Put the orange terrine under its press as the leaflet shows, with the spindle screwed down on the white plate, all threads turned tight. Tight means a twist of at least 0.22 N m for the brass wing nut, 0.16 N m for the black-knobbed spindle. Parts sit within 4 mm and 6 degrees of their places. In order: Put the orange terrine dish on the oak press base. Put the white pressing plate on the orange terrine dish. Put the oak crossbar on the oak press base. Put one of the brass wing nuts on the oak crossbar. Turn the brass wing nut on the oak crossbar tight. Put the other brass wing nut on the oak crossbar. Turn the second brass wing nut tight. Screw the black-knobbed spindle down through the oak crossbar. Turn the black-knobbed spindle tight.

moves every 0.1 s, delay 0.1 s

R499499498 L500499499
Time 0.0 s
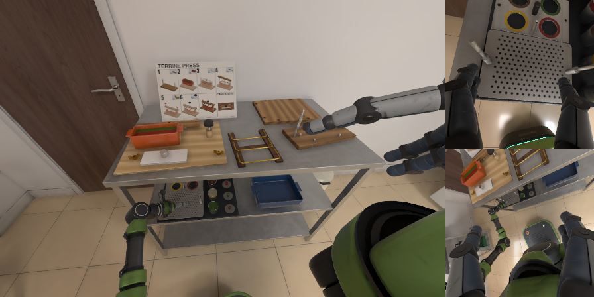C541 R546533293468584544592538494126t500425646i512574647m488574647e638554281 L432698365500581559599491511126t500575645i512426647m488426647e437657247 E482541

L500496485500497500500
L501491464500492501500
L502486444500488501500
L503483432500486501500
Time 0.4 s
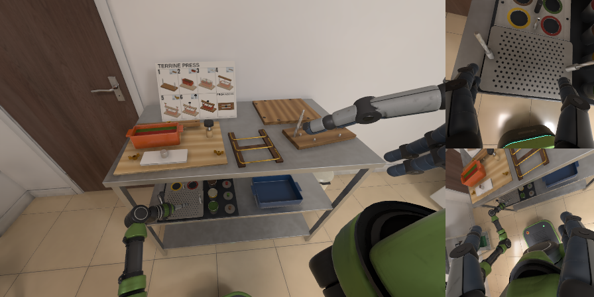C541 R546533293468584544592538494126t500425646i512574647m488574647e638554281 L432697360498581558598492516126t500575645i512426647m488426647e438658243 E482541

L500482429500483501500
L495482429500481502500t500499500i500501500m500501500
L487484437499478502500t500495500i500505500m500505500
L479487446499476502500
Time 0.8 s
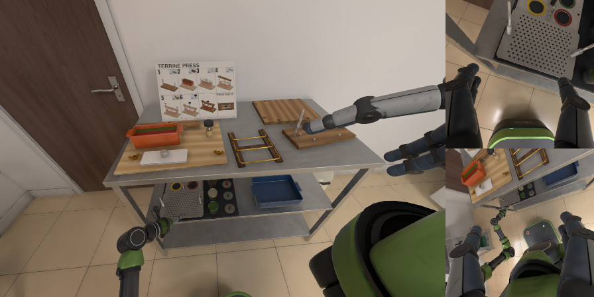C541 R545533293468584544592538494126t500425646i512574647m488574647e638554282 L432691339486581557594493533126t500575646i512427647m488427647e443660221 E482541

R499500499 L472491458499475502500t500495500i500505500m500505500
L467494468499474502500t500495500i500504500m500504500
L464495475500474502500t500497501i500502501m500502501
L462496478499473502500t500489503i500509502m500509502
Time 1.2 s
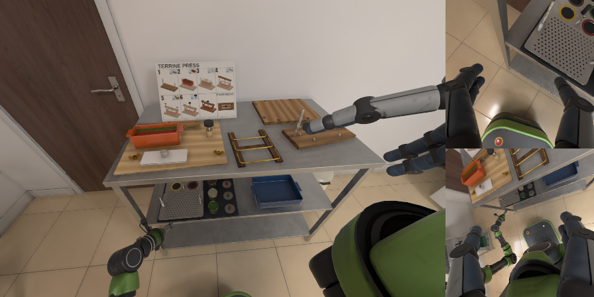C541 R546533293468584544592538494126t500425646i512574647m488574647e638554282 L423689326470581550582495557117t500568646i512433647m488433647e448658207 E482541

L461497480499473502500t500497501i500502501m500502501
L460497481499473502500t500490501i500508501m500508501
L459497483499474502500t500505498i500496498m500496498
L458497484499474502500t500498500i500502500m500502500
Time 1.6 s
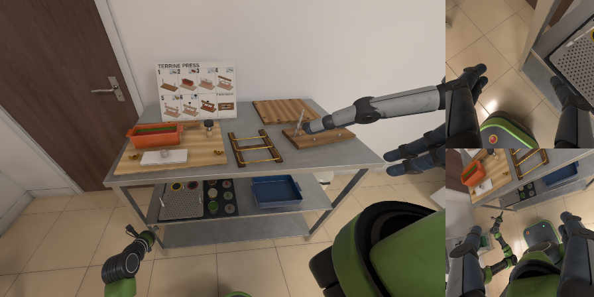C541 R546533293468584544592538494126t500425646i512574647m488574647e638554282 L411688319456581538563497578104t500560648i512439648m488439648e449657203 E482541

L457497487499474501500t500506498i500496498m500496498
L456497489499473501500i500498499m500498499
L454498491499473501500
L452498493499473501500
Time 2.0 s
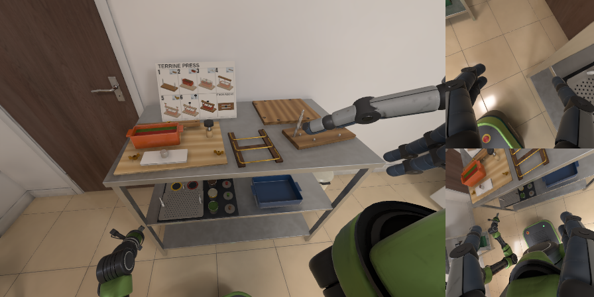C541 R546533293468584544592538494126t500425646i512574647m488574647e638554282 L398687315447581524539499592112t500565646i512436647m488436647e450658205 E482541

L450498495499474501500t500501500
L448497498499474501500
L446497501500474501500
L444497504500473501500
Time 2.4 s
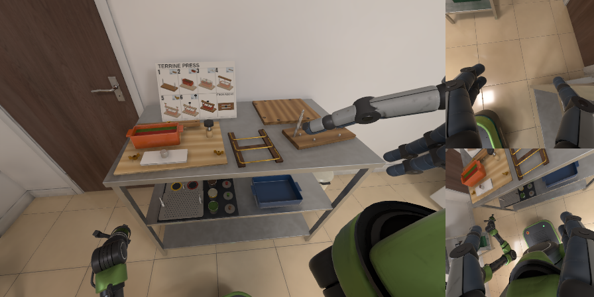C541 R546533293468584544592538494126t500425646i512574647m488574647e638554282 L382686313442581507512500599113t500566646i512436647m488436647e447659213 E482541

L442498506500473501500
L441497508500474500500
L440498508500474500500
L440497509500474500500
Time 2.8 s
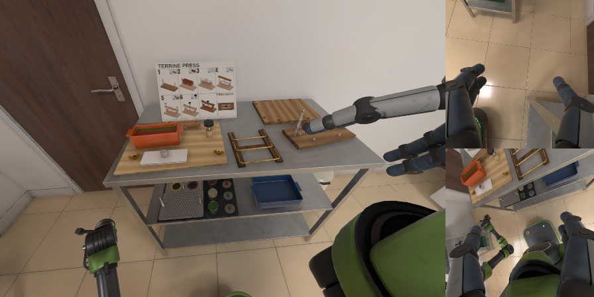C541 R546533293468584544592538494126t500425646i512574647m488574647e638554282 L365686315442581491484500599113t500566646i512436647m488436647e441660227 E482541

L451498507500479501500
L469498504500486501500
hold
hold
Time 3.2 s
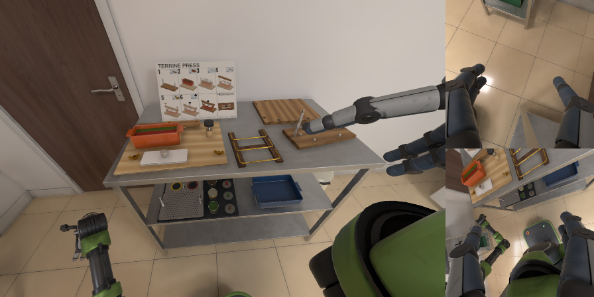C541 R546533293468584544592538494126t500425646i512574647m488574647e638554282 L351685316445581478463500593113t500566646i512436647m488436647e433658240 E482541

L498499499
hold
hold
hold
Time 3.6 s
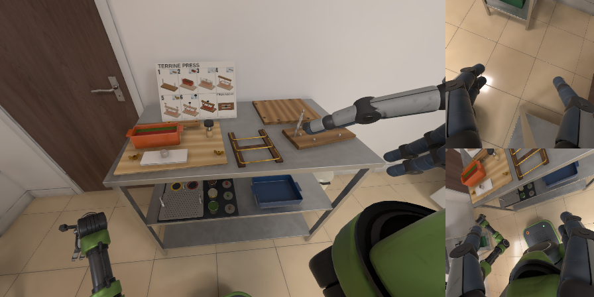C541 R546533293468584544592538494126t500425646i512574647m488574647e638554282 L350685317445581477462500592113t500566646i512436647m488436647e432658241 E482541

hold
R500497498 L500497499
R500494498e500495500 L500494499e500495500
R500490498e500491500 L500490500e500490500
R499486499e500486501 L500486500e500485500
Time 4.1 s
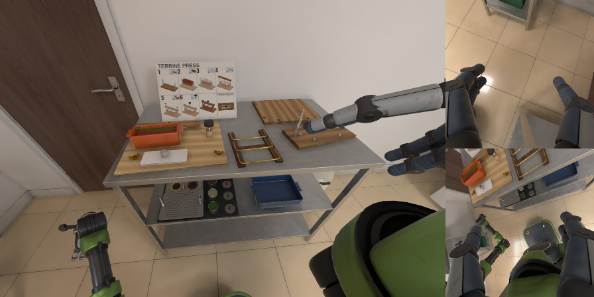C541 R546533293468584544592538494126t500425646i512574647m488574647e638554281 L350685317445581478462500593113t500566646i512436647m488436647e432658241 E482541

R499482499e500482501 L500482500e500481500
R499477499e500478501 L499477499e500477500
R499473498e500473501 L499473499e500474500
R499469498e500469500 L499469499e499472501
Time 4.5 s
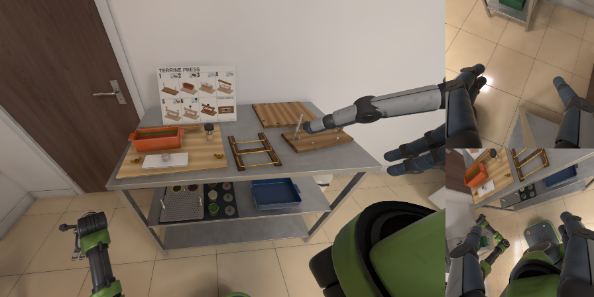C541 R546533293468584544592538494126t500425646i512574647m488574647e638555282 L350685317445581478462500593113t500566646i512436647m488436647e432659241 E482541

R500465498e499466500 L500465499e499471501
R500465498e499467501 L500466499e499471501
R500468499e499469501 L500468499e499471501
R499471499e500471501 L500471499e500471500
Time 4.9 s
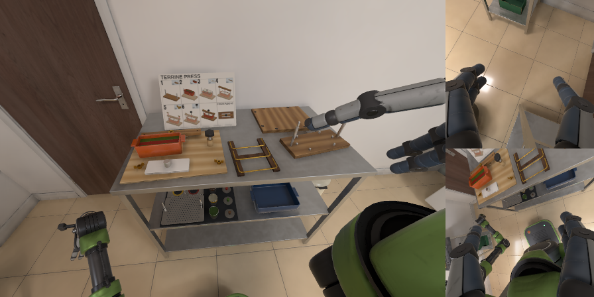C541 R546532293468584544592538494126t500425646i512574647m488574647e638554281 L350683317445581478462500593113t500566646i512436647m488436647e432659242 E482541

R499470499e500470501 L500470499e500471500
R499471498e500471500 L500471499e500471500
R499470498e500471500 L499471499e500471500
R499470498e500471500 L499471499e500471500
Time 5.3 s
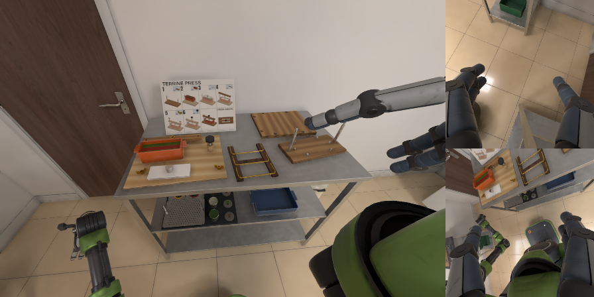C541 R546531293468584544592538494126t500425646i512574647m488574647e638553281 L350683317445581478462500593113t500566646i512436647m488436647e432658242 E482541

R499471498e500471501 L499471499e500471500
R499470498e500471501 L500470499e500471500
R499471498e500471501 L500471499e500471500
R500471498e500472501 L500472499e500471500
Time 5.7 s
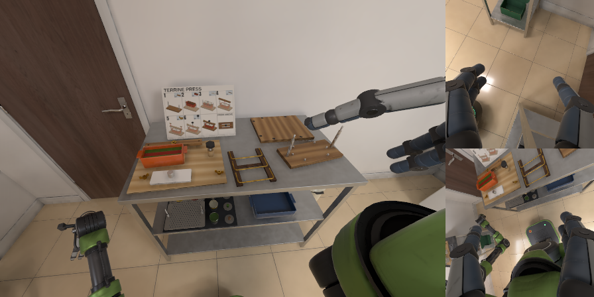C541 R546531293468584544592538494126t500425646i512574647m488574647e638554281 L350683317445581478462500593113t500566646i512436647m488436647e432659242 E482541

R500472498e500472501 L500472499e500471500
R500470499e500471501 L500471499e500471500
R499470499e500471501 L499470499e500471500
R499470499e500470501 L499470499e500471500
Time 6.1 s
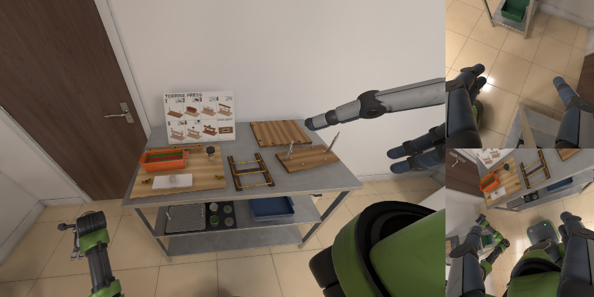C541 R546532293468584544592538494126t500425646i512574647m488574647e638554281 L350683317445581478462500593113t500566646i512436647m488436647e432659242 E482541

R499471498e500471501 L499471499e500471500
R499471498e500472500 L500472499e500471500
R499471498e500472500 L500472499e500471500
R499470498e500471501 L500470499e500471500
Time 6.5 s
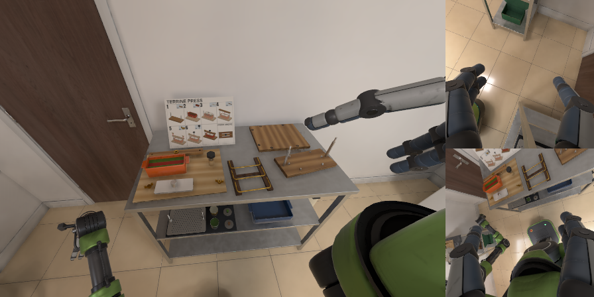C541 R546531293468584544592538494126t500425646i512574647m488574647e638554281 L350683317445581478462500593113t500566646i512436647m488436647e432659242 E482541

R499470498e500471501 L499470499e500471500
R499471498e500471501 L499471499e500471500
R500470498e500471501 L499470499e500471500
R500471498e500472501 L500471499e500471500
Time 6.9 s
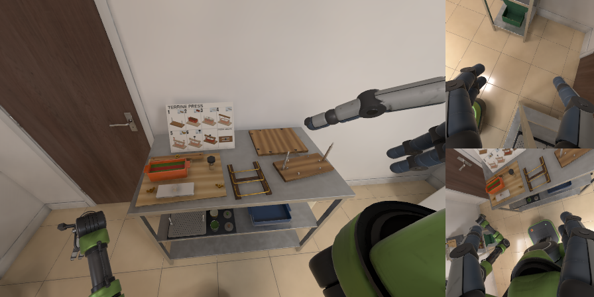C541 R546531293468584544592538494126t500425646i512574647m488574647e638553281 L350683317445581478462500593113t500566646i512436647m488436647e432658241 E482541

R500470498e500471501 L500470499e500471500
R499471498e500472501 L500472499e500471500
R499471498e500471501 L500471499e500471500
R499471498e500471501 L499471499e500471500
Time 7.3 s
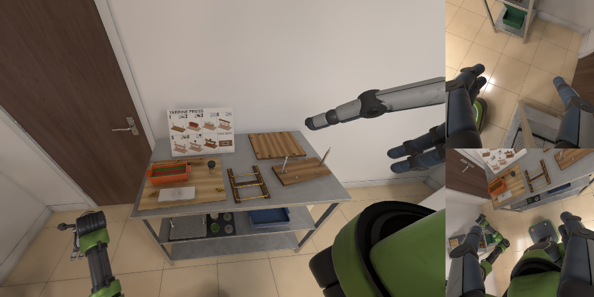C541 R546531293468584544592538494126t500425646i512574647m488574647e638554281 L350683317445581478462500593113t500566646i512436647m488436647e432659242 E482541

R499471498e500471501 L499471499e500471500
R499470498e500471501 L499470498e500471500
R499471498e500471501 L499472498e500471500
R499470498e500470501 L500470498e500471500
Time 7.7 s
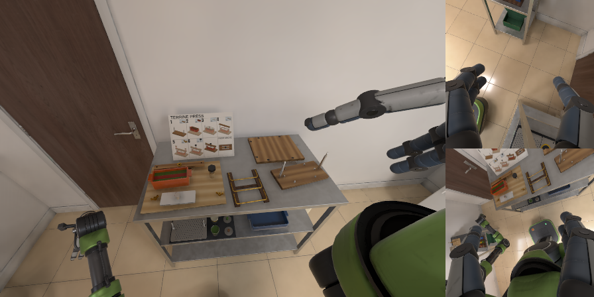C541 R546532293468584544592538494126t500425646i512574647m488574647e638553281 L350683317445581478462500593113t500566646i512436647m488436647e432658241 E482541

R499470498e500471501 L500471499e500471500
R499471498e500471501 L500471499e500471501
R500471498e500472501 L499471499e500471501
R500471498e500472501 L499471499e500471500
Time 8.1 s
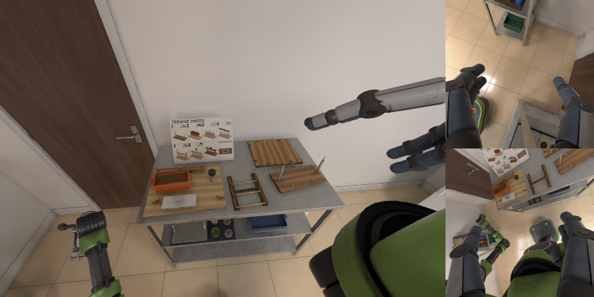C541 R546532293468584544592538494126t500425646i512574647m488574647e638554281 L350684317445581478462500593113t500566646i512436647m488436647e432659241 E482541

R500472498e500473501 L499472499e500471500
R499475498e500475501 L500476499e500471500
R499479498e500479502 L500480499e500474499
R499484498e500483502 L500484499e500479499
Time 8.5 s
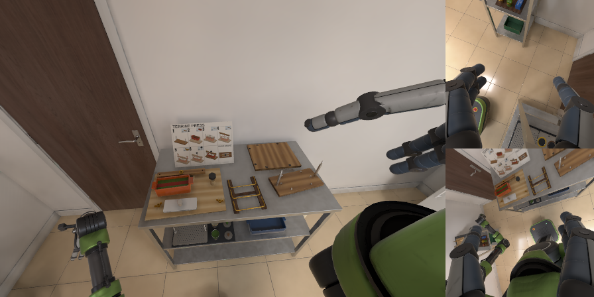C541 R546532293468584544592538494126t500425646i512574647m488574647e638554281 L350684317445581478462500592113t500566646i512436647m488436647e432659241 E482541

R499488498 L499488499e500486500
hold
hold
hold
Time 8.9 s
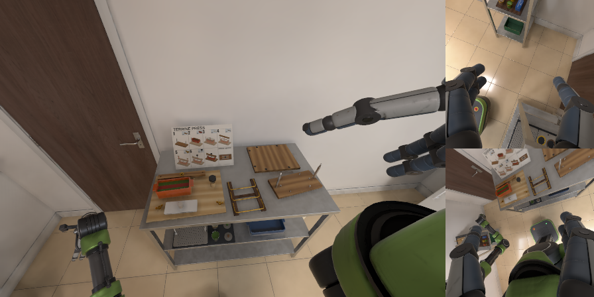C541 R546533293468584544592538494126t500425646i512574647m488574647e638555281 L350685317445581478462500593113t500566646i512436647m488436647e432658241 E482541

hold
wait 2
B503496498
B508488494
B514478490
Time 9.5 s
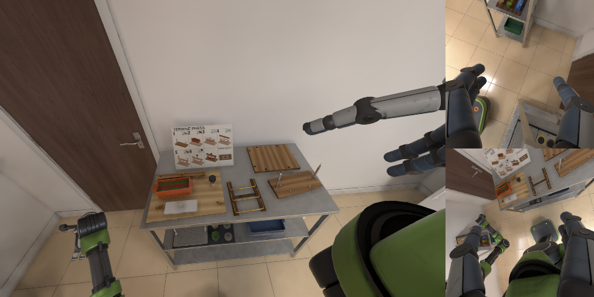C541 R546533293468584544592538494126t500425646i512574647m488574647e639554282 L350685317445581478462500593113t500566646i512436647m488436647e432658242 E482541

L503499502 B519468485
B524459481
B529452478
B532447476
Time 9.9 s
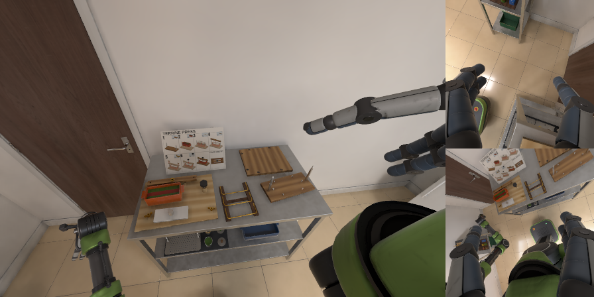C541 R546533293468584544592538494126t500425646i512574647m488574647e640555283 L351686317446581478462500593113t500566646i512436647m488436647e434658243 E482541

B534443474
B535441472
B535441472
B535443473
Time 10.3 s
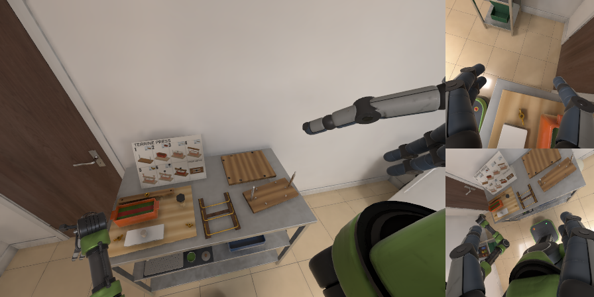C541 R546533293468584544592538494126t500425646i512574647m488574647e638554281 L350685317445581478462500593113t500566646i512436647m488436647e432658241 E482541

B533445474
B530450476
B526456480
B522464483
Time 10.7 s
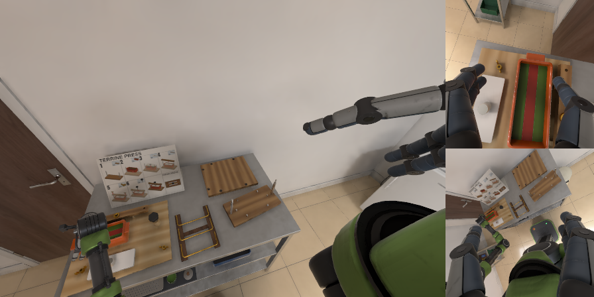C541 R546533292468584544592539494126t500425646i512574647m488574647e638554280 L350685316445580477462500593113t500566646i512436647m488436647e431658240 E482541

B517473487
B511483491
B505492496
hold
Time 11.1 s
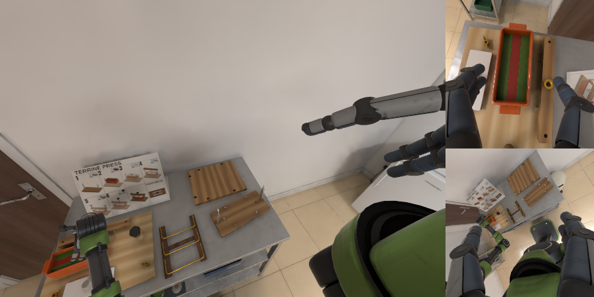C541 R545533292468584544592539494126t500425646i512574647m488574647e637553278 L349685315445580477462500592113t500566646i512436647m488436647e430658239 E482541

hold
hold
hold
hold
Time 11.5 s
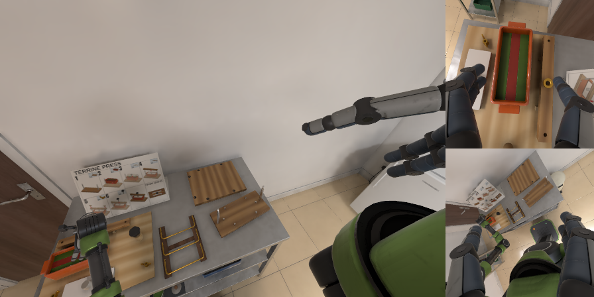C541 R545533292468584544592538494126t500425646i512574647m488574647e639554281 L350685317445581478462500592113t500566646i512436647m488436647e433658242 E482541

hold
hold
hold
hold
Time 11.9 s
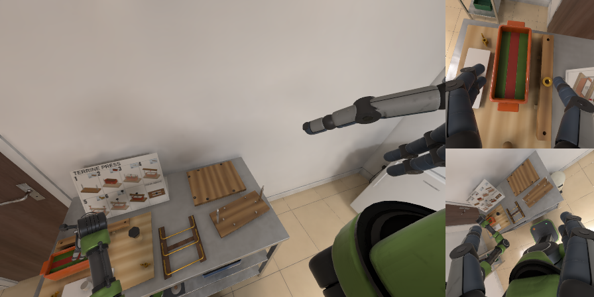C541 R546533293468584544592539494126t500425646i512574647m488574647e638554281 L350685316445581477462500593113t500566646i512436647m488436647e432658241 E482541

hold
hold
hold
L498512493
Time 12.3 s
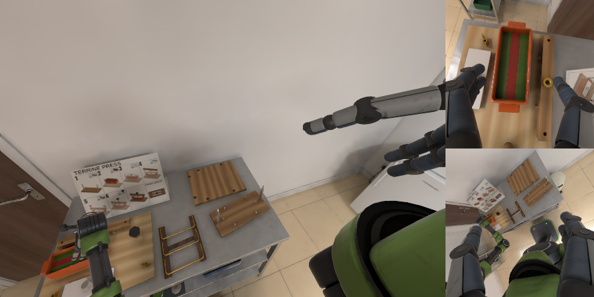C541 R546533293468584544592538494126t500425646i512574647m488574647e638554282 L350685317445581478462500593113t500566646i512436647m488436647e432658241 E482541

L496525486
L492536480
L488540479t500497500i500502500m500502500
L484540481t500496501i500504501m500504501
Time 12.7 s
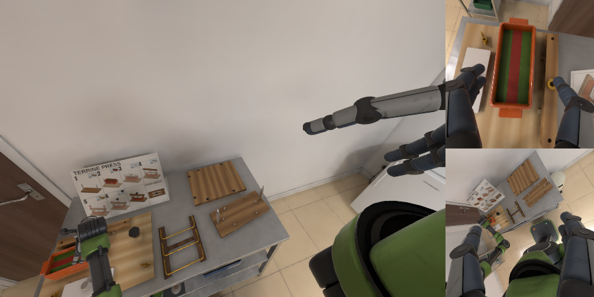C541 R546533293468584544592538494126t500425646i512574647m488574647e638554281 L349691314445581477462500592113t500566646i512436647m488436647e433658238 E482541

L480538485t500497500i500503500m500503500
L481532489t500496501i500504501m500504501
L484525492t500488501i500509501m500509501
L490515494t500498500i500502500m500502500
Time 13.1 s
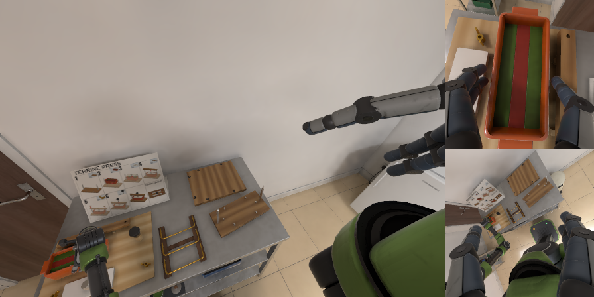C541 R546533293468584544592538494126t500425646i512574647m488574647e638554282 L344703309445581477462500592106t500562646i512439647m488439647e433659237 E482541

Lt500491501i500507501m500507501
Lt500505499i500496499m500496499
Lt500500499i500501499m500501499
Lt500500499i500501499m500501499
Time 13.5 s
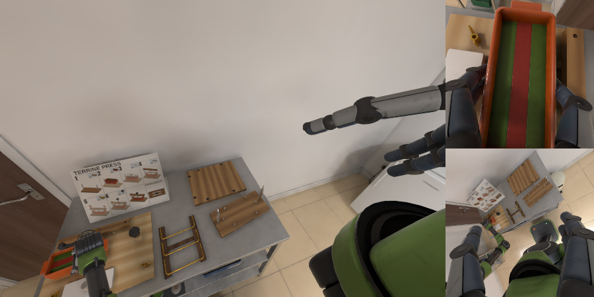C541 R546533293468584544592538494126t500425646i512574647m488574647e638554281 L341706308445581478462500593093t500555647i512445648m488445648e433659237 E482541

Lt500498499
Lt500497500i500504500m500504500
Lt500496500i500505500m500505500
Lt500496500
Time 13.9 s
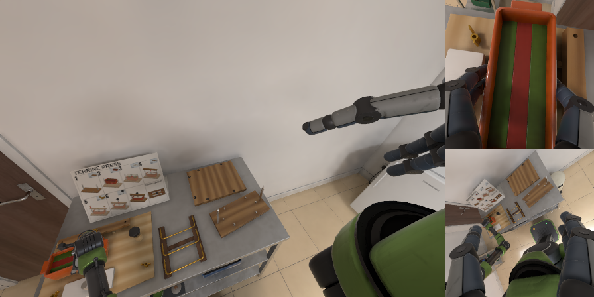C541 R546533293468584544592538494126t500425646i512574647m488574647e638554282 L341707308445581478462500593092t500555646i512446647m488446647e432659237 E482541

Lt500501500i500505500m500505500
Li500505500m500505500
Lt500495500i500503500m500503500
Lt500484500i500508500m500508500
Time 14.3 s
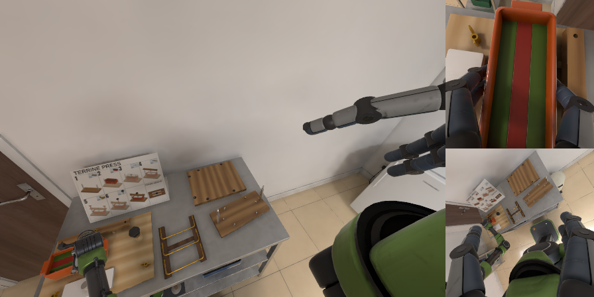C541 R546533293468584544592538494126t500425646i512574647m488574647e638554281 L341707308445581478462500593088t500555646i512450647m488450647e432659237 E482541

Lt500474499i500515500m500515500
Lt500473498i500518499m500518499
Lt500473497i500520499m500520499
hold
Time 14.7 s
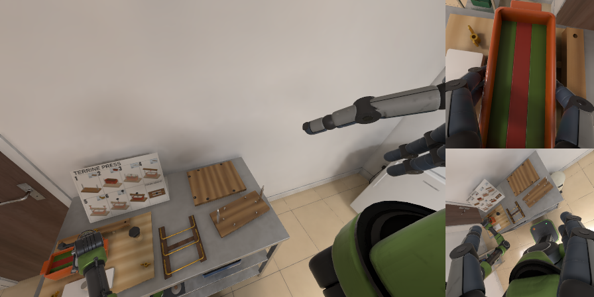C541 R546533293468584544592538494126t500425646i512574647m488574647e638554281 L341707308445581477462500593084t500552646i512450647m488450647e432659237 E482541

hold
L500494498
L500488499
L500477499
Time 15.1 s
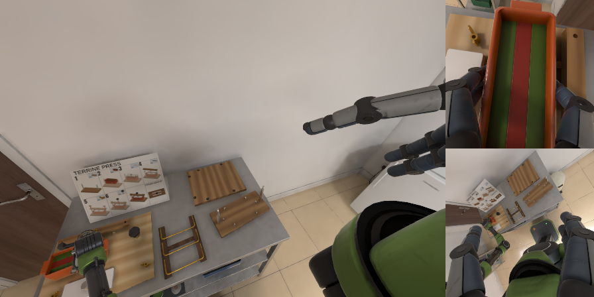C541 R546533293468584544592538494126t500425646i512574647m488574647e639554281 L341707308445581477462500592084t500551645i512450647m488450647e433659237 E482541

L500466499
L500456500
L502452500
L502462500
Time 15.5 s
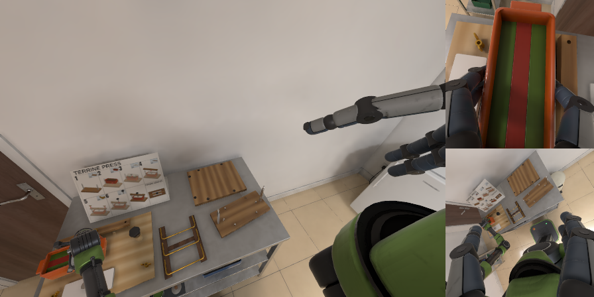C541 R546533292468584544592538494126t500425646i512574647m488574647e639554280 L342700307446581478462500593084t500551645i512450647m488450647e433659236 E482541

hold
L502488500
hold
hold
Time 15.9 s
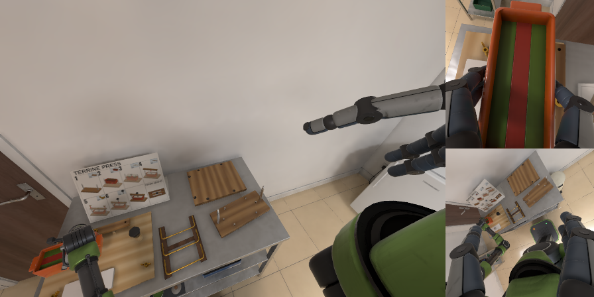C541 R546533292468584544592538494126t500425646i512574647m488574647e639554281 L342692308446581478462500593084t500551645i512450647m488450647e432658237 E482541

hold
L518486503500507500500
L534478508500515500500
L549470512500522500500
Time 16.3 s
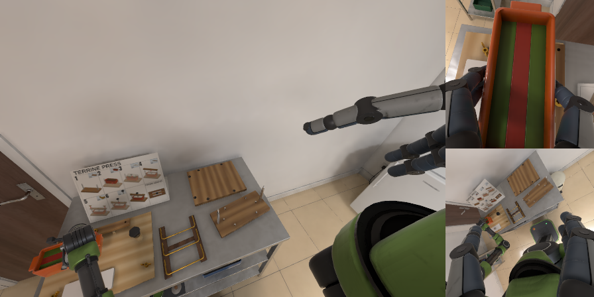C541 R546533292468584544592538494126t500425646i512574647m488574647e639554280 L344691308445581479465500594084t500551645i512450647m488450647e435659235 E482541

L555468514500525500500
L556467514500526500500
L556467514500526500500
L556468514501526500500
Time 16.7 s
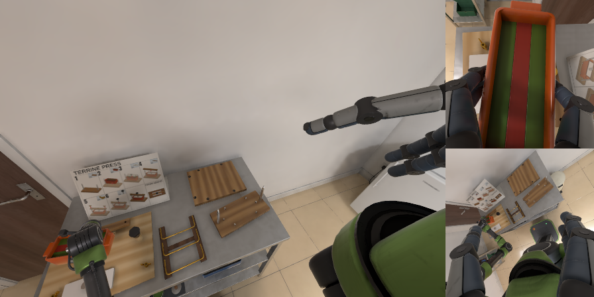C541 R546533292468584544592538494126t500425646i512574647m488574647e639554281 L359682313441581494490500599084t500551645i512450647m488450647e440660229 E482541

L555470514501526500500
L555471514500526500500
L555473514500526500500
L556475514500526500500
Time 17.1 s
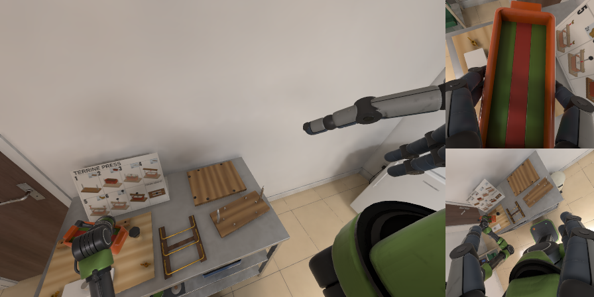C541 R546533293468584544592538494126t500425646i512574647m488574647e639554281 L374675318441581508514500599084t500551645i512450647m488450647e443660224 E482541

L555477513500526500500
L555479513500526500500
L554481513500526500500
L555483514501526499500
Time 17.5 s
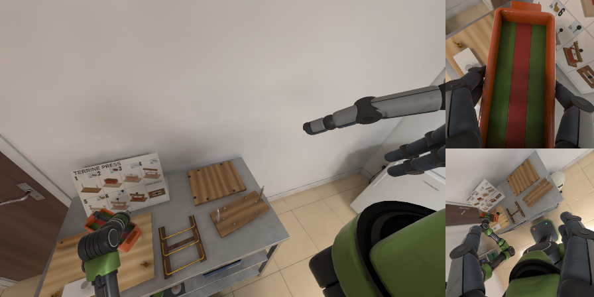C541 R546533293468584544592538494126t500425646i512574647m488574647e639554281 L392668323446580525544501590084t500551645i512450647m488450647e444660221 E482541

L554484514501526499500
L554486514501526499500
L554487514500526500500
L554489514500526500500
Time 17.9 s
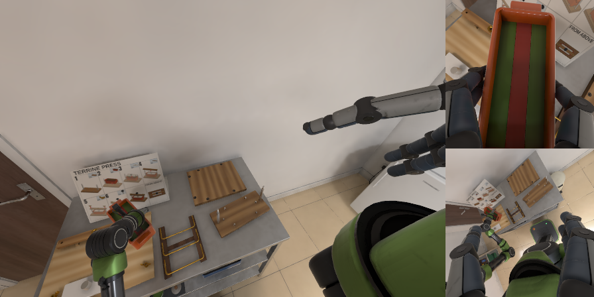C541 R546533293468584544592538494126t500425646i512574647m488574647e639554281 L407665328454581538564500577084t500551645i512450647m488450647e444660220 E482541

L554490514500526500500
L554493514500526499500
L553494513500527499500
L553495514501527499500
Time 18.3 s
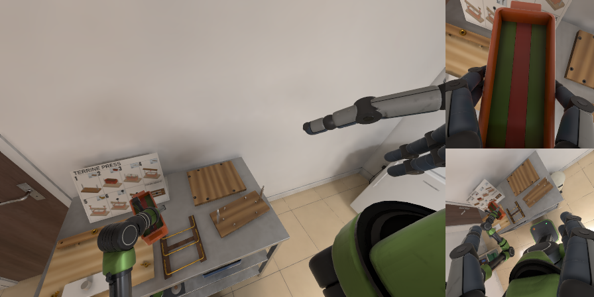C541 R546533293468584544592538494126t500425646i512574647m488574647e638554281 L426663334468581549584501554084t500551645i512450647m488450647e443660223 E482541

L553495514501526499500
L553495514501526500500
L552496513500526500500
L552495514500526500500
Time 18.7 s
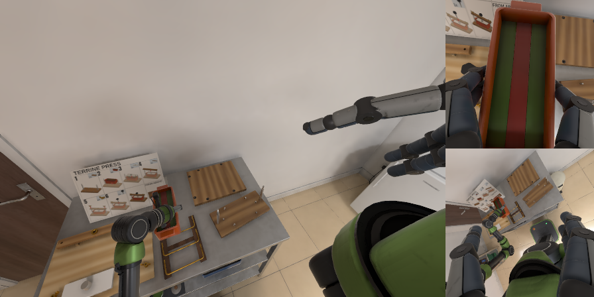C541 R546533293468584544592538494126t500425646i512574647m488574647e638554281 L440663339481581556595501532084t500551645i512450647m488450647e443660227 E482541

L552496514500526499500
L552495514501526499500
L552495514500526499500
L552495514500526500500
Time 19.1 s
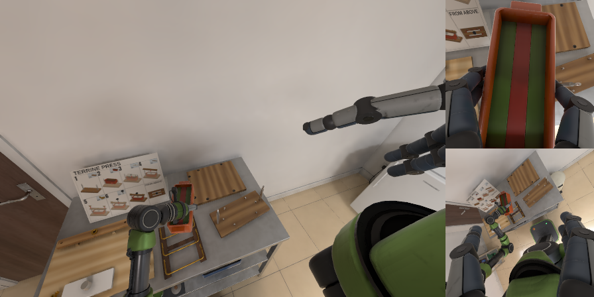C541 R546533292468584544592538494126t500425646i512574647m488574647e638554281 L457663344497581559600501505084t500551645i512450647m488450647e442659234 E482541

L552495514500526500500
L552495514501526499500
L552495514501526499500
L552495515501526499500
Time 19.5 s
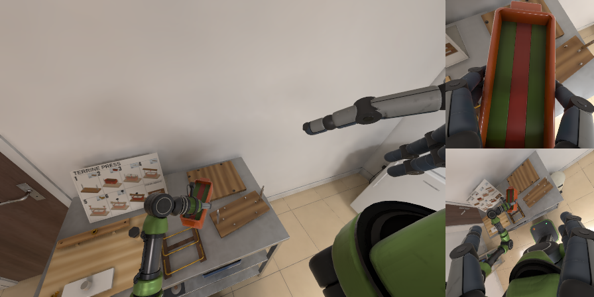C541 R545533292468584544592538494126t500425646i512574647m488574647e638554280 L473663349513581557597501477084t500551645i512450647m488450647e444658244 E482541

L552495515500526500500
L552495515500526500500
L552495515500526499500
L551495515500526499500
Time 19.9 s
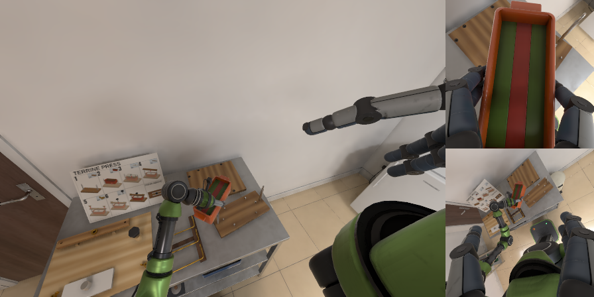C541 R545533292468584544592538494126t500425646i512574647m488574647e638554280 L490663354528581552587501451084t500551645i512450647m488450647e447654256 E482541

L551494515500526499500
L551494515501526499500
L551494515501526500500
L548497514501524500500
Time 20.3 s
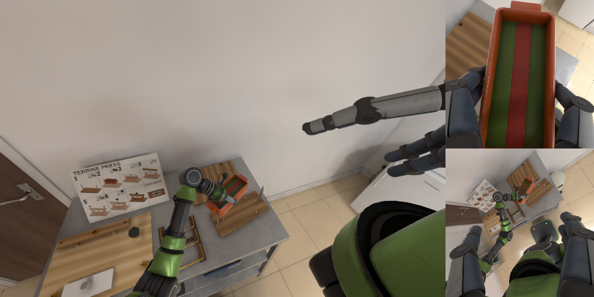C541 R545533292468584544592538494126t500425646i512574647m488574647e638554280 L507663360542581542570500429084t500551645i512450647m488450647e453647269 E482541

L543498512500522500500
L530499507500515499500
hold
hold
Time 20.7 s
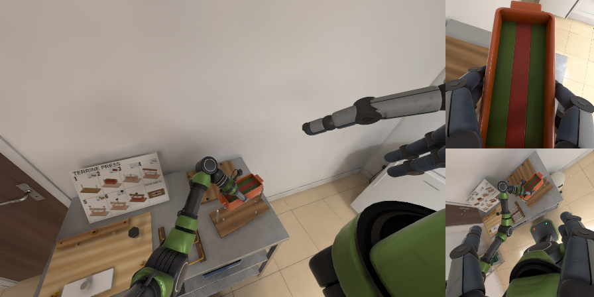C541 R545533292468584544592538494126t500425646i512574647m488574647e638554279 L521664364551581531551500414084t500551645i512450647m488450647e459638281 E482541

L499495497501501500500
L498494497
hold
L499497498
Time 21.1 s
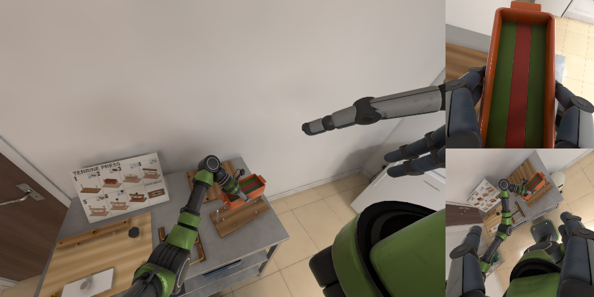C541 R545533292468584544592538494126t500425646i512574647m488574647e638553279 L523664364552580529549500413084t500551645i512450647m488450647e460637282 E482541

L498508498
L497521497
L496535497
L496543497
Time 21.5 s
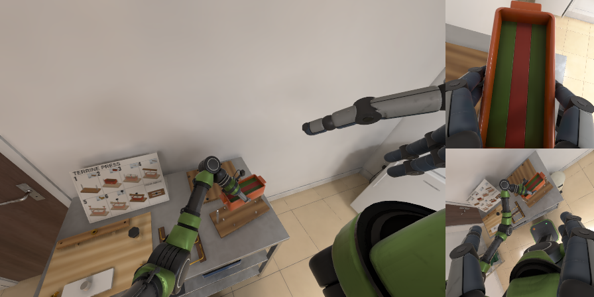C541 R545533292468584544592538494126t500425646i512574647m488574647e638554279 L523667364551581529549501413084t500551645i512450647m488450647e460637281 E482541

L497548497
L497549497
L498549497
L498548497
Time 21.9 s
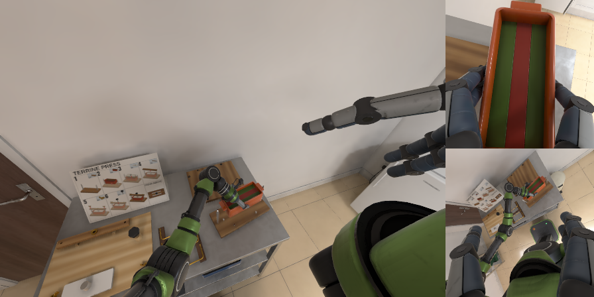C541 R545533292468584544592538494126t500425646i512574647m488574647e638553279 L522683364552580529549501413084t500551645i512450647m488450647e460639280 E482541

L498541497
L498532497
L498522498
L498515497
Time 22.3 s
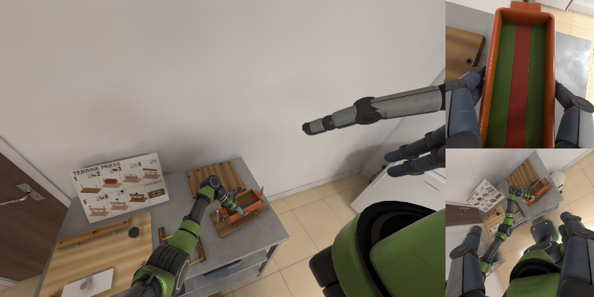C541 R545533292468584544592538494126t500425646i512574647m488574647e638554279 L522698364552580529549501413084t500551645i512450647m488450647e460638281 E482541

L498508497
hold
hold
hold
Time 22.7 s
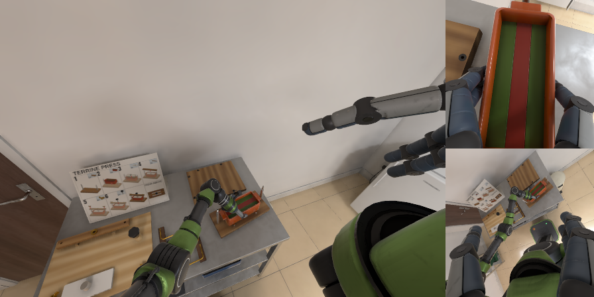C541 R545533292468584544592538494126t500425646i512574647m488574647e638553279 L522703364552580529549501413084t500551645i512450647m488450647e460637282 E482541

hold
hold
hold
L498495497
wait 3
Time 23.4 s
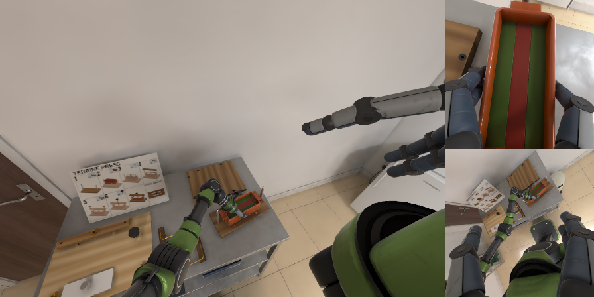C541 R545533292468584544592538494126t500425646i512574647m488574647e638554279 L522703364551581529549501413084t500551645i512450647m488450647e460637282 E482541

L499498498t500481499i500516499m500516499
Lt500494500i500505500m500505500
Lt500501500i500499500m500499500
Lt500502500i500498500m500498500
Lt500503500i500497500m500497500
Lt500504500i500496500m500496500
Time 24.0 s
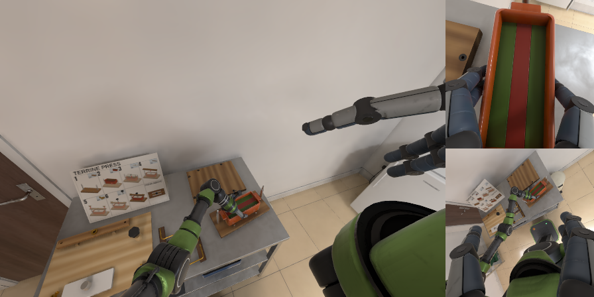C541 R545533292468584544592538494126t500425646i512574647m488574647e638554280 L522702364552580530549501413088t500553645i512448647m488448647e460637282 E482541

Lt500505500i500496500m500496500
Lt500503500i500498500m500498500
hold
hold
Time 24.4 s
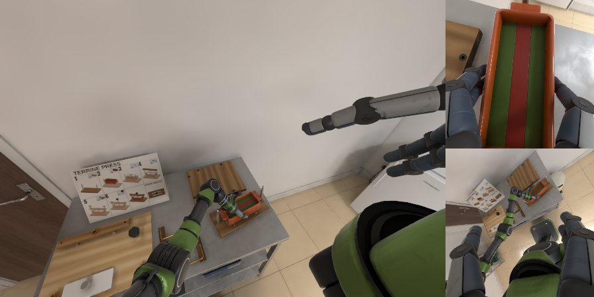C541 R545533292468584544592538494126t500425646i512574647m488574647e638554281 L522702364552580530549501413096t500558645i512444647m488444647e460637282 E482541

hold
L500476498
L500453499
L500433499
L498426497t500495500i500504500m500504500
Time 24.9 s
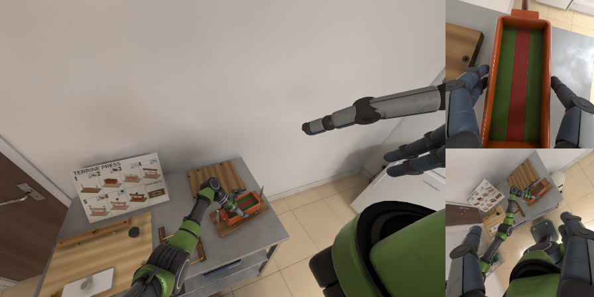C541 R545533292468584544592538494126t500425646i512574647m488574647e638554280 L522697364552580530549501413096t500558645i512444647m488444647e460638281 E482541

L490427493500498500500t500487500i500512500m500512500
L480432487500495500500t500487500
L464448477500490500500t500487500i500512500m500512500
L451465469500486500500t500487500i500512500m500512500
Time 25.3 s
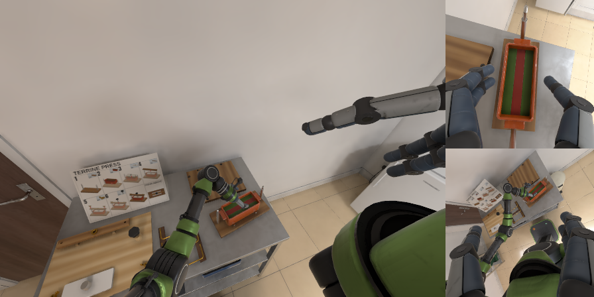C541 R545533292468584544592538494126t500425646i512574647m488574647e638554281 L520675363551580531551501414078t500548645i512453647m488453647e458640279 E482541

L441481462500483499500t500488500i500512500m500512500
L436489459500482499500t500489500i500512500m500512500
L434494458500481499500t500495499i500504499m500504499
L434496458501480500500t500498500i500503500m500503500
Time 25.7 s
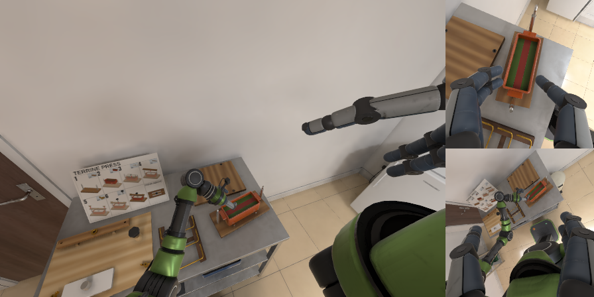C541 R545533292468584544592538494126t500425646i512574647m488574647e638554281 L504666354546580539564501423050t500534645i512466647m488466647e451650266 E482541

L434498459501480500500t500496499i500504499m500504499
L434498459501480499500t500488497i500510498m500510498
L433498459501480499500t500498500i500502500m500502500
L433499459501479499500t500493499i500506499m500506499
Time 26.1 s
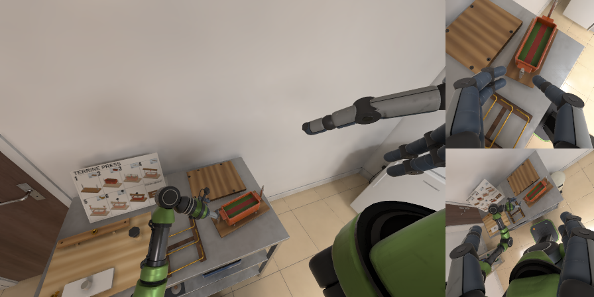C541 R545533293468584544592538494126t500425646i512574647m488574647e638554281 L484665342537579548578502438039t500528644i512472646m488472646e444657248 E482541

L433499459501479499500t500506502i500497501m500497501
L434499459502479499500
L434499459502478500500
L434500459502478500500
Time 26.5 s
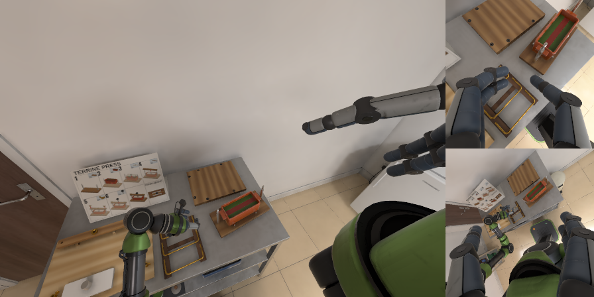C541 R545533293468584544592538494126t500425646i512574647m488574647e638554282 L463665330527578556590501456037t500528645i512473646m488473646e442660230 E482541

L434501459502478500500
L434502459502478500500
L434503460502478500500
L434505460502478500500
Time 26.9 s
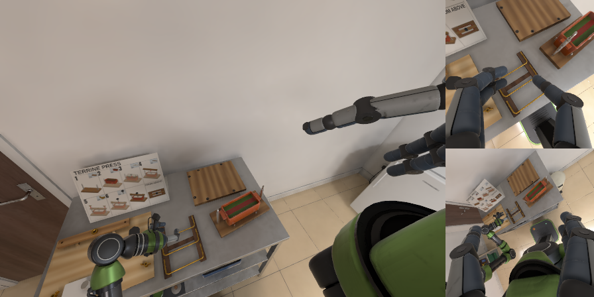C541 R546533293468584544592539494126t500425646i512574647m488574647e638554282 L443665318514577563597501478041t500530645i512472646m488472646e446660215 E482541

L434508460502479501500
L434511460501480501500
L434514461500480501500
L435517461499481501500
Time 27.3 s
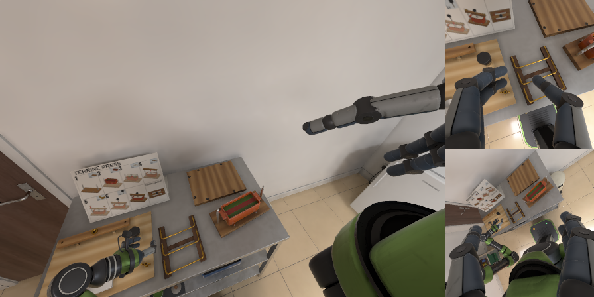C541 R546533293468584544592539494126t500425646i512574647m488574647e638554282 L420667305498575566600501502041t500530645i512472646m488472646e458658209 E482541

L435520462499482500500
L436523462498483500500
L436527463498483500500
L437529463497484500500
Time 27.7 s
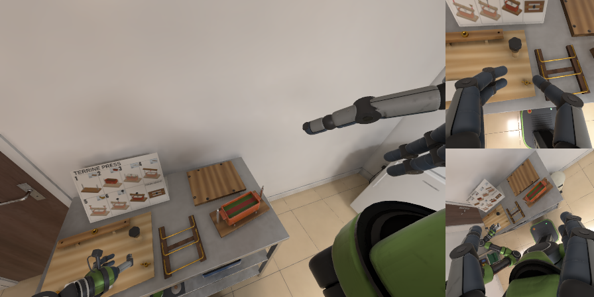C541 R546533293468584544592539494126t500425646i512574647m488574647e638554282 L403672295487576564598501518041t500530645i512472646m488472646e461657212 E482541

L437532463497485500500
L438533464496486500500
L439535465496486499500
L441537468496487499500
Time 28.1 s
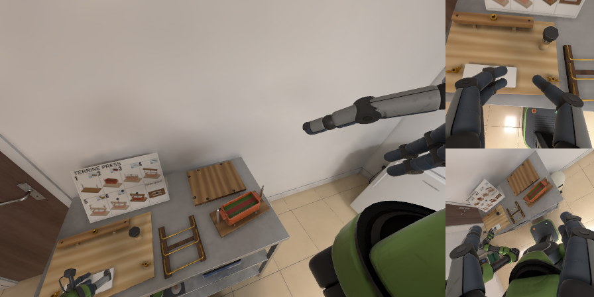C541 R546533293468584544592538494126t500425646i512574647m488574647e638554282 L384681284478577559594501534041t500530645i512472646m488472646e459658219 E482541

L449543478496491497500
L459546490496496497500
L474536498496499497500
hold
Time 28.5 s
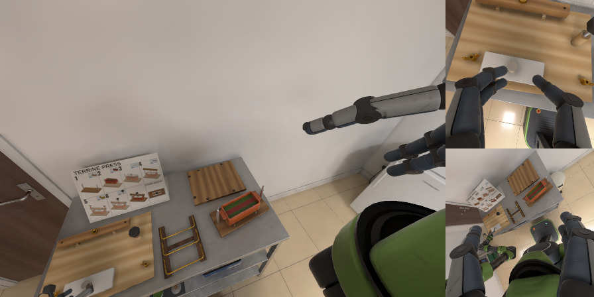C541 R546533293468584544592538494126t500425646i512574647m488574647e638554282 L368693277474580554590500543041t500530645i512472646m488472646e450660223 E482541

hold
hold
L500501499500500500500
hold
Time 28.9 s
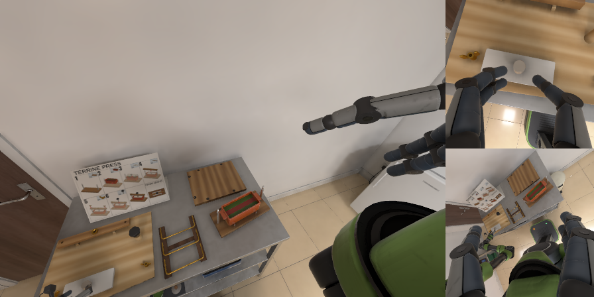C541 R546533293468584544592538494126t500425646i512574647m488574647e638554282 L365698277475582552590500543041t500530645i512472646m488472646e447660223 E482541

L499500499
hold
hold
L499500500
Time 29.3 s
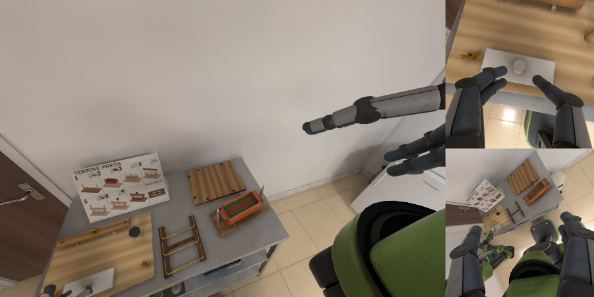C541 R546533293468584544592538494126t500425646i512574647m488574647e638554282 L365698277475582552590500543041t500530645i512472646m488472646e447660223 E482541

L499501500
hold
hold
L499500499
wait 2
E508504
E532515
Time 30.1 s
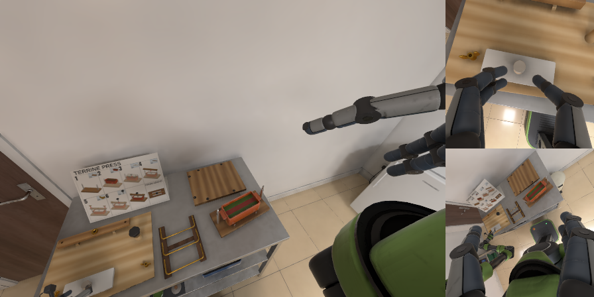C541 R546533293468584544592538494126t500425646i512574647m488574647e638554282 L364699277475582552590500543041t500530645i512472646m488472646e446660223 E482541

E565530
E596544
E611551
E606549
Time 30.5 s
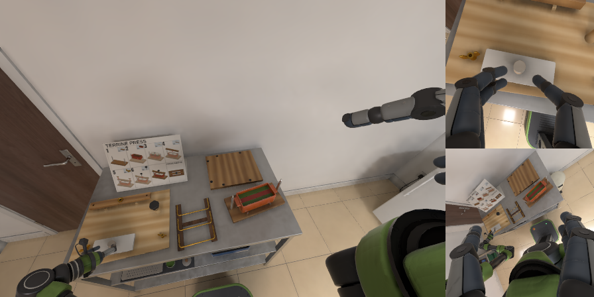C546 R558531283478584550589538475126t500425646i512574647m488574647e646552253 L377697305487582556597500523041t500530645i512472646m488472646e446658236 E494547

E581538
hold
hold
hold
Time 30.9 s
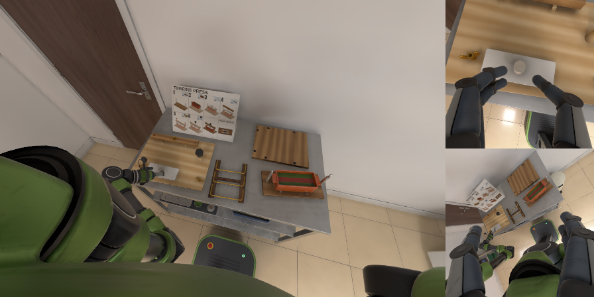C557 R573528260498584555573538443126t500425646i512574647m488574647e644549198 L415693349509582557599500484041t500530645i512472646m488472646e452655259 E516557

hold
hold
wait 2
L501509505
L502518511t500498500i500502500m500502500
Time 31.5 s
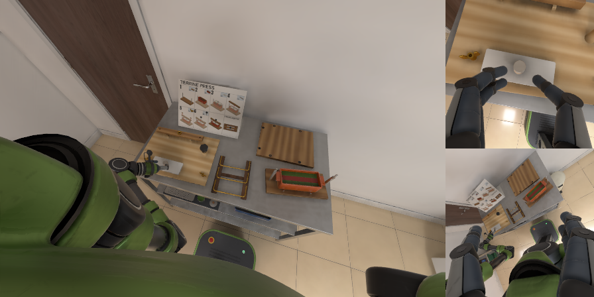C557 R573528259499584555572538442126t500425646i512574647m488574647e643549197 L416693350510582557599500483041t500530645i512472646m488472646e452655259 E517557

L502524516t500497500
L502525516i500502500m500502500
L502522514
L501518511t500495499i500504500m500504500
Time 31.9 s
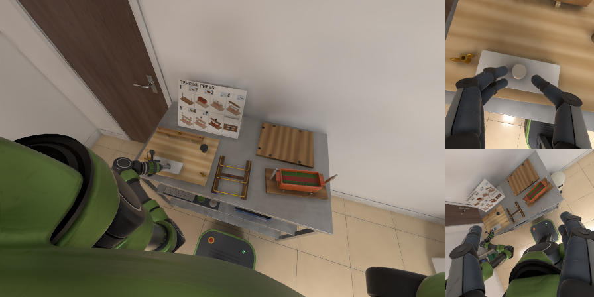C557 R573528259499584555572538442126t500425646i512574647m488574647e643549197 L417699354510582557599500483037t500528645i512473646m488473646e451655261 E517557

L501511507t500499500i500500501m500500501
Lt500495499i500503500m500503500
Lt500501500i500499500m500499500
Lt500497499i500503499m500503499
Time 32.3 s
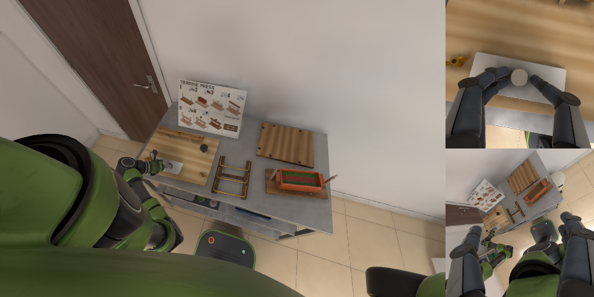C557 R573528259499584555572538442126t500425646i512574647m488574647e643549196 L418704357510582557599500483033t500525645i512475647m488475647e450655262 E517557

Lt500494499i500506499m500506499
Lt500491498i500508498m500509498
Lt500492498i500507498
Li500505499m500505499
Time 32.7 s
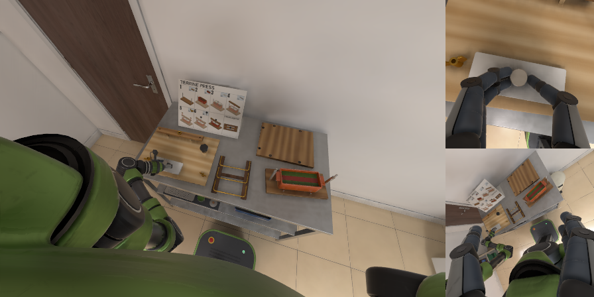C557 R573528259499584555572538442126t500425646i512574647m488574647e643549197 L418704357510582557599500483022t500519644i512480645m488480645e450655262 E517557

Lt500496499m500503500
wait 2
L499492500
L499482500
L499468500
L499460499
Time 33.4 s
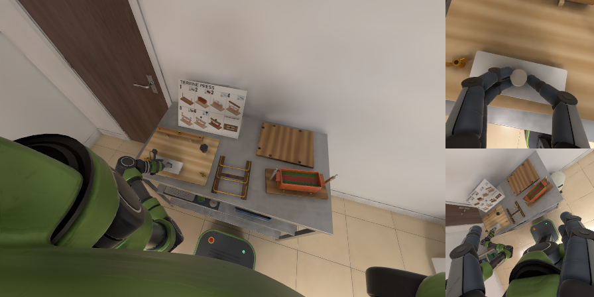C557 R573528259499584555572538442126t500425646i512574647m488574647e643549196 L418701357510582557599500483022t500519644i512480646m488481646e450655262 E517557

L499466499
L499478499t500494499i500506499m500504499
Lt500493498i500507498m500505498
Lt500492498
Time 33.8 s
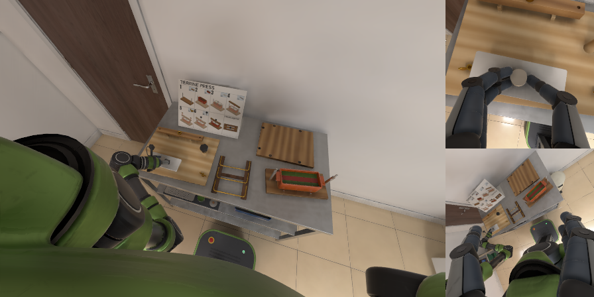C557 R573528259499584555572538442126t500425646i512574647m488574647e643549197 L418692357510582557599500483021t500519644i512480646m488481646e449655263 E517557

Li500508498m500506499
Lm500506499
hold
Lt500491497i500509497
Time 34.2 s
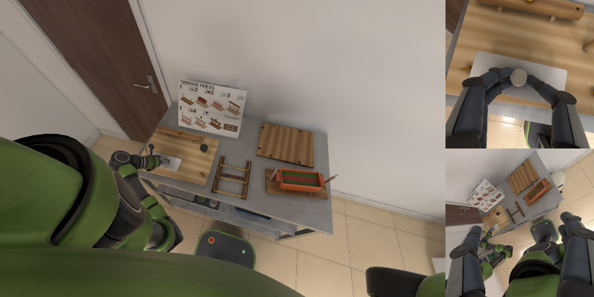C557 R573528259499584555572538442126t500425646i512574647m488574647e643549196 L418691357510582557599500483020t500519644i512480646m488482646e449655263 E517557

L500500499
hold
hold
L519488497
L538476495501499500500
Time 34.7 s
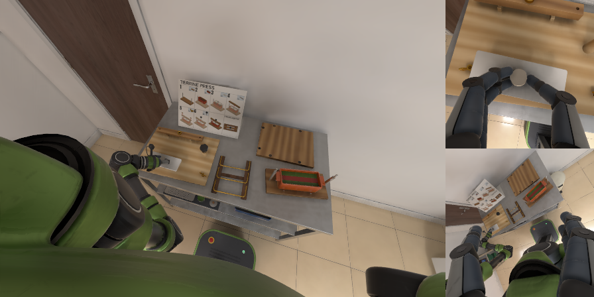C557 R573528259499584555572538442126t500425646i512574647m488574647e643549196 L418691357510582557599500483020t500519644i512481646m488482646e449655263 E517557

L555465493502499501500
L561461492502498501500
L563460492502498500500
L564461492502498500500
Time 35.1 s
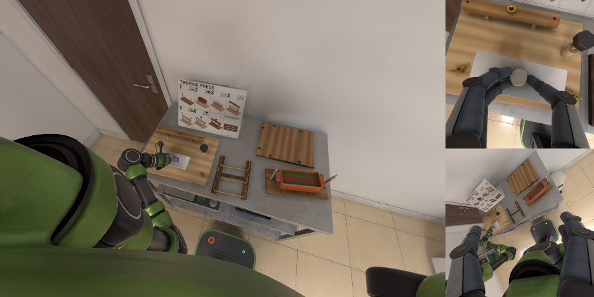C557 R573528259499584555572538442126t500425646i512574647m488574647e643549196 L434682356508581558599501485020t500518644i512481646m488482646e454654255 E517557

L564462492503498499500
L565465492
L566468491503498499500
L568470490
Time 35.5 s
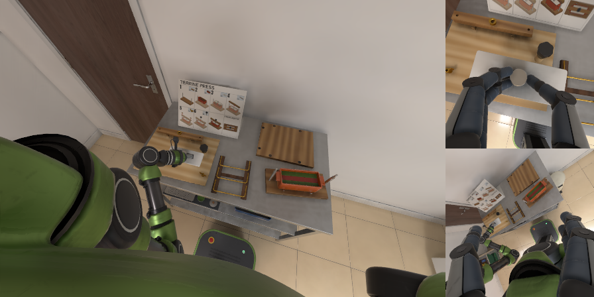C557 R573528259499584555572538442126t500425646i512574647m488574647e643549197 L454671354506580559599502487020t500518644i512481646m488482646e455653245 E517557

L569473489503498500500
L570476488
L571480487503498500500
L572484487
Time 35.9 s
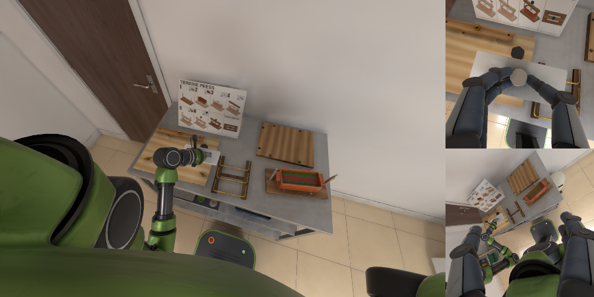C557 R573528259499584555572538442126t500425646i512574647m488574647e643549197 L475663351504579561599503490020t500518644i512481646m488482646e449652240 E517557

L572487486503498499500
L573490486503498499500
L573493485
L574496485502498500500
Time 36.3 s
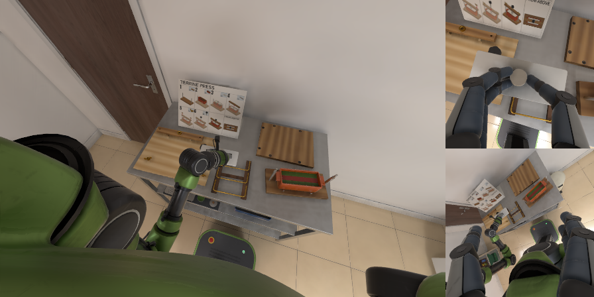C557 R573528259499584555572538442126t500425646i512574647m488574647e643549197 L498659347502577563600504493020t500518644i512481646m488482646e441653244 E517557

L573497484502498500500
L573498484502498500500
L573499484502498500500
L573499484502498500500
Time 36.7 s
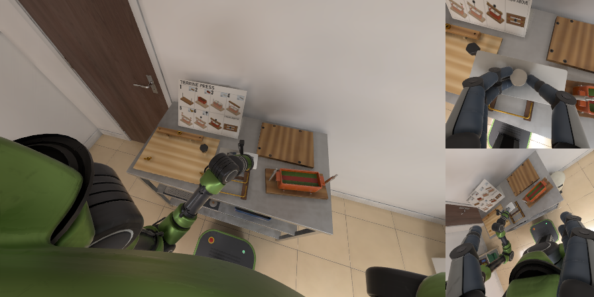C557 R573528259499584555572538442126t500425646i512574647m488574647e643549197 L520658342499576565600505495020t500518644i512481646m488482646e443654256 E517557

L573500484502498500500
L573500484502498500500
L573500485502498499500
L573500485502498500500
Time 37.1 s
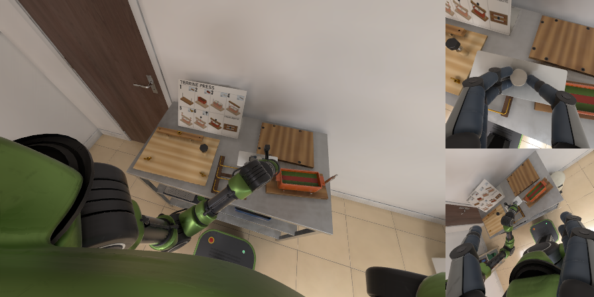C557 R573528259499584555572538442126t500425646i512574647m488574647e642549196 L543659338497575566600506498020t500518644i512481646m488482646e456655265 E517557

L573501485502499500500
L573501486502499500500
L573501486502498500500
L573501486502498500500
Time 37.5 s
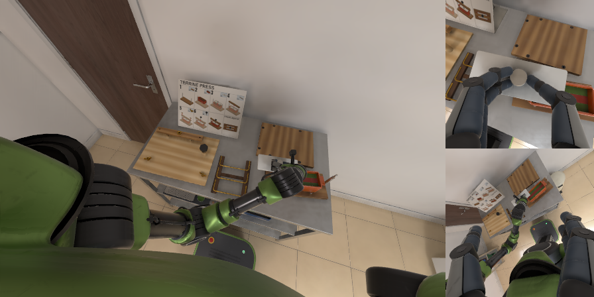C557 R573528259499584555572538442126t500425646i512574647m488574647e642549196 L566660334495573568600506500020t500518644i512481646m488482646e473651270 E517557

L573503486502498500500
L570508487502498500500
L558523489
L543538491
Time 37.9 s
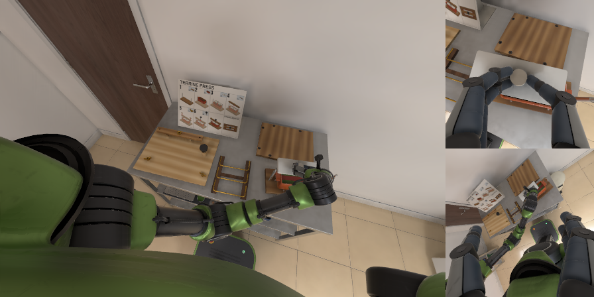C557 R573528259499584555572538442126t500425646i512574647m488574647e642548196 L588662330492572569600507504020t500518644i512481646m488482646e491644272 E517557

L524546495501500499500
L511545497m500507497
L502531499
L498518499
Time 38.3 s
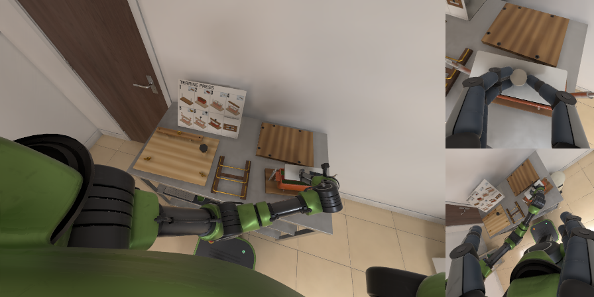C557 R573528259499584555572538442126t500425646i512574647m488574647e642548196 L597675329492571570600507504020t500519644i512481646m488482646e499640272 E517557

L498507499
hold
hold
hold
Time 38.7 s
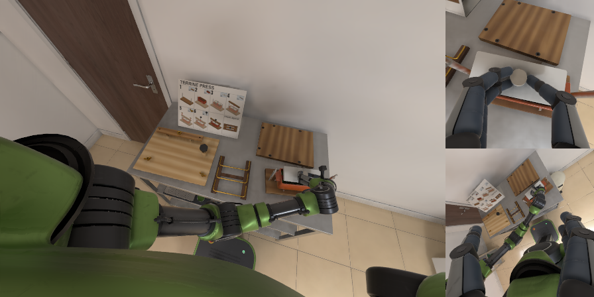C557 R573528259499584555572538442126t500425646i512574647m488574647e642548196 L597678329492571570600507504020t500519644i512481646m488482646e499640272 E517557

hold
hold
L498498499
L497497499
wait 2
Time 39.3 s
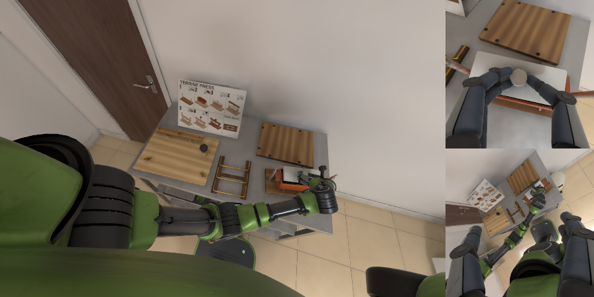C557 R573528259499584555572538442126t500425646i512574647m488574647e642548196 L597678329492571570600507504020t500519644i512481646m488482646e499640272 E517557

hold
L499500499
L499502499
L499505499
L500507498
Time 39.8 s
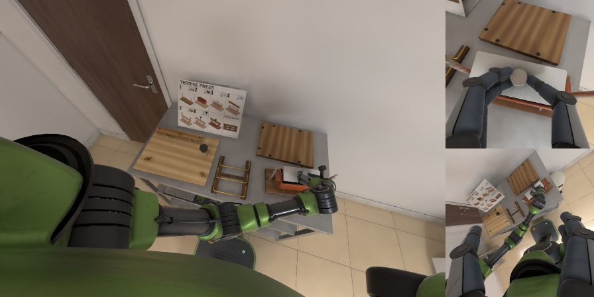C557 R573528259499584555572538442126t500425646i512574647m488574647e642548196 L597678329492571570600507504020t500519644i512481646m488482646e498640272 E517557

L500508497
L501507496
L501506496
L500506497
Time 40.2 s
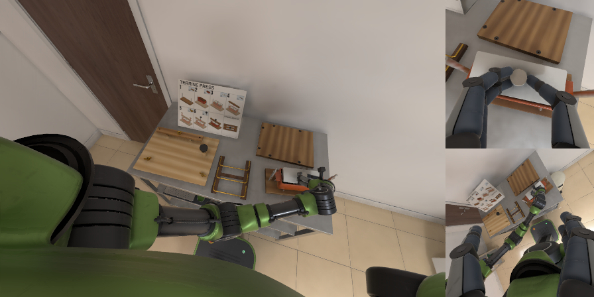C557 R573528259499584555572538442126t500425646i512574647m488574647e642548196 L597681328492571570600507504020t500519644i512481646m488482646e499640272 E517557

L499507498
L498507500499500500500i500509497m500506499
L498508501494500498500
L497508504490500497500
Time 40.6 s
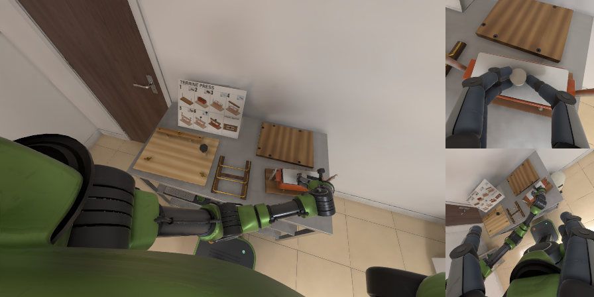C557 R573528259499584555572538442126t500425646i512574647m488574647e642548196 L598683328493571570600507504020t500518644i512480646m488482646e499640272 E517557

L497508505486500496500
L497507505486500496500
L497504503489501497500
hold
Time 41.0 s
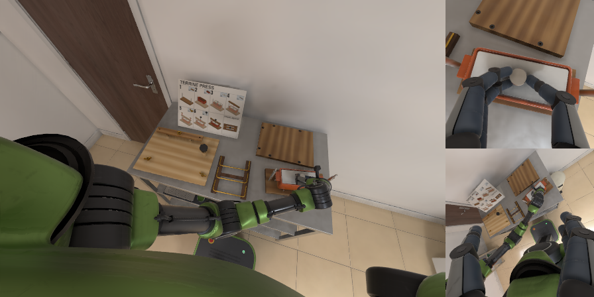C557 R573528259499584555572538442126t500425646i512574647m488574647e642548196 L597686329495579561600504503020t500518644i512480646m488482646e498640274 E517557

L498500500
hold
hold
hold
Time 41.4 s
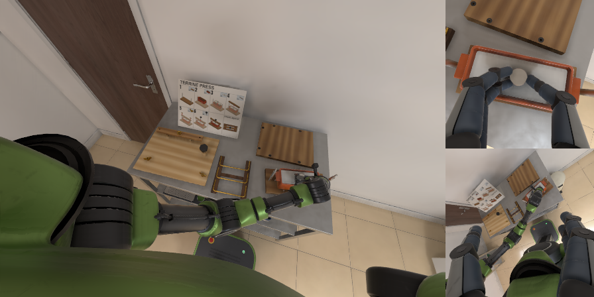C557 R573528259499584555572538442126t500425646i512574647m488574647e642548196 L597687330496583556600503502020t500518644i512480646m488482646e498640275 E517557

Lt500494499i500508498m500505499
Lt500498499i500503499m500502499
Lt500501500i500499500m500499500
Lt500502500i500498500m500498500
Lt500503500i500496500m500496500
Lt500503500i500496500m500496500
Li500497500
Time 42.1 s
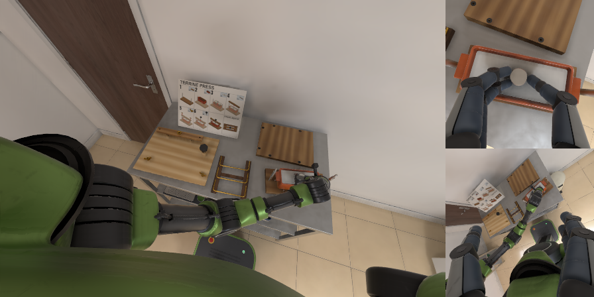C557 R573528259499584555572538442126t500425646i512574647m488574647e642548197 L597687330496583556600503502025t500521645i512478647m488480646e498640275 E517557

Lt500503500m500497500
hold
Lt500502501
Lt500502501m500499500
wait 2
L494479504500498500500t500509500i500492500m500491500
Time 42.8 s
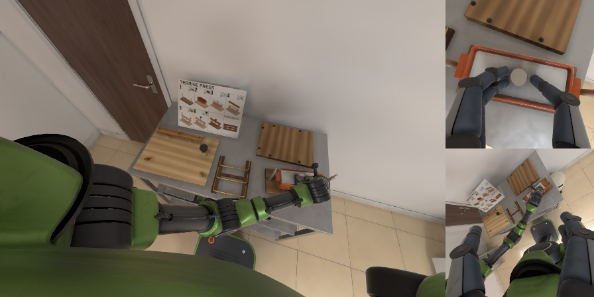C557 R573528259499584555572538442126t500425646i512574647m488574647e642548196 L597687330496583556600503502033t500526646i512475647m488476646e498640275 E517557

L487460509500496500500i500491500m500490500
L473454521499493499500t500508500
L459461532499489499500m500496500
L449471542498487500500
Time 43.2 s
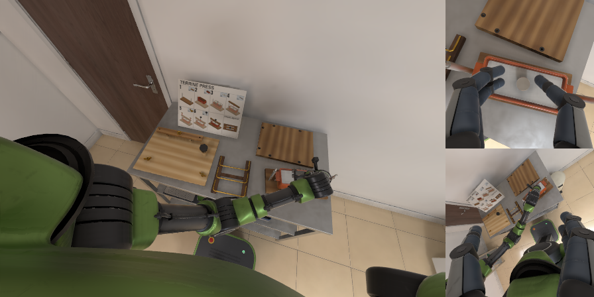C557 R573528259499584555572539442126t500425646i512574647m488574647e642548196 L593677333495583556600502507050t500534646i512467647m488467646e496641276 E517557

L443476546498485500500
L442478548498485500500
L441481547498484500500
L440482546498484500500
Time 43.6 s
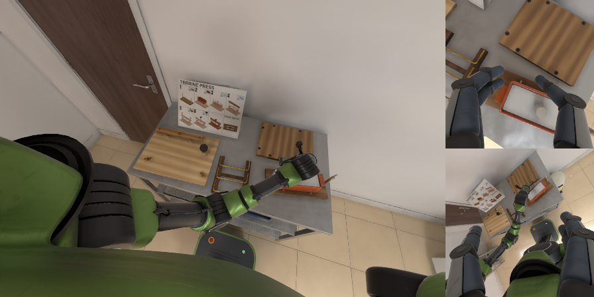C557 R573528259499584555572538442126t500425646i512574647m488574647e642548196 L576670347487584552598502522052t500535646i512466647m488466646e490644280 E517557

L438484544499484500500
L437486543499484499500
L436487542499484499500
L434489541498483499500
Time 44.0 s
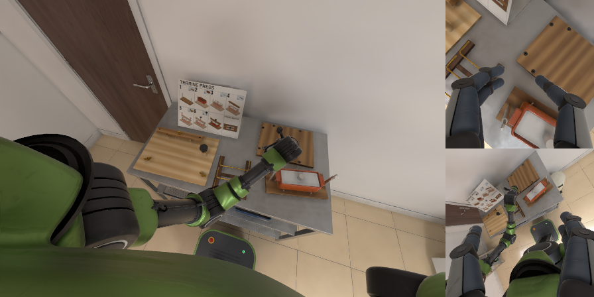C557 R573528259499584555572539442126t500425646i512574647m488574647e642549196 L557665361479585548593502538052t500535646i512466647m488466646e484645284 E517557

L433491540498483499500
L432493539499483499500
L432495537499484499500
L431497536499484499500
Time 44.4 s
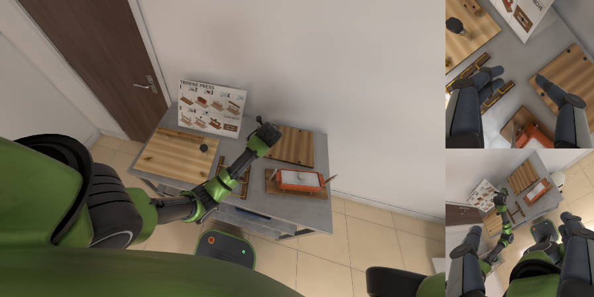C557 R573528259499584555572538442126t500425646i512574647m488574647e642549196 L537662374473587541584501553052t500535646i512466647m488466646e479646287 E517557

L430499535499484499500
L429500534499484499500
L429502533499484499500
L429504532499484499500
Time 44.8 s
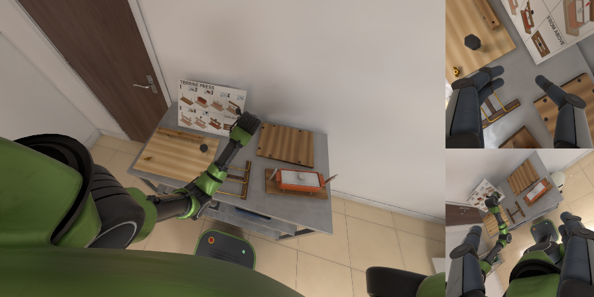C557 R573528259499584555572538442126t500425646i512574647m488574647e642549196 L516662385467588535574501567052t500535646i512466647m488466646e473647290 E517557

L428507530499483499500
L428509529499483499500
L428512527499484498500
L428514526499484498500
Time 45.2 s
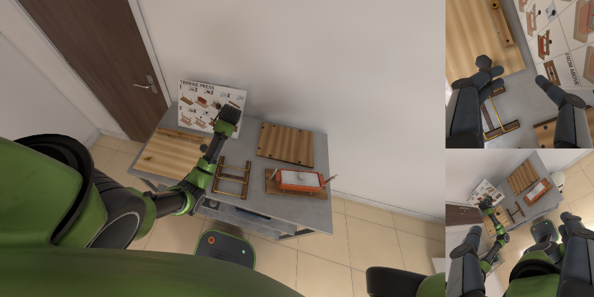C557 R573528259499584555572538442126t500425646i512574647m488574647e642549196 L494665394463589527561501579052t500535646i512466647m488466646e467647294 E517557

L428517524500484498500
L427520522500484498500
L427522520500485499500
L427524518500485499500
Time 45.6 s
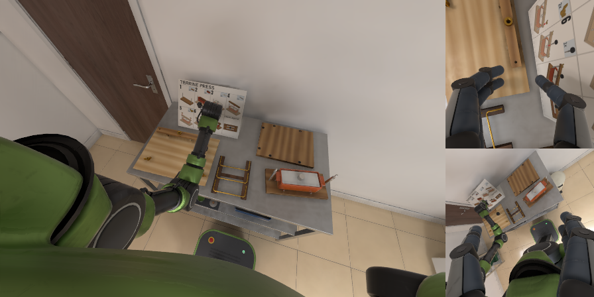C557 R573528259499584555572538442126t500425646i512574647m488574647e642549196 L472670402461590520547500588052t500535646i512466647m488466646e461647296 E517557

L428526517500486499500
L429528516500486498500
L431531516500486498500
L441537513500489498500
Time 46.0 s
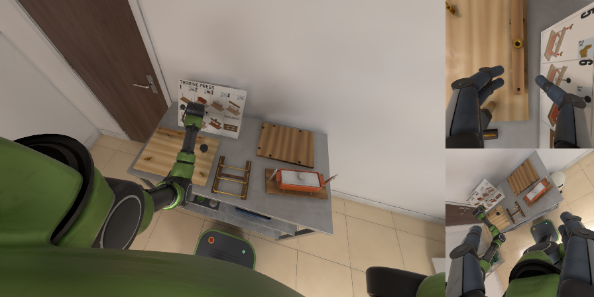C557 R573528259499584555572538442126t500425646i512574647m488574647e642549196 L451678407460591513533500594052t500535646i512466647m488466646e456647299 E517557

L454542510500492499500
L471533505
L485520502
hold
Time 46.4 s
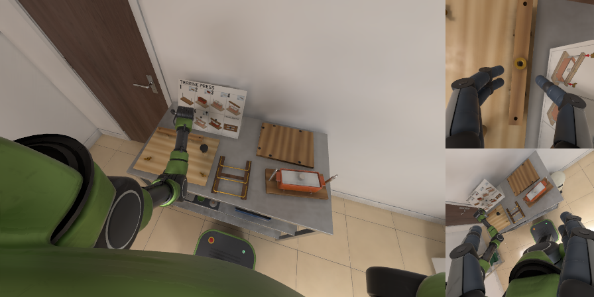C557 R573528259499584555572538442126t500425646i512574647m488574647e643549195 L437690410460591509524501597052t500535646i512466647m488466646e452646302 E517557

hold
hold
hold
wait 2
L499500500
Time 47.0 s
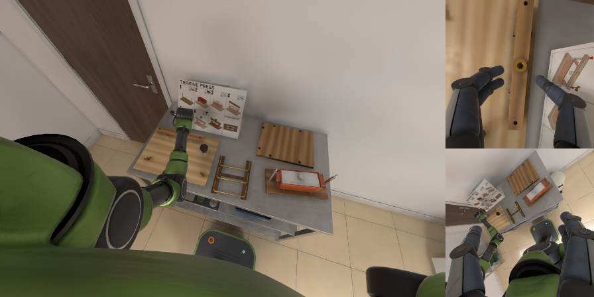C557 R573528259499584555572538442126t500425646i512574647m488574647e643549196 L436691410460591510524500597052t500535646i512466647m488466646e451646302 E517557

hold
hold
L499500499
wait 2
L495512501
L490523502t500499500
L486531503t500495499i500504499m500503500
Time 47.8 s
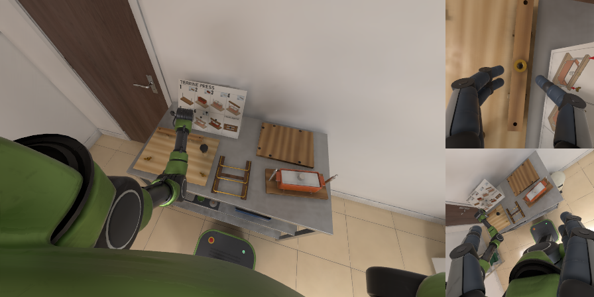C557 R573528259499584555572538442126t500425646i512574647m488574647e643549196 L436693411460591510524500597052t500535646i512466647m488466646e451646302 E517557

L485533503501500500500t500497500i500503500
L487529502t500496500i500503500m500503500
L489523501t500489498i500509499m500509499
L493514500t500497500i500502500m500502500
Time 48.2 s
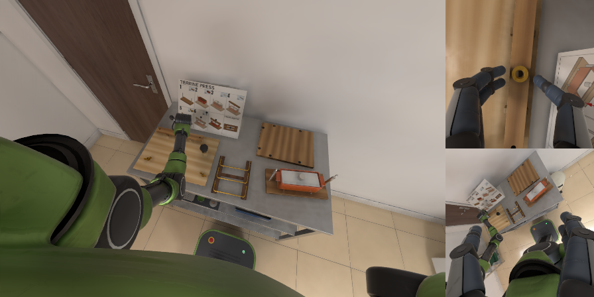C557 R573528259499584555572538442126t500425646i512574647m488574647e643549196 L432703412460591510524500597042t500529645i512470646m488470646e450645303 E517557

Lt500491498i500508499m500508499
Lt500505501i500498501m500498501
Lt500502501i500503501m500503501
Lt500498500i500502500m500502500
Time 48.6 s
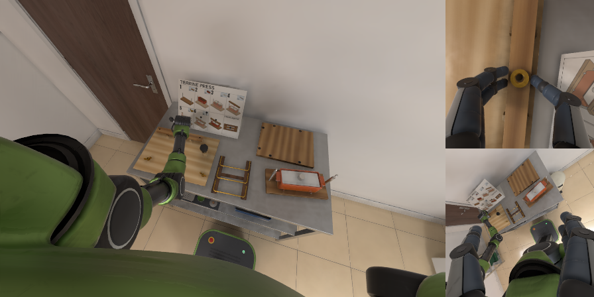C557 R573528259499584555572538442126t500425646i512574647m488574647e643549196 L431705412460591510524500597036t500527645i512474646m488473646e449645303 E517557

Lt500487497i500509498m500509498
Lt500478492i500515495m500515495
Lt500479492i500516495m500516495
Lt500479492i500518494m500518494
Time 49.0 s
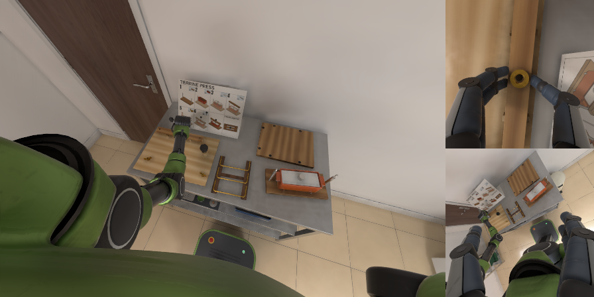C557 R573528259499584555572538442126t500425646i512574647m488574647e643549196 L431705412460591510524500597030t500523644i512476646m488475646e449645303 E517557

Lt500480493
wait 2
L499490500
L499480499
L498466496
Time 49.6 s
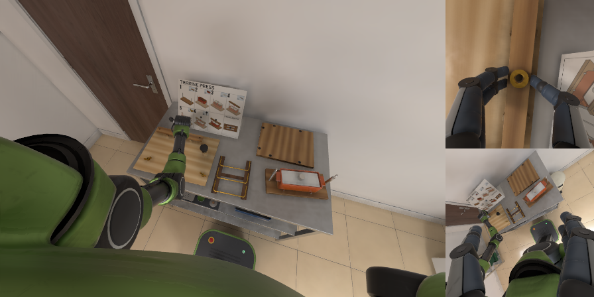C557 R573528259499584555572538442126t500425646i512574647m488574647e643549195 L431704412460591510524500597030t500523644i512476646m488475646e449645303 E517557

L498456491500499501500
L496450479501498503500
L494448468501496505500
L491449457501495505500
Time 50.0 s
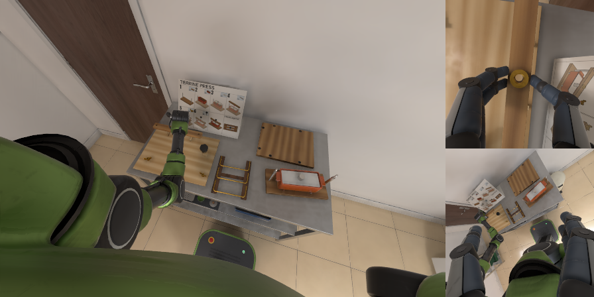C557 R573528259499584555572538442126t500425646i512574647m488574647e643549195 L430691409459590511523499597030t500523644i512476646m488475646e449646300 E517557

L490450451501494505500
L489450448500494502500
L488451448499494500500
L488451448499494497500
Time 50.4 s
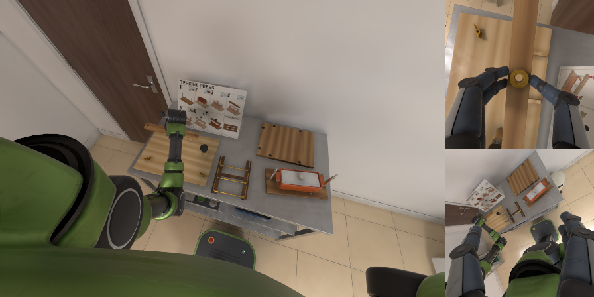C557 R573528259499584555572538442126t500425646i512574647m488574647e643549196 L427676395454589509518499598030t500523644i512476646m488475646e450650290 E517557

L488454450498494495500
L491465463
L494479478499497497500
hold
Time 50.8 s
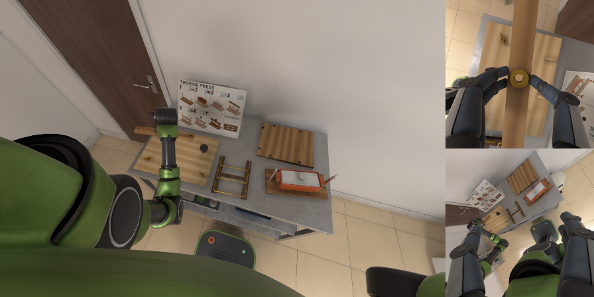C557 R573528259499584555572538442126t500425646i512574647m488574647e643549196 L425663381458590506513499599030t500523644i512476646m488475646e449652284 E517557

hold
hold
hold
hold
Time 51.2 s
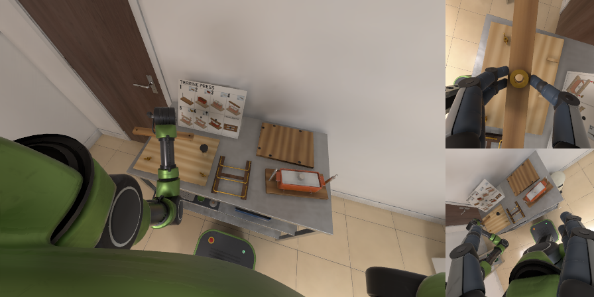C557 R573528259499584555572538442126t500425646i512574647m488574647e643549196 L424662380458591506512499599030t500523644i512476646m488475646e449652283 E517557

B500497500
B500493500
B500488500
B501482500
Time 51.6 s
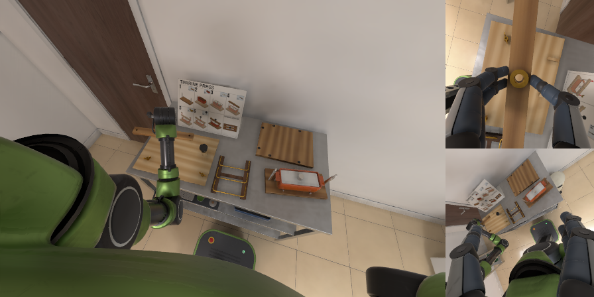C557 R573528259499584555572538442126t500425646i512574647m488574647e643549196 L425662379459591505512499599030t500523644i512476646m488475646e449652283 E517557

B501477500
B501472500
B501467500
B501462501
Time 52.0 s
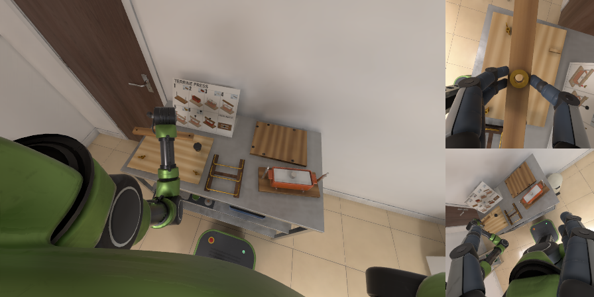C557 R573528259499584555572538442126t500425646i512574647m488574647e642549196 L424662380459591505512499599030t500523644i512476646m488475646e448652283 E517557

B501458501
B501455500
B501451500
B502447500
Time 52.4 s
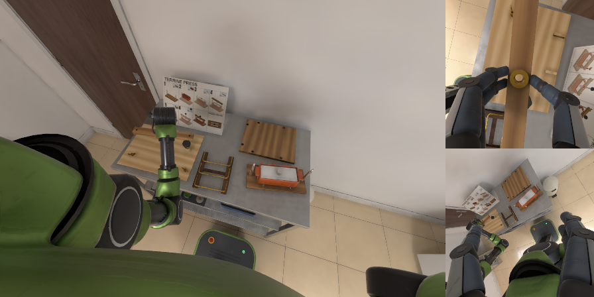C557 R573528259499584555572538442126t500425646i512574647m488574647e643549196 L424662380459591505512499599030t500523644i512476646m488475646e449652283 E517557

B502443501
B502441501
B501438501
B502436500
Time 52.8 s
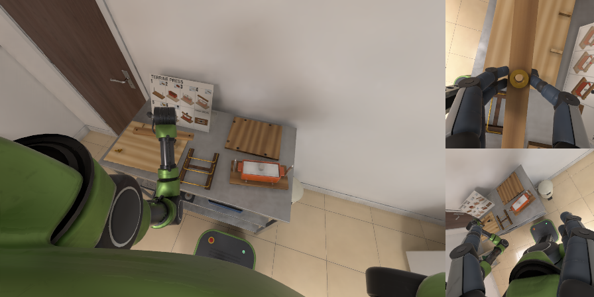C557 R573528259499584555572538442126t500425646i512574647m488574647e640549197 L424662380458591505512499599030t500523644i512476646m488475646e446652284 E517557

B502434500
B502433500
B502432501
B502432501
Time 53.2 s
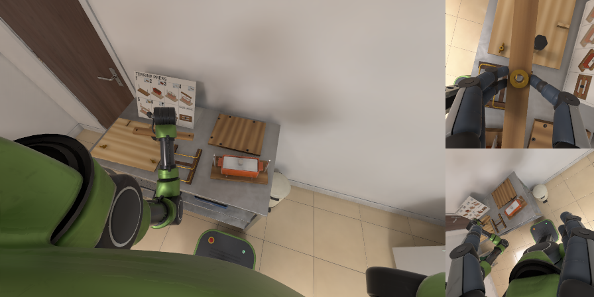C557 R573528259499584555572538442126t500425646i512574647m488574647e639549197 L424662380458591505512499599030t500523644i512476646m488475646e446652284 E517557

B502432501
B502432500
B502432500
B501433500
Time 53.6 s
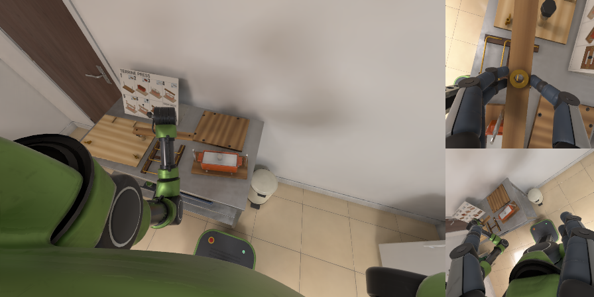C557 R573528259499584555572538442126t500425646i512574647m488574647e639549197 L424662380458591506512499599030t500523644i512476646m488475646e445652284 E517557

B501435501
B502437501
B502440501
B502442500
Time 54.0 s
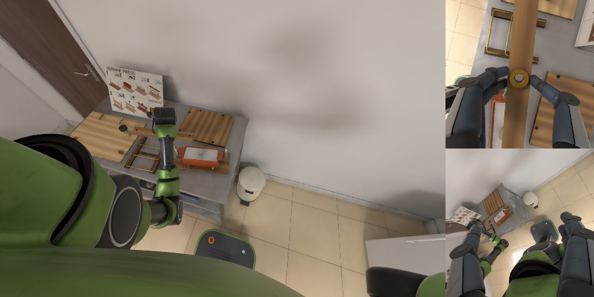C557 R573528259499584555572539442126t500425646i512574647m488574647e639549197 L424662380458591506512499599030t500523644i512476646m488475646e445652284 E517557

L498500500 B502445500
B502448500
B501453501
B501457501
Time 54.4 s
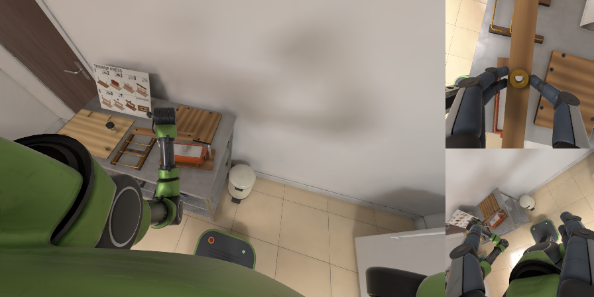C557 R573528259499584555572538442126t500425646i512574647m488574647e640549197 L424662380458591505512499599030t500523644i512476646m488475646e446652284 E517557

Lt500481494 B501461500
B501464500
B501469500
B501475500
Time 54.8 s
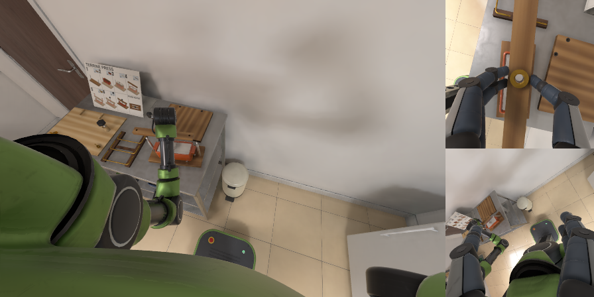C557 R573528259499584555572538442126t500425646i512574647m488574647e642549196 L424662380458591506512499599030t500523645i512476646m488476646e448652283 E517557

B500480500
B500485500
B500490500
hold
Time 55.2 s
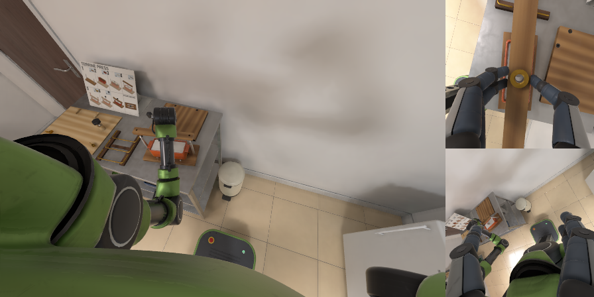C557 R573528259499584555572539442126t500425646i512574647m488574647e641549196 L424662380458591506512499599030t500523645i512476646m488476646e447652283 E517557

hold
hold
hold
hold
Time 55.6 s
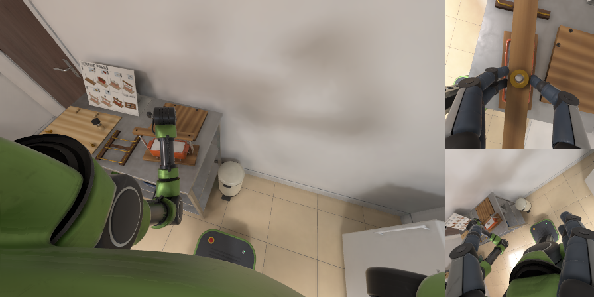C557 R573528259499584555572538442126t500425646i512574647m488574647e643549196 L424662380459591505512499599030t500523645i512476646m488476646e449652283 E517557

hold
hold
hold
hold
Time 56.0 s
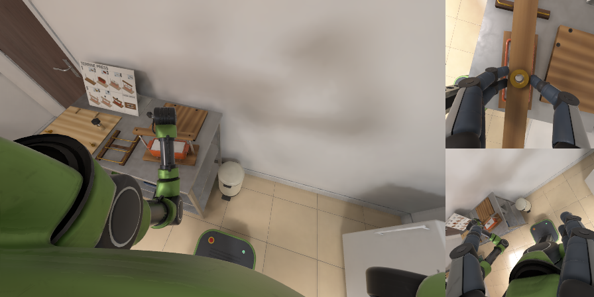C557 R573528259499584555572538442126t500425646i512574647m488574647e643549196 L424662380458591506512499599030t500523645i512476646m488476646e449652283 E517557

hold
L497505500
L495511500
L494516499
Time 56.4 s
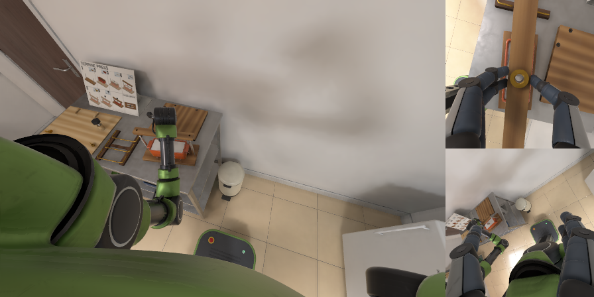C557 R573528259499584555572538442126t500425646i512574647m488574647e643549196 L424663380458591505512499599030t500523645i512476646m488476646e449652283 E517557

L493517499
L494513499
hold
hold
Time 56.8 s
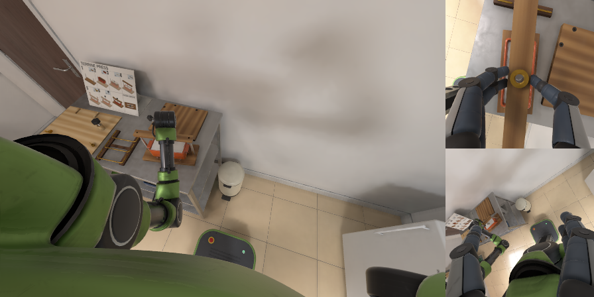C557 R573528259499584555572538442126t500425646i512574647m488574647e643549196 L422667380458591505512499599030t500523645i512476646m488476646e448653281 E517557

hold
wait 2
L500500500
L500501500
L500503500
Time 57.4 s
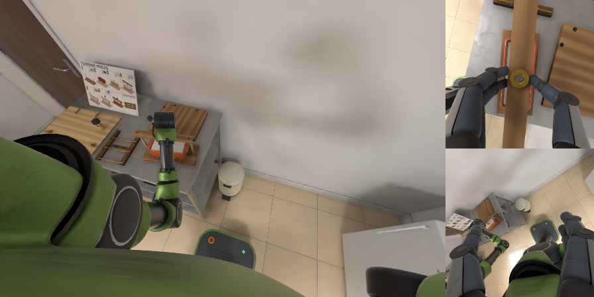C557 R573528259499584555572538442126t500425646i512574647m488574647e643549196 L422668380458591505512499599030t500523645i512476646m488476646e448653281 E517557

L499504500
L499507500500499499500
L499509499
hold
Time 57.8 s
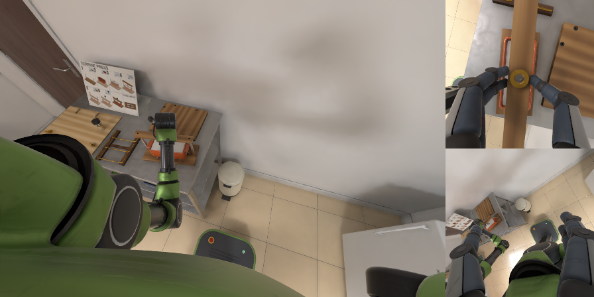C557 R573528259499584555572538442126t500425646i512574647m488574647e643549196 L422670380459591505511499599030t500523645i512476646m488476646e449653280 E517557

hold
L499501499
hold
hold
hold
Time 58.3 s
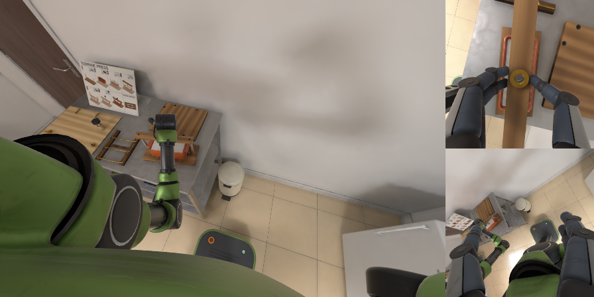C557 R573528259499584555572538442126t500425646i512574647m488574647e643549196 L422671380459591505511499599030t500523645i512476646m488476646e449653280 E517557

L499500499
L499502500500501500500
L498503499
L498504499
L499504499
L499504499
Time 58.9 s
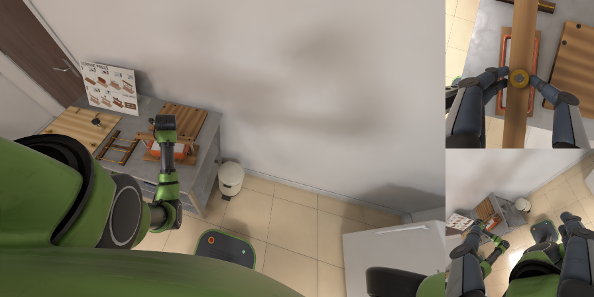C557 R573528259499584555572538442126t500425646i512574647m488574647e643549196 L422672380459591505512499599030t500523645i512476646m488476646e449653279 E517557

hold
hold
hold
hold
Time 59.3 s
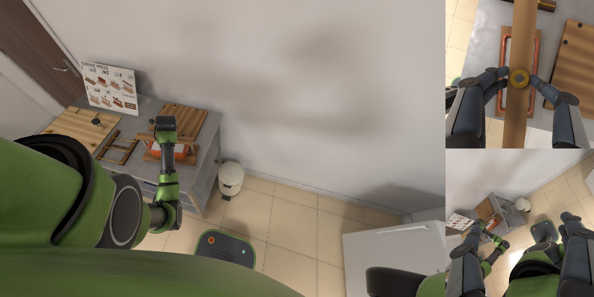C557 R573528259499584555572538442126t500425646i512574647m488574647e643549196 L422674380459591505512500599030t500523645i512476646m488476646e449653279 E517557

L499503499
L499507500
L499510500
L499510500
L499508499
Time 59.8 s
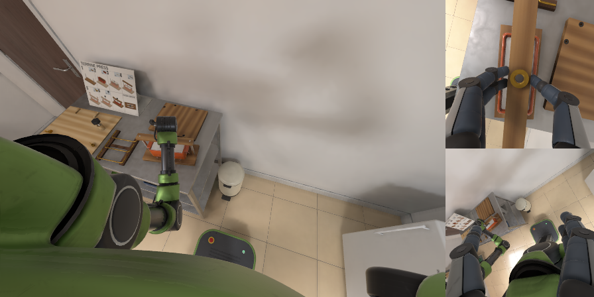C557 R573528259499584555572538442126t500425646i512574647m488574647e643549196 L422675380459591505512499599030t500523645i512476646m488476646e449653279 E517557

hold
hold
hold
Lt500485495i500514496m500513496
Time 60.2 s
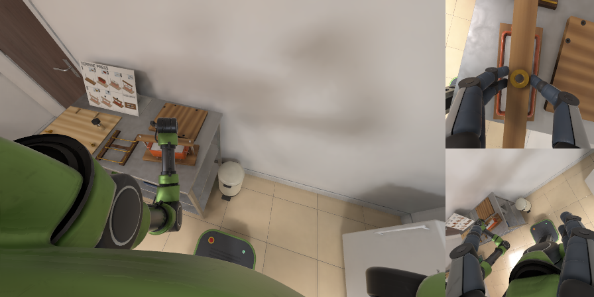C557 R573528259499584555572538442126t500425646i512574647m488574647e643549196 L422677380459591505512499599030t500523645i512476646m488476646e449653278 E517557

Lt500495499i500505499m500505499
Lt500501500i500499500m500499500
L499501499t500502500i500498500m500498500
Lt500503500i500497500m500497500
Lt500504500i500496500m500496500
hold
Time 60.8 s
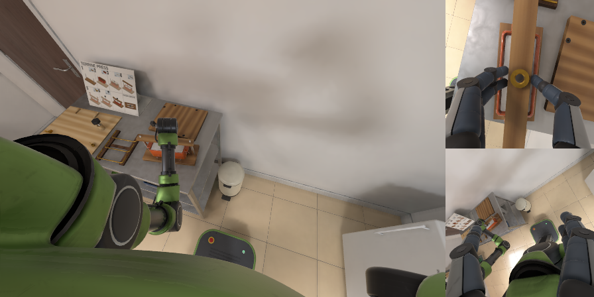C557 R573528259499584555572538442126t500425646i512574647m488574647e643549196 L422677380459591505512499599036t500526645i512473646m488473646e449653278 E517557

Lt500503500
Lt500503500
Li500499500m500499500
hold
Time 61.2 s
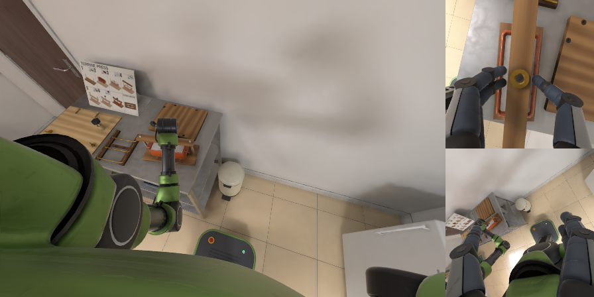C557 R573528259499584555572538442126t500425646i512574647m488574647e643549196 L422677380459591505512499599042t500530645i512470646m488470646e449653278 E517557

hold
hold
L499487499
L499475499t500497500i500504500m500504500
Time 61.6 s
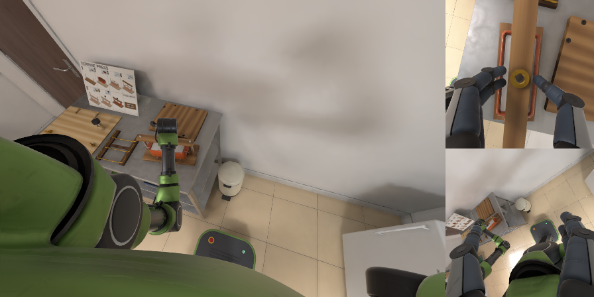C557 R573528259499584555572538442126t500425646i512574647m488574647e643549196 L422677380459591505512499599044t500531645i512470646m488470646e449653278 E517557

L499465499t500496500i500505500
L499463499m500505500
L499472499i500501500m500501500
Lt500492498i500506499m500506499
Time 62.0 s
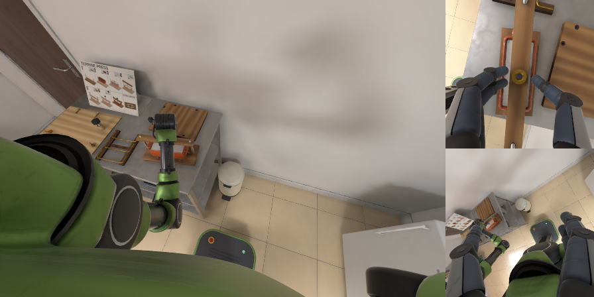C557 R573528259499584555572538442126t500425646i512574647m488574647e643549196 L422669380459591506512499599037t500528645i512474646m488473646e448653281 E517557

L499493499499499500500t500499500i500501500m500501500
Lt500493499i500506499m500506499
Lt500503502i500498501m500499501
L499500499500500500500t500502501
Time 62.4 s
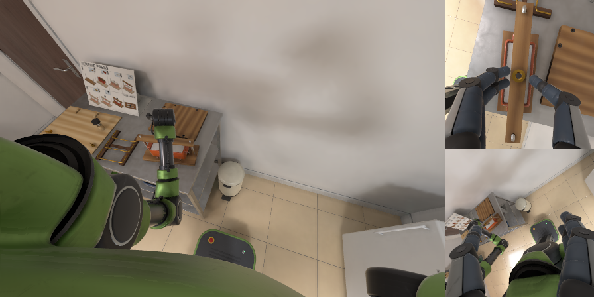C557 R573528259499584555572538442126t500425646i512574647m488574647e643549196 L422665380459591505511500599030t500524644i512477646m488477646e448652283 E517557

Lm500497501
B500504500
B499511500
B499519500
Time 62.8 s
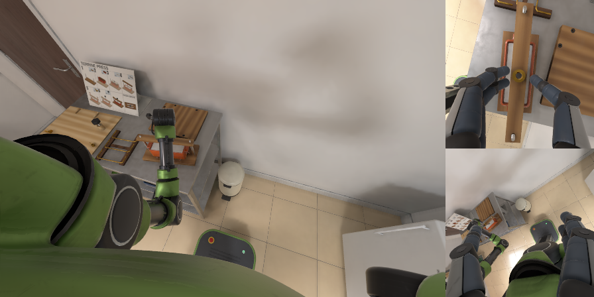C557 R573528259499584555572539442126t500425646i512574647m488574647e642549196 L422665380459591505511500599033t500526645i512475647m488476647e448652283 E517557

L495501500 B498526500
L494501500 B498534500
B497541500
B497547500
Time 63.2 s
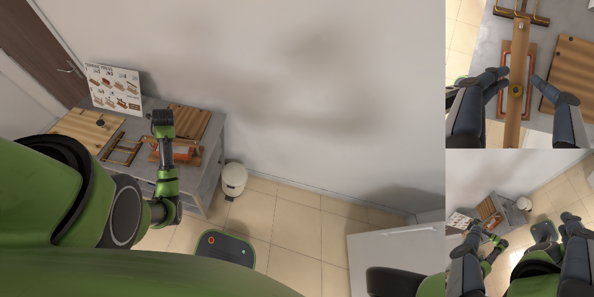C557 R573528259499584555572539442126t500425646i512574647m488574647e641548196 L421665380459591505511500599033t500526645i512475647m488475647e447652283 E517557

B497553500
B497558499
B496563499
B495567500
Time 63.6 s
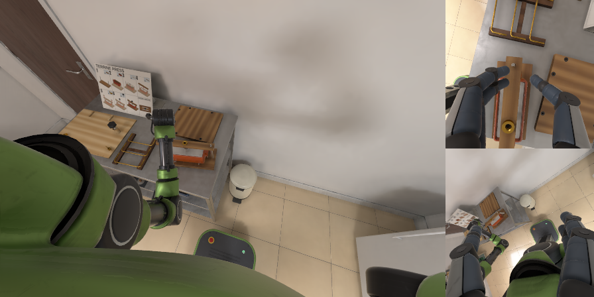C557 R573528259499584555572539442126t500425646i512574647m488574647e642549196 L422665380459591505511500599033t500526645i512475647m488475647e447652283 E517557

B495570500
B496571500
B496572500
B495573500
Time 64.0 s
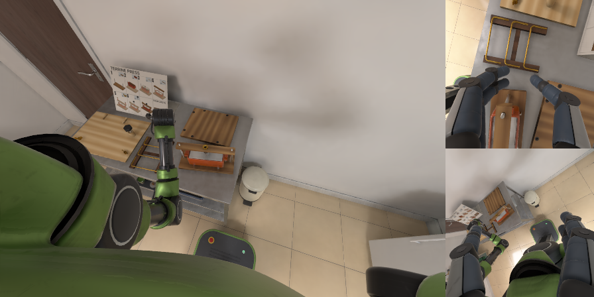C557 R573528259499584555572538442126t500425646i512574647m488574647e643549196 L422665380459591505511500599033t500526645i512475647m488475647e448652283 E517557

B495573499
B495571499
B496569500
B496566500
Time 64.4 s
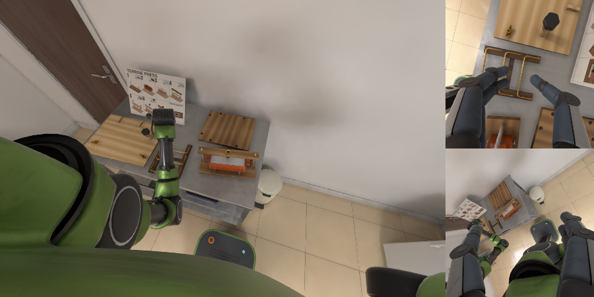C557 R573528259499584555572538442126t500425646i512574647m488574647e640549197 L422665380459591505511500599033t500526645i512475647m488475647e445652283 E517557

B496562500
B496557500
B497552500
B497546500
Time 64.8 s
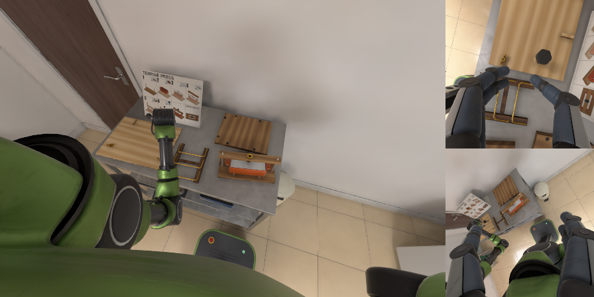C557 R574528259499584555572538442126t500425646i512574647m488574647e644549196 L423665380459591505511500599033t500526645i512475647m488475647e449652283 E517557

B497539500
B498532500
B499525500
B499518500
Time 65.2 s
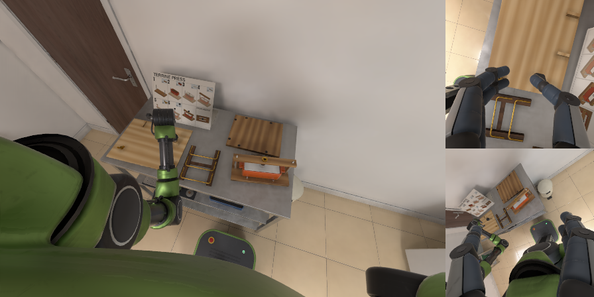C557 R573528259499584555572538442126t500425646i512574647m488574647e644549196 L423665380459591505511500599033t500526645i512475647m488475647e450652283 E517557

B499509500
hold
hold
hold
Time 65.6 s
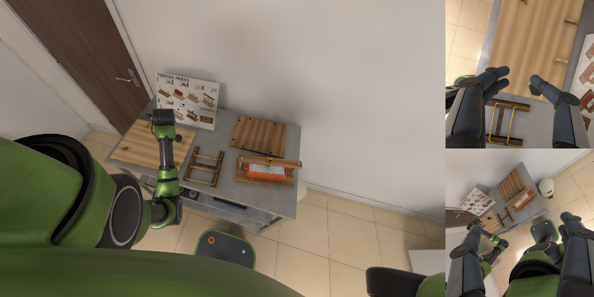C557 R574528259499584554572538442126t500425646i512574647m488574647e644549196 L423665380459591505511500599033t500526645i512475647m488475647e450652282 E517557

hold
hold
hold
hold
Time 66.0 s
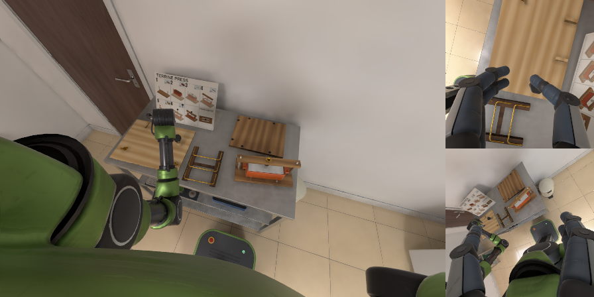C557 R573528259499584555572539442126t500425646i512574647m488574647e642549196 L422665380459591505511500599033t500526645i512475647m488475647e448652283 E517557

hold
hold
hold
L477500501501499507500
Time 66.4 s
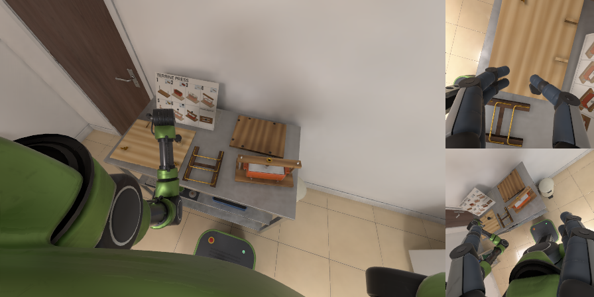C557 R573528259499584555572538442126t500425646i512574647m488574647e643549196 L422665380459591505511500599033t500526645i512475647m488475647e448652283 E517557

L454500503501498513500
L434501505502497517500
L426501506502496517500
L423501507501496514500
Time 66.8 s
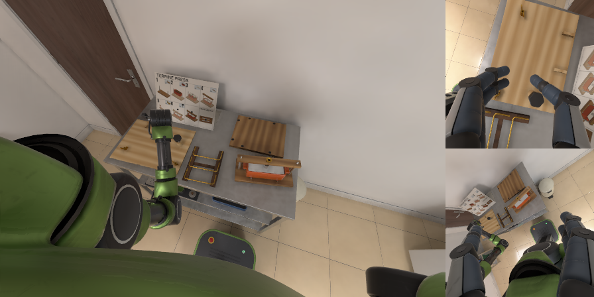C557 R573528259499584555572538442126t500425646i512574647m488574647e643549196 L412665381450587505510500600033t500526645i512475647m488475647e447652283 E517557

L422501507501496510500
L422503507501496504500
L423506506500496498500
L426514505500497490500
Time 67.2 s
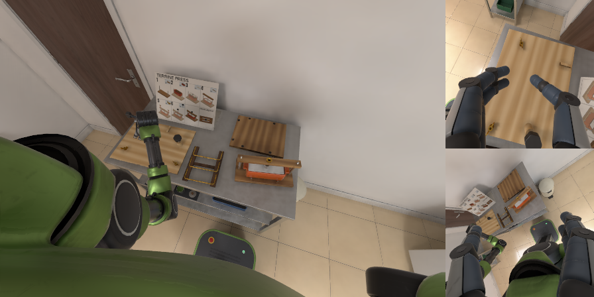C557 R573528259499584555572538442126t500425646i512574647m488574647e643549196 L389665384440580503505500600034t500526645i512475647m488475647e443651287 E517557

L431521505500497483500
L439527504500497478500
L448530504500498475500
L456531502501498474500
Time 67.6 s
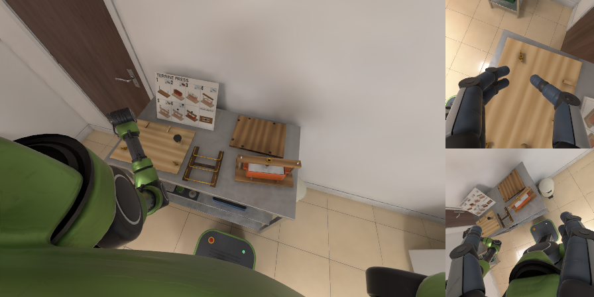C557 R573528259499584555572538442126t500425646i512574647m488574647e643549196 L367671386452587500501500600034t500526645i512475647m488475647e432647295 E517557

L462532502501498473500
L464533501501498473500
L466536501501499474500
L472543501501499479500
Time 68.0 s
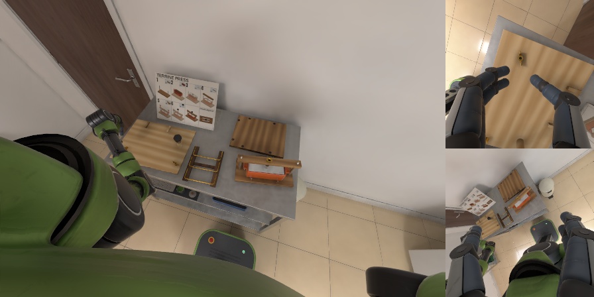C557 R573528259499584555572538442126t500425646i512574647m488574647e643549196 L355682387478598499499500600034t500526645i512475647m488475647e419640301 E517557

L479548500501499484500
L489539499501499490500
hold
L499509498
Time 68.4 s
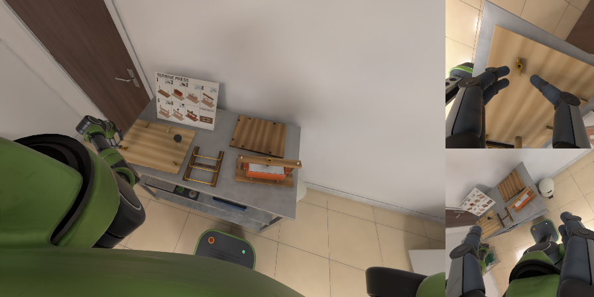C557 R573528259499584555572538442126t500425646i512574647m488574647e644549196 L348696387498600500498500600034t500526645i512475647m488475647e408632307 E517557

hold
hold
hold
hold
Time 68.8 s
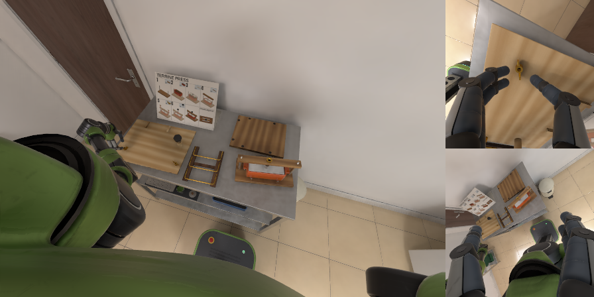C557 R573528259499584555572538442126t500425646i512574647m488574647e643549196 L348698387500600500498500600034t500526645i512475647m488475647e407631307 E517557

hold
L500512500t500498500i500502500m500502500
L500524501t500495499i500505499m500504499
L501530501t500499500i500501500m500501500
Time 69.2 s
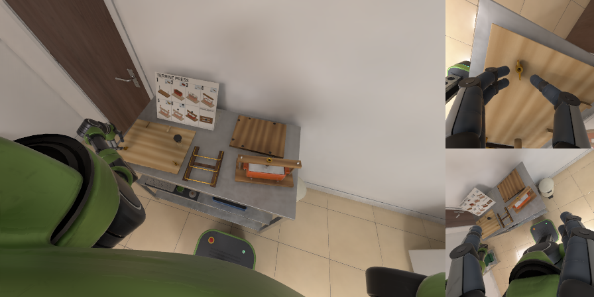C557 R573528259499584555572538442126t500425646i512574647m488574647e643549196 L348699387500600500498500600033t500526645i512475647m488475647e407631307 E517557

L501526500t500497499i500503499m500503499
L500517499t500498500i500502500m500503500
Lm500502500
L500503499t500495499i500504499m500503499
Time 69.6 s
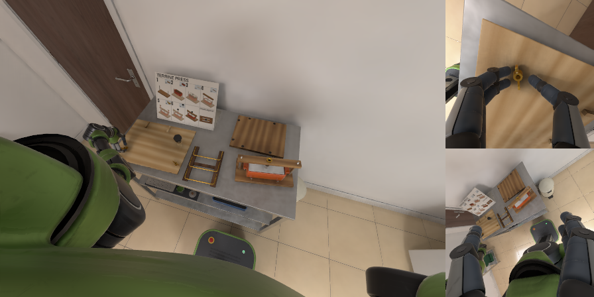C557 R573528259499584555572538442126t500425646i512574647m488574647e643549196 L348707388500600500498500600026t500522645i512479646m488479646e406629309 E517557

Lt500500501i500501500m500501500
Lt500497499i500503499m500503499
Lt500497501i500503501m500503501
Lm500503501
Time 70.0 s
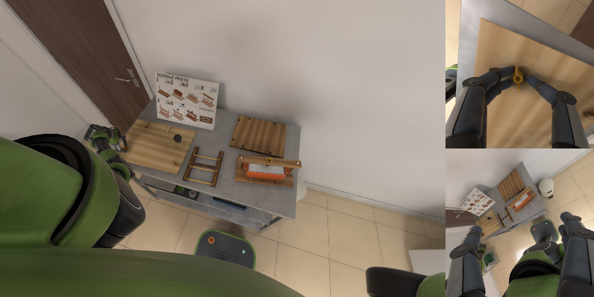C557 R573528259499584555572538442126t500425646i512574647m488574647e643549196 L348708388500600500498500600021t500519645i512481646m488481646e405629309 E517557

Lt500497501i500503501m500503501
Lt500496500i500505500m500505500
Lt500495500i500505500m500505500
Lt500495500i500506500m500505500
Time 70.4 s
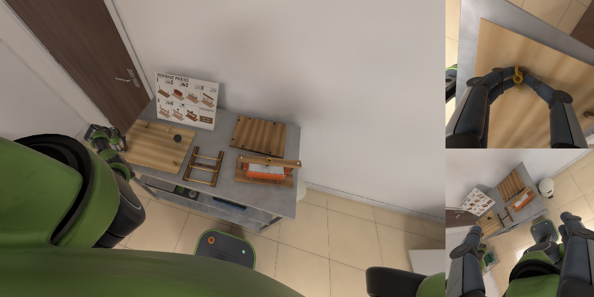C557 R573528259499584555572538442126t500425646i512574647m488574647e643549196 L348708388500600500498500600012t500515645i512486647m488485647e405629309 E517557

Lt500498500i500506500m500505500
Li500502499m500501499
Lt500495498i500504498m500503498
Lt500491496i500505497m500504498
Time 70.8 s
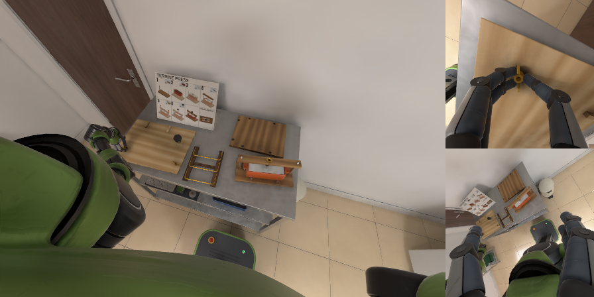C557 R573528259499584555572538442126t500425646i512574647m488574647e643549196 L348708388500600500498500600009t500514646i512488647m488488647e405629309 E517557

Lt500490496i500507497m500506498
hold
Lt500492497
Li500508497
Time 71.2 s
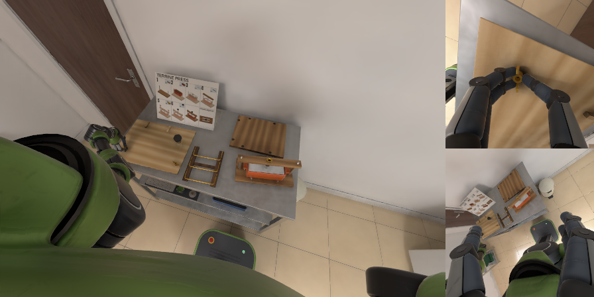C557 R573528259499584555572538442126t500425646i512574647m488574647e643549196 L348708388500600500498500600006t500512645i512488647m488488646e405629309 E517557

hold
hold
hold
hold
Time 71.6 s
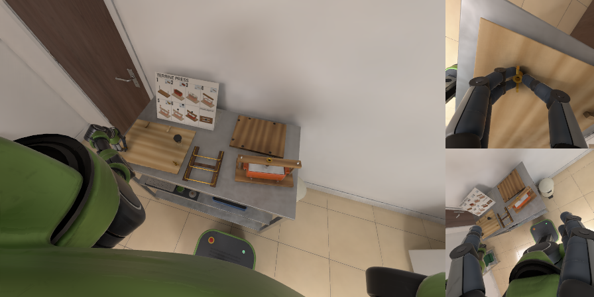C557 R573528259499584555572538442126t500425646i512574647m488574647e643549196 L348708388500600500498500600006t500512645i512488647m488489646e405629309 E517557

hold
hold
L501489498
L503478498
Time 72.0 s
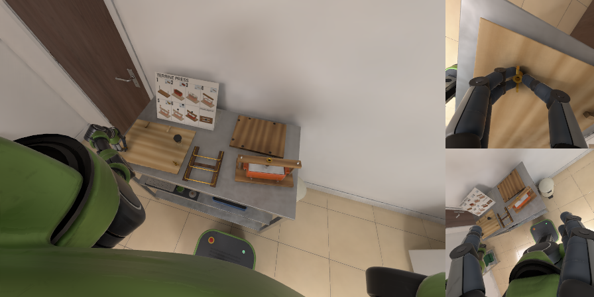C557 R573528259499584555572538442126t500425646i512574647m488574647e643549196 L348708388500600500498500600006t500512645i512488647m488489646e405629309 E517557

L512465497500502503500
L524457495500504506500
L541456492500506510500
L554458489500507514500
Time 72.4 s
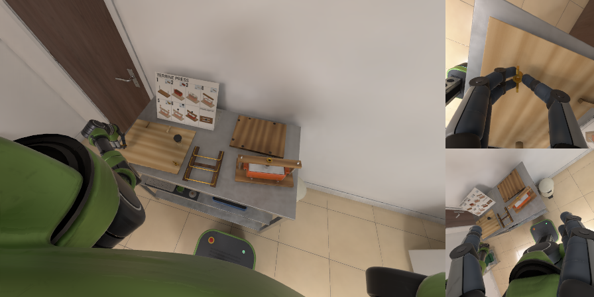C557 R573528259499584555572538442126t500425646i512574647m488574647e643549196 L354696387495600501501499600006t500512645i512488647m488489646e414636304 E517557

L564461486500509516500
L568463486501509517500
L569464485501510517500
L569465486502510517500
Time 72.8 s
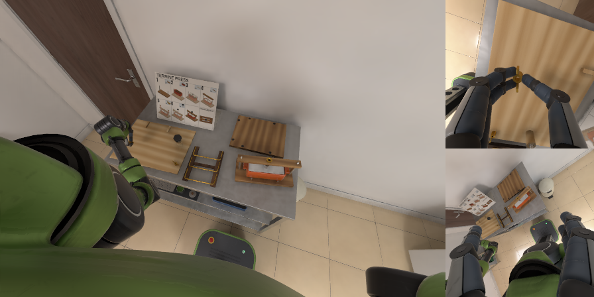C557 R573528259499584555572538442126t500425646i512574647m488574647e643549196 L370686384479598503510499600006t500512645i512488647m488489646e426645296 E517557

L568465486502510517500
L568466486502510516500
L568467486503510515500
L569469485503510514500
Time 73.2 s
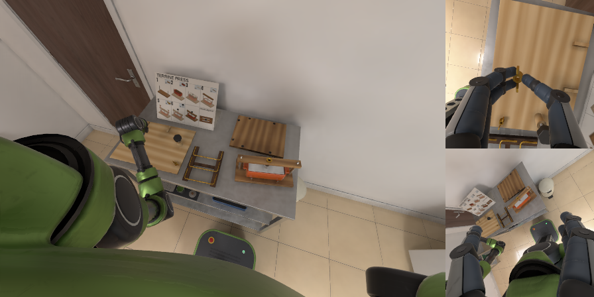C557 R573528259499584555572538442126t500425646i512574647m488574647e643549196 L391675380463592508520500598006t500512645i512488647m488489646e439651285 E517557

L570472485504510513500
L570474485504510512500
L571477485504510511500
L571480485503511509500
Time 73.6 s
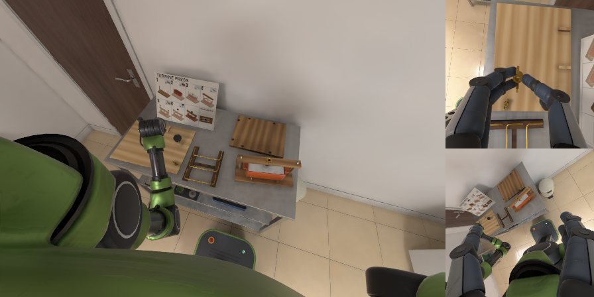C557 R573528259499584555572538442126t500425646i512574647m488574647e643549196 L412667376451586516531500595006t500512645i512488647m488489646e447654274 E517557

L572483485503511508500
L572486485502511506500
L572489485502511505500
L572492485502511503500
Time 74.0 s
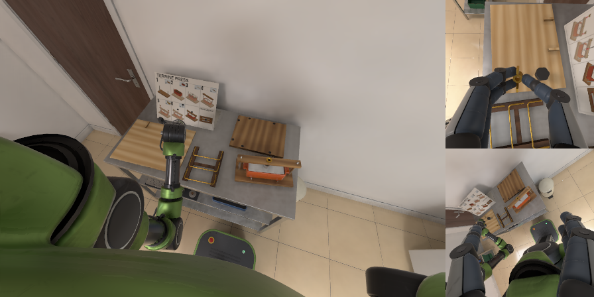C557 R573528259499584555572538442126t500425646i512574647m488574647e643549197 L435661372446580525542500591006t500512645i512488647m488488646e450655266 E517557

L573494485501511502500
L573496485501511501500
L573498485500511500500
L573499485500511499500
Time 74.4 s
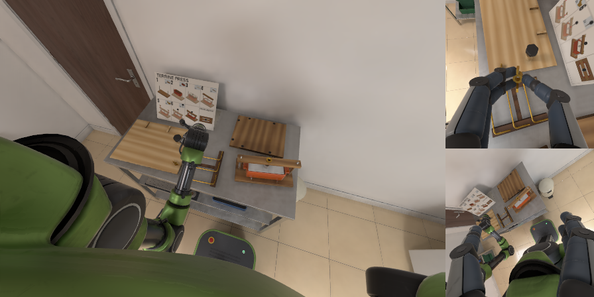C557 R573528259499584555572538442126t500425646i512574647m488574647e643549197 L458659368446578533552500585006t500512645i512488647m488488646e450655263 E517557

L573500485500511499500
L573500485500511499500
L573500485499512499500
L573500485498512498500
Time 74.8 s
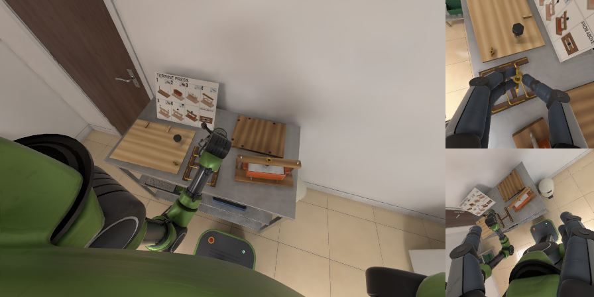C557 R573528259499584555572538442126t500425646i512574647m488574647e643549197 L481659364451578539562500579006t500512645i512488647m488488646e452655265 E517557

L573500485497512497500
L573500485496511496500
L573499485495511495500
L573499486495511494500
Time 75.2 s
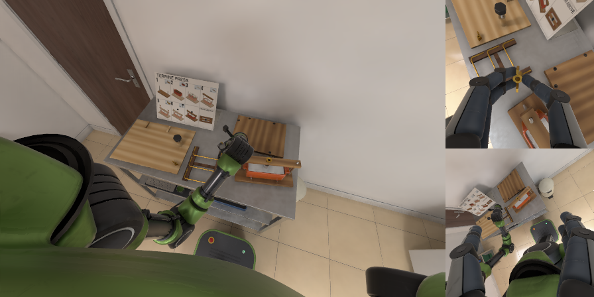C557 R573528259499584555572538442126t500425646i512574647m488574647e643549196 L504659359458580542571500571006t500511645i512488647m488488646e458654270 E517557

L573499486493511493500
L572499486492511492500
L572498486490511492500
L572498486489512491500
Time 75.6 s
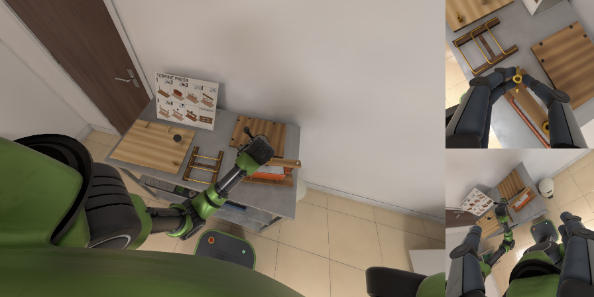C557 R573528259499584555572538442126t500425646i512574647m488574647e642549196 L530659355469586540579500561006t500511645i512488647m488488646e471651277 E517557

L572498486487512491500
L572498486486511490500
L572498487485511490500
L572498487484511490500
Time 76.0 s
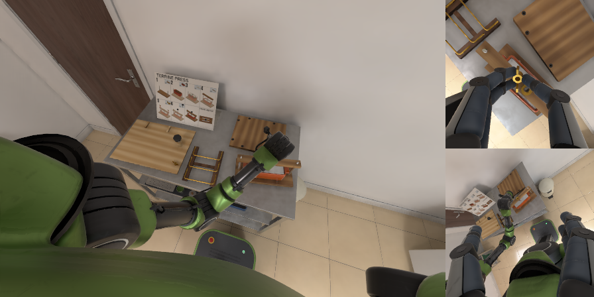C557 R573528259499584555572538442126t500425646i512574647m488574647e642549196 L550659351480593532585501552006t500511645i512488647m488488646e480648282 E517557

L572498488483511490500
L572498487482511490500
L572498487482511490500
L569500488482511491500
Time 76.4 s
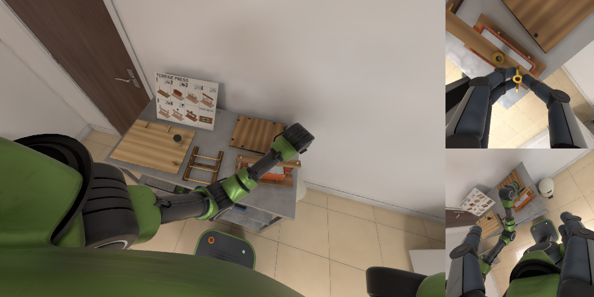C557 R573528259499584555572538442126t500425646i512574647m488574647e642549196 L573659347492598516591501542006t500511645i512488647m488488646e492640288 E517557

L554509491486509493500
L535518494490506495500
L517519496
hold
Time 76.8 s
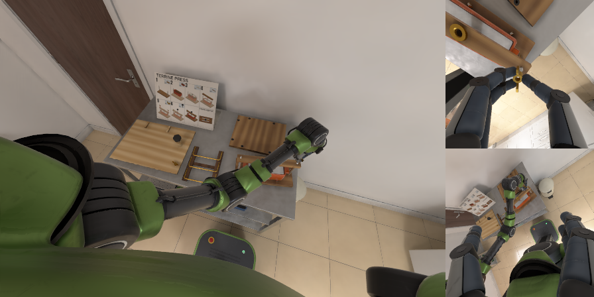C557 R573528259499584555572538442126t500425646i512574647m488574647e642548196 L590663344499600502594501533006t500511645i512488647m488488646e502632294 E517557

hold
hold
hold
hold
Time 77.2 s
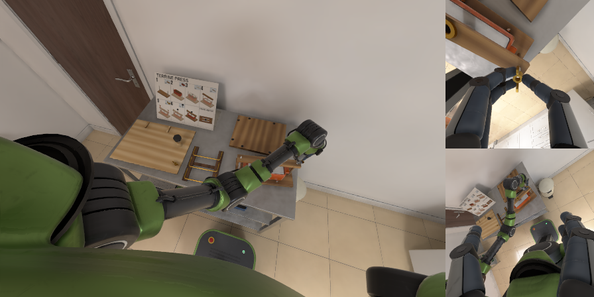C557 R573528259499584555572538442126t500425646i512574647m488574647e642548196 L591665343500600501595500533006t500511645i512488647m488488646e503631294 E517557

hold
hold
L498499500
L497498500
hold
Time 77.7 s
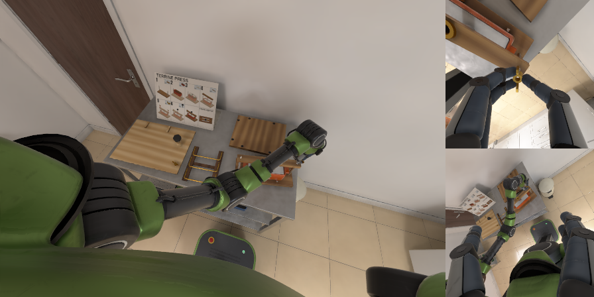C557 R573528259499584555572538442126t500425646i512574647m488574647e642548196 L591665344500600501595500533006t500511645i512488647m488488646e502631294 E517557

hold
hold
hold
L500506500500500501500
L500511500499500502500
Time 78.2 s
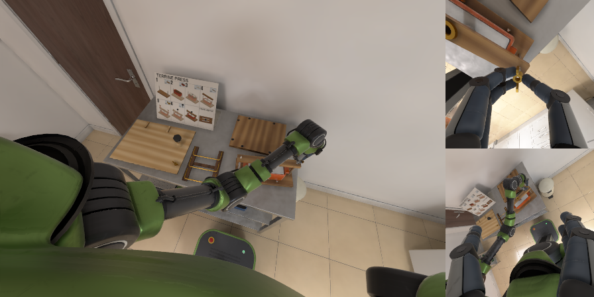C557 R573528259499584555572538442126t500425646i512574647m488574647e642548196 L591665344500600501595500533006t500511645i512488647m488488646e502631294 E517557

L500514500
L499513500
L499512499500500501500
L498510499
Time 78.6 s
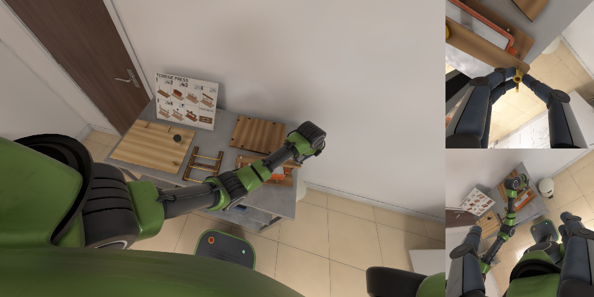C557 R573528259499584555572538442126t500425646i512574647m488574647e642548196 L591668344498600500595502533006t500511645i512488647m488488646e503631294 E517557

L499507499
hold
hold
hold
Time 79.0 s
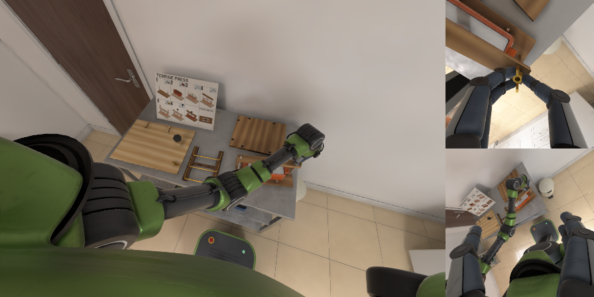C557 R573528259499584555572538442126t500425646i512574647m488574647e642548196 L591671344498600500595502533006t500511645i512488647m488488646e503631294 E517557

hold
Lt500497499i500504498m500503499
Lt500501500i500501500m500501500
Lt500502500i500499500m500498500
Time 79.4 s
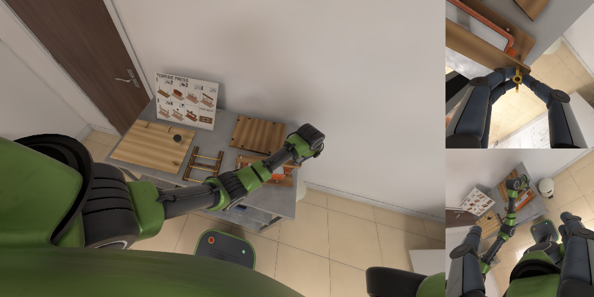C557 R573528259499584555572538442126t500425646i512574647m488574647e642549196 L591671344498600500595502533008t500513645i512487647m488487647e503631294 E517557

Lt500503500i500497500m500497500
Lt500504500i500496500m500496500
Lt500508500i500492500m500492500
Lt500514500i500486500m500484500
L498499499i500489500m500487500
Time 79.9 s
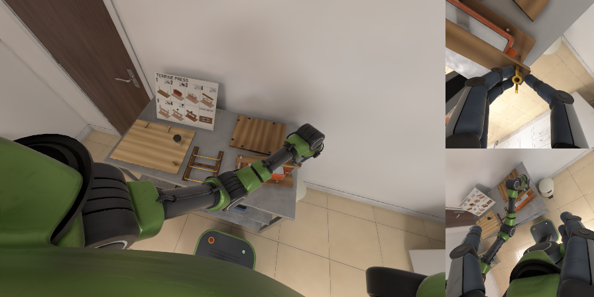C557 R573528259499584555572538442126t500425646i512574647m488574647e642549196 L591672344498600500595502533019t500518645i512482647m488482647e503631294 E517557

Lm500492500
Lt500504500m500498500
hold
hold
L495497492500500499500
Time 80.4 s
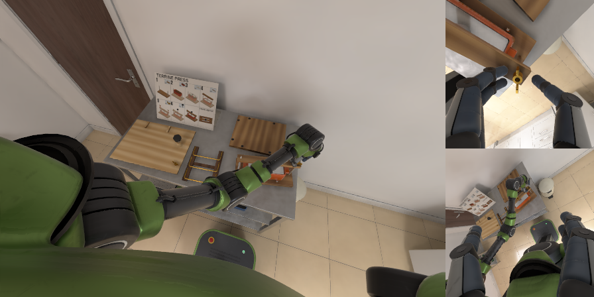C557 R573528259499584555572538442126t500425646i512574647m488574647e642548196 L591672344498600500595502533040t500529645i512472647m488472647e503631294 E517557

L489493478500500498500
L479492471
L468493474
L463496488
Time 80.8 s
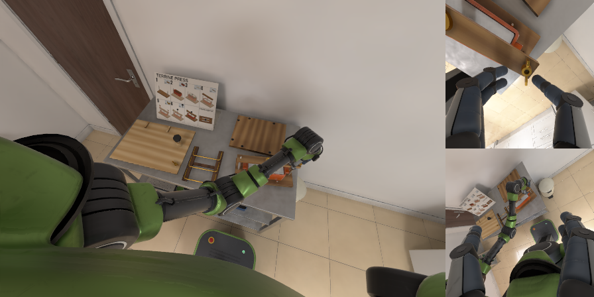C557 R573528259499584555572538442126t500425646i512574647m488574647e642548196 L588670338499600500595501533040t500529645i512472647m488472647e499634291 E517557

L464499507500500500500
L476500523t500497500
L492500534t500496500
L511500531t500495500
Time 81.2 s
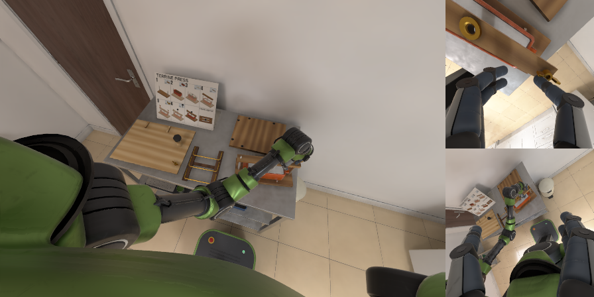C557 R573528259499584555572539442126t500425646i512574647m488574647e642548196 L579670340500600500595500532042t500531646i512472647m488472647e492640290 E517557

L526500521
L532500502
L528500482t500503500
L514499469t500504500
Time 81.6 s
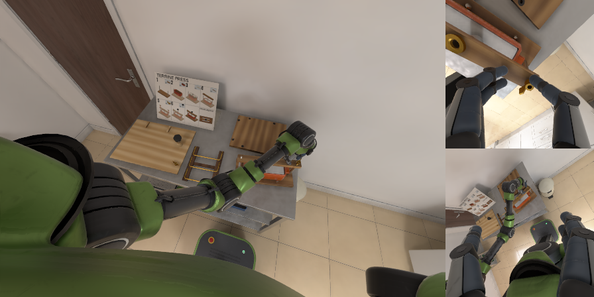C557 R573528259499584555572538442126t500425646i512574647m488574647e643549196 L586670346499600500595501533036t500525645i512472647m488472647e498634294 E517557

L495499464t500504501
L478498472t500504501
L465499488
L466500508
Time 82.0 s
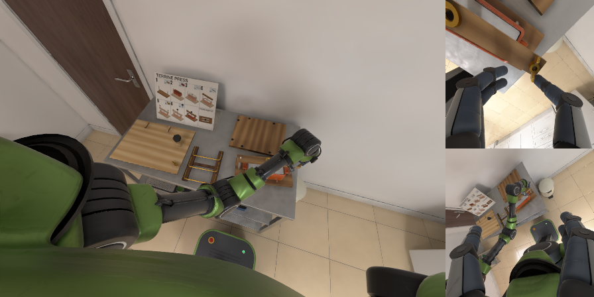C557 R573528259499584555572539442126t500425646i512574647m488574647e641548195 L585670337500600501594500533043t500532646i512472647m488472647e497637290 E517557

L475500525t500497499
L493500533t500496499
L512500533t500496499
L525500521
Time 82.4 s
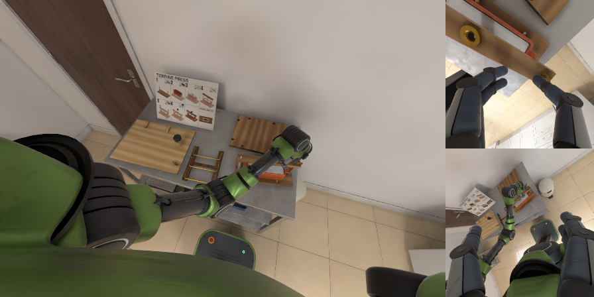C557 R573528259499584555572538442126t500425646i512574647m488574647e642548197 L579670343500600500595500532040t500529645i512472647m488472647e493639291 E517557

L533500501
L527500482
L514499467t500503501
L494499465t500504501
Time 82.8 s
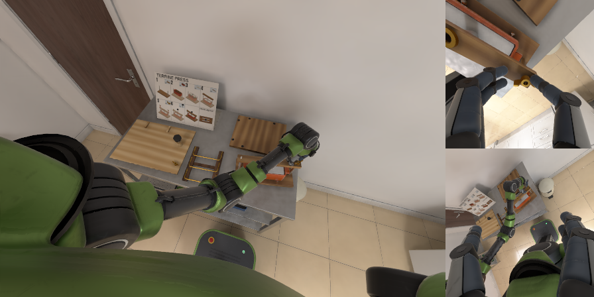C557 R573528259499584554572538442126t500425646i512574647m488574647e642549195 L588670343499600500595501533037t500526645i512472647m488472647e499634293 E517557

L476499472
L466499489t500501500
L465500509
L476500525t500497499
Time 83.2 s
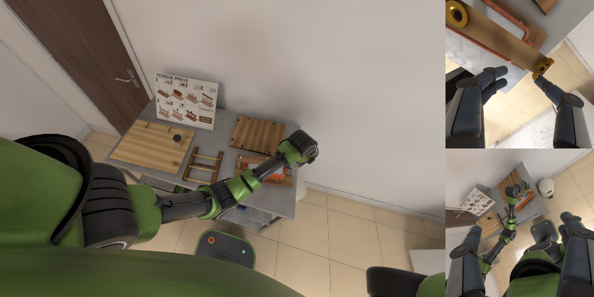C557 R573528259499584555572539442126t500425646i512574647m488574647e641548196 L582670337500600501595500533044t500533646i512472647m488472647e495639289 E517557

L493500534t500496499
L512500531t500496499
L527500520t500498500
L532500501
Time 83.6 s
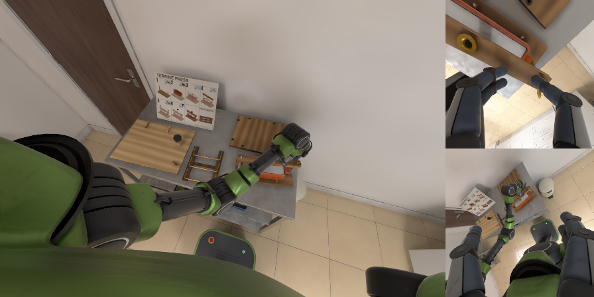C557 R573528259499584555572538442126t500425646i512574647m488574647e643548197 L581670345499600500595500532037t500526645i512472647m488472647e494638292 E517557

L528499481t500503501
L513499468t500504501
L493498464t500504501
L476499473
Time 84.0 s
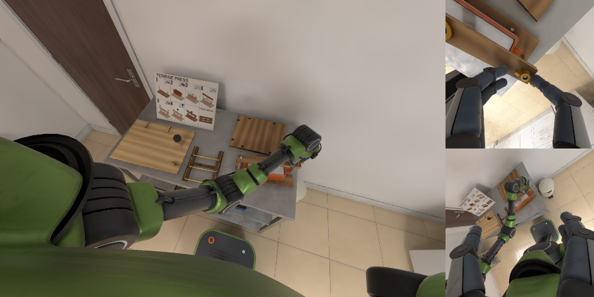C557 R573528259499584555572538442126t500425646i512574647m488574647e642549195 L588670341499600500594501533040t500529645i512472647m488472647e499634292 E517557

L465499490t500501500
L467500509t500499500
L476500526t500497500
L494500533t500495499
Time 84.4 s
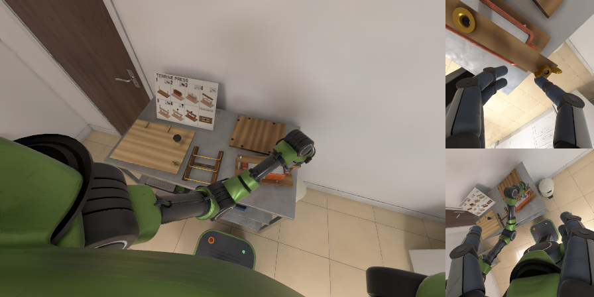C557 R573528259499584555572538442126t500425646i512574647m488574647e642548196 L580670338500600500595500532044t500533646i512472647m488472647e493640289 E517557

L513500532t500496499
L526500519t500497499
L532500500
L524500481t500502501
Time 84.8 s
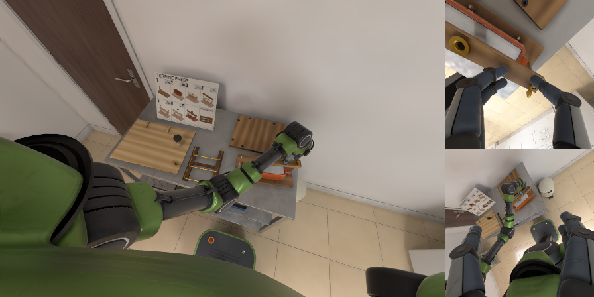C557 R573528259499584555572538442126t500425646i512574647m488574647e643549196 L583671346499600500595501532036t500526645i512472647m488472647e496636293 E517557

L510499469t500504501
L499499469t500504501
L495499477t500503501
Lt500501500
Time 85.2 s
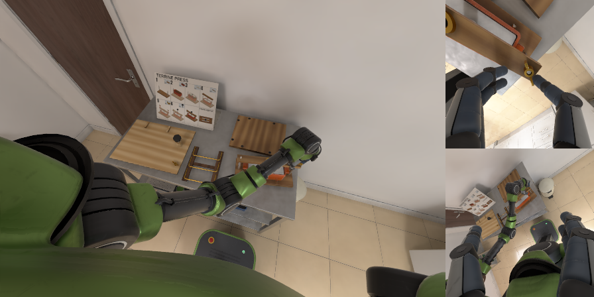C557 R573528259499584555572539442126t500425646i512574647m488574647e641549195 L587671339499600500594500533041t500531646i512472647m488472647e498635291 E517557

L496499495t500499500
hold
Lt500497499
Lt500496499
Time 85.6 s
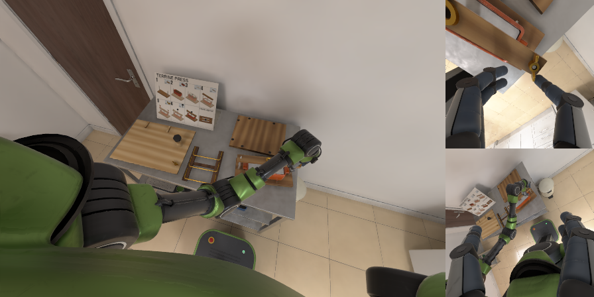C557 R573528259499584555572538442126t500425646i512574647m488574647e642548196 L587671337499600500594500533043t500532646i512472647m488472647e497637289 E517557

L500500502500501500500t500499500i500506500m500505500
L503501509500504500500t500499500
L506503516500506499500m500505500
L509504521500508499500i500506500m500505500
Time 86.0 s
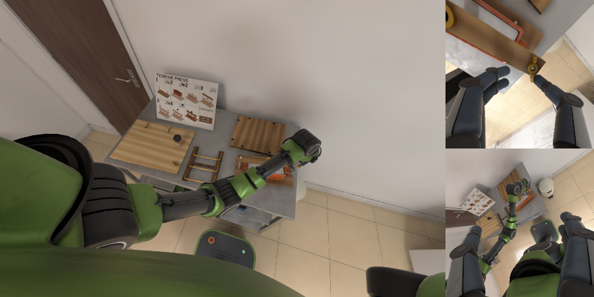C557 R573528259499584555572538442126t500425646i512574647m488574647e642548196 L587671339499600500595501531038t500531646i512477647m488476647e498636290 E517557

L508503519500507499500i500506500m500505500
L505502513i500506500m500505500
L502500506i500506500m500505500
Li500506500m500505500
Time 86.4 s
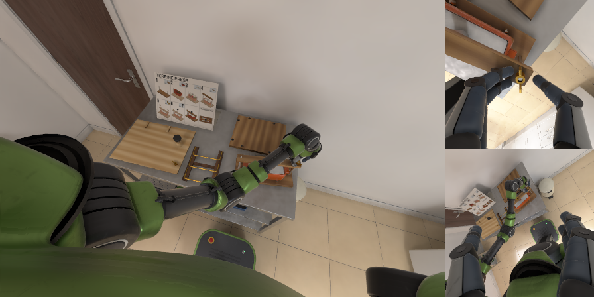C557 R573528259499584555572538442126t500425646i512574647m488574647e642548196 L590672344500600500597500524032t500531646i512483647m488481647e500633294 E517557

Li500506500m500505500
Li500506500m500505500
Li500506500m500505500
Li500506500m500505500
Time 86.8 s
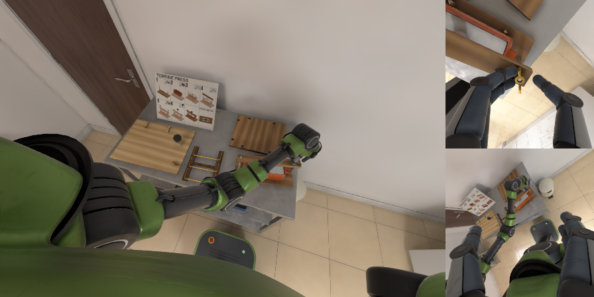C557 R573528259499584555572538442126t500425646i512574647m488574647e642548196 L590672344500600500597500524026t500531646i512489647m488486647e501632295 E517557

Li500501500m500505500
Lt500499500i500502499m500501500
Lt500493498i500506497m500504498
Lt500485496i500512495m500510495
L500499499500507500500t500479493i500517492m500516493
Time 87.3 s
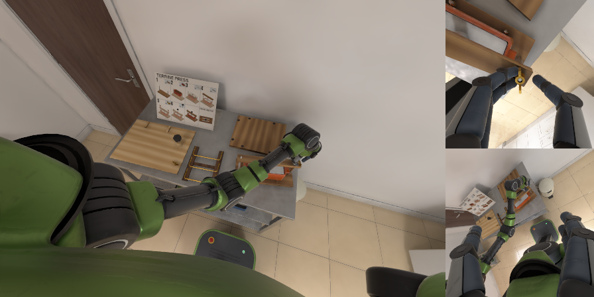C557 R573528259499584555572538442126t500425646i512574647m488574647e642549196 L590672344500600500597500524020t500527645i512491647m488490647e501632295 E517557

L500499500500519500500t500482493i500518491m500516492
L502498500500530499500t500487495i500519492m500517493
L502498500500537499500
L502498500500540499500
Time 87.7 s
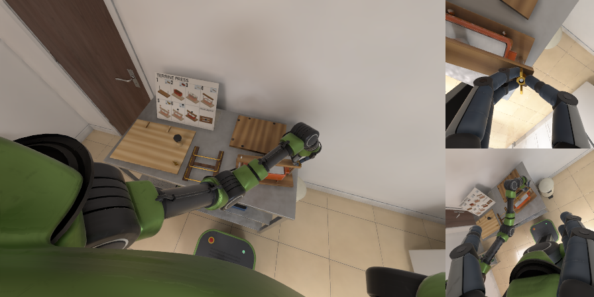C557 R573528259499584555572538442126t500425646i512574647m488574647e643549196 L590673344499600500600501510006t500517642i512495646m488493645e502632296 E517557

L502498499500541499500
L502498499500542499500
L502499499500542499500
L503499498500542499500
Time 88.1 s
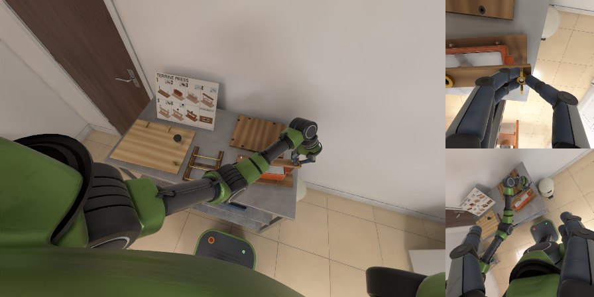C557 R573528259499584555572538442126t500425646i512574647m488574647e643549196 L590672344499600500595501469006t500518642i512495646m488494646e504627300 E517557

L503499498499542499500
L503499498499542499500t500487495i500519490m500513493
L503499498499543499500
L503499497499536499500
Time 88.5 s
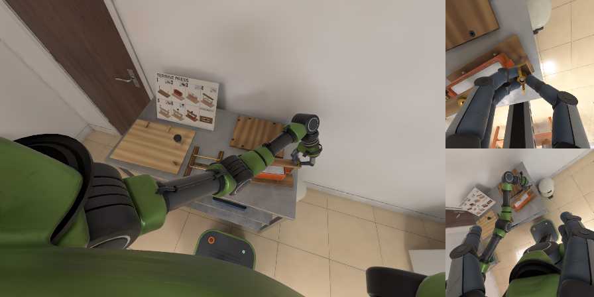C557 R573528259499584555572538442126t500425646i512574647m488574647e643549196 L591672344499600501573501432007t500518642i512492647m488496645e509620305 E517557

L502499497499525499500m500511495
hold
hold
hold
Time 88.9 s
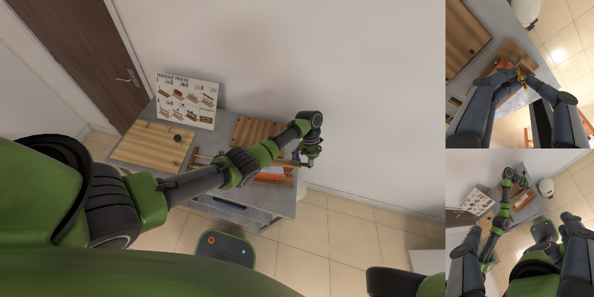C557 R573528259499584555572538442126t500425646i512574647m488574647e643549196 L591672344500600501549501413007t500518642i512490647m488497645e513614308 E517557

Li500523489m500509495
hold
Lt500493498i500512495m500504498
Lt500501500i500501500m500501500
Lt500502500i500499500m500499500
Lt500503500i500498500m500498500
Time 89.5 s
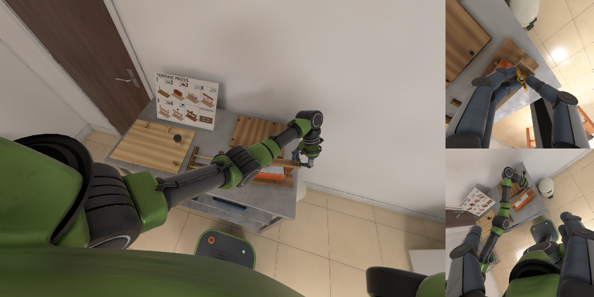C557 R573528259499584555572538442126t500425646i512574647m488574647e643549196 L591672344500600500548500412009t500518643i512488648m488495646e513613308 E517557

L502500498t500504500i500498499m500497499
Lt500508501i500491499m500489499
Lt500507502i500488499m500484500
Lt500504502i500488499m500481500
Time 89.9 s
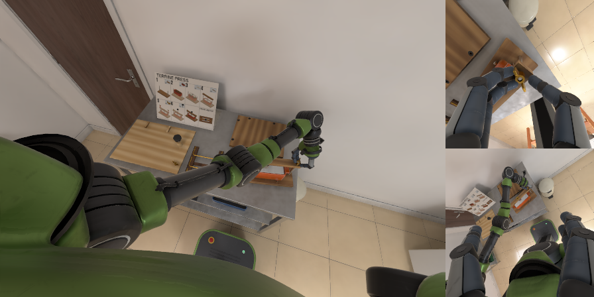C557 R573528259499584555572538442126t500425646i512574647m488574647e642549196 L591672344500600500547500412022t500524643i512482647m488489645e513613308 E517557

Lt500499502i500494499m500487501
Lt500497501i500500499m500496501
Li500503500m500501501
Lm500503500
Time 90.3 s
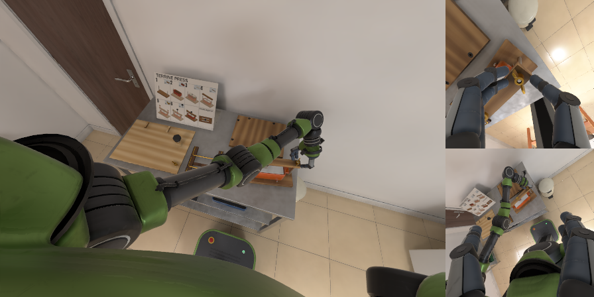C557 R573528259499584555572538442126t500425646i512574647m488574647e641548195 L591672344500600500547500412033t500525645i512475646m488474646e512613308 E517557

Lm500502500
hold
hold
hold
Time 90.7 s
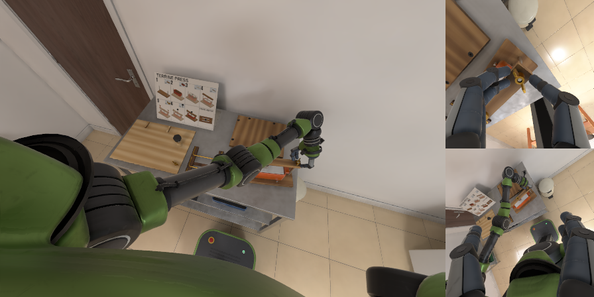C557 R573528259499584555572538442126t500425646i512574647m488574647e642548196 L591672344500600500547500412030t500524645i512477646m488477647e512613308 E517557

hold
hold
hold
hold
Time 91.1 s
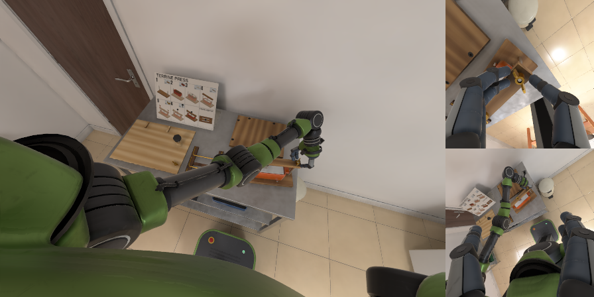C557 R573528259499584555572538442126t500425646i512574647m488574647e642548195 L591672344500600500547500412030t500524645i512477646m488477647e512613308 E517557

hold
L498499499
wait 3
L498483499501493499500
L498469499502487497500t500502500i500498500m500498500
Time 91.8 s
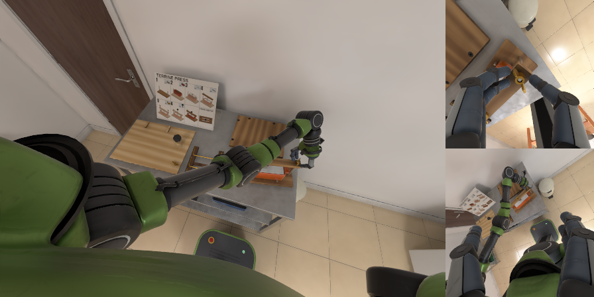C557 R573528259499584555572538442126t500425646i512574647m488574647e642548195 L591672344500600500547500412030t500524645i512477646m488477647e512613308 E517557

L498466498505486492500
L497474498508489487500
L496486497511493484500
L496493497513497482500
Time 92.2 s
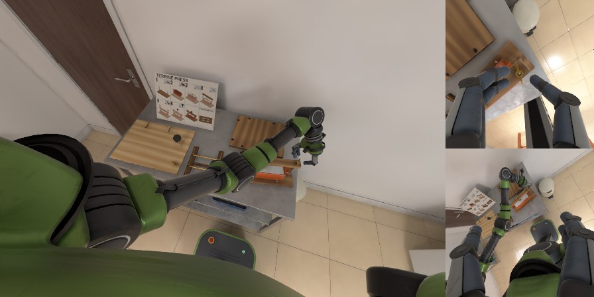C557 R573528259499584555572538442126t500425646i512574647m488574647e642548195 L591664344506600504558500418033t500526645i512475646m488475647e508620305 E517557

L496497497514499481500
L496499498514500480500
L496500498514500480500
L496500498515500480500
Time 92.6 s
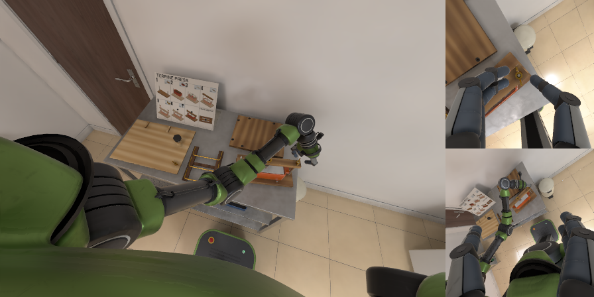C557 R573528259499584555572538442126t500425646i512574647m488574647e642548196 L591662344525595519560500420034t500526645i512475646m488475647e499632298 E517557

L496500498515500480500
L497500497514500481500
L497500498510500486500
hold
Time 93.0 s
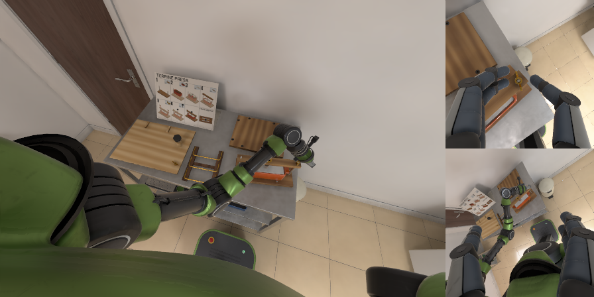C557 R573528259499584555572538442126t500425646i512574647m488574647e642549196 L591662344544584532560500420034t500526645i512475646m488475647e489641291 E517557

hold
hold
hold
hold
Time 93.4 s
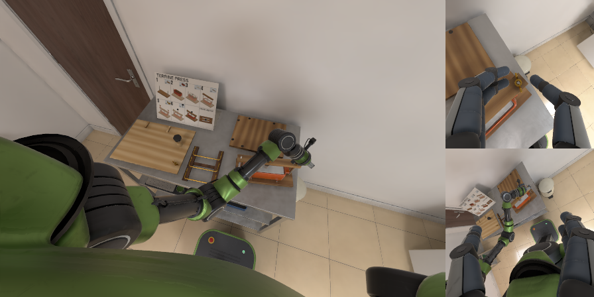C557 R573528259499584555572538442126t500425646i512574647m488574647e642549196 L591663344550579536560499420034t500526645i512475646m488475647e485644289 E517557

B499500501
B490500510
B475500526
B460499541
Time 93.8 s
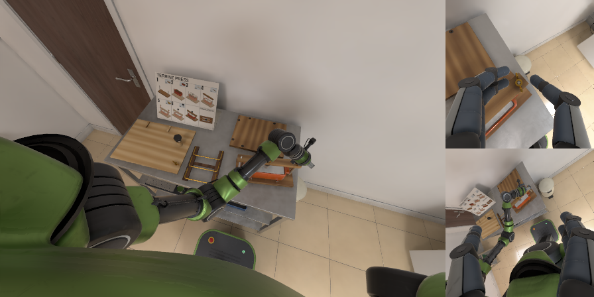C557 R573528259499584554572538442126t500425646i512574647m488574647e641549195 L590663343550579536560499420034t500526645i512475646m488475647e485644287 E517557

B453499549
B453499548
B462500539
L502502503500500500500 B478500523
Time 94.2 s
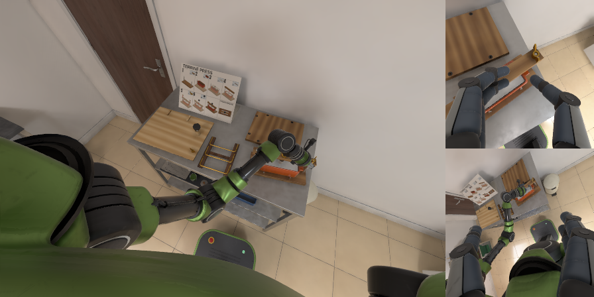C557 R573528258499584555572538442126t500425646i512574647m488574647e642548193 L590662343550579537560500420034t500526645i512475646m488475647e486644288 E517557

L504504508
hold
hold
hold
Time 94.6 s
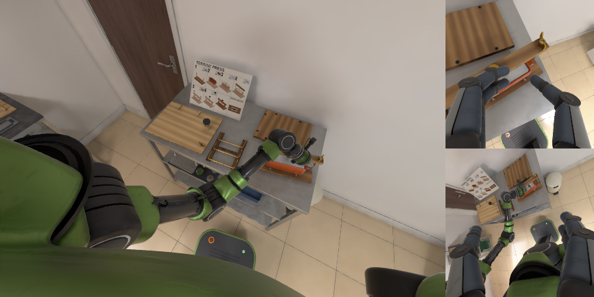C557 R574528260499584555572539442126t500425646i512574647m488574647e643549200 L591662345550579537560500420034t500526645i512475646m488475647e486643290 E517557

hold
hold
hold
hold
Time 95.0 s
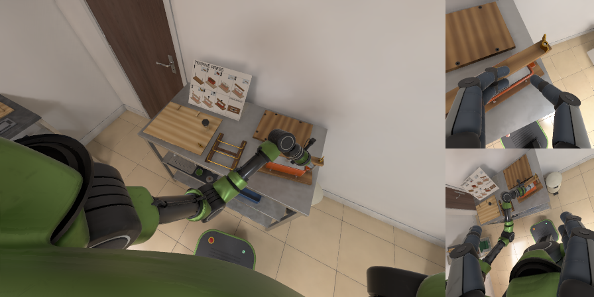C557 R573528258500584555572538442126t500425646i512574647m488574647e642548195 L590662343550578537560500420034t500526645i512475646m488475647e486644289 E517557

hold
hold
hold
hold
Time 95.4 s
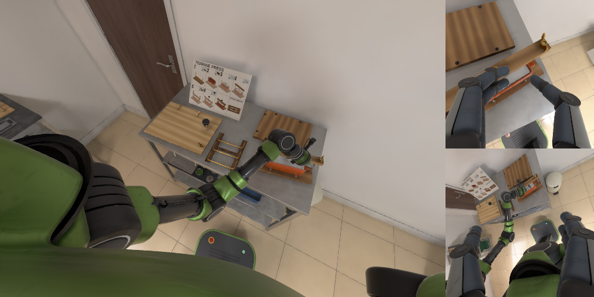C557 R573528259499584555572539442126t500425646i512574647m488574647e642549196 L590663344550579536560500420034t500526645i512475646m488475647e485644288 E517557

hold
L494498499500499500500
L479499507498493502500
L461500516496485504500
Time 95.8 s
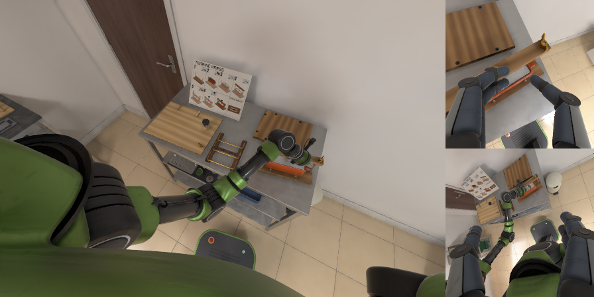C557 R573528259499584555572538442126t500425646i512574647m488574647e642549196 L590662344550579537560500420034t500526645i512475646m488475647e485644289 E517557

L444500523495479506500
L436499524494476506500
L431498525494475505500
L430498525495475504500
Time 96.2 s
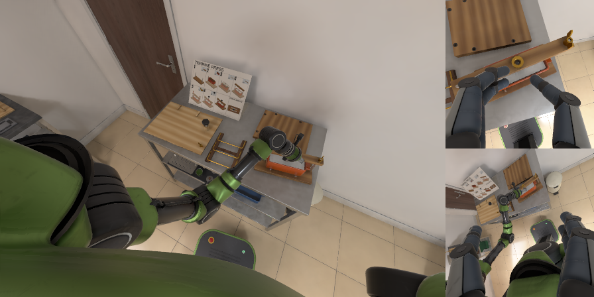C557 R573528259499584555572538442126t500425646i512574647m488574647e642549196 L576663349539583541573499432034t500526645i512475646m488475647e479646286 E517557

L429499525496474503500
L429499526498474502500
L429499527499474501500
L429499527501474500500
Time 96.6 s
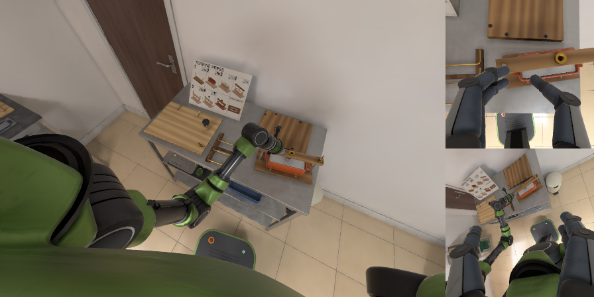C557 R573528259499584555572538442126t500425646i512574647m488574647e642549196 L555662358524586545589499454034t500526645i512475646m488475647e471650284 E517557

L429500526503474500500
L429500525504474500500
L429501525505474500500
L429503526504474500500
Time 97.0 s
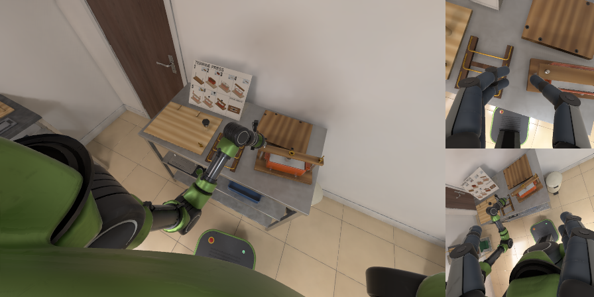C557 R573528259499584555572538442126t500425646i512574647m488574647e642549196 L533662366511585551598499480034t500526645i512475646m488475647e462652279 E517557

L430507527502474500500
L430511527498474500500
L433515527494475500500
L435519525490476499500
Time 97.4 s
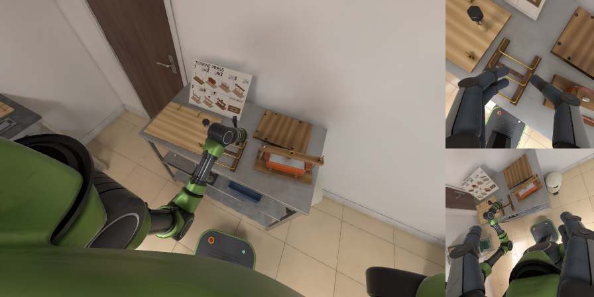C557 R573528259499584555572538442126t500425646i512574647m488574647e643549197 L512664375497584554600499507034t500526645i512475646m488475647e457654275 E517557

L440522524487478497500
L443525522485480496500
L448526520483481494500
L451527519482483493500
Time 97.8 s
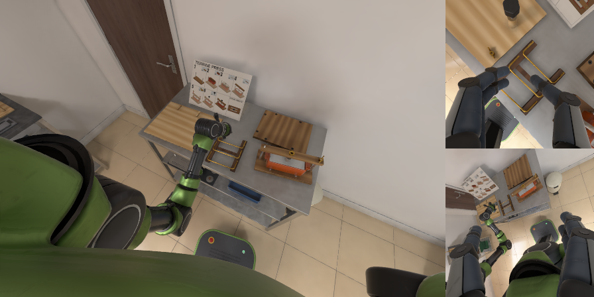C557 R573528259499584555572538442126t500425646i512574647m488574647e643549196 L492671382488590541595499531034t500526645i512475646m488475647e455653279 E517557

L454528518481484492500
L455528518481484491500
L455530518482484490500
L456534517483485489500
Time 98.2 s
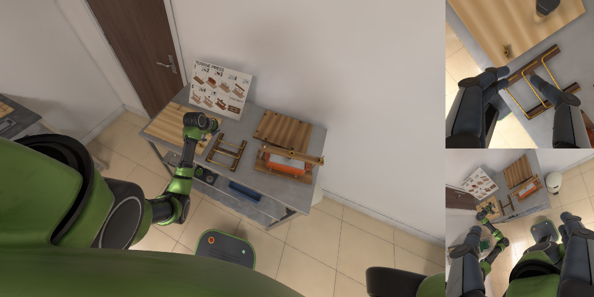C557 R573528259499584555572538442126t500425646i512574647m488574647e643549196 L478680388490597520588500548034t500526645i512475646m488475647e454651287 E517557

L464541514486488490500
L473546510490491493500
L484537505
L491523501498497498500
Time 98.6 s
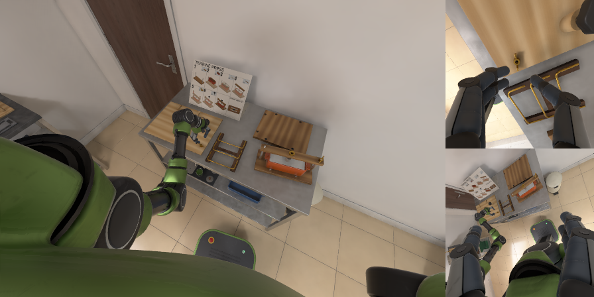C557 R573528259499584555572538442126t500425646i512574647m488574647e643549196 L467692392499600503580500560034t500526645i512475646m488475647e451649295 E517557

hold
hold
L499500499500500500500
hold
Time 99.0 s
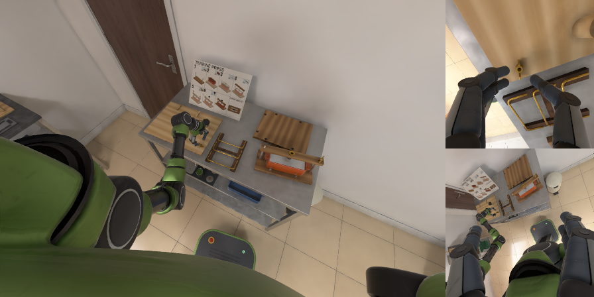C557 R573528259499584555572538442126t500425646i512574647m488574647e643549196 L465698393500600501579499562034t500526645i512475646m488475647e450649295 E517557

L499502500t500498500i500502500m500503500
L500513500t500497500
L501525500i500503500m500503500
L501530499499500500500i500501500
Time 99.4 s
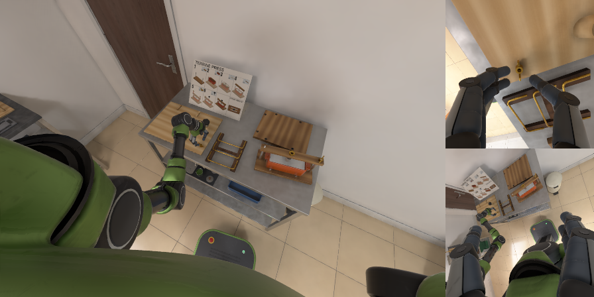C557 R573528259499584555572538442126t500425646i512574647m488574647e643549196 L465699393500600500579500562030t500524645i512477646m488477647e450649295 E517557

L501527499t500496499i500504499m500504499
L500518499t500499500i500501500m500501500
Lt500496499i500503499m500503499
Lt500501500i500499500m500500501
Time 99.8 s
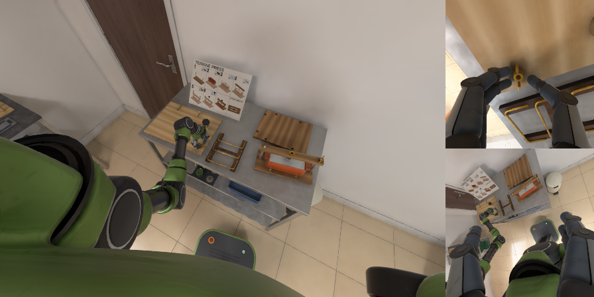C557 R573528259499584555572538442126t500425646i512574647m488574647e643549196 L466707393500600499579500562025t500521645i512479646m488479646e450648296 E517557

Lt500497500i500502500m500503500
Lt500497501i500503501m500504501
Lt500497501m500505500
Lt500497500i500504500m500505500
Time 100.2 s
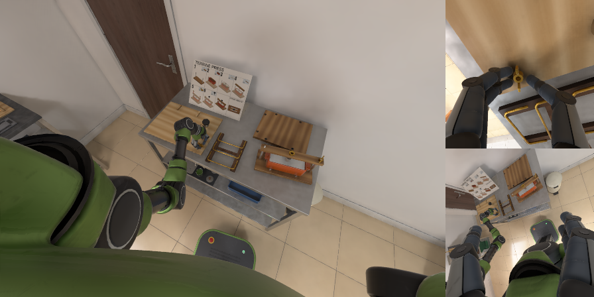C557 R573528259499584555572538442126t500425646i512574647m488574647e643549196 L466708393500600500579500562020t500519645i512481646m488482647e450648296 E517557

Lt500495500i500505500m500505500
Li500505500m500505500
Lt500496500i500505500m500505500
Lt500496500i500505500m500505500
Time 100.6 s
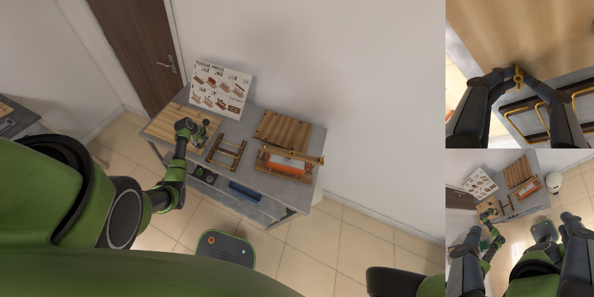C557 R573528259499584555572538442126t500425646i512574647m488574647e643549196 L466708393500600500579500562010t500514645i512486647m488488647e450648296 E517557

Lt500501500i500502500m500506500
Lt500497499i500502499m500502499
Lt500494498i500504498m500504498
L499500500t500491496i500505497m500504497
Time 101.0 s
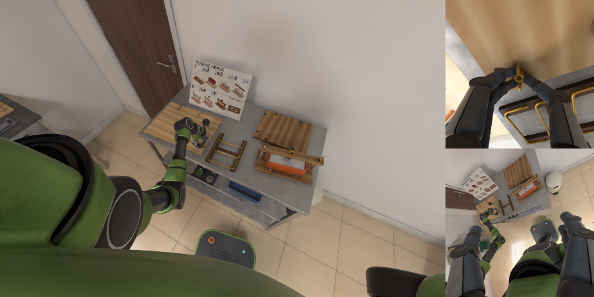C557 R573528259499584555572538442126t500425646i512574647m488574647e643549196 L466708393500600500579500562008t500514646i512487647m488490647e450648296 E517557

Li500505498
Lt500492497i500507498m500505498
hold
Lm500506498
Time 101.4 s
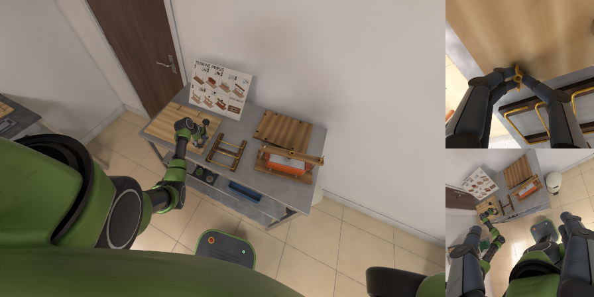C557 R573528259499584555572538442126t500425646i512574647m488574647e643549196 L466708393500600500579500562006t500512645i512487647m488490646e450648296 E517557

hold
hold
hold
hold
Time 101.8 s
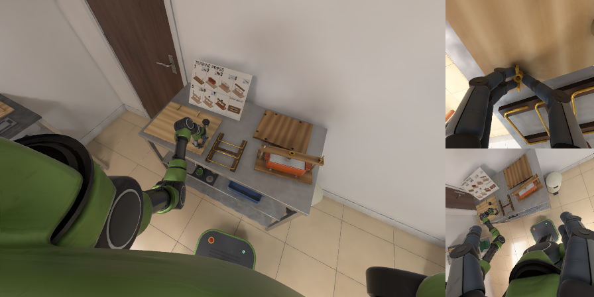C557 R573528259499584555572538442126t500425646i512574647m488574647e643549196 L466708393500600500579500562006t500512645i512487647m488491646e450648296 E517557

L500500500
hold
hold
hold
L499490499
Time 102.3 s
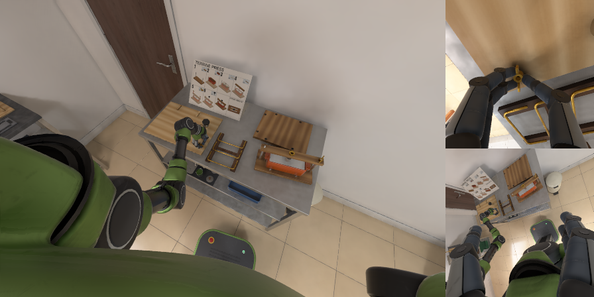C557 R573528259499584555572538442126t500425646i512574647m488574647e643549196 L466708393500600500579500562006t500512645i512487647m488491646e450648296 E517557

L500480499501500501500
L505465498504500503500
L511454495507501505500
L520447492511501509500
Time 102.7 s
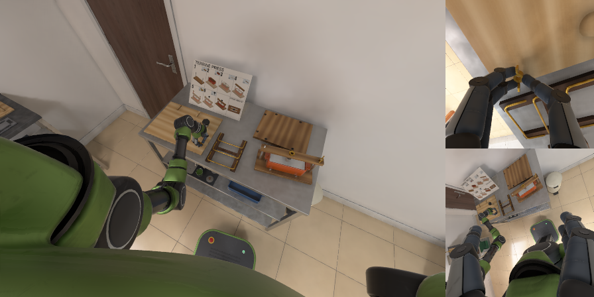C557 R573528259499584555572538442126t500425646i512574647m488574647e643549196 L467702393498600502579500562006t500512645i512487647m488491646e451649295 E517557

L528445489515501512500
L533446487518501514500i500508496m500505498
L536447487520501514500
L538448486520501515500
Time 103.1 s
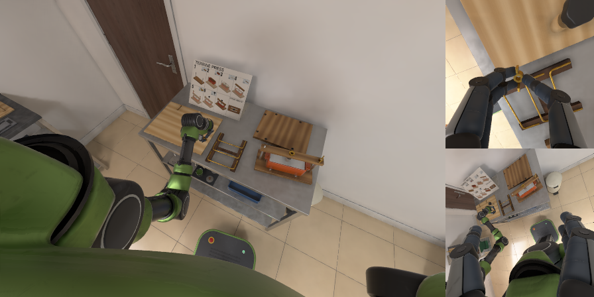C557 R573528259499584555572538442126t500425646i512574647m488574647e643549196 L475685391486597517580501561005t500512645i512488647m488491646e454651289 E517557

L540448486520501515500i500508497
L545451484520501514500t500495498i500506498m500503499
L551454483519501513500
L557461481516502511500
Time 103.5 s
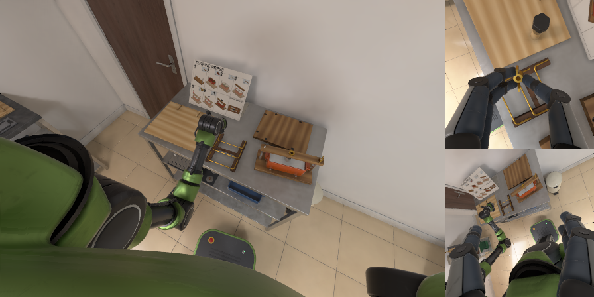C557 R573528259499584555572538442126t500425646i512574647m488574647e643549196 L488669387472588538580500560006t500512645i512487646m488491646e457652282 E517557

L562469480512502509500
L566479479508502505500
L568488479503502502500
L569493479498502498500
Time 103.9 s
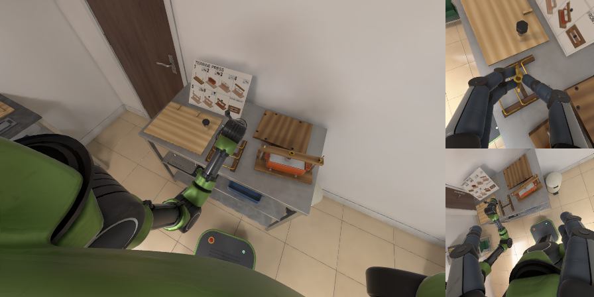C557 R573528259499584555572538442126t500425646i512574647m488574647e642549196 L509660381464579549581500558006t500512645i512487646m488491646e465651282 E517557

L568496479493502495500
L564497480488502491500
L559498482483502488500t500494498i500507498m500504499
L551498485480502486500t500493497m500505498
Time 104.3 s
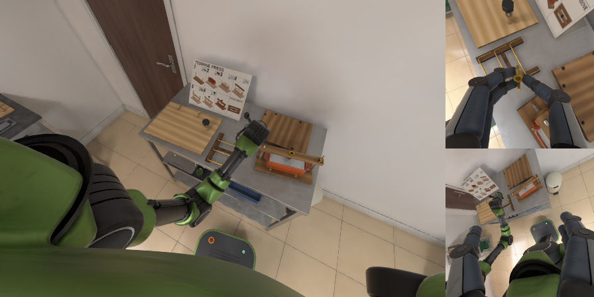C557 R573528259499584555572538442126t500425646i512574647m488574647e642549196 L528659375469585544582500557006t500512645i512487646m488491647e473649285 E517557

L544498488479502485500t500492497i500508497
L538498490479501485500
L535498491479501485500
L533498491478501485500
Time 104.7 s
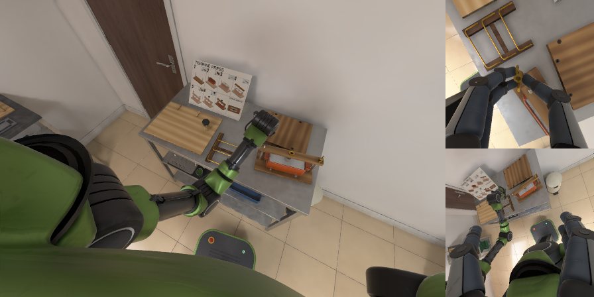C557 R573528259499584555572538442126t500425646i512574647m488574647e642549196 L542659371484596524583500555005t500512645i512488647m488491647e480644292 E517557

L531500491479501486500
L524509493483501489500
L516518495489501492500
L508518497t500494498i500507497m500504498
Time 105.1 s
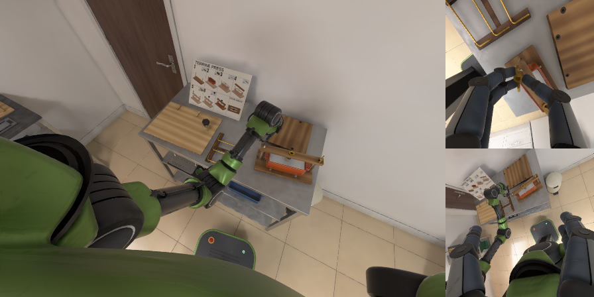C557 R573528259499584555572538442126t500425646i512574647m488574647e642549196 L552661368497600504584500554005t500512645i512488647m488491646e484640299 E517557

Lt500495499i500506498m500503499
L500505498499500499500
L499501499t500495498
hold
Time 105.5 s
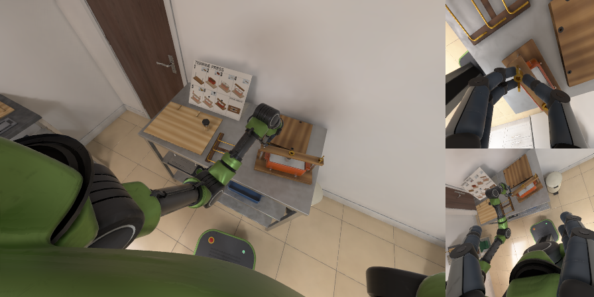C557 R573528259499584555572538442126t500425646i512574647m488574647e642549195 L554665368500600500584500554006t500512646i512487647m488491647e484640299 E517557

hold
hold
L498499499
L498502499
L499508498499500500500
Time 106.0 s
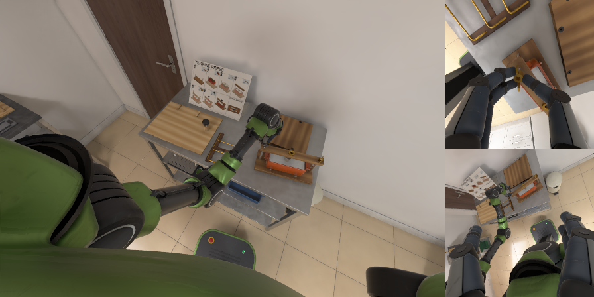C557 R573528259499584555572538442126t500425646i512574647m488574647e642549196 L554665368500600500584500554006t500512645i512487647m488491647e484640299 E517557

L499513498498500500500
L499514498
L499512499
L499511500
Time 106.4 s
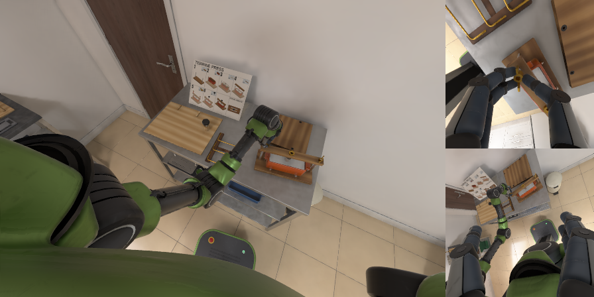C557 R573528259499584555572538442126t500425646i512574647m488574647e642549196 L554669367499600498584501554006t500512645i512487647m488491647e483640299 E517557

L498508500
L498505499
hold
hold
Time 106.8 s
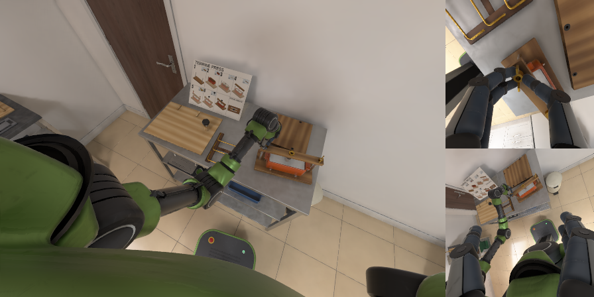C557 R573528259499584555572538442126t500425646i512574647m488574647e642549196 L554671367500600498584501554006t500512645i512487647m488491647e483641298 E517557

hold
Lt500496498i500505498m500503499
Lt500499500i500502500m500501500
Lt500501500i500499500m500499500
Lt500502500i500498500m500498500
Lt500503500i500496500m500496500
Lt500504500i500495500m500495500
Lt500512500i500487500m500484500
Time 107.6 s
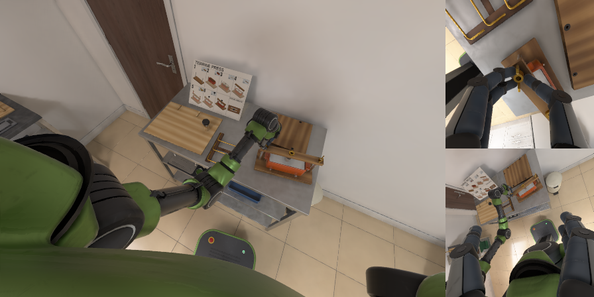C557 R573528259499584555572538442126t500425646i512574647m488574647e642549196 L554671367500600498584501554010t500515645i512486647m488489647e483641298 E517557

Lt500513500i500488500m500484500
hold
Lm500494500
Lt500502500
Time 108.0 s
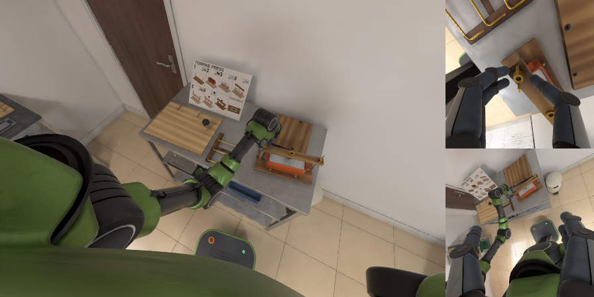C557 R573528259499584555572538442126t500425646i512574647m488574647e642549196 L554671367500600498584501554036t500527645i512474647m488474647e483641298 E517557

hold
L498499497
L496496485501500500500
L491493472502500499500
L481493467
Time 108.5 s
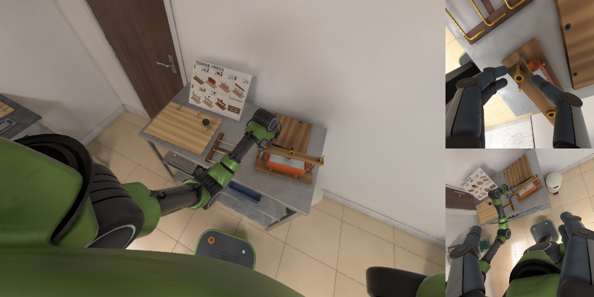C557 R573528259499584555572538442126t500425646i512574647m488574647e642549196 L554671367500600498584501554039t500529645i512472647m488472647e483641297 E517557

L471495473
L465498491
L465499509
L478500525
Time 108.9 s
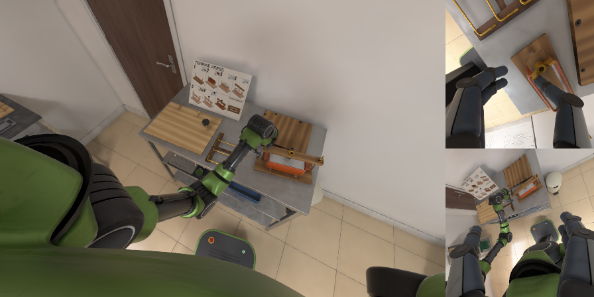C557 R573528259499584555572539442126t500425646i512574647m488574647e642549196 L546670359501600500584499554043t500532646i512472647m488472647e475646291 E517557

L493500534t500496500
L513500530t500497500
L527500519
L532500499t500502500
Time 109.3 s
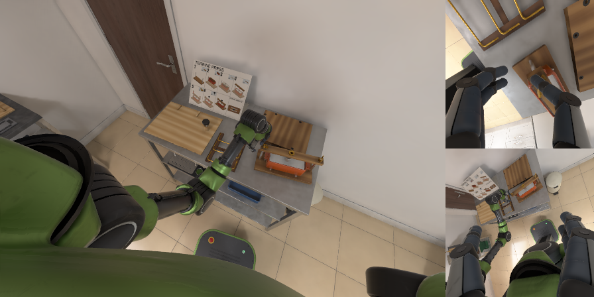C557 R573528259499584555572538442126t500425646i512574647m488574647e643549197 L544670367500600500584500554037t500526645i512472647m488472647e477645295 E517557

L528499481t500503500
L512499468t500504500
L494499465
L476499474t500502500
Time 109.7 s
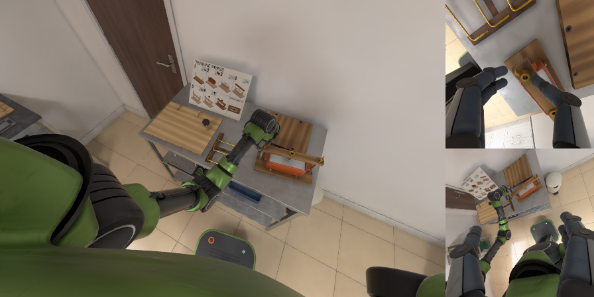C557 R573528259499584555572538442126t500425646i512574647m488574647e642549195 L552670364500600500584500554039t500528645i512472647m488472647e481643295 E517557

L466499489
L467500510
L476500525t500497500
L494500533t500496500
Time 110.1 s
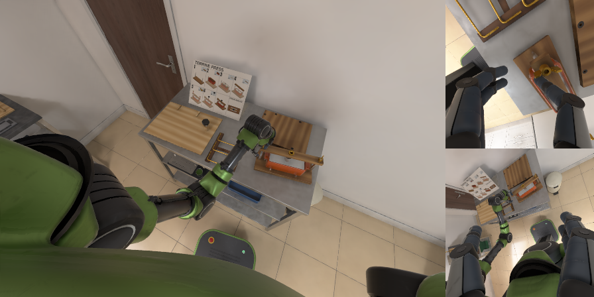C557 R573528259499584555572539442126t500425646i512574647m488574647e642549196 L545670359501600500584499554044t500533646i512472647m488472647e475647291 E517557

L511500532t500496500
L526500519t500498500
L533500501
L527499481t500503501
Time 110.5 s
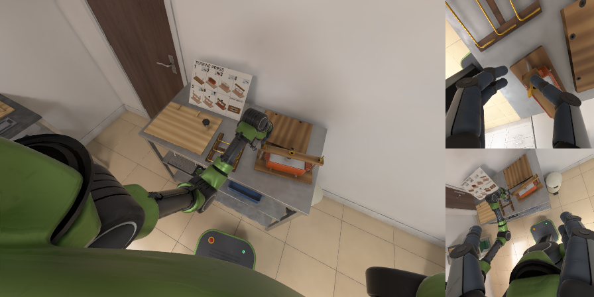C557 R573528259499584555572538442126t500425646i512574647m488574647e643549196 L546670368500600500584500554036t500526645i512472647m488472647e479643296 E517557

L514499468t500504501
L494499466t500504501
L476499472t500502500
L466499490
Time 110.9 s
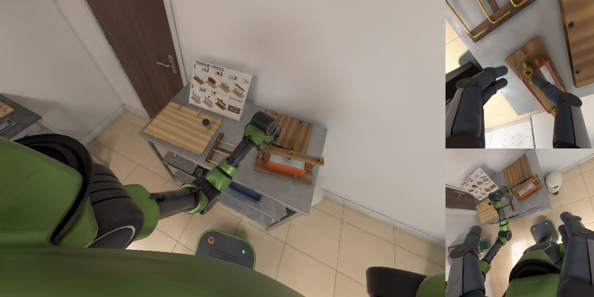C557 R573528259499584555572538442126t500425646i512574647m488574647e642549195 L552670361500600500584500554041t500530646i512472647m488472647e480644293 E517557

L465500508
L477500525t500496499
L493500534
L512500531t500496499
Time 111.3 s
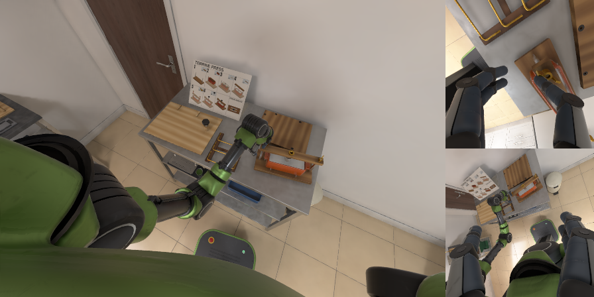C557 R573528259499584555572538442126t500425646i512574647m488574647e642549197 L543670363501600500584500554041t500530646i512472647m488472647e475646293 E517557

L527500520
L532500500
L528500482t500503501
L512499468t500504501
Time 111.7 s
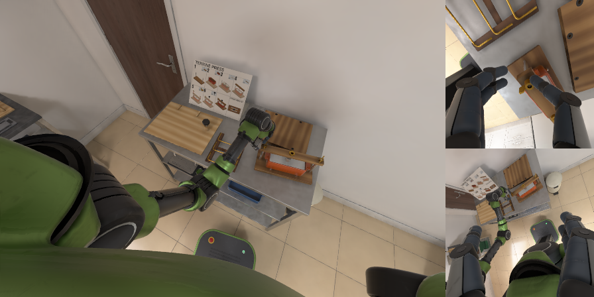C557 R573528259499584555572538442126t500425646i512574647m488574647e643549196 L549670368500600500584500554036t500526644i512472647m488472647e480642297 E517557

L495499464t500504501
L477499473
L466499488
L466500510
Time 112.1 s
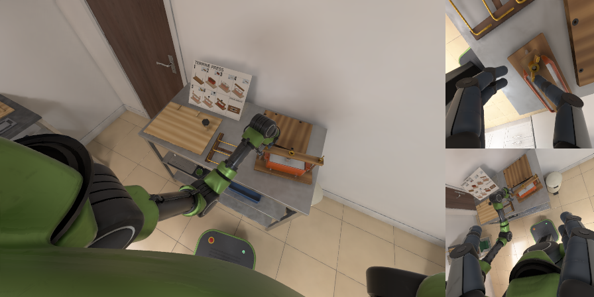C557 R573528259499584555572539442126t500425646i512574647m488574647e642549195 L550670359500600500584500554043t500532646i512472647m488472647e478645291 E517557

L475500525t500497500
L493500533t500496500
L511500532t500496499
L525500519
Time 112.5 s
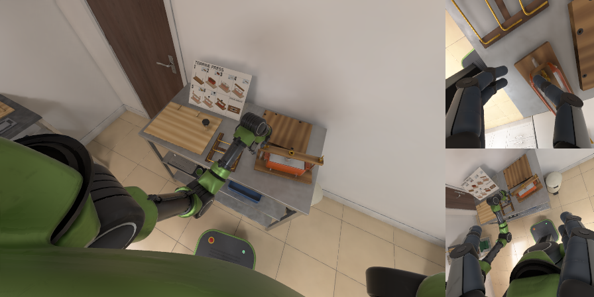C557 R573528259499584555572538442126t500425646i512574647m488574647e642549197 L543670364501600500584500554040t500529646i512472647m488472647e475646293 E517557

L531500501t500501500
L525500482t500503501
L515499471t500504501
L505499473t500504501
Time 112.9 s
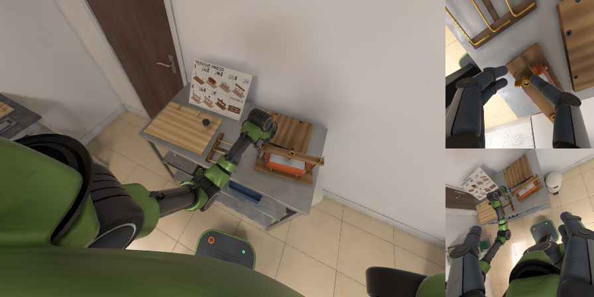C557 R573528259499584555572538442126t500425646i512574647m488574647e642549195 L550671367500600500584500554037t500526645i512472647m488472647e481642296 E517557

hold
L498499491
hold
hold
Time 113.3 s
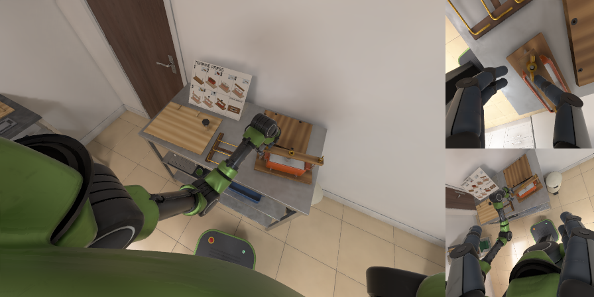C557 R573528259499584555572539442126t500425646i512574647m488574647e642549196 L552670361500600500584499554042t500531646i512472647m488472647e480644293 E517557

Lt500498499
L499500500t500499499i500505500m500505500
L500501506500501500500
L500502513500502501500i500505500m500505500
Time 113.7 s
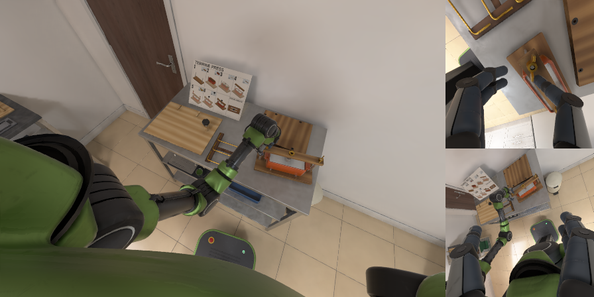C557 R573528259499584555572538442126t500425646i512574647m488574647e642549196 L552671360500600500584500554041t500531646i512473647m488473647e480644293 E517557

L501503519i500505500m500505500
L502504521500503500500i500505500m500505500
L502503516i500505500m500505500
Li500505500m500505500
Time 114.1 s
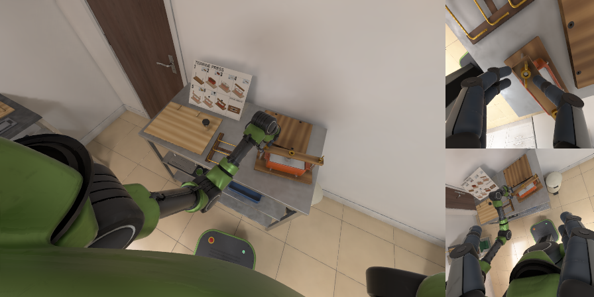C557 R573528259499584555572538442126t500425646i512574647m488574647e642549196 L553672366499600500585501552033t500530645i512480647m488480647e482642297 E517557

Li500505500m500505500
Li500505500m500505500
L498499499i500505500m500505500
Li500505500m500505500
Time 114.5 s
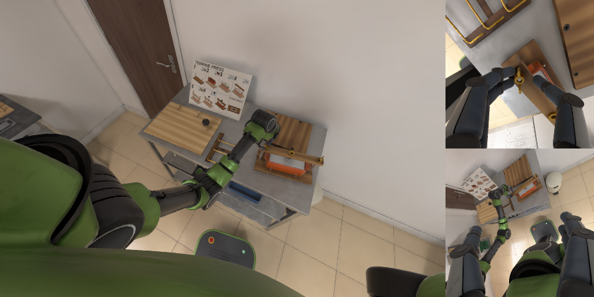C557 R573528259499584555572538442126t500425646i512574647m488574647e642549195 L553672368500600500586500551029t500530645i512485647m488485647e482641297 E517557

Li500505500m500505500
Li500506500m500506500
Li500506500m500503500
L499500500500502500500t500498500i500503499m500503499
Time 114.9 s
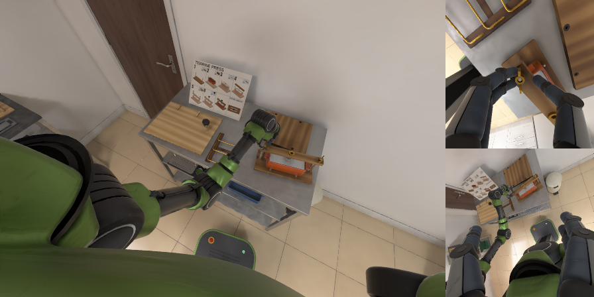C557 R573528259499584555572538442126t500425646i512574647m488574647e642549196 L553672368500600500586500551024t500530645i512490647m488489647e482641298 E517557

L500500500500512500500t500490498i500507496m500508496
L500500500500523500500t500483495i500513493m500513493
L501499501500533500500t500479493i500516492m500516492
L501499501501537499500t500486494
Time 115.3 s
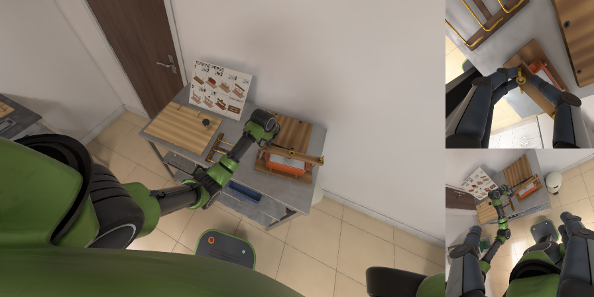C557 R573528259499584555572538442126t500425646i512574647m488574647e643549196 L553673368499600500590501543013t500522643i512492646m488493646e482641299 E517557

L502498502501539499500t500487495i500518492m500516493
L502498501500540499500t500488496
L502498501500541499500
L503498501500541499500i500519492
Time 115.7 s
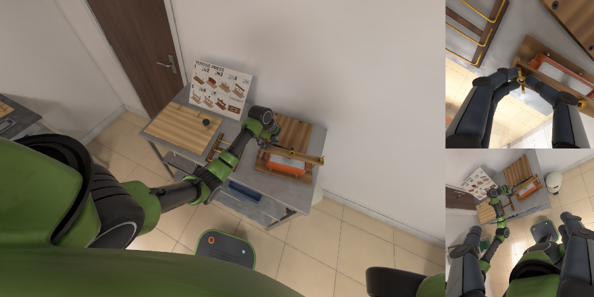C557 R573528259499584555572538442126t500425646i512574647m488574647e643549196 L553673368499600500600501505007t500517642i512492646m488495645e483639302 E517557

L503498500500541499500i500519491
L503498500500541499500
L503499499499541499500
L503499499499539499500m500513493
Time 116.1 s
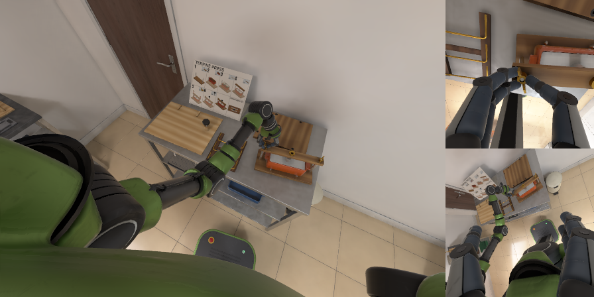C557 R573528259499584555572538442126t500425646i512574647m488574647e643549196 L553672368499600501593502464007t500518642i512492647m488496645e486635308 E517557

L503499499499529498500
Li500520491m500512494
L503499498500509499500
Lm500510495
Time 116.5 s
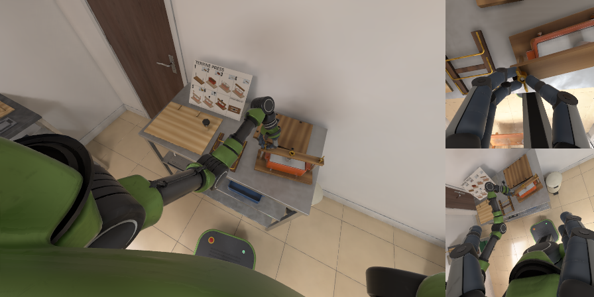C557 R573528259499584555572538442126t500425646i512574647m488574647e643549196 L553672368499600500577501436007t500518643i512490647m488498645e488631311 E517557

hold
hold
Lt500490497i500517493m500507497
Lt500497499i500506498m500503499
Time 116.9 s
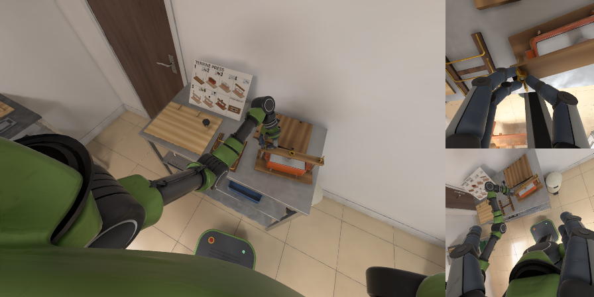C557 R573528259499584555572538442126t500425646i512574647m488574647e643549196 L553672368499600501575501434007t500518643i512489647m488498645e489631312 E517557

Lt500501500i500499500m500499500
Lt500503500i500498500m500498499
Lt500504500i500498499m500498499
L502500500t500505500i500498499m500498499
Lt500507501i500490499m500485500
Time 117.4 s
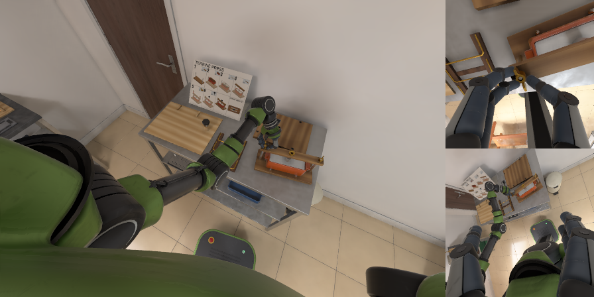C557 R573528259499584555572538442126t500425646i512574647m488574647e643549196 L554672368499600501574501433014t500520643i512485648m488493646e489630312 E517557

Lt500505502i500489499m500482500
Lt500502502i500490499m500480500
Lt500498502i500497500m500491501
Li500501500m500499501
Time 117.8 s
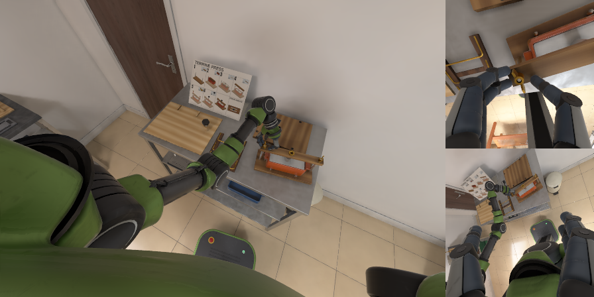C557 R573528259499584555572538442126t500425646i512574647m488574647e642549196 L554672368500600500574501433033t500526644i512475646m488478645e488630312 E517557

Li500503500
hold
hold
Lm500501500
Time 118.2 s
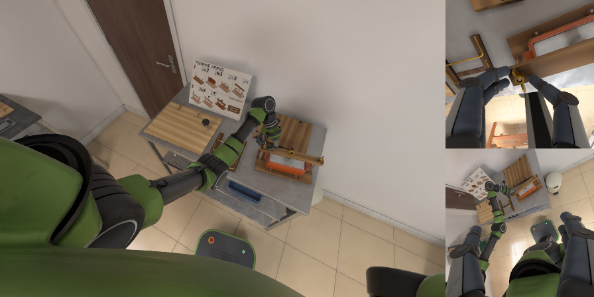C557 R573528259499584555572538442126t500425646i512574647m488574647e642549195 L554672368500600501574501433030t500524646i512476646m488476646e488630312 E517557

hold
hold
Lt500501500
hold
hold
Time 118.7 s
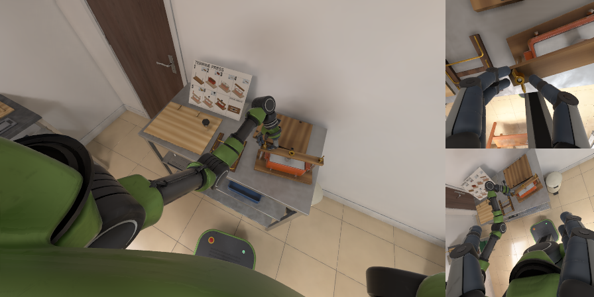C557 R573528259499584555572538442126t500425646i512574647m488574647e642549195 L554672368500600501574501433030t500524646i512477646m488477646e488630312 E517557

L499499499500493500500
L499499499500486499500
L498499499500480499500
L498499499500478499500
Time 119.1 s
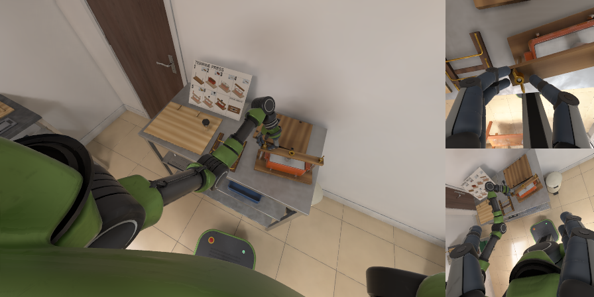C557 R573528259499584555572538442126t500425646i512574647m488574647e642549195 L554672368500600500581500441031t500524646i512477646m488477646e487632310 E517557

L498499500500477500500
L498499500500476500500
L498499499500476500500
L498499499500476499500
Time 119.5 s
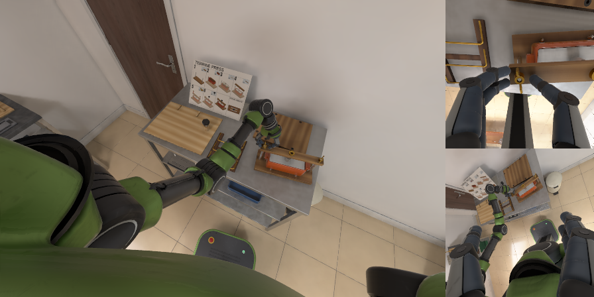C557 R573528259499584555572538442126t500425646i512574647m488574647e642549195 L554672368500600500592500460031t500524646i512477646m488477646e486634308 E517557

L498499499500477499500
L499499499500478499500
L499499499500484500500
hold
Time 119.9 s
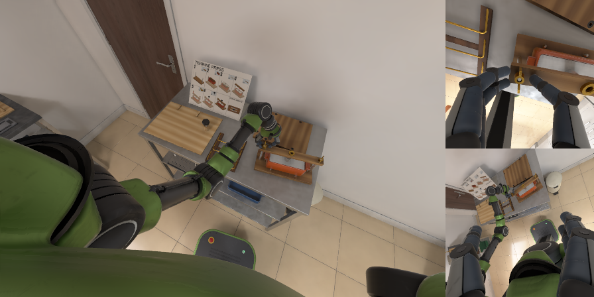C557 R573528259499584555572538442126t500425646i512574647m488574647e642549196 L554672368500600500599500484031t500524646i512477646m488477646e484637305 E517557

hold
hold
hold
Lt500496500i500504500m500504500
Lt500495500
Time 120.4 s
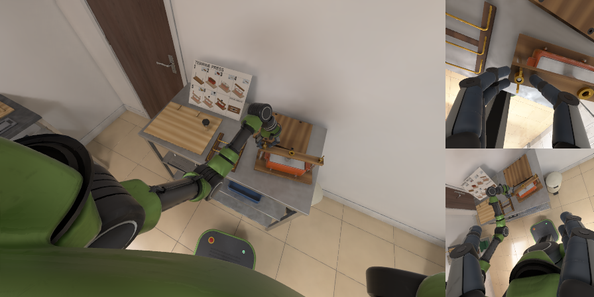C557 R573528259499584555572538442126t500425646i512574647m488574647e642549196 L554672368500600500599500489030t500524646i512477646m488477646e483637304 E517557

Lt500495500i500505500m500505500
Lt500495500i500505500m500505500
Lt500495500i500505500m500505500
Lt500495500i500505500m500505500
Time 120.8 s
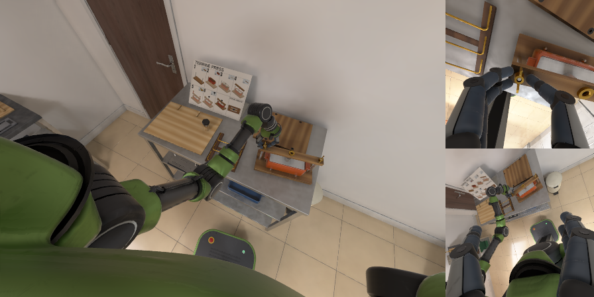C557 R573528259499584555572538442126t500425646i512574647m488574647e642549196 L554672368500600500599500489019t500518646i512482646m488483646e483637304 E517557

Lt500495500i500505500m500505500
Lt500495500i500505500m500505500
Lt500499500i500505500m500505500
Li500505500m500500499
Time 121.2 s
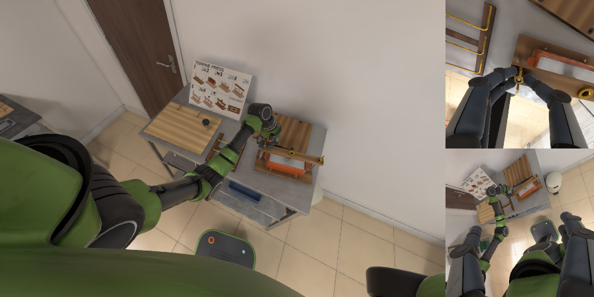C557 R573528259499584555572538442126t500425646i512574647m488574647e642549196 L554672368500600500599500489009t500514646i512488647m488487647e483637304 E517557

Lt500501499i500505500m500500499
Li500505500
Lt500498499i500501500
Lt500489496i500505497m500506498
Lt500482492i500511494m500513495
Lt500477489i500516492m500517493
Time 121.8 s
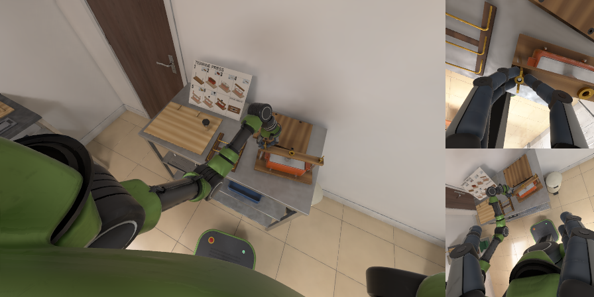C557 R573528259499584555572538442126t500425646i512574647m488574647e642549196 L554672368500600500599500489008t500514645i512492647m488487646e483637304 E517557

Lt500479490i500516492
L498499499
Li500517492
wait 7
L498499499500502499500
L498499499500512500500
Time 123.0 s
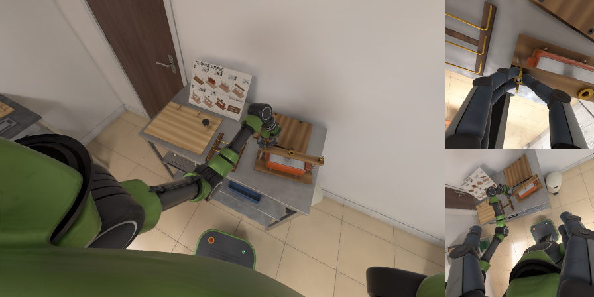C557 R573528259499584555572538442126t500425646i512574647m488574647e642549195 L554672368500600500599500490004t500512644i512492646m488489646e483638304 E517557

L498499499500523500500
L499499499500533500500
L499499499500537500500
L499499499500539499500
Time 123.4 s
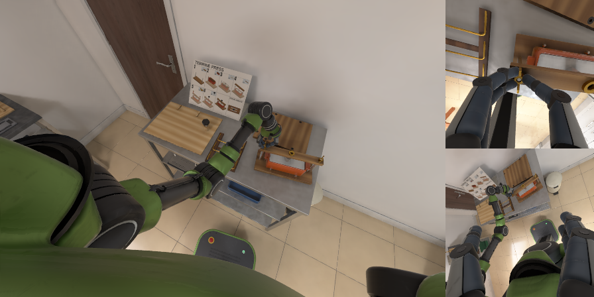C557 R573528259499584555572538442126t500425646i512574647m488574647e642549195 L554672368500600500596500472005t500512645i512492646m488489646e484636306 E517557

L499499499500538499500
L499499499500529499500t500480490i500520490m500514494
hold
Li500523488m500511494
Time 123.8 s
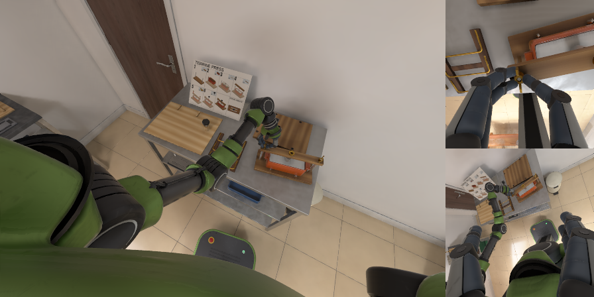C557 R573528259499584555572538442126t500425646i512574647m488574647e642549196 L554672368500600500577500436006t500513645i512488647m488491645e488631312 E517557

hold
hold
hold
Lt500485493i500519492m500508497
Lt500495498i500507498m500503499
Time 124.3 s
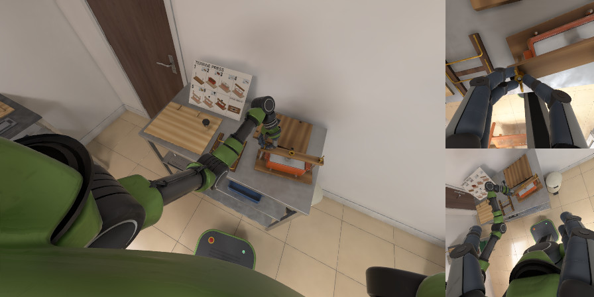C557 R573528259499584555572538442126t500425646i512574647m488574647e642549196 L554672368501600500574500433007t500513645i512487647m488491645e488631312 E517557

Lt500501500i500499500m500499500
Lt500502500i500498500m500498500
Lt500503500i500497500m500497500
Lt500504500i500497500m500496500
Lt500510500i500490499m500488500
Lt500507500m500487500
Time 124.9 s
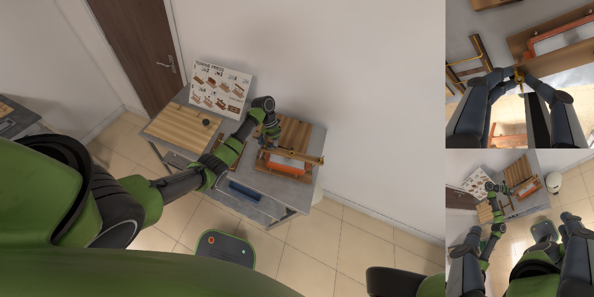C557 R573528259499584555572538442126t500425646i512574647m488574647e642549196 L554672368501600500574500433014t500517645i512484648m488488645e488630312 E517557

Li500493499m500490501
Li500499500m500496501
Li500501500
hold
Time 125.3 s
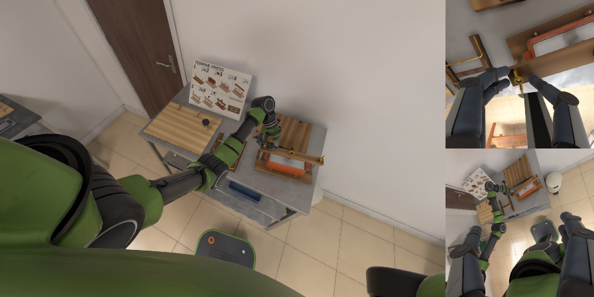C557 R573528259499584555572538442126t500425646i512574647m488574647e642549195 L554672368501600500574500433030t500524645i512476647m488476646e488630312 E517557

Lm500501500
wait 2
L497483500501493500500
L494469501502485498500t500505500i500496500m500496500
L488466506506481495500t500513500i500488500m500487500
L480475510511482492500t500514500i500487500m500486500
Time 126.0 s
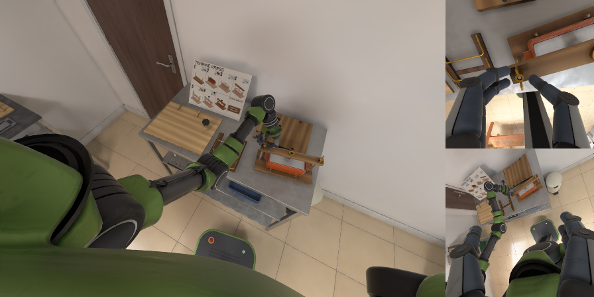C557 R573528259499584555572538442126t500425646i512574647m488574647e642549195 L554669368501600501578500437031t500524645i512476647m488477646e487631311 E517557

L474486514515484490500t500510500
L470493516518486490500m500495500
L469497517520487490500
L468499518521487491500
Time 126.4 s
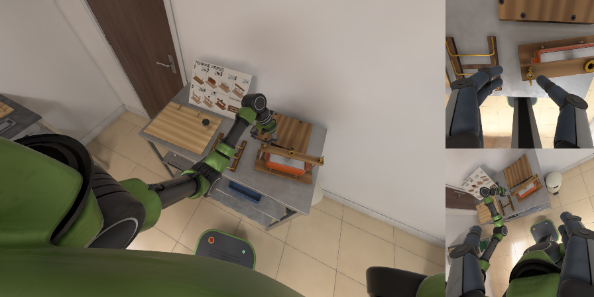C557 R573528259499584555572538442126t500425646i512574647m488574647e642549195 L548663372509598515588499453057t500538645i512464647m488464646e480638306 E517557

L467500519521487491500
L465500521521486492500
L462500523520485493500
L458500526519483495500
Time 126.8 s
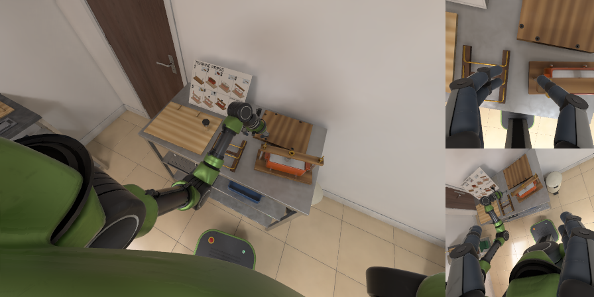C557 R573528259499584555572538442126t500425646i512574647m488574647e642549196 L538662379514592537594500465057t500538645i512464647m488463646e471645297 E517557

L453500530517481496500
L450500533514479497500
L446500537511477499500
L443500540507475500500
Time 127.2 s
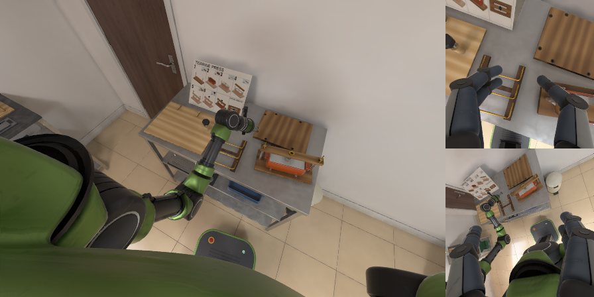C557 R573528259499584555572538442126t500425646i512574647m488574647e642549196 L525662388510582556599499484057t500538645i512463647m488463646e464649290 E517557

L441501541501475500500
L442502541497475500500
L444503540492476499500
L448505537488478498500
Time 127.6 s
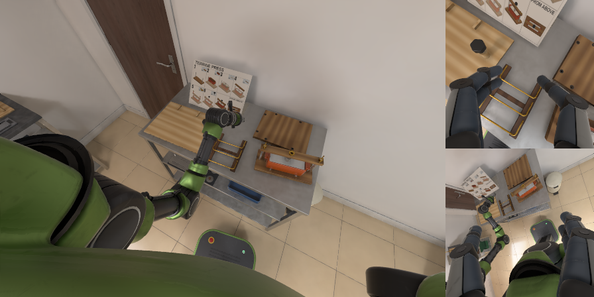C557 R573528259499584555572538442126t500425646i512574647m488574647e642549196 L507663401495580559600499510057t500538645i512463647m488463646e462649292 E517557

L453507534485480496500
L457508531483482495500
L461509528481484493500
L464510526480485492500
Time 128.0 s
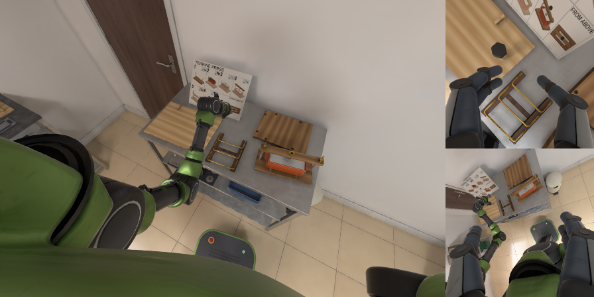C557 R573528259499584555572538442126t500425646i512574647m488574647e642549196 L492665412486588545595499532057t500538645i512463647m488463646e461645303 E517557

L466511524480487491500
L467511523480487490500
L468513522480488489500
L469516521481488489500
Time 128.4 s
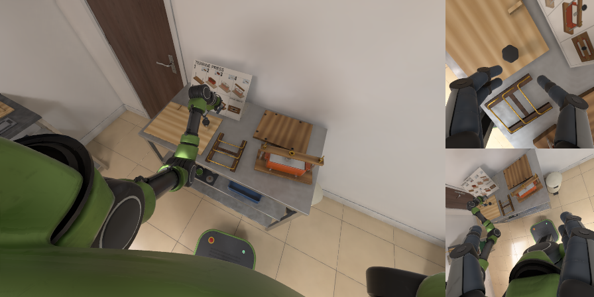C557 R573528259499584555572538442126t500425646i512574647m488574647e642549195 L482669419489597523589500546057t500538645i512463647m488463646e459637316 E517557

L473527517484490490500
L479535513488492492500
L486531507493495495500
hold
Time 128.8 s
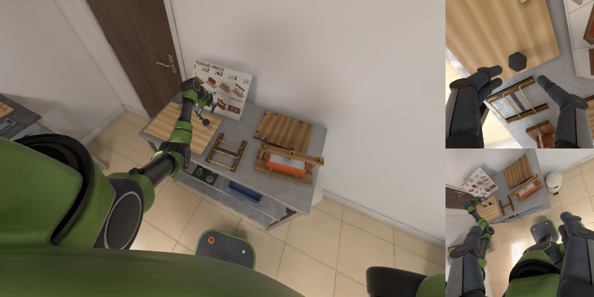C557 R573528259499584555572538442126t500425646i512574647m488574647e642549195 L474677425498600503583500556057t500538645i512463647m488463646e454628327 E517557

hold
L498502499
hold
hold
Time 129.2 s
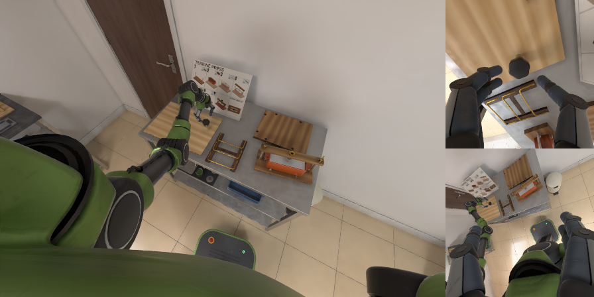C557 R573528258499584555572538442126t500425646i512574647m488574647e642549195 L473681426500600501582500558057t500538645i512463647m488463646e453626329 E517557

L499514500
L499527500t500496500i500503500m500503500
L500533500t500497500
L500528500m500502500
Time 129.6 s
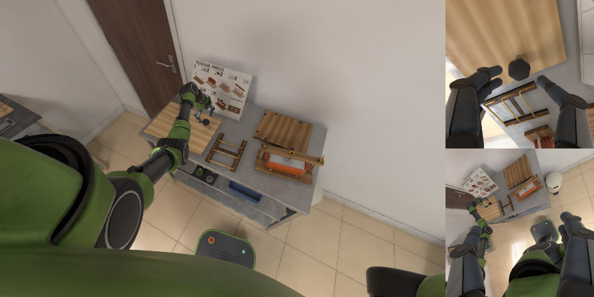C557 R573528259499584555572538442126t500425646i512574647m488574647e642549195 L472685426500600501582500558057t500537645i512464647m488463647e453626329 E517557

L499517499500500500500t500493499i500506499m500506499
L499509499t500498500i500501500m500501500
Lt500494499i500504499m500505499
Lt500499500i500501500m500501500
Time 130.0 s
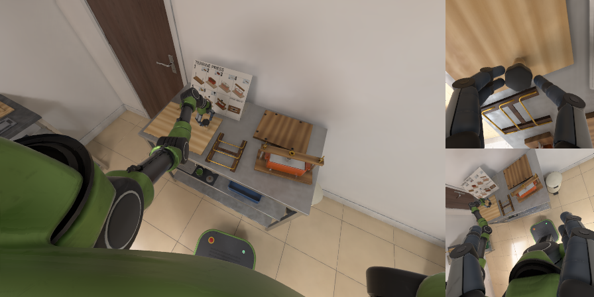C557 R573528258499584555572538442126t500425646i512574647m488574647e642549195 L473692426500600500582500558047t500532645i512468646m488468646e453625330 E517557

Lt500495500i500504500m500504500
L499499499i500504501m500504501
Lt500496501i500504501
Lt500501500i500499500m500501500
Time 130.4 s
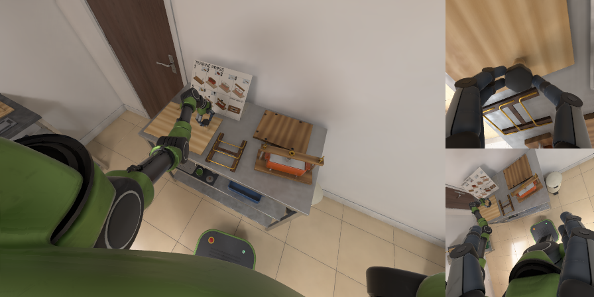C557 R573528258499584555572538442126t500425646i512574647m488574647e642549195 L473692426500600500582500558040t500528645i512471647m488471647e453625330 E517557

Lt500497499i500503499m500502499
Lt500492497i500506498m500505498
Lt500489497i500508498m500507498
hold
Li500508498m500508499
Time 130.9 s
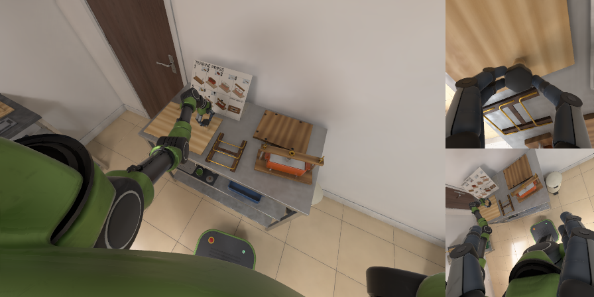C557 R573528258499584555572538442126t500425646i512574647m488574647e642549195 L473692426500600500582500558038t500527644i512472646m488472646e453625330 E517557

hold
hold
hold
L499489499
L499478499
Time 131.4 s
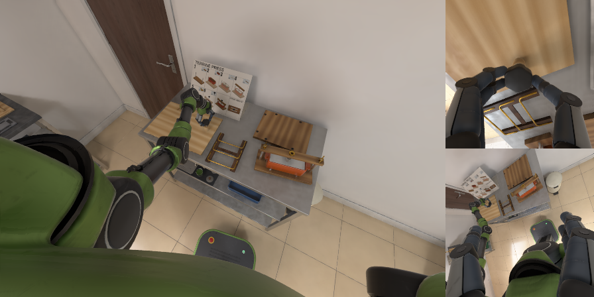C557 R573528258499584555572538442126t500425646i512574647m488574647e642549195 L473692426500600500582500558037t500527644i512472646m488472646e453625330 E517557

L499463499
L501453498501500500500
L511448492505501503500
L523449484510501507500
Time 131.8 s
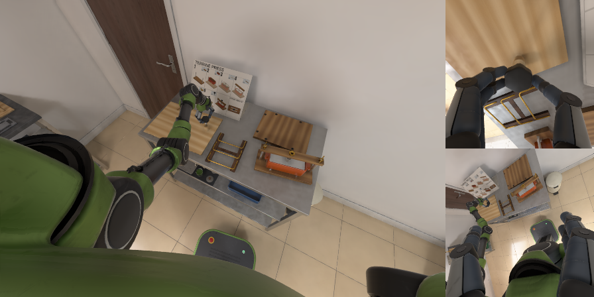C557 R573528258499584555572538442126t500425646i512574647m488574647e642549195 L473684426500600501582500558037t500527644i512472646m488472647e453626329 E517557

L535453476515502511500
L543456471519502513500
L547458468521503514500
L549459467522503514500
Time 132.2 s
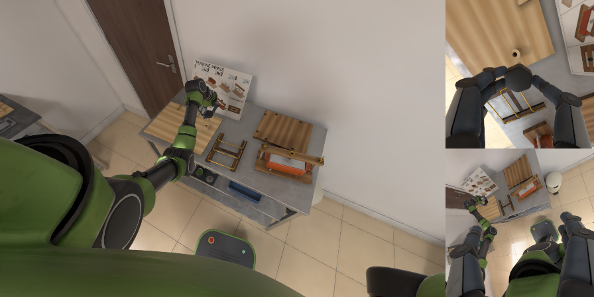C557 R573528258499584555572538442126t500425646i512574647m488574647e642549195 L481669421491599514583500556037t500527644i512472646m488472647e459634320 E517557

L551460465521503514500
L554463464520503513500
L557467462518504511500
L559471461516504509500
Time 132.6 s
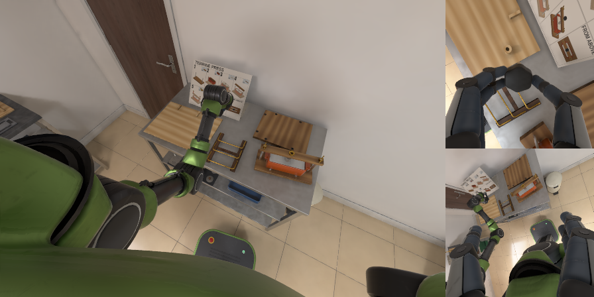C557 R573528259499584555572538442126t500425646i512574647m488574647e642549195 L497657412477590536585500553037t500527644i512472646m488472647e467641308 E517557

L561477460513504507500
L563482460510504506500
L563488460507504504500
L564491460504504502500
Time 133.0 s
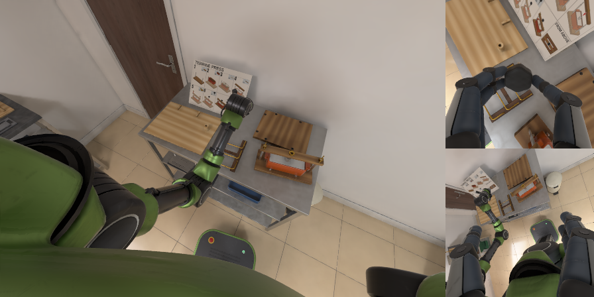C557 R573528259499584555572538442126t500425646i512574647m488574647e642549196 L516649400471581551587500550037t500527644i512472646m488472647e474643299 E517557

L564495459501504500500
L564497459498504499500
L564498459495504497500
L564499460491505496500
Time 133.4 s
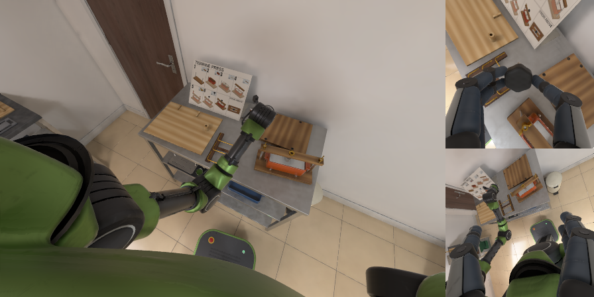C557 R573528259499584555572538442126t500425646i512574647m488574647e642549196 L536647388472579554589500546037t500527644i512472646m488472647e482642295 E517557

L563498461487505494500
L562498461484504492500
L559497464480504491500
L556497466478504490500
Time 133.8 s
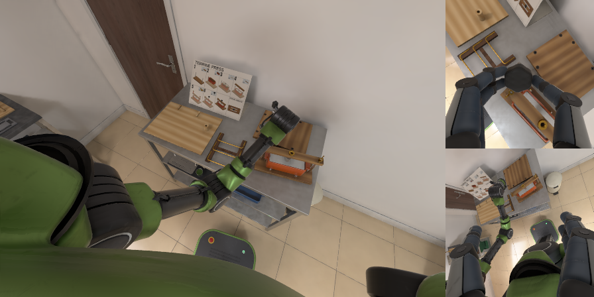C557 R573528259499584555572538442126t500425646i512574647m488574647e642549196 L556647376479586546591500542037t500527644i512472646m488472647e491638295 E517557

L551497469476504489500i500508499m500509498
L548498471476503489500
L545498472475503489500
L543500474476503490500
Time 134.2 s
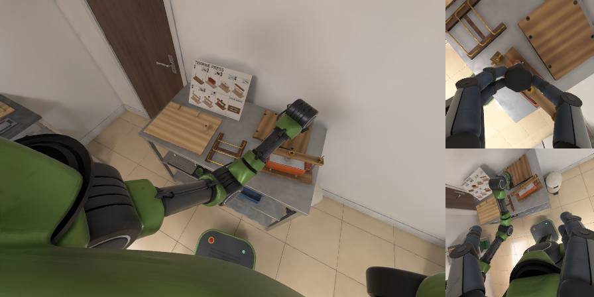C557 R573528259499584555572538442126t500425646i512574647m488574647e642548196 L573647366490596525592500538037t500527644i512472647m488472647e500631299 E517557

L533510479481502492500
L521519486487501494500
L510519492
hold
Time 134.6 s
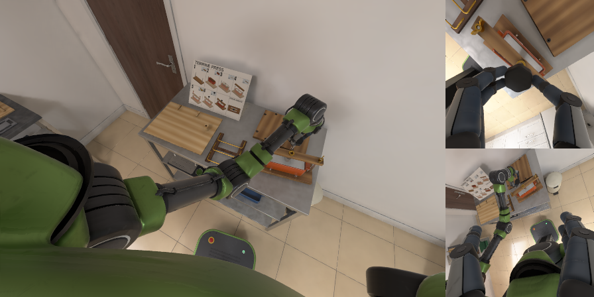C557 R573528259499584555572538442126t500425646i512574647m488574647e642548195 L585649358498600503593501536037t500527644i512472647m488472647e504625302 E517557

hold
hold
hold
hold
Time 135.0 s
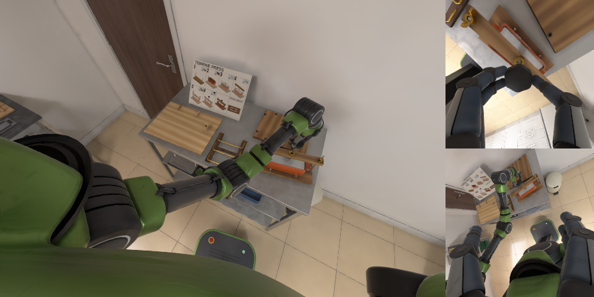C557 R573528259499584555572538442126t500425646i512574647m488574647e642548195 L587652358500600501593500536037t500527644i512472647m488472647e504625302 E517557

L499505500500501501500
L499510501500501503500
L499514501
L499515500
L498517499
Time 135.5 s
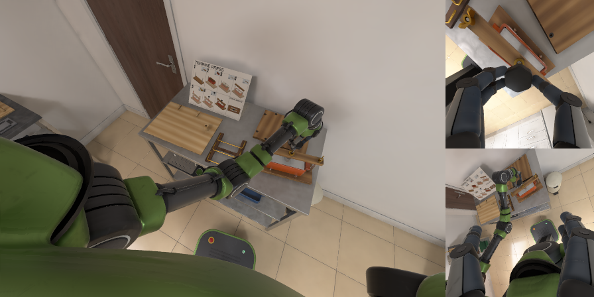C557 R573528259499584555572538442126t500425646i512574647m488574647e642548196 L587655358498600500594502535037t500527644i512472647m488472647e504625303 E517557

L498517499
L498517499
L498516499
L499512499
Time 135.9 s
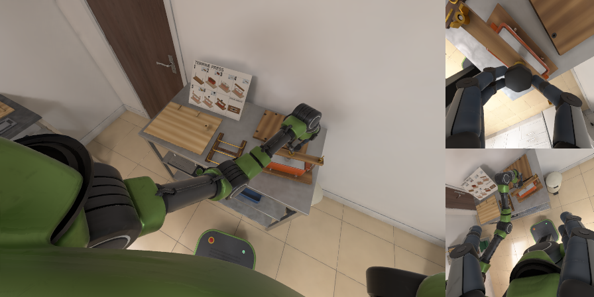C557 R573528259499584555572538442126t500425646i512574647m488574647e642548195 L587661358497600500594502535037t500527644i512472647m488472647e504626302 E517557

hold
hold
hold
hold
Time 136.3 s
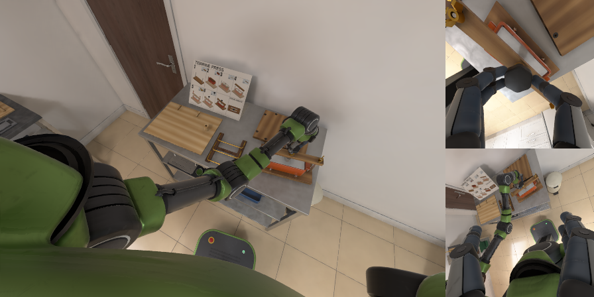C557 R573528259499584555572538442126t500425646i512574647m488574647e642549196 L587663358497600501594502535037t500526644i512472647m488472646e503627302 E517557

hold
Lt500496499i500504499m500505499
L498500499t500501500i500501500m500501500
L496498499500500499500t500502500i500499500m500499500
L495497498t500503500i500497500m500497500
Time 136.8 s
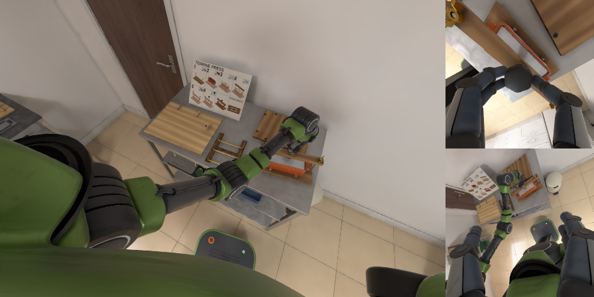C557 R573528259499584555572538442126t500425646i512574647m488574647e642549196 L587663358497600500594502535038t500527644i512472647m488472647e504627302 E517557

L494495498500500498500t500503500i500496500m500496500
L493494495t500507500i500493500m500493500
L491494483t500508501
L488496470500500499500t500507501
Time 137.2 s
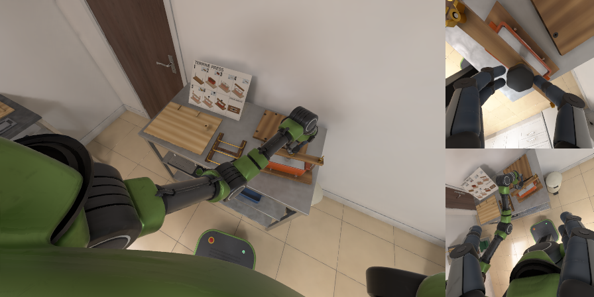C557 R573528259499584555572538442126t500425646i512574647m488574647e642548195 L585663357499600500594501535047t500532645i512468647m488468647e502628301 E517557

L478499466t500505501
L467500472
L460500491t500498500
L459500511t500494500
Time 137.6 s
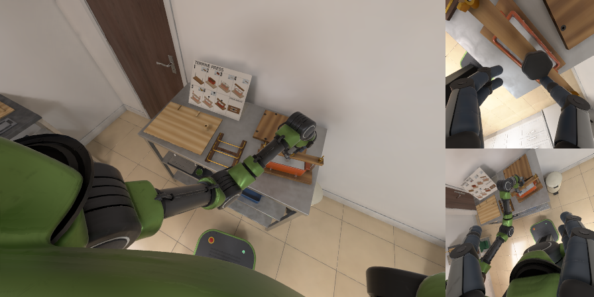C557 R573528259499584555572538442126t500425646i512574647m488574647e641548195 L581662349500600501594500535063t500544646i512464647m488464647e497634295 E517557

L469500531t500492500
L485501544t500493500
L509502543t500499500
L529502532t500503500
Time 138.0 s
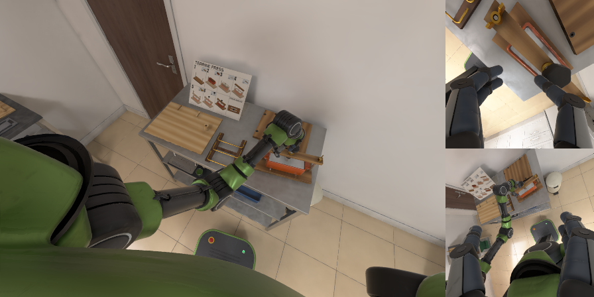C557 R573528259499584555572538442126t500425646i512574647m488574647e643548198 L571662355500600501594500534051t500533645i512464647m488464647e492637298 E517557

L539501510t500505500
L540499487t500506500
L527497467t500506500
L510498456
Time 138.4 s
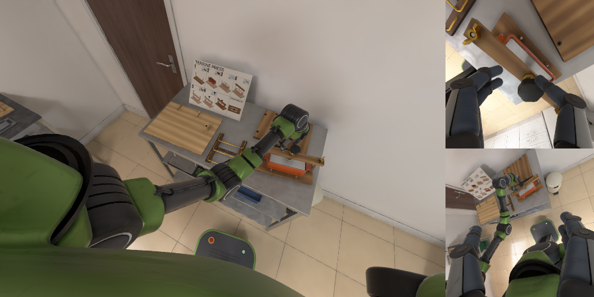C557 R573528258499584554572538442126t500425646i512574647m488574647e642549194 L580663360499600500593501536054t500536645i512464647m488464647e499630300 E517557

L486498460
L468500472
L460500493t500498501
L460501513t500495501
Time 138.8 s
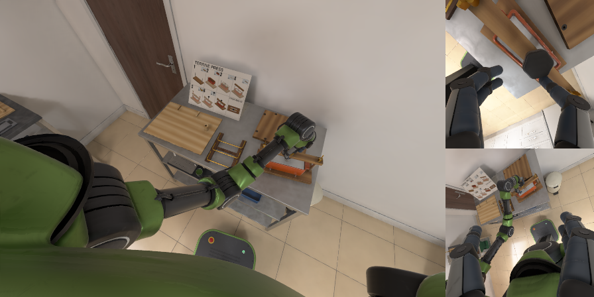C557 R573528259499584555572539442126t500425646i512574647m488574647e641548196 L580662349500600501594500535061t500542645i512464647m488464647e496635296 E517557

L471501532t500494500
L486502544t500496500
L510501542
L529501531t500504501
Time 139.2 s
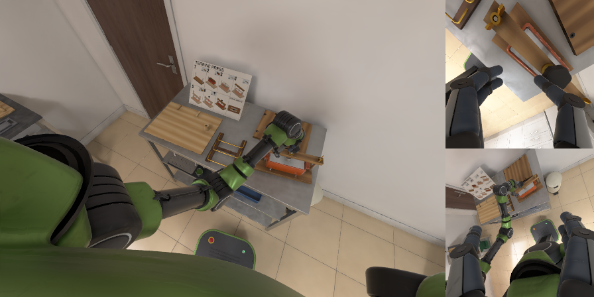C557 R573528259499584555572538442126t500425646i512574647m488574647e643548197 L571662355500600501594500534051t500532645i512464647m488464647e492637298 E517557

L539500509t500506501
L540500487t500507501
L528499468t500506500
L510499456t500503500
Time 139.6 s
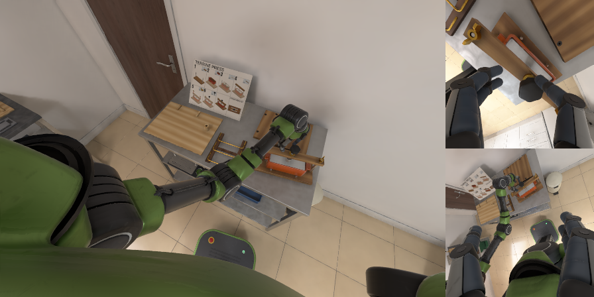C557 R573528259499584554572538442126t500425646i512574647m488574647e642549195 L580663360499600500593501536055t500536646i512464647m488464647e499630301 E517557

L487499460
L469499471
L460500493t500497499
L460501513t500495499
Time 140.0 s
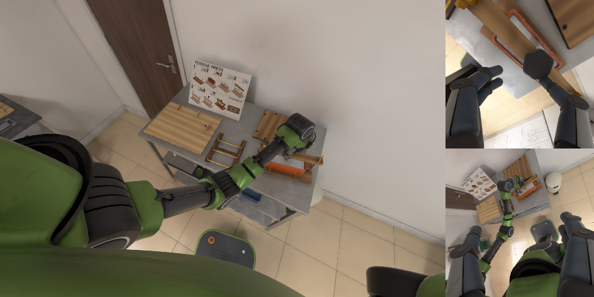C557 R573528259499584555572539442126t500425646i512574647m488574647e641548196 L580663349500600501594500535061t500542646i512464647m488464647e496635296 E517557

L471501532t500494499
L487501544
L510501541
L529501531
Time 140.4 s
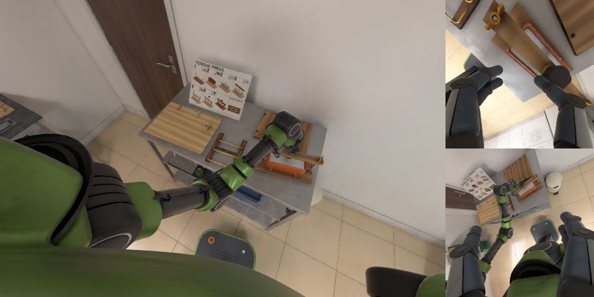C557 R573528259499584555572538442126t500425646i512574647m488574647e643548197 L571663355500600501594500534051t500532644i512464647m488464647e492637297 E517557

L539500509t500506501
L541499488t500507501
L528498468t500506501
L510499456t500503501
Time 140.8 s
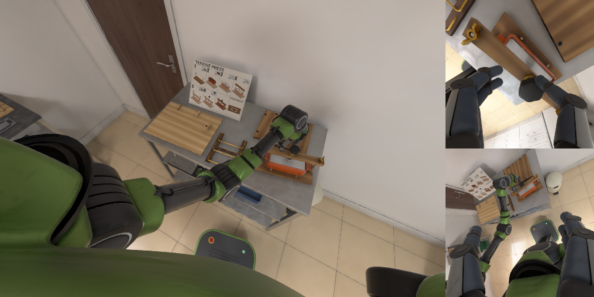C557 R573528259499584554572538442126t500425646i512574647m488574647e642549195 L580664360499600500593501536055t500537645i512464647m488464647e499630300 E517557

L487499460
L469499472t500499500
L460500493t500497500
L458501510t500495500
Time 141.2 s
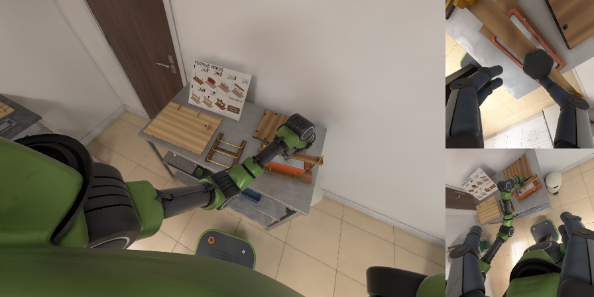C557 R573528259499584555572539442126t500425646i512574647m488574647e641548196 L580663349500600501594500535061t500542646i512464647m488464647e496635296 E517557

L468501516t500494500
L479501516t500496500
hold
Lt500501500
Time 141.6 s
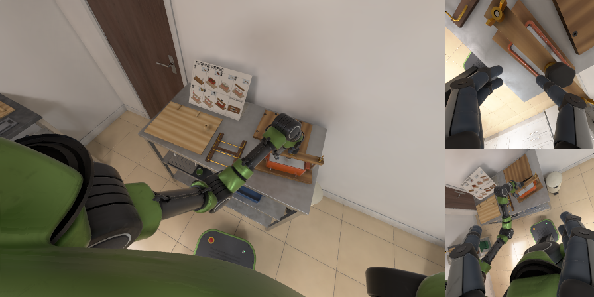C557 R573528259499584555572538442126t500425646i512574647m488574647e642548197 L571664351500600501594500535055t500536646i512464647m488464647e491639295 E517557

hold
hold
hold
hold
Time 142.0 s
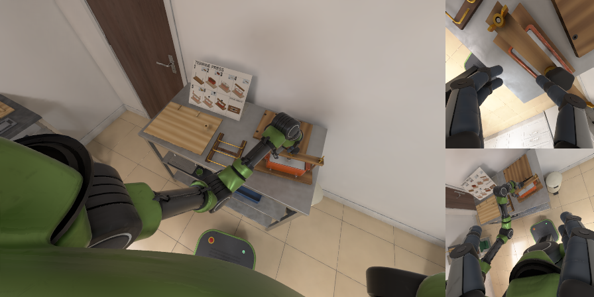C557 R573528259499584555572539442126t500425646i512574647m488574647e642549195 L570664351500600500594500535055t500536646i512464647m488464647e490639294 E517557

L501500515
L506500529
L518500533
L531500527t500504500
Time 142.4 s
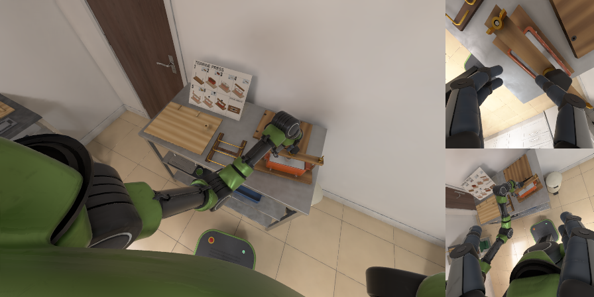C557 R573528259499584555572538442126t500425646i512574647m488574647e642549196 L571664355500600500594500535052t500534646i512464647m488464647e492637297 E517557

L540500508t500506500
L540500487t500507500
L528500467t500506500
L510500456t500503500
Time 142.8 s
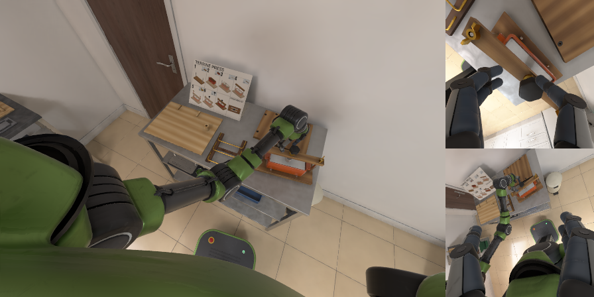C557 R573528259499584554572538442126t500425646i512574647m488574647e642549195 L581664360499600500593501536056t500537645i512464647m488464647e499630301 E517557

L486499459
L468499471
L459500492t500498500
L460501512t500496500
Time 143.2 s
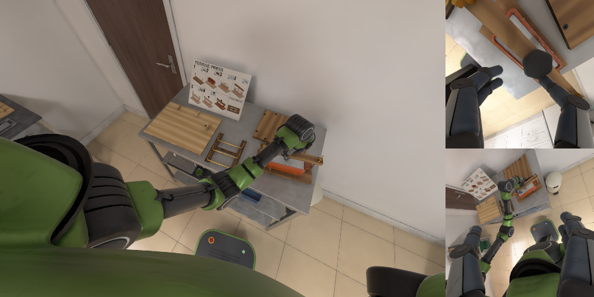C557 R573528259499584555572539442126t500425646i512574647m488574647e641548196 L579664348500600501594500535061t500542645i512464647m488464647e494637295 E517557

L471501531t500495500
L487502544t500496500
L510501542
L529501531t500505501
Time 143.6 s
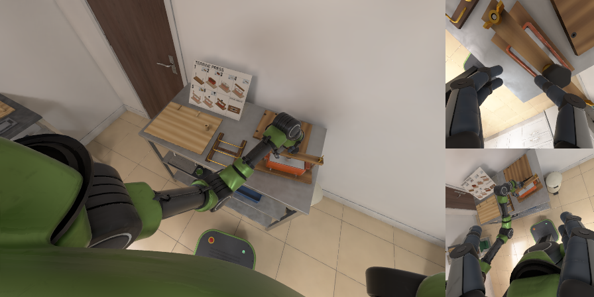C557 R573528259499584555572538442126t500425646i512574647m488574647e643548197 L572664354500600501594500534051t500532645i512464647m488464647e492638297 E517557

L539500510t500507501
L540500487t500508501
L527499468t500507501
L510500456t500504500
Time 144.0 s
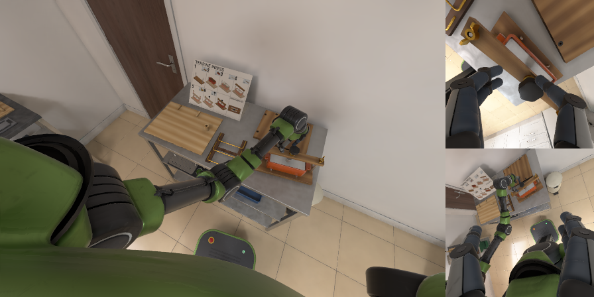C557 R573528259499584554572538442126t500425646i512574647m488574647e642549195 L580665360499600500593500536056t500537646i512464647m488464647e499630300 E517557

L487499460
L469499471t500499500
L460500493t500497500
L460501513
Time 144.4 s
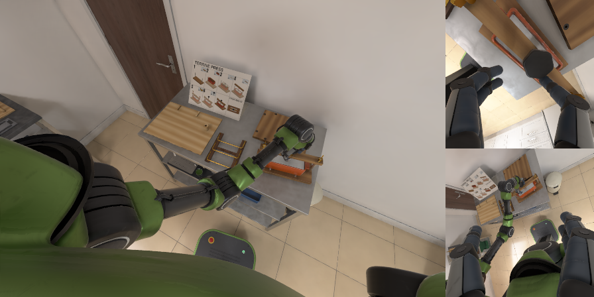C557 R573528259499584555572539442126t500425646i512574647m488574647e641548196 L580665349500600501594500535061t500543646i512464647m488464647e496635296 E517557

L471501532t500493500
L484501545t500490499
L506501543t500493499
L525500535
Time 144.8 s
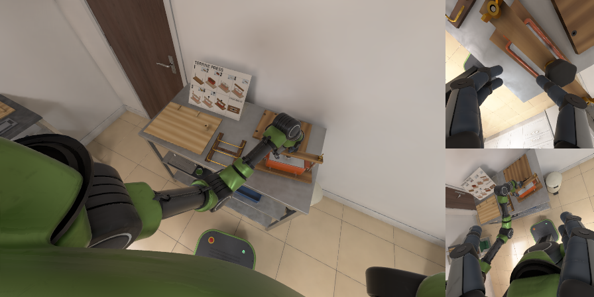C557 R573528259499584555572539442126t500425646i512574647m488574647e642548198 L571665354500600500594500534051t500533645i512464647m488464647e491638297 E517557

L527500521t500505501
L520499509t500506501
Lt500505501
hold
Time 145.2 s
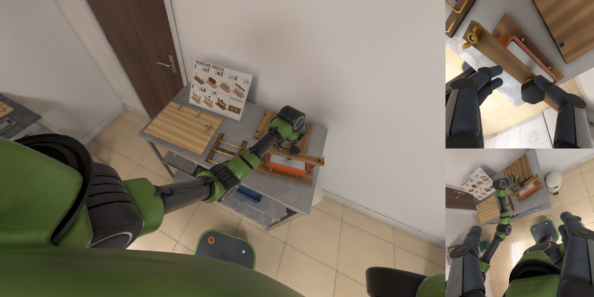C557 R573528259499584554572538442126t500425646i512574647m488574647e642549195 L578665361499600500594501535053t500535645i512464647m488464647e498631301 E517557

Lt500501500
hold
L498500501
hold
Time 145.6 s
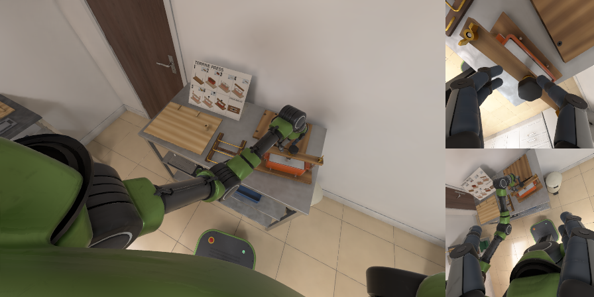C557 R573528259499584555572538442126t500425646i512574647m488574647e642548196 L578665362500600500594500535056t500537646i512464647m488464647e498631303 E517557

L501499500
L501499500
hold
hold
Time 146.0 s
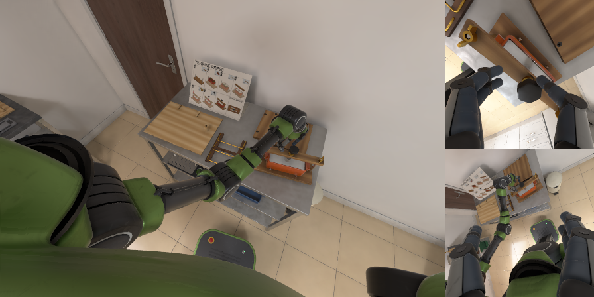C557 R573528259499584555572538442126t500425646i512574647m488574647e642549195 L579665362499600500594500535056t500537645i512464647m488464647e498630302 E517557

hold
hold
hold
hold
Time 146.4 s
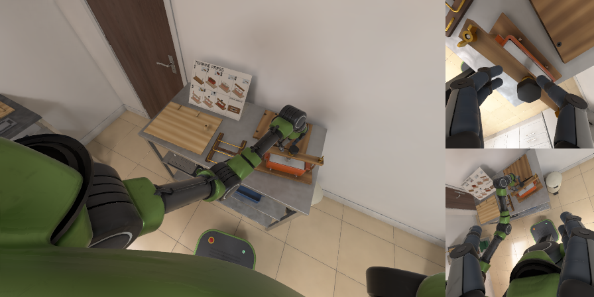C557 R573528259499584555572538442126t500425646i512574647m488574647e642548196 L579665363500600500594500535056t500537645i512464647m488464647e498630303 E517557

L506500494
L513501489
L519501485
L520501484
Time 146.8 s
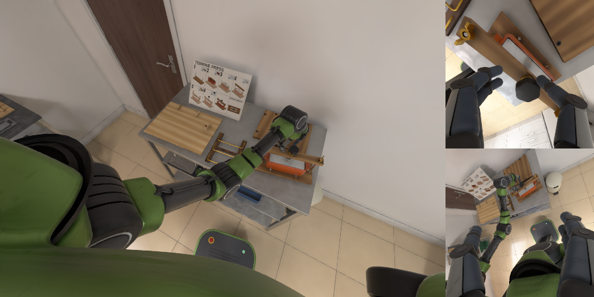C557 R573528259499584555572538442126t500425646i512574647m488574647e642549195 L580665362500600500594500535056t500537645i512464647m488464647e499630302 E517557

L515501488
hold
hold
L499499498500499499500t500496500i500504500m500504500
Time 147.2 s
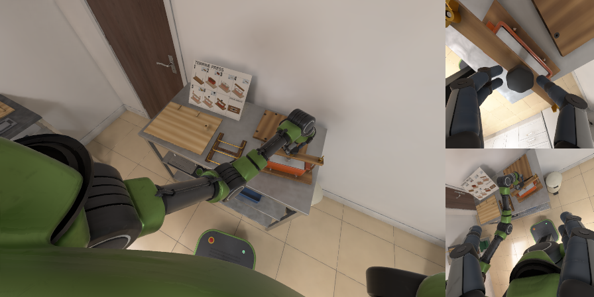C557 R573528259499584555572538442126t500425646i512574647m488574647e642549196 L586666358499600500594501535056t500537645i512464647m488464647e501628301 E517557

Lt500495500i500505500m500505500
L498499499t500495500i500505500m500505500
Lt500495500i500505500m500505500
Lt500495500i500506500m500505500
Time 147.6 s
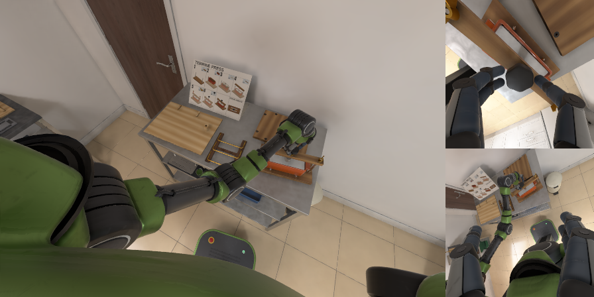C557 R573528259499584555572538442126t500425646i512574647m488574647e642548196 L586666357500600500593500536048t500533645i512468647m488468647e502629301 E517557

Lt500495500i500506500m500505500
Lt500499500i500506500m500505500
Lt500501500i500501500m500505500
Lt500495499i500504499m500503499
Lt500486496i500509497m500508498
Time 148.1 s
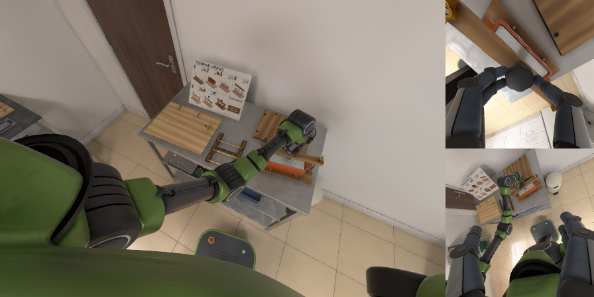C557 R573528259499584555572538442126t500425646i512574647m488574647e642548196 L586666358500600500593500536040t500530646i512473647m488473647e501629301 E517557

Lt500480494i500513496m500511496
Lt500485496i500510497m500509498
Li500511497m500510497
hold
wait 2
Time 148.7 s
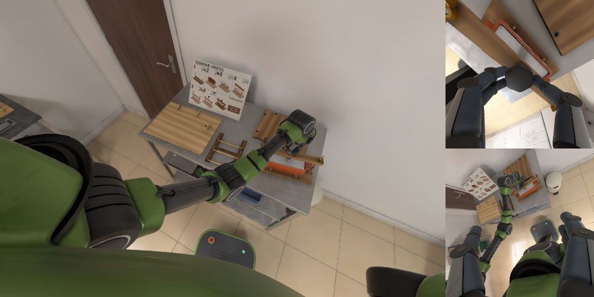C557 R573528259499584555572538442126t500425646i512574647m488574647e642548196 L586666358500600500593500536037t500528645i512474647m488474646e501629301 E517557

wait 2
L498499499500502500500
L498499499500512500500
L498499499500524500500
L498499499500533500500t500485496i500512497
L498498499500536500500t500483495i500513496m500512497
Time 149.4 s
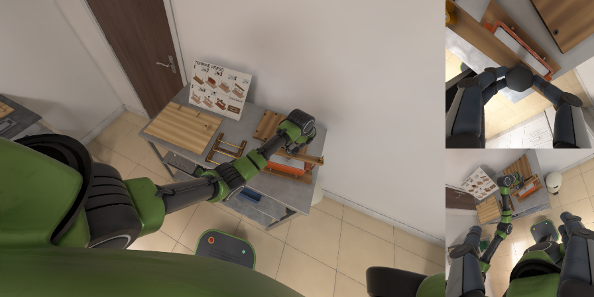C557 R573528259499584555572538442126t500425646i512574647m488574647e642548196 L586666358500600500597500523037t500528645i512474647m488474646e501628302 E517557

L499498499500528499500t500481494i500515496m500513496
Lt500480493m500514496
Lt500480494
hold
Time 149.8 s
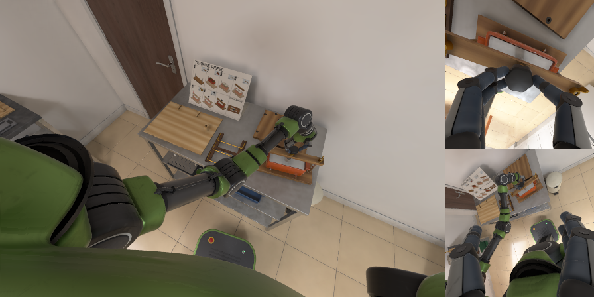C557 R573528259499584555572538442126t500425646i512574647m488574647e642548195 L586666357500600500600500498036t500528645i512475646m488474646e502626304 E517557

L498499499500503500500
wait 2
Lt500485496i500511497m500511497
Lt500495499i500504499m500504499
Lt500501500i500499500m500499500
Lt500502500i500498500m500498500
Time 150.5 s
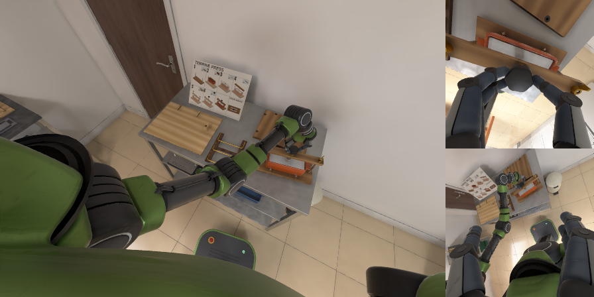C557 R573528259499584555572538442126t500425646i512574647m488574647e642548195 L586666358500600500600500495037t500528645i512474646m488474646e502626305 E517557

L499499499t500503500i500497500m500497500
Lt500503500i500496500m500496500
Lt500506500i500494500m500494500
Lt500504500
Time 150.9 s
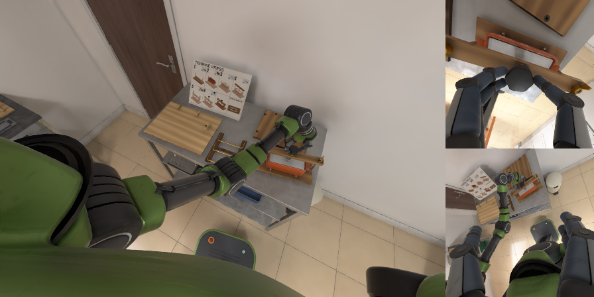C557 R573528259499584555572538442126t500425646i512574647m488574647e642548196 L586666358500600500600500494043t500531645i512471646m488471646e502626305 E517557

hold
Li500498500
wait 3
L498499499
L497498498
hold
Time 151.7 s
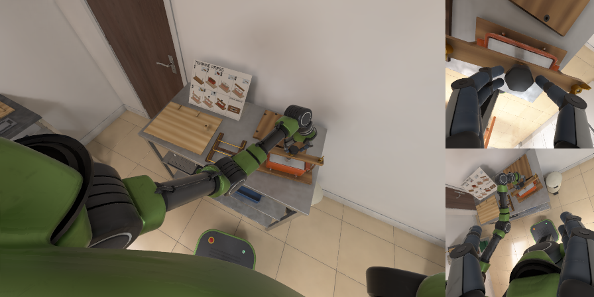C557 R573528259499584555572538442126t500425646i512574647m488574647e642548196 L586666358500600500600500494052t500535645i512466646m488466646e502625305 E517557

hold
L498499498
hold
hold
hold
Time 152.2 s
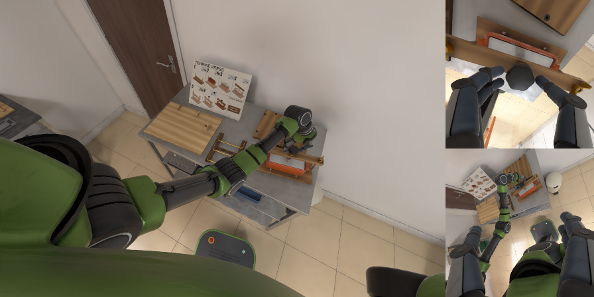C557 R573528259499584555572538442126t500425646i512574647m488574647e642548196 L586666357500600500600500494052t500535645i512466646m488466646e502626305 E517557

L495480500501494500500t500504500i500496500m500496500
L490464501503489500500t500509500i500491500m500491500
L479460504508494499500
L467469506512503499500
L459480509515512499500
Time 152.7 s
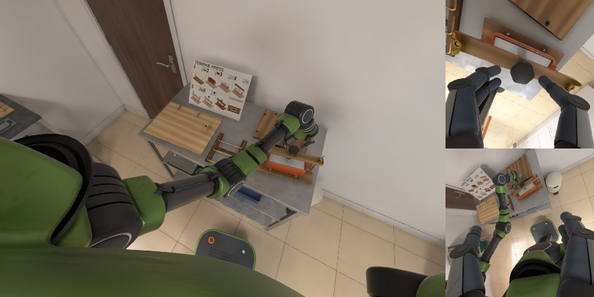C557 R573528259499584555572538442126t500425646i512574647m488574647e642549195 L584658358500600503600500501065t500542645i512460647m488460646e501627304 E517557

L455486510517517499500
L454489511517518498500
L454490510517519498500
L454490510516519497500
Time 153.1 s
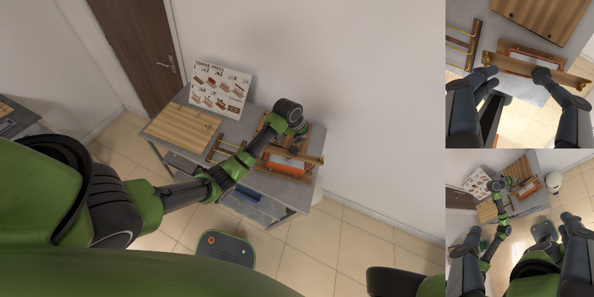C557 R573528259499584555572538442126t500425646i512574647m488574647e642548196 L571653361504598520599499486069t500544645i512458646m488458646e493635301 E517557

L455491510516519496500
L454491510516519495500
L454491510516519494500
L454491510515519493500
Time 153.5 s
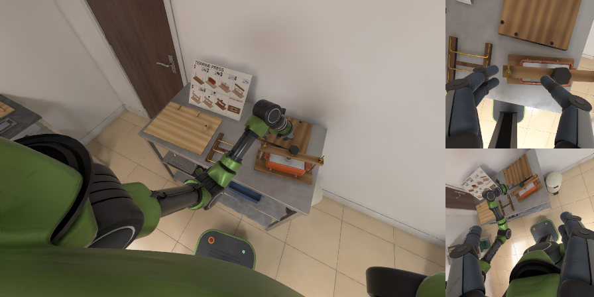C557 R573528259499584555572538442126t500425646i512574647m488574647e642549196 L558650365513593535594499466069t500544645i512458646m488458646e482641297 E517557

L454491511515519493500
L454492511514519492500
L456492510514518492500
L467494507510514493500
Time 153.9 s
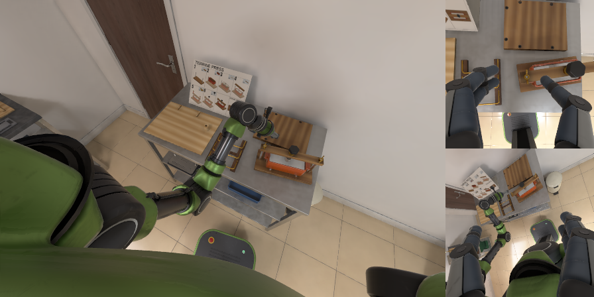C557 R573528259499584555572538442126t500425646i512574647m488574647e642549196 L545647369528585545585499448069t500544645i512458646m488458646e472647293 E517557

L480496504
hold
hold
hold
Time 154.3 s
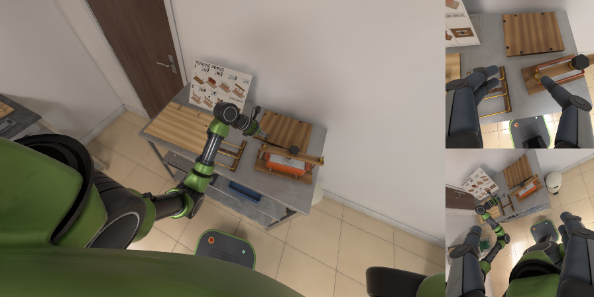C557 R573528259499584555572538442126t500425646i512574647m488574647e643549196 L537646371539578548578499438069t500544645i512458646m488458646e466649291 E517557

hold
hold
L498499499
hold
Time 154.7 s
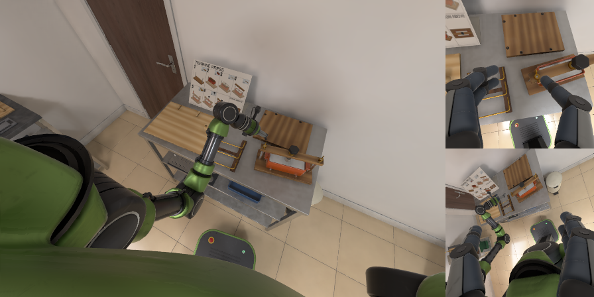C557 R573528259499584555572538442126t500425646i512574647m488574647e642549196 L537646371539578548578499437069t500544645i512458646m488458646e466649291 E517557

hold
hold
hold
hold
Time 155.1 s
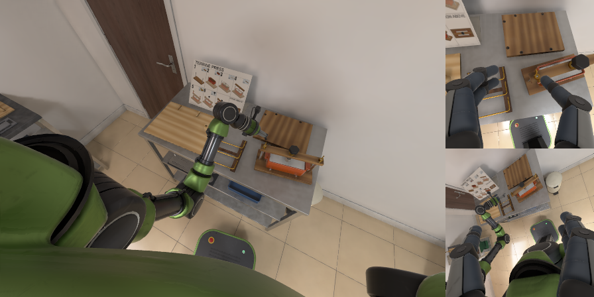C557 R573528259499584555572538442126t500425646i512574647m488574647e642549196 L537646371539578548578499438069t500544645i512458646m488458646e466649291 E517557

hold
hold
hold
hold
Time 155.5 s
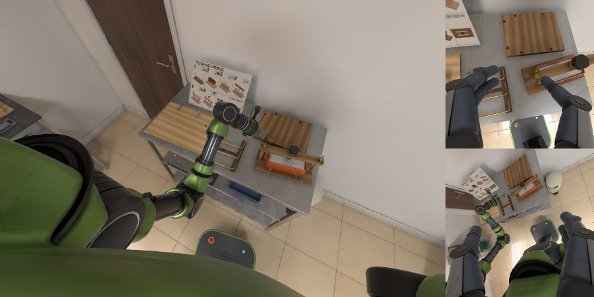C557 R573528259499584555572538442126t500425646i512574647m488574647e642549196 L537646371539578548578499438069t500544645i512458646m488458646e466649291 E517557

done
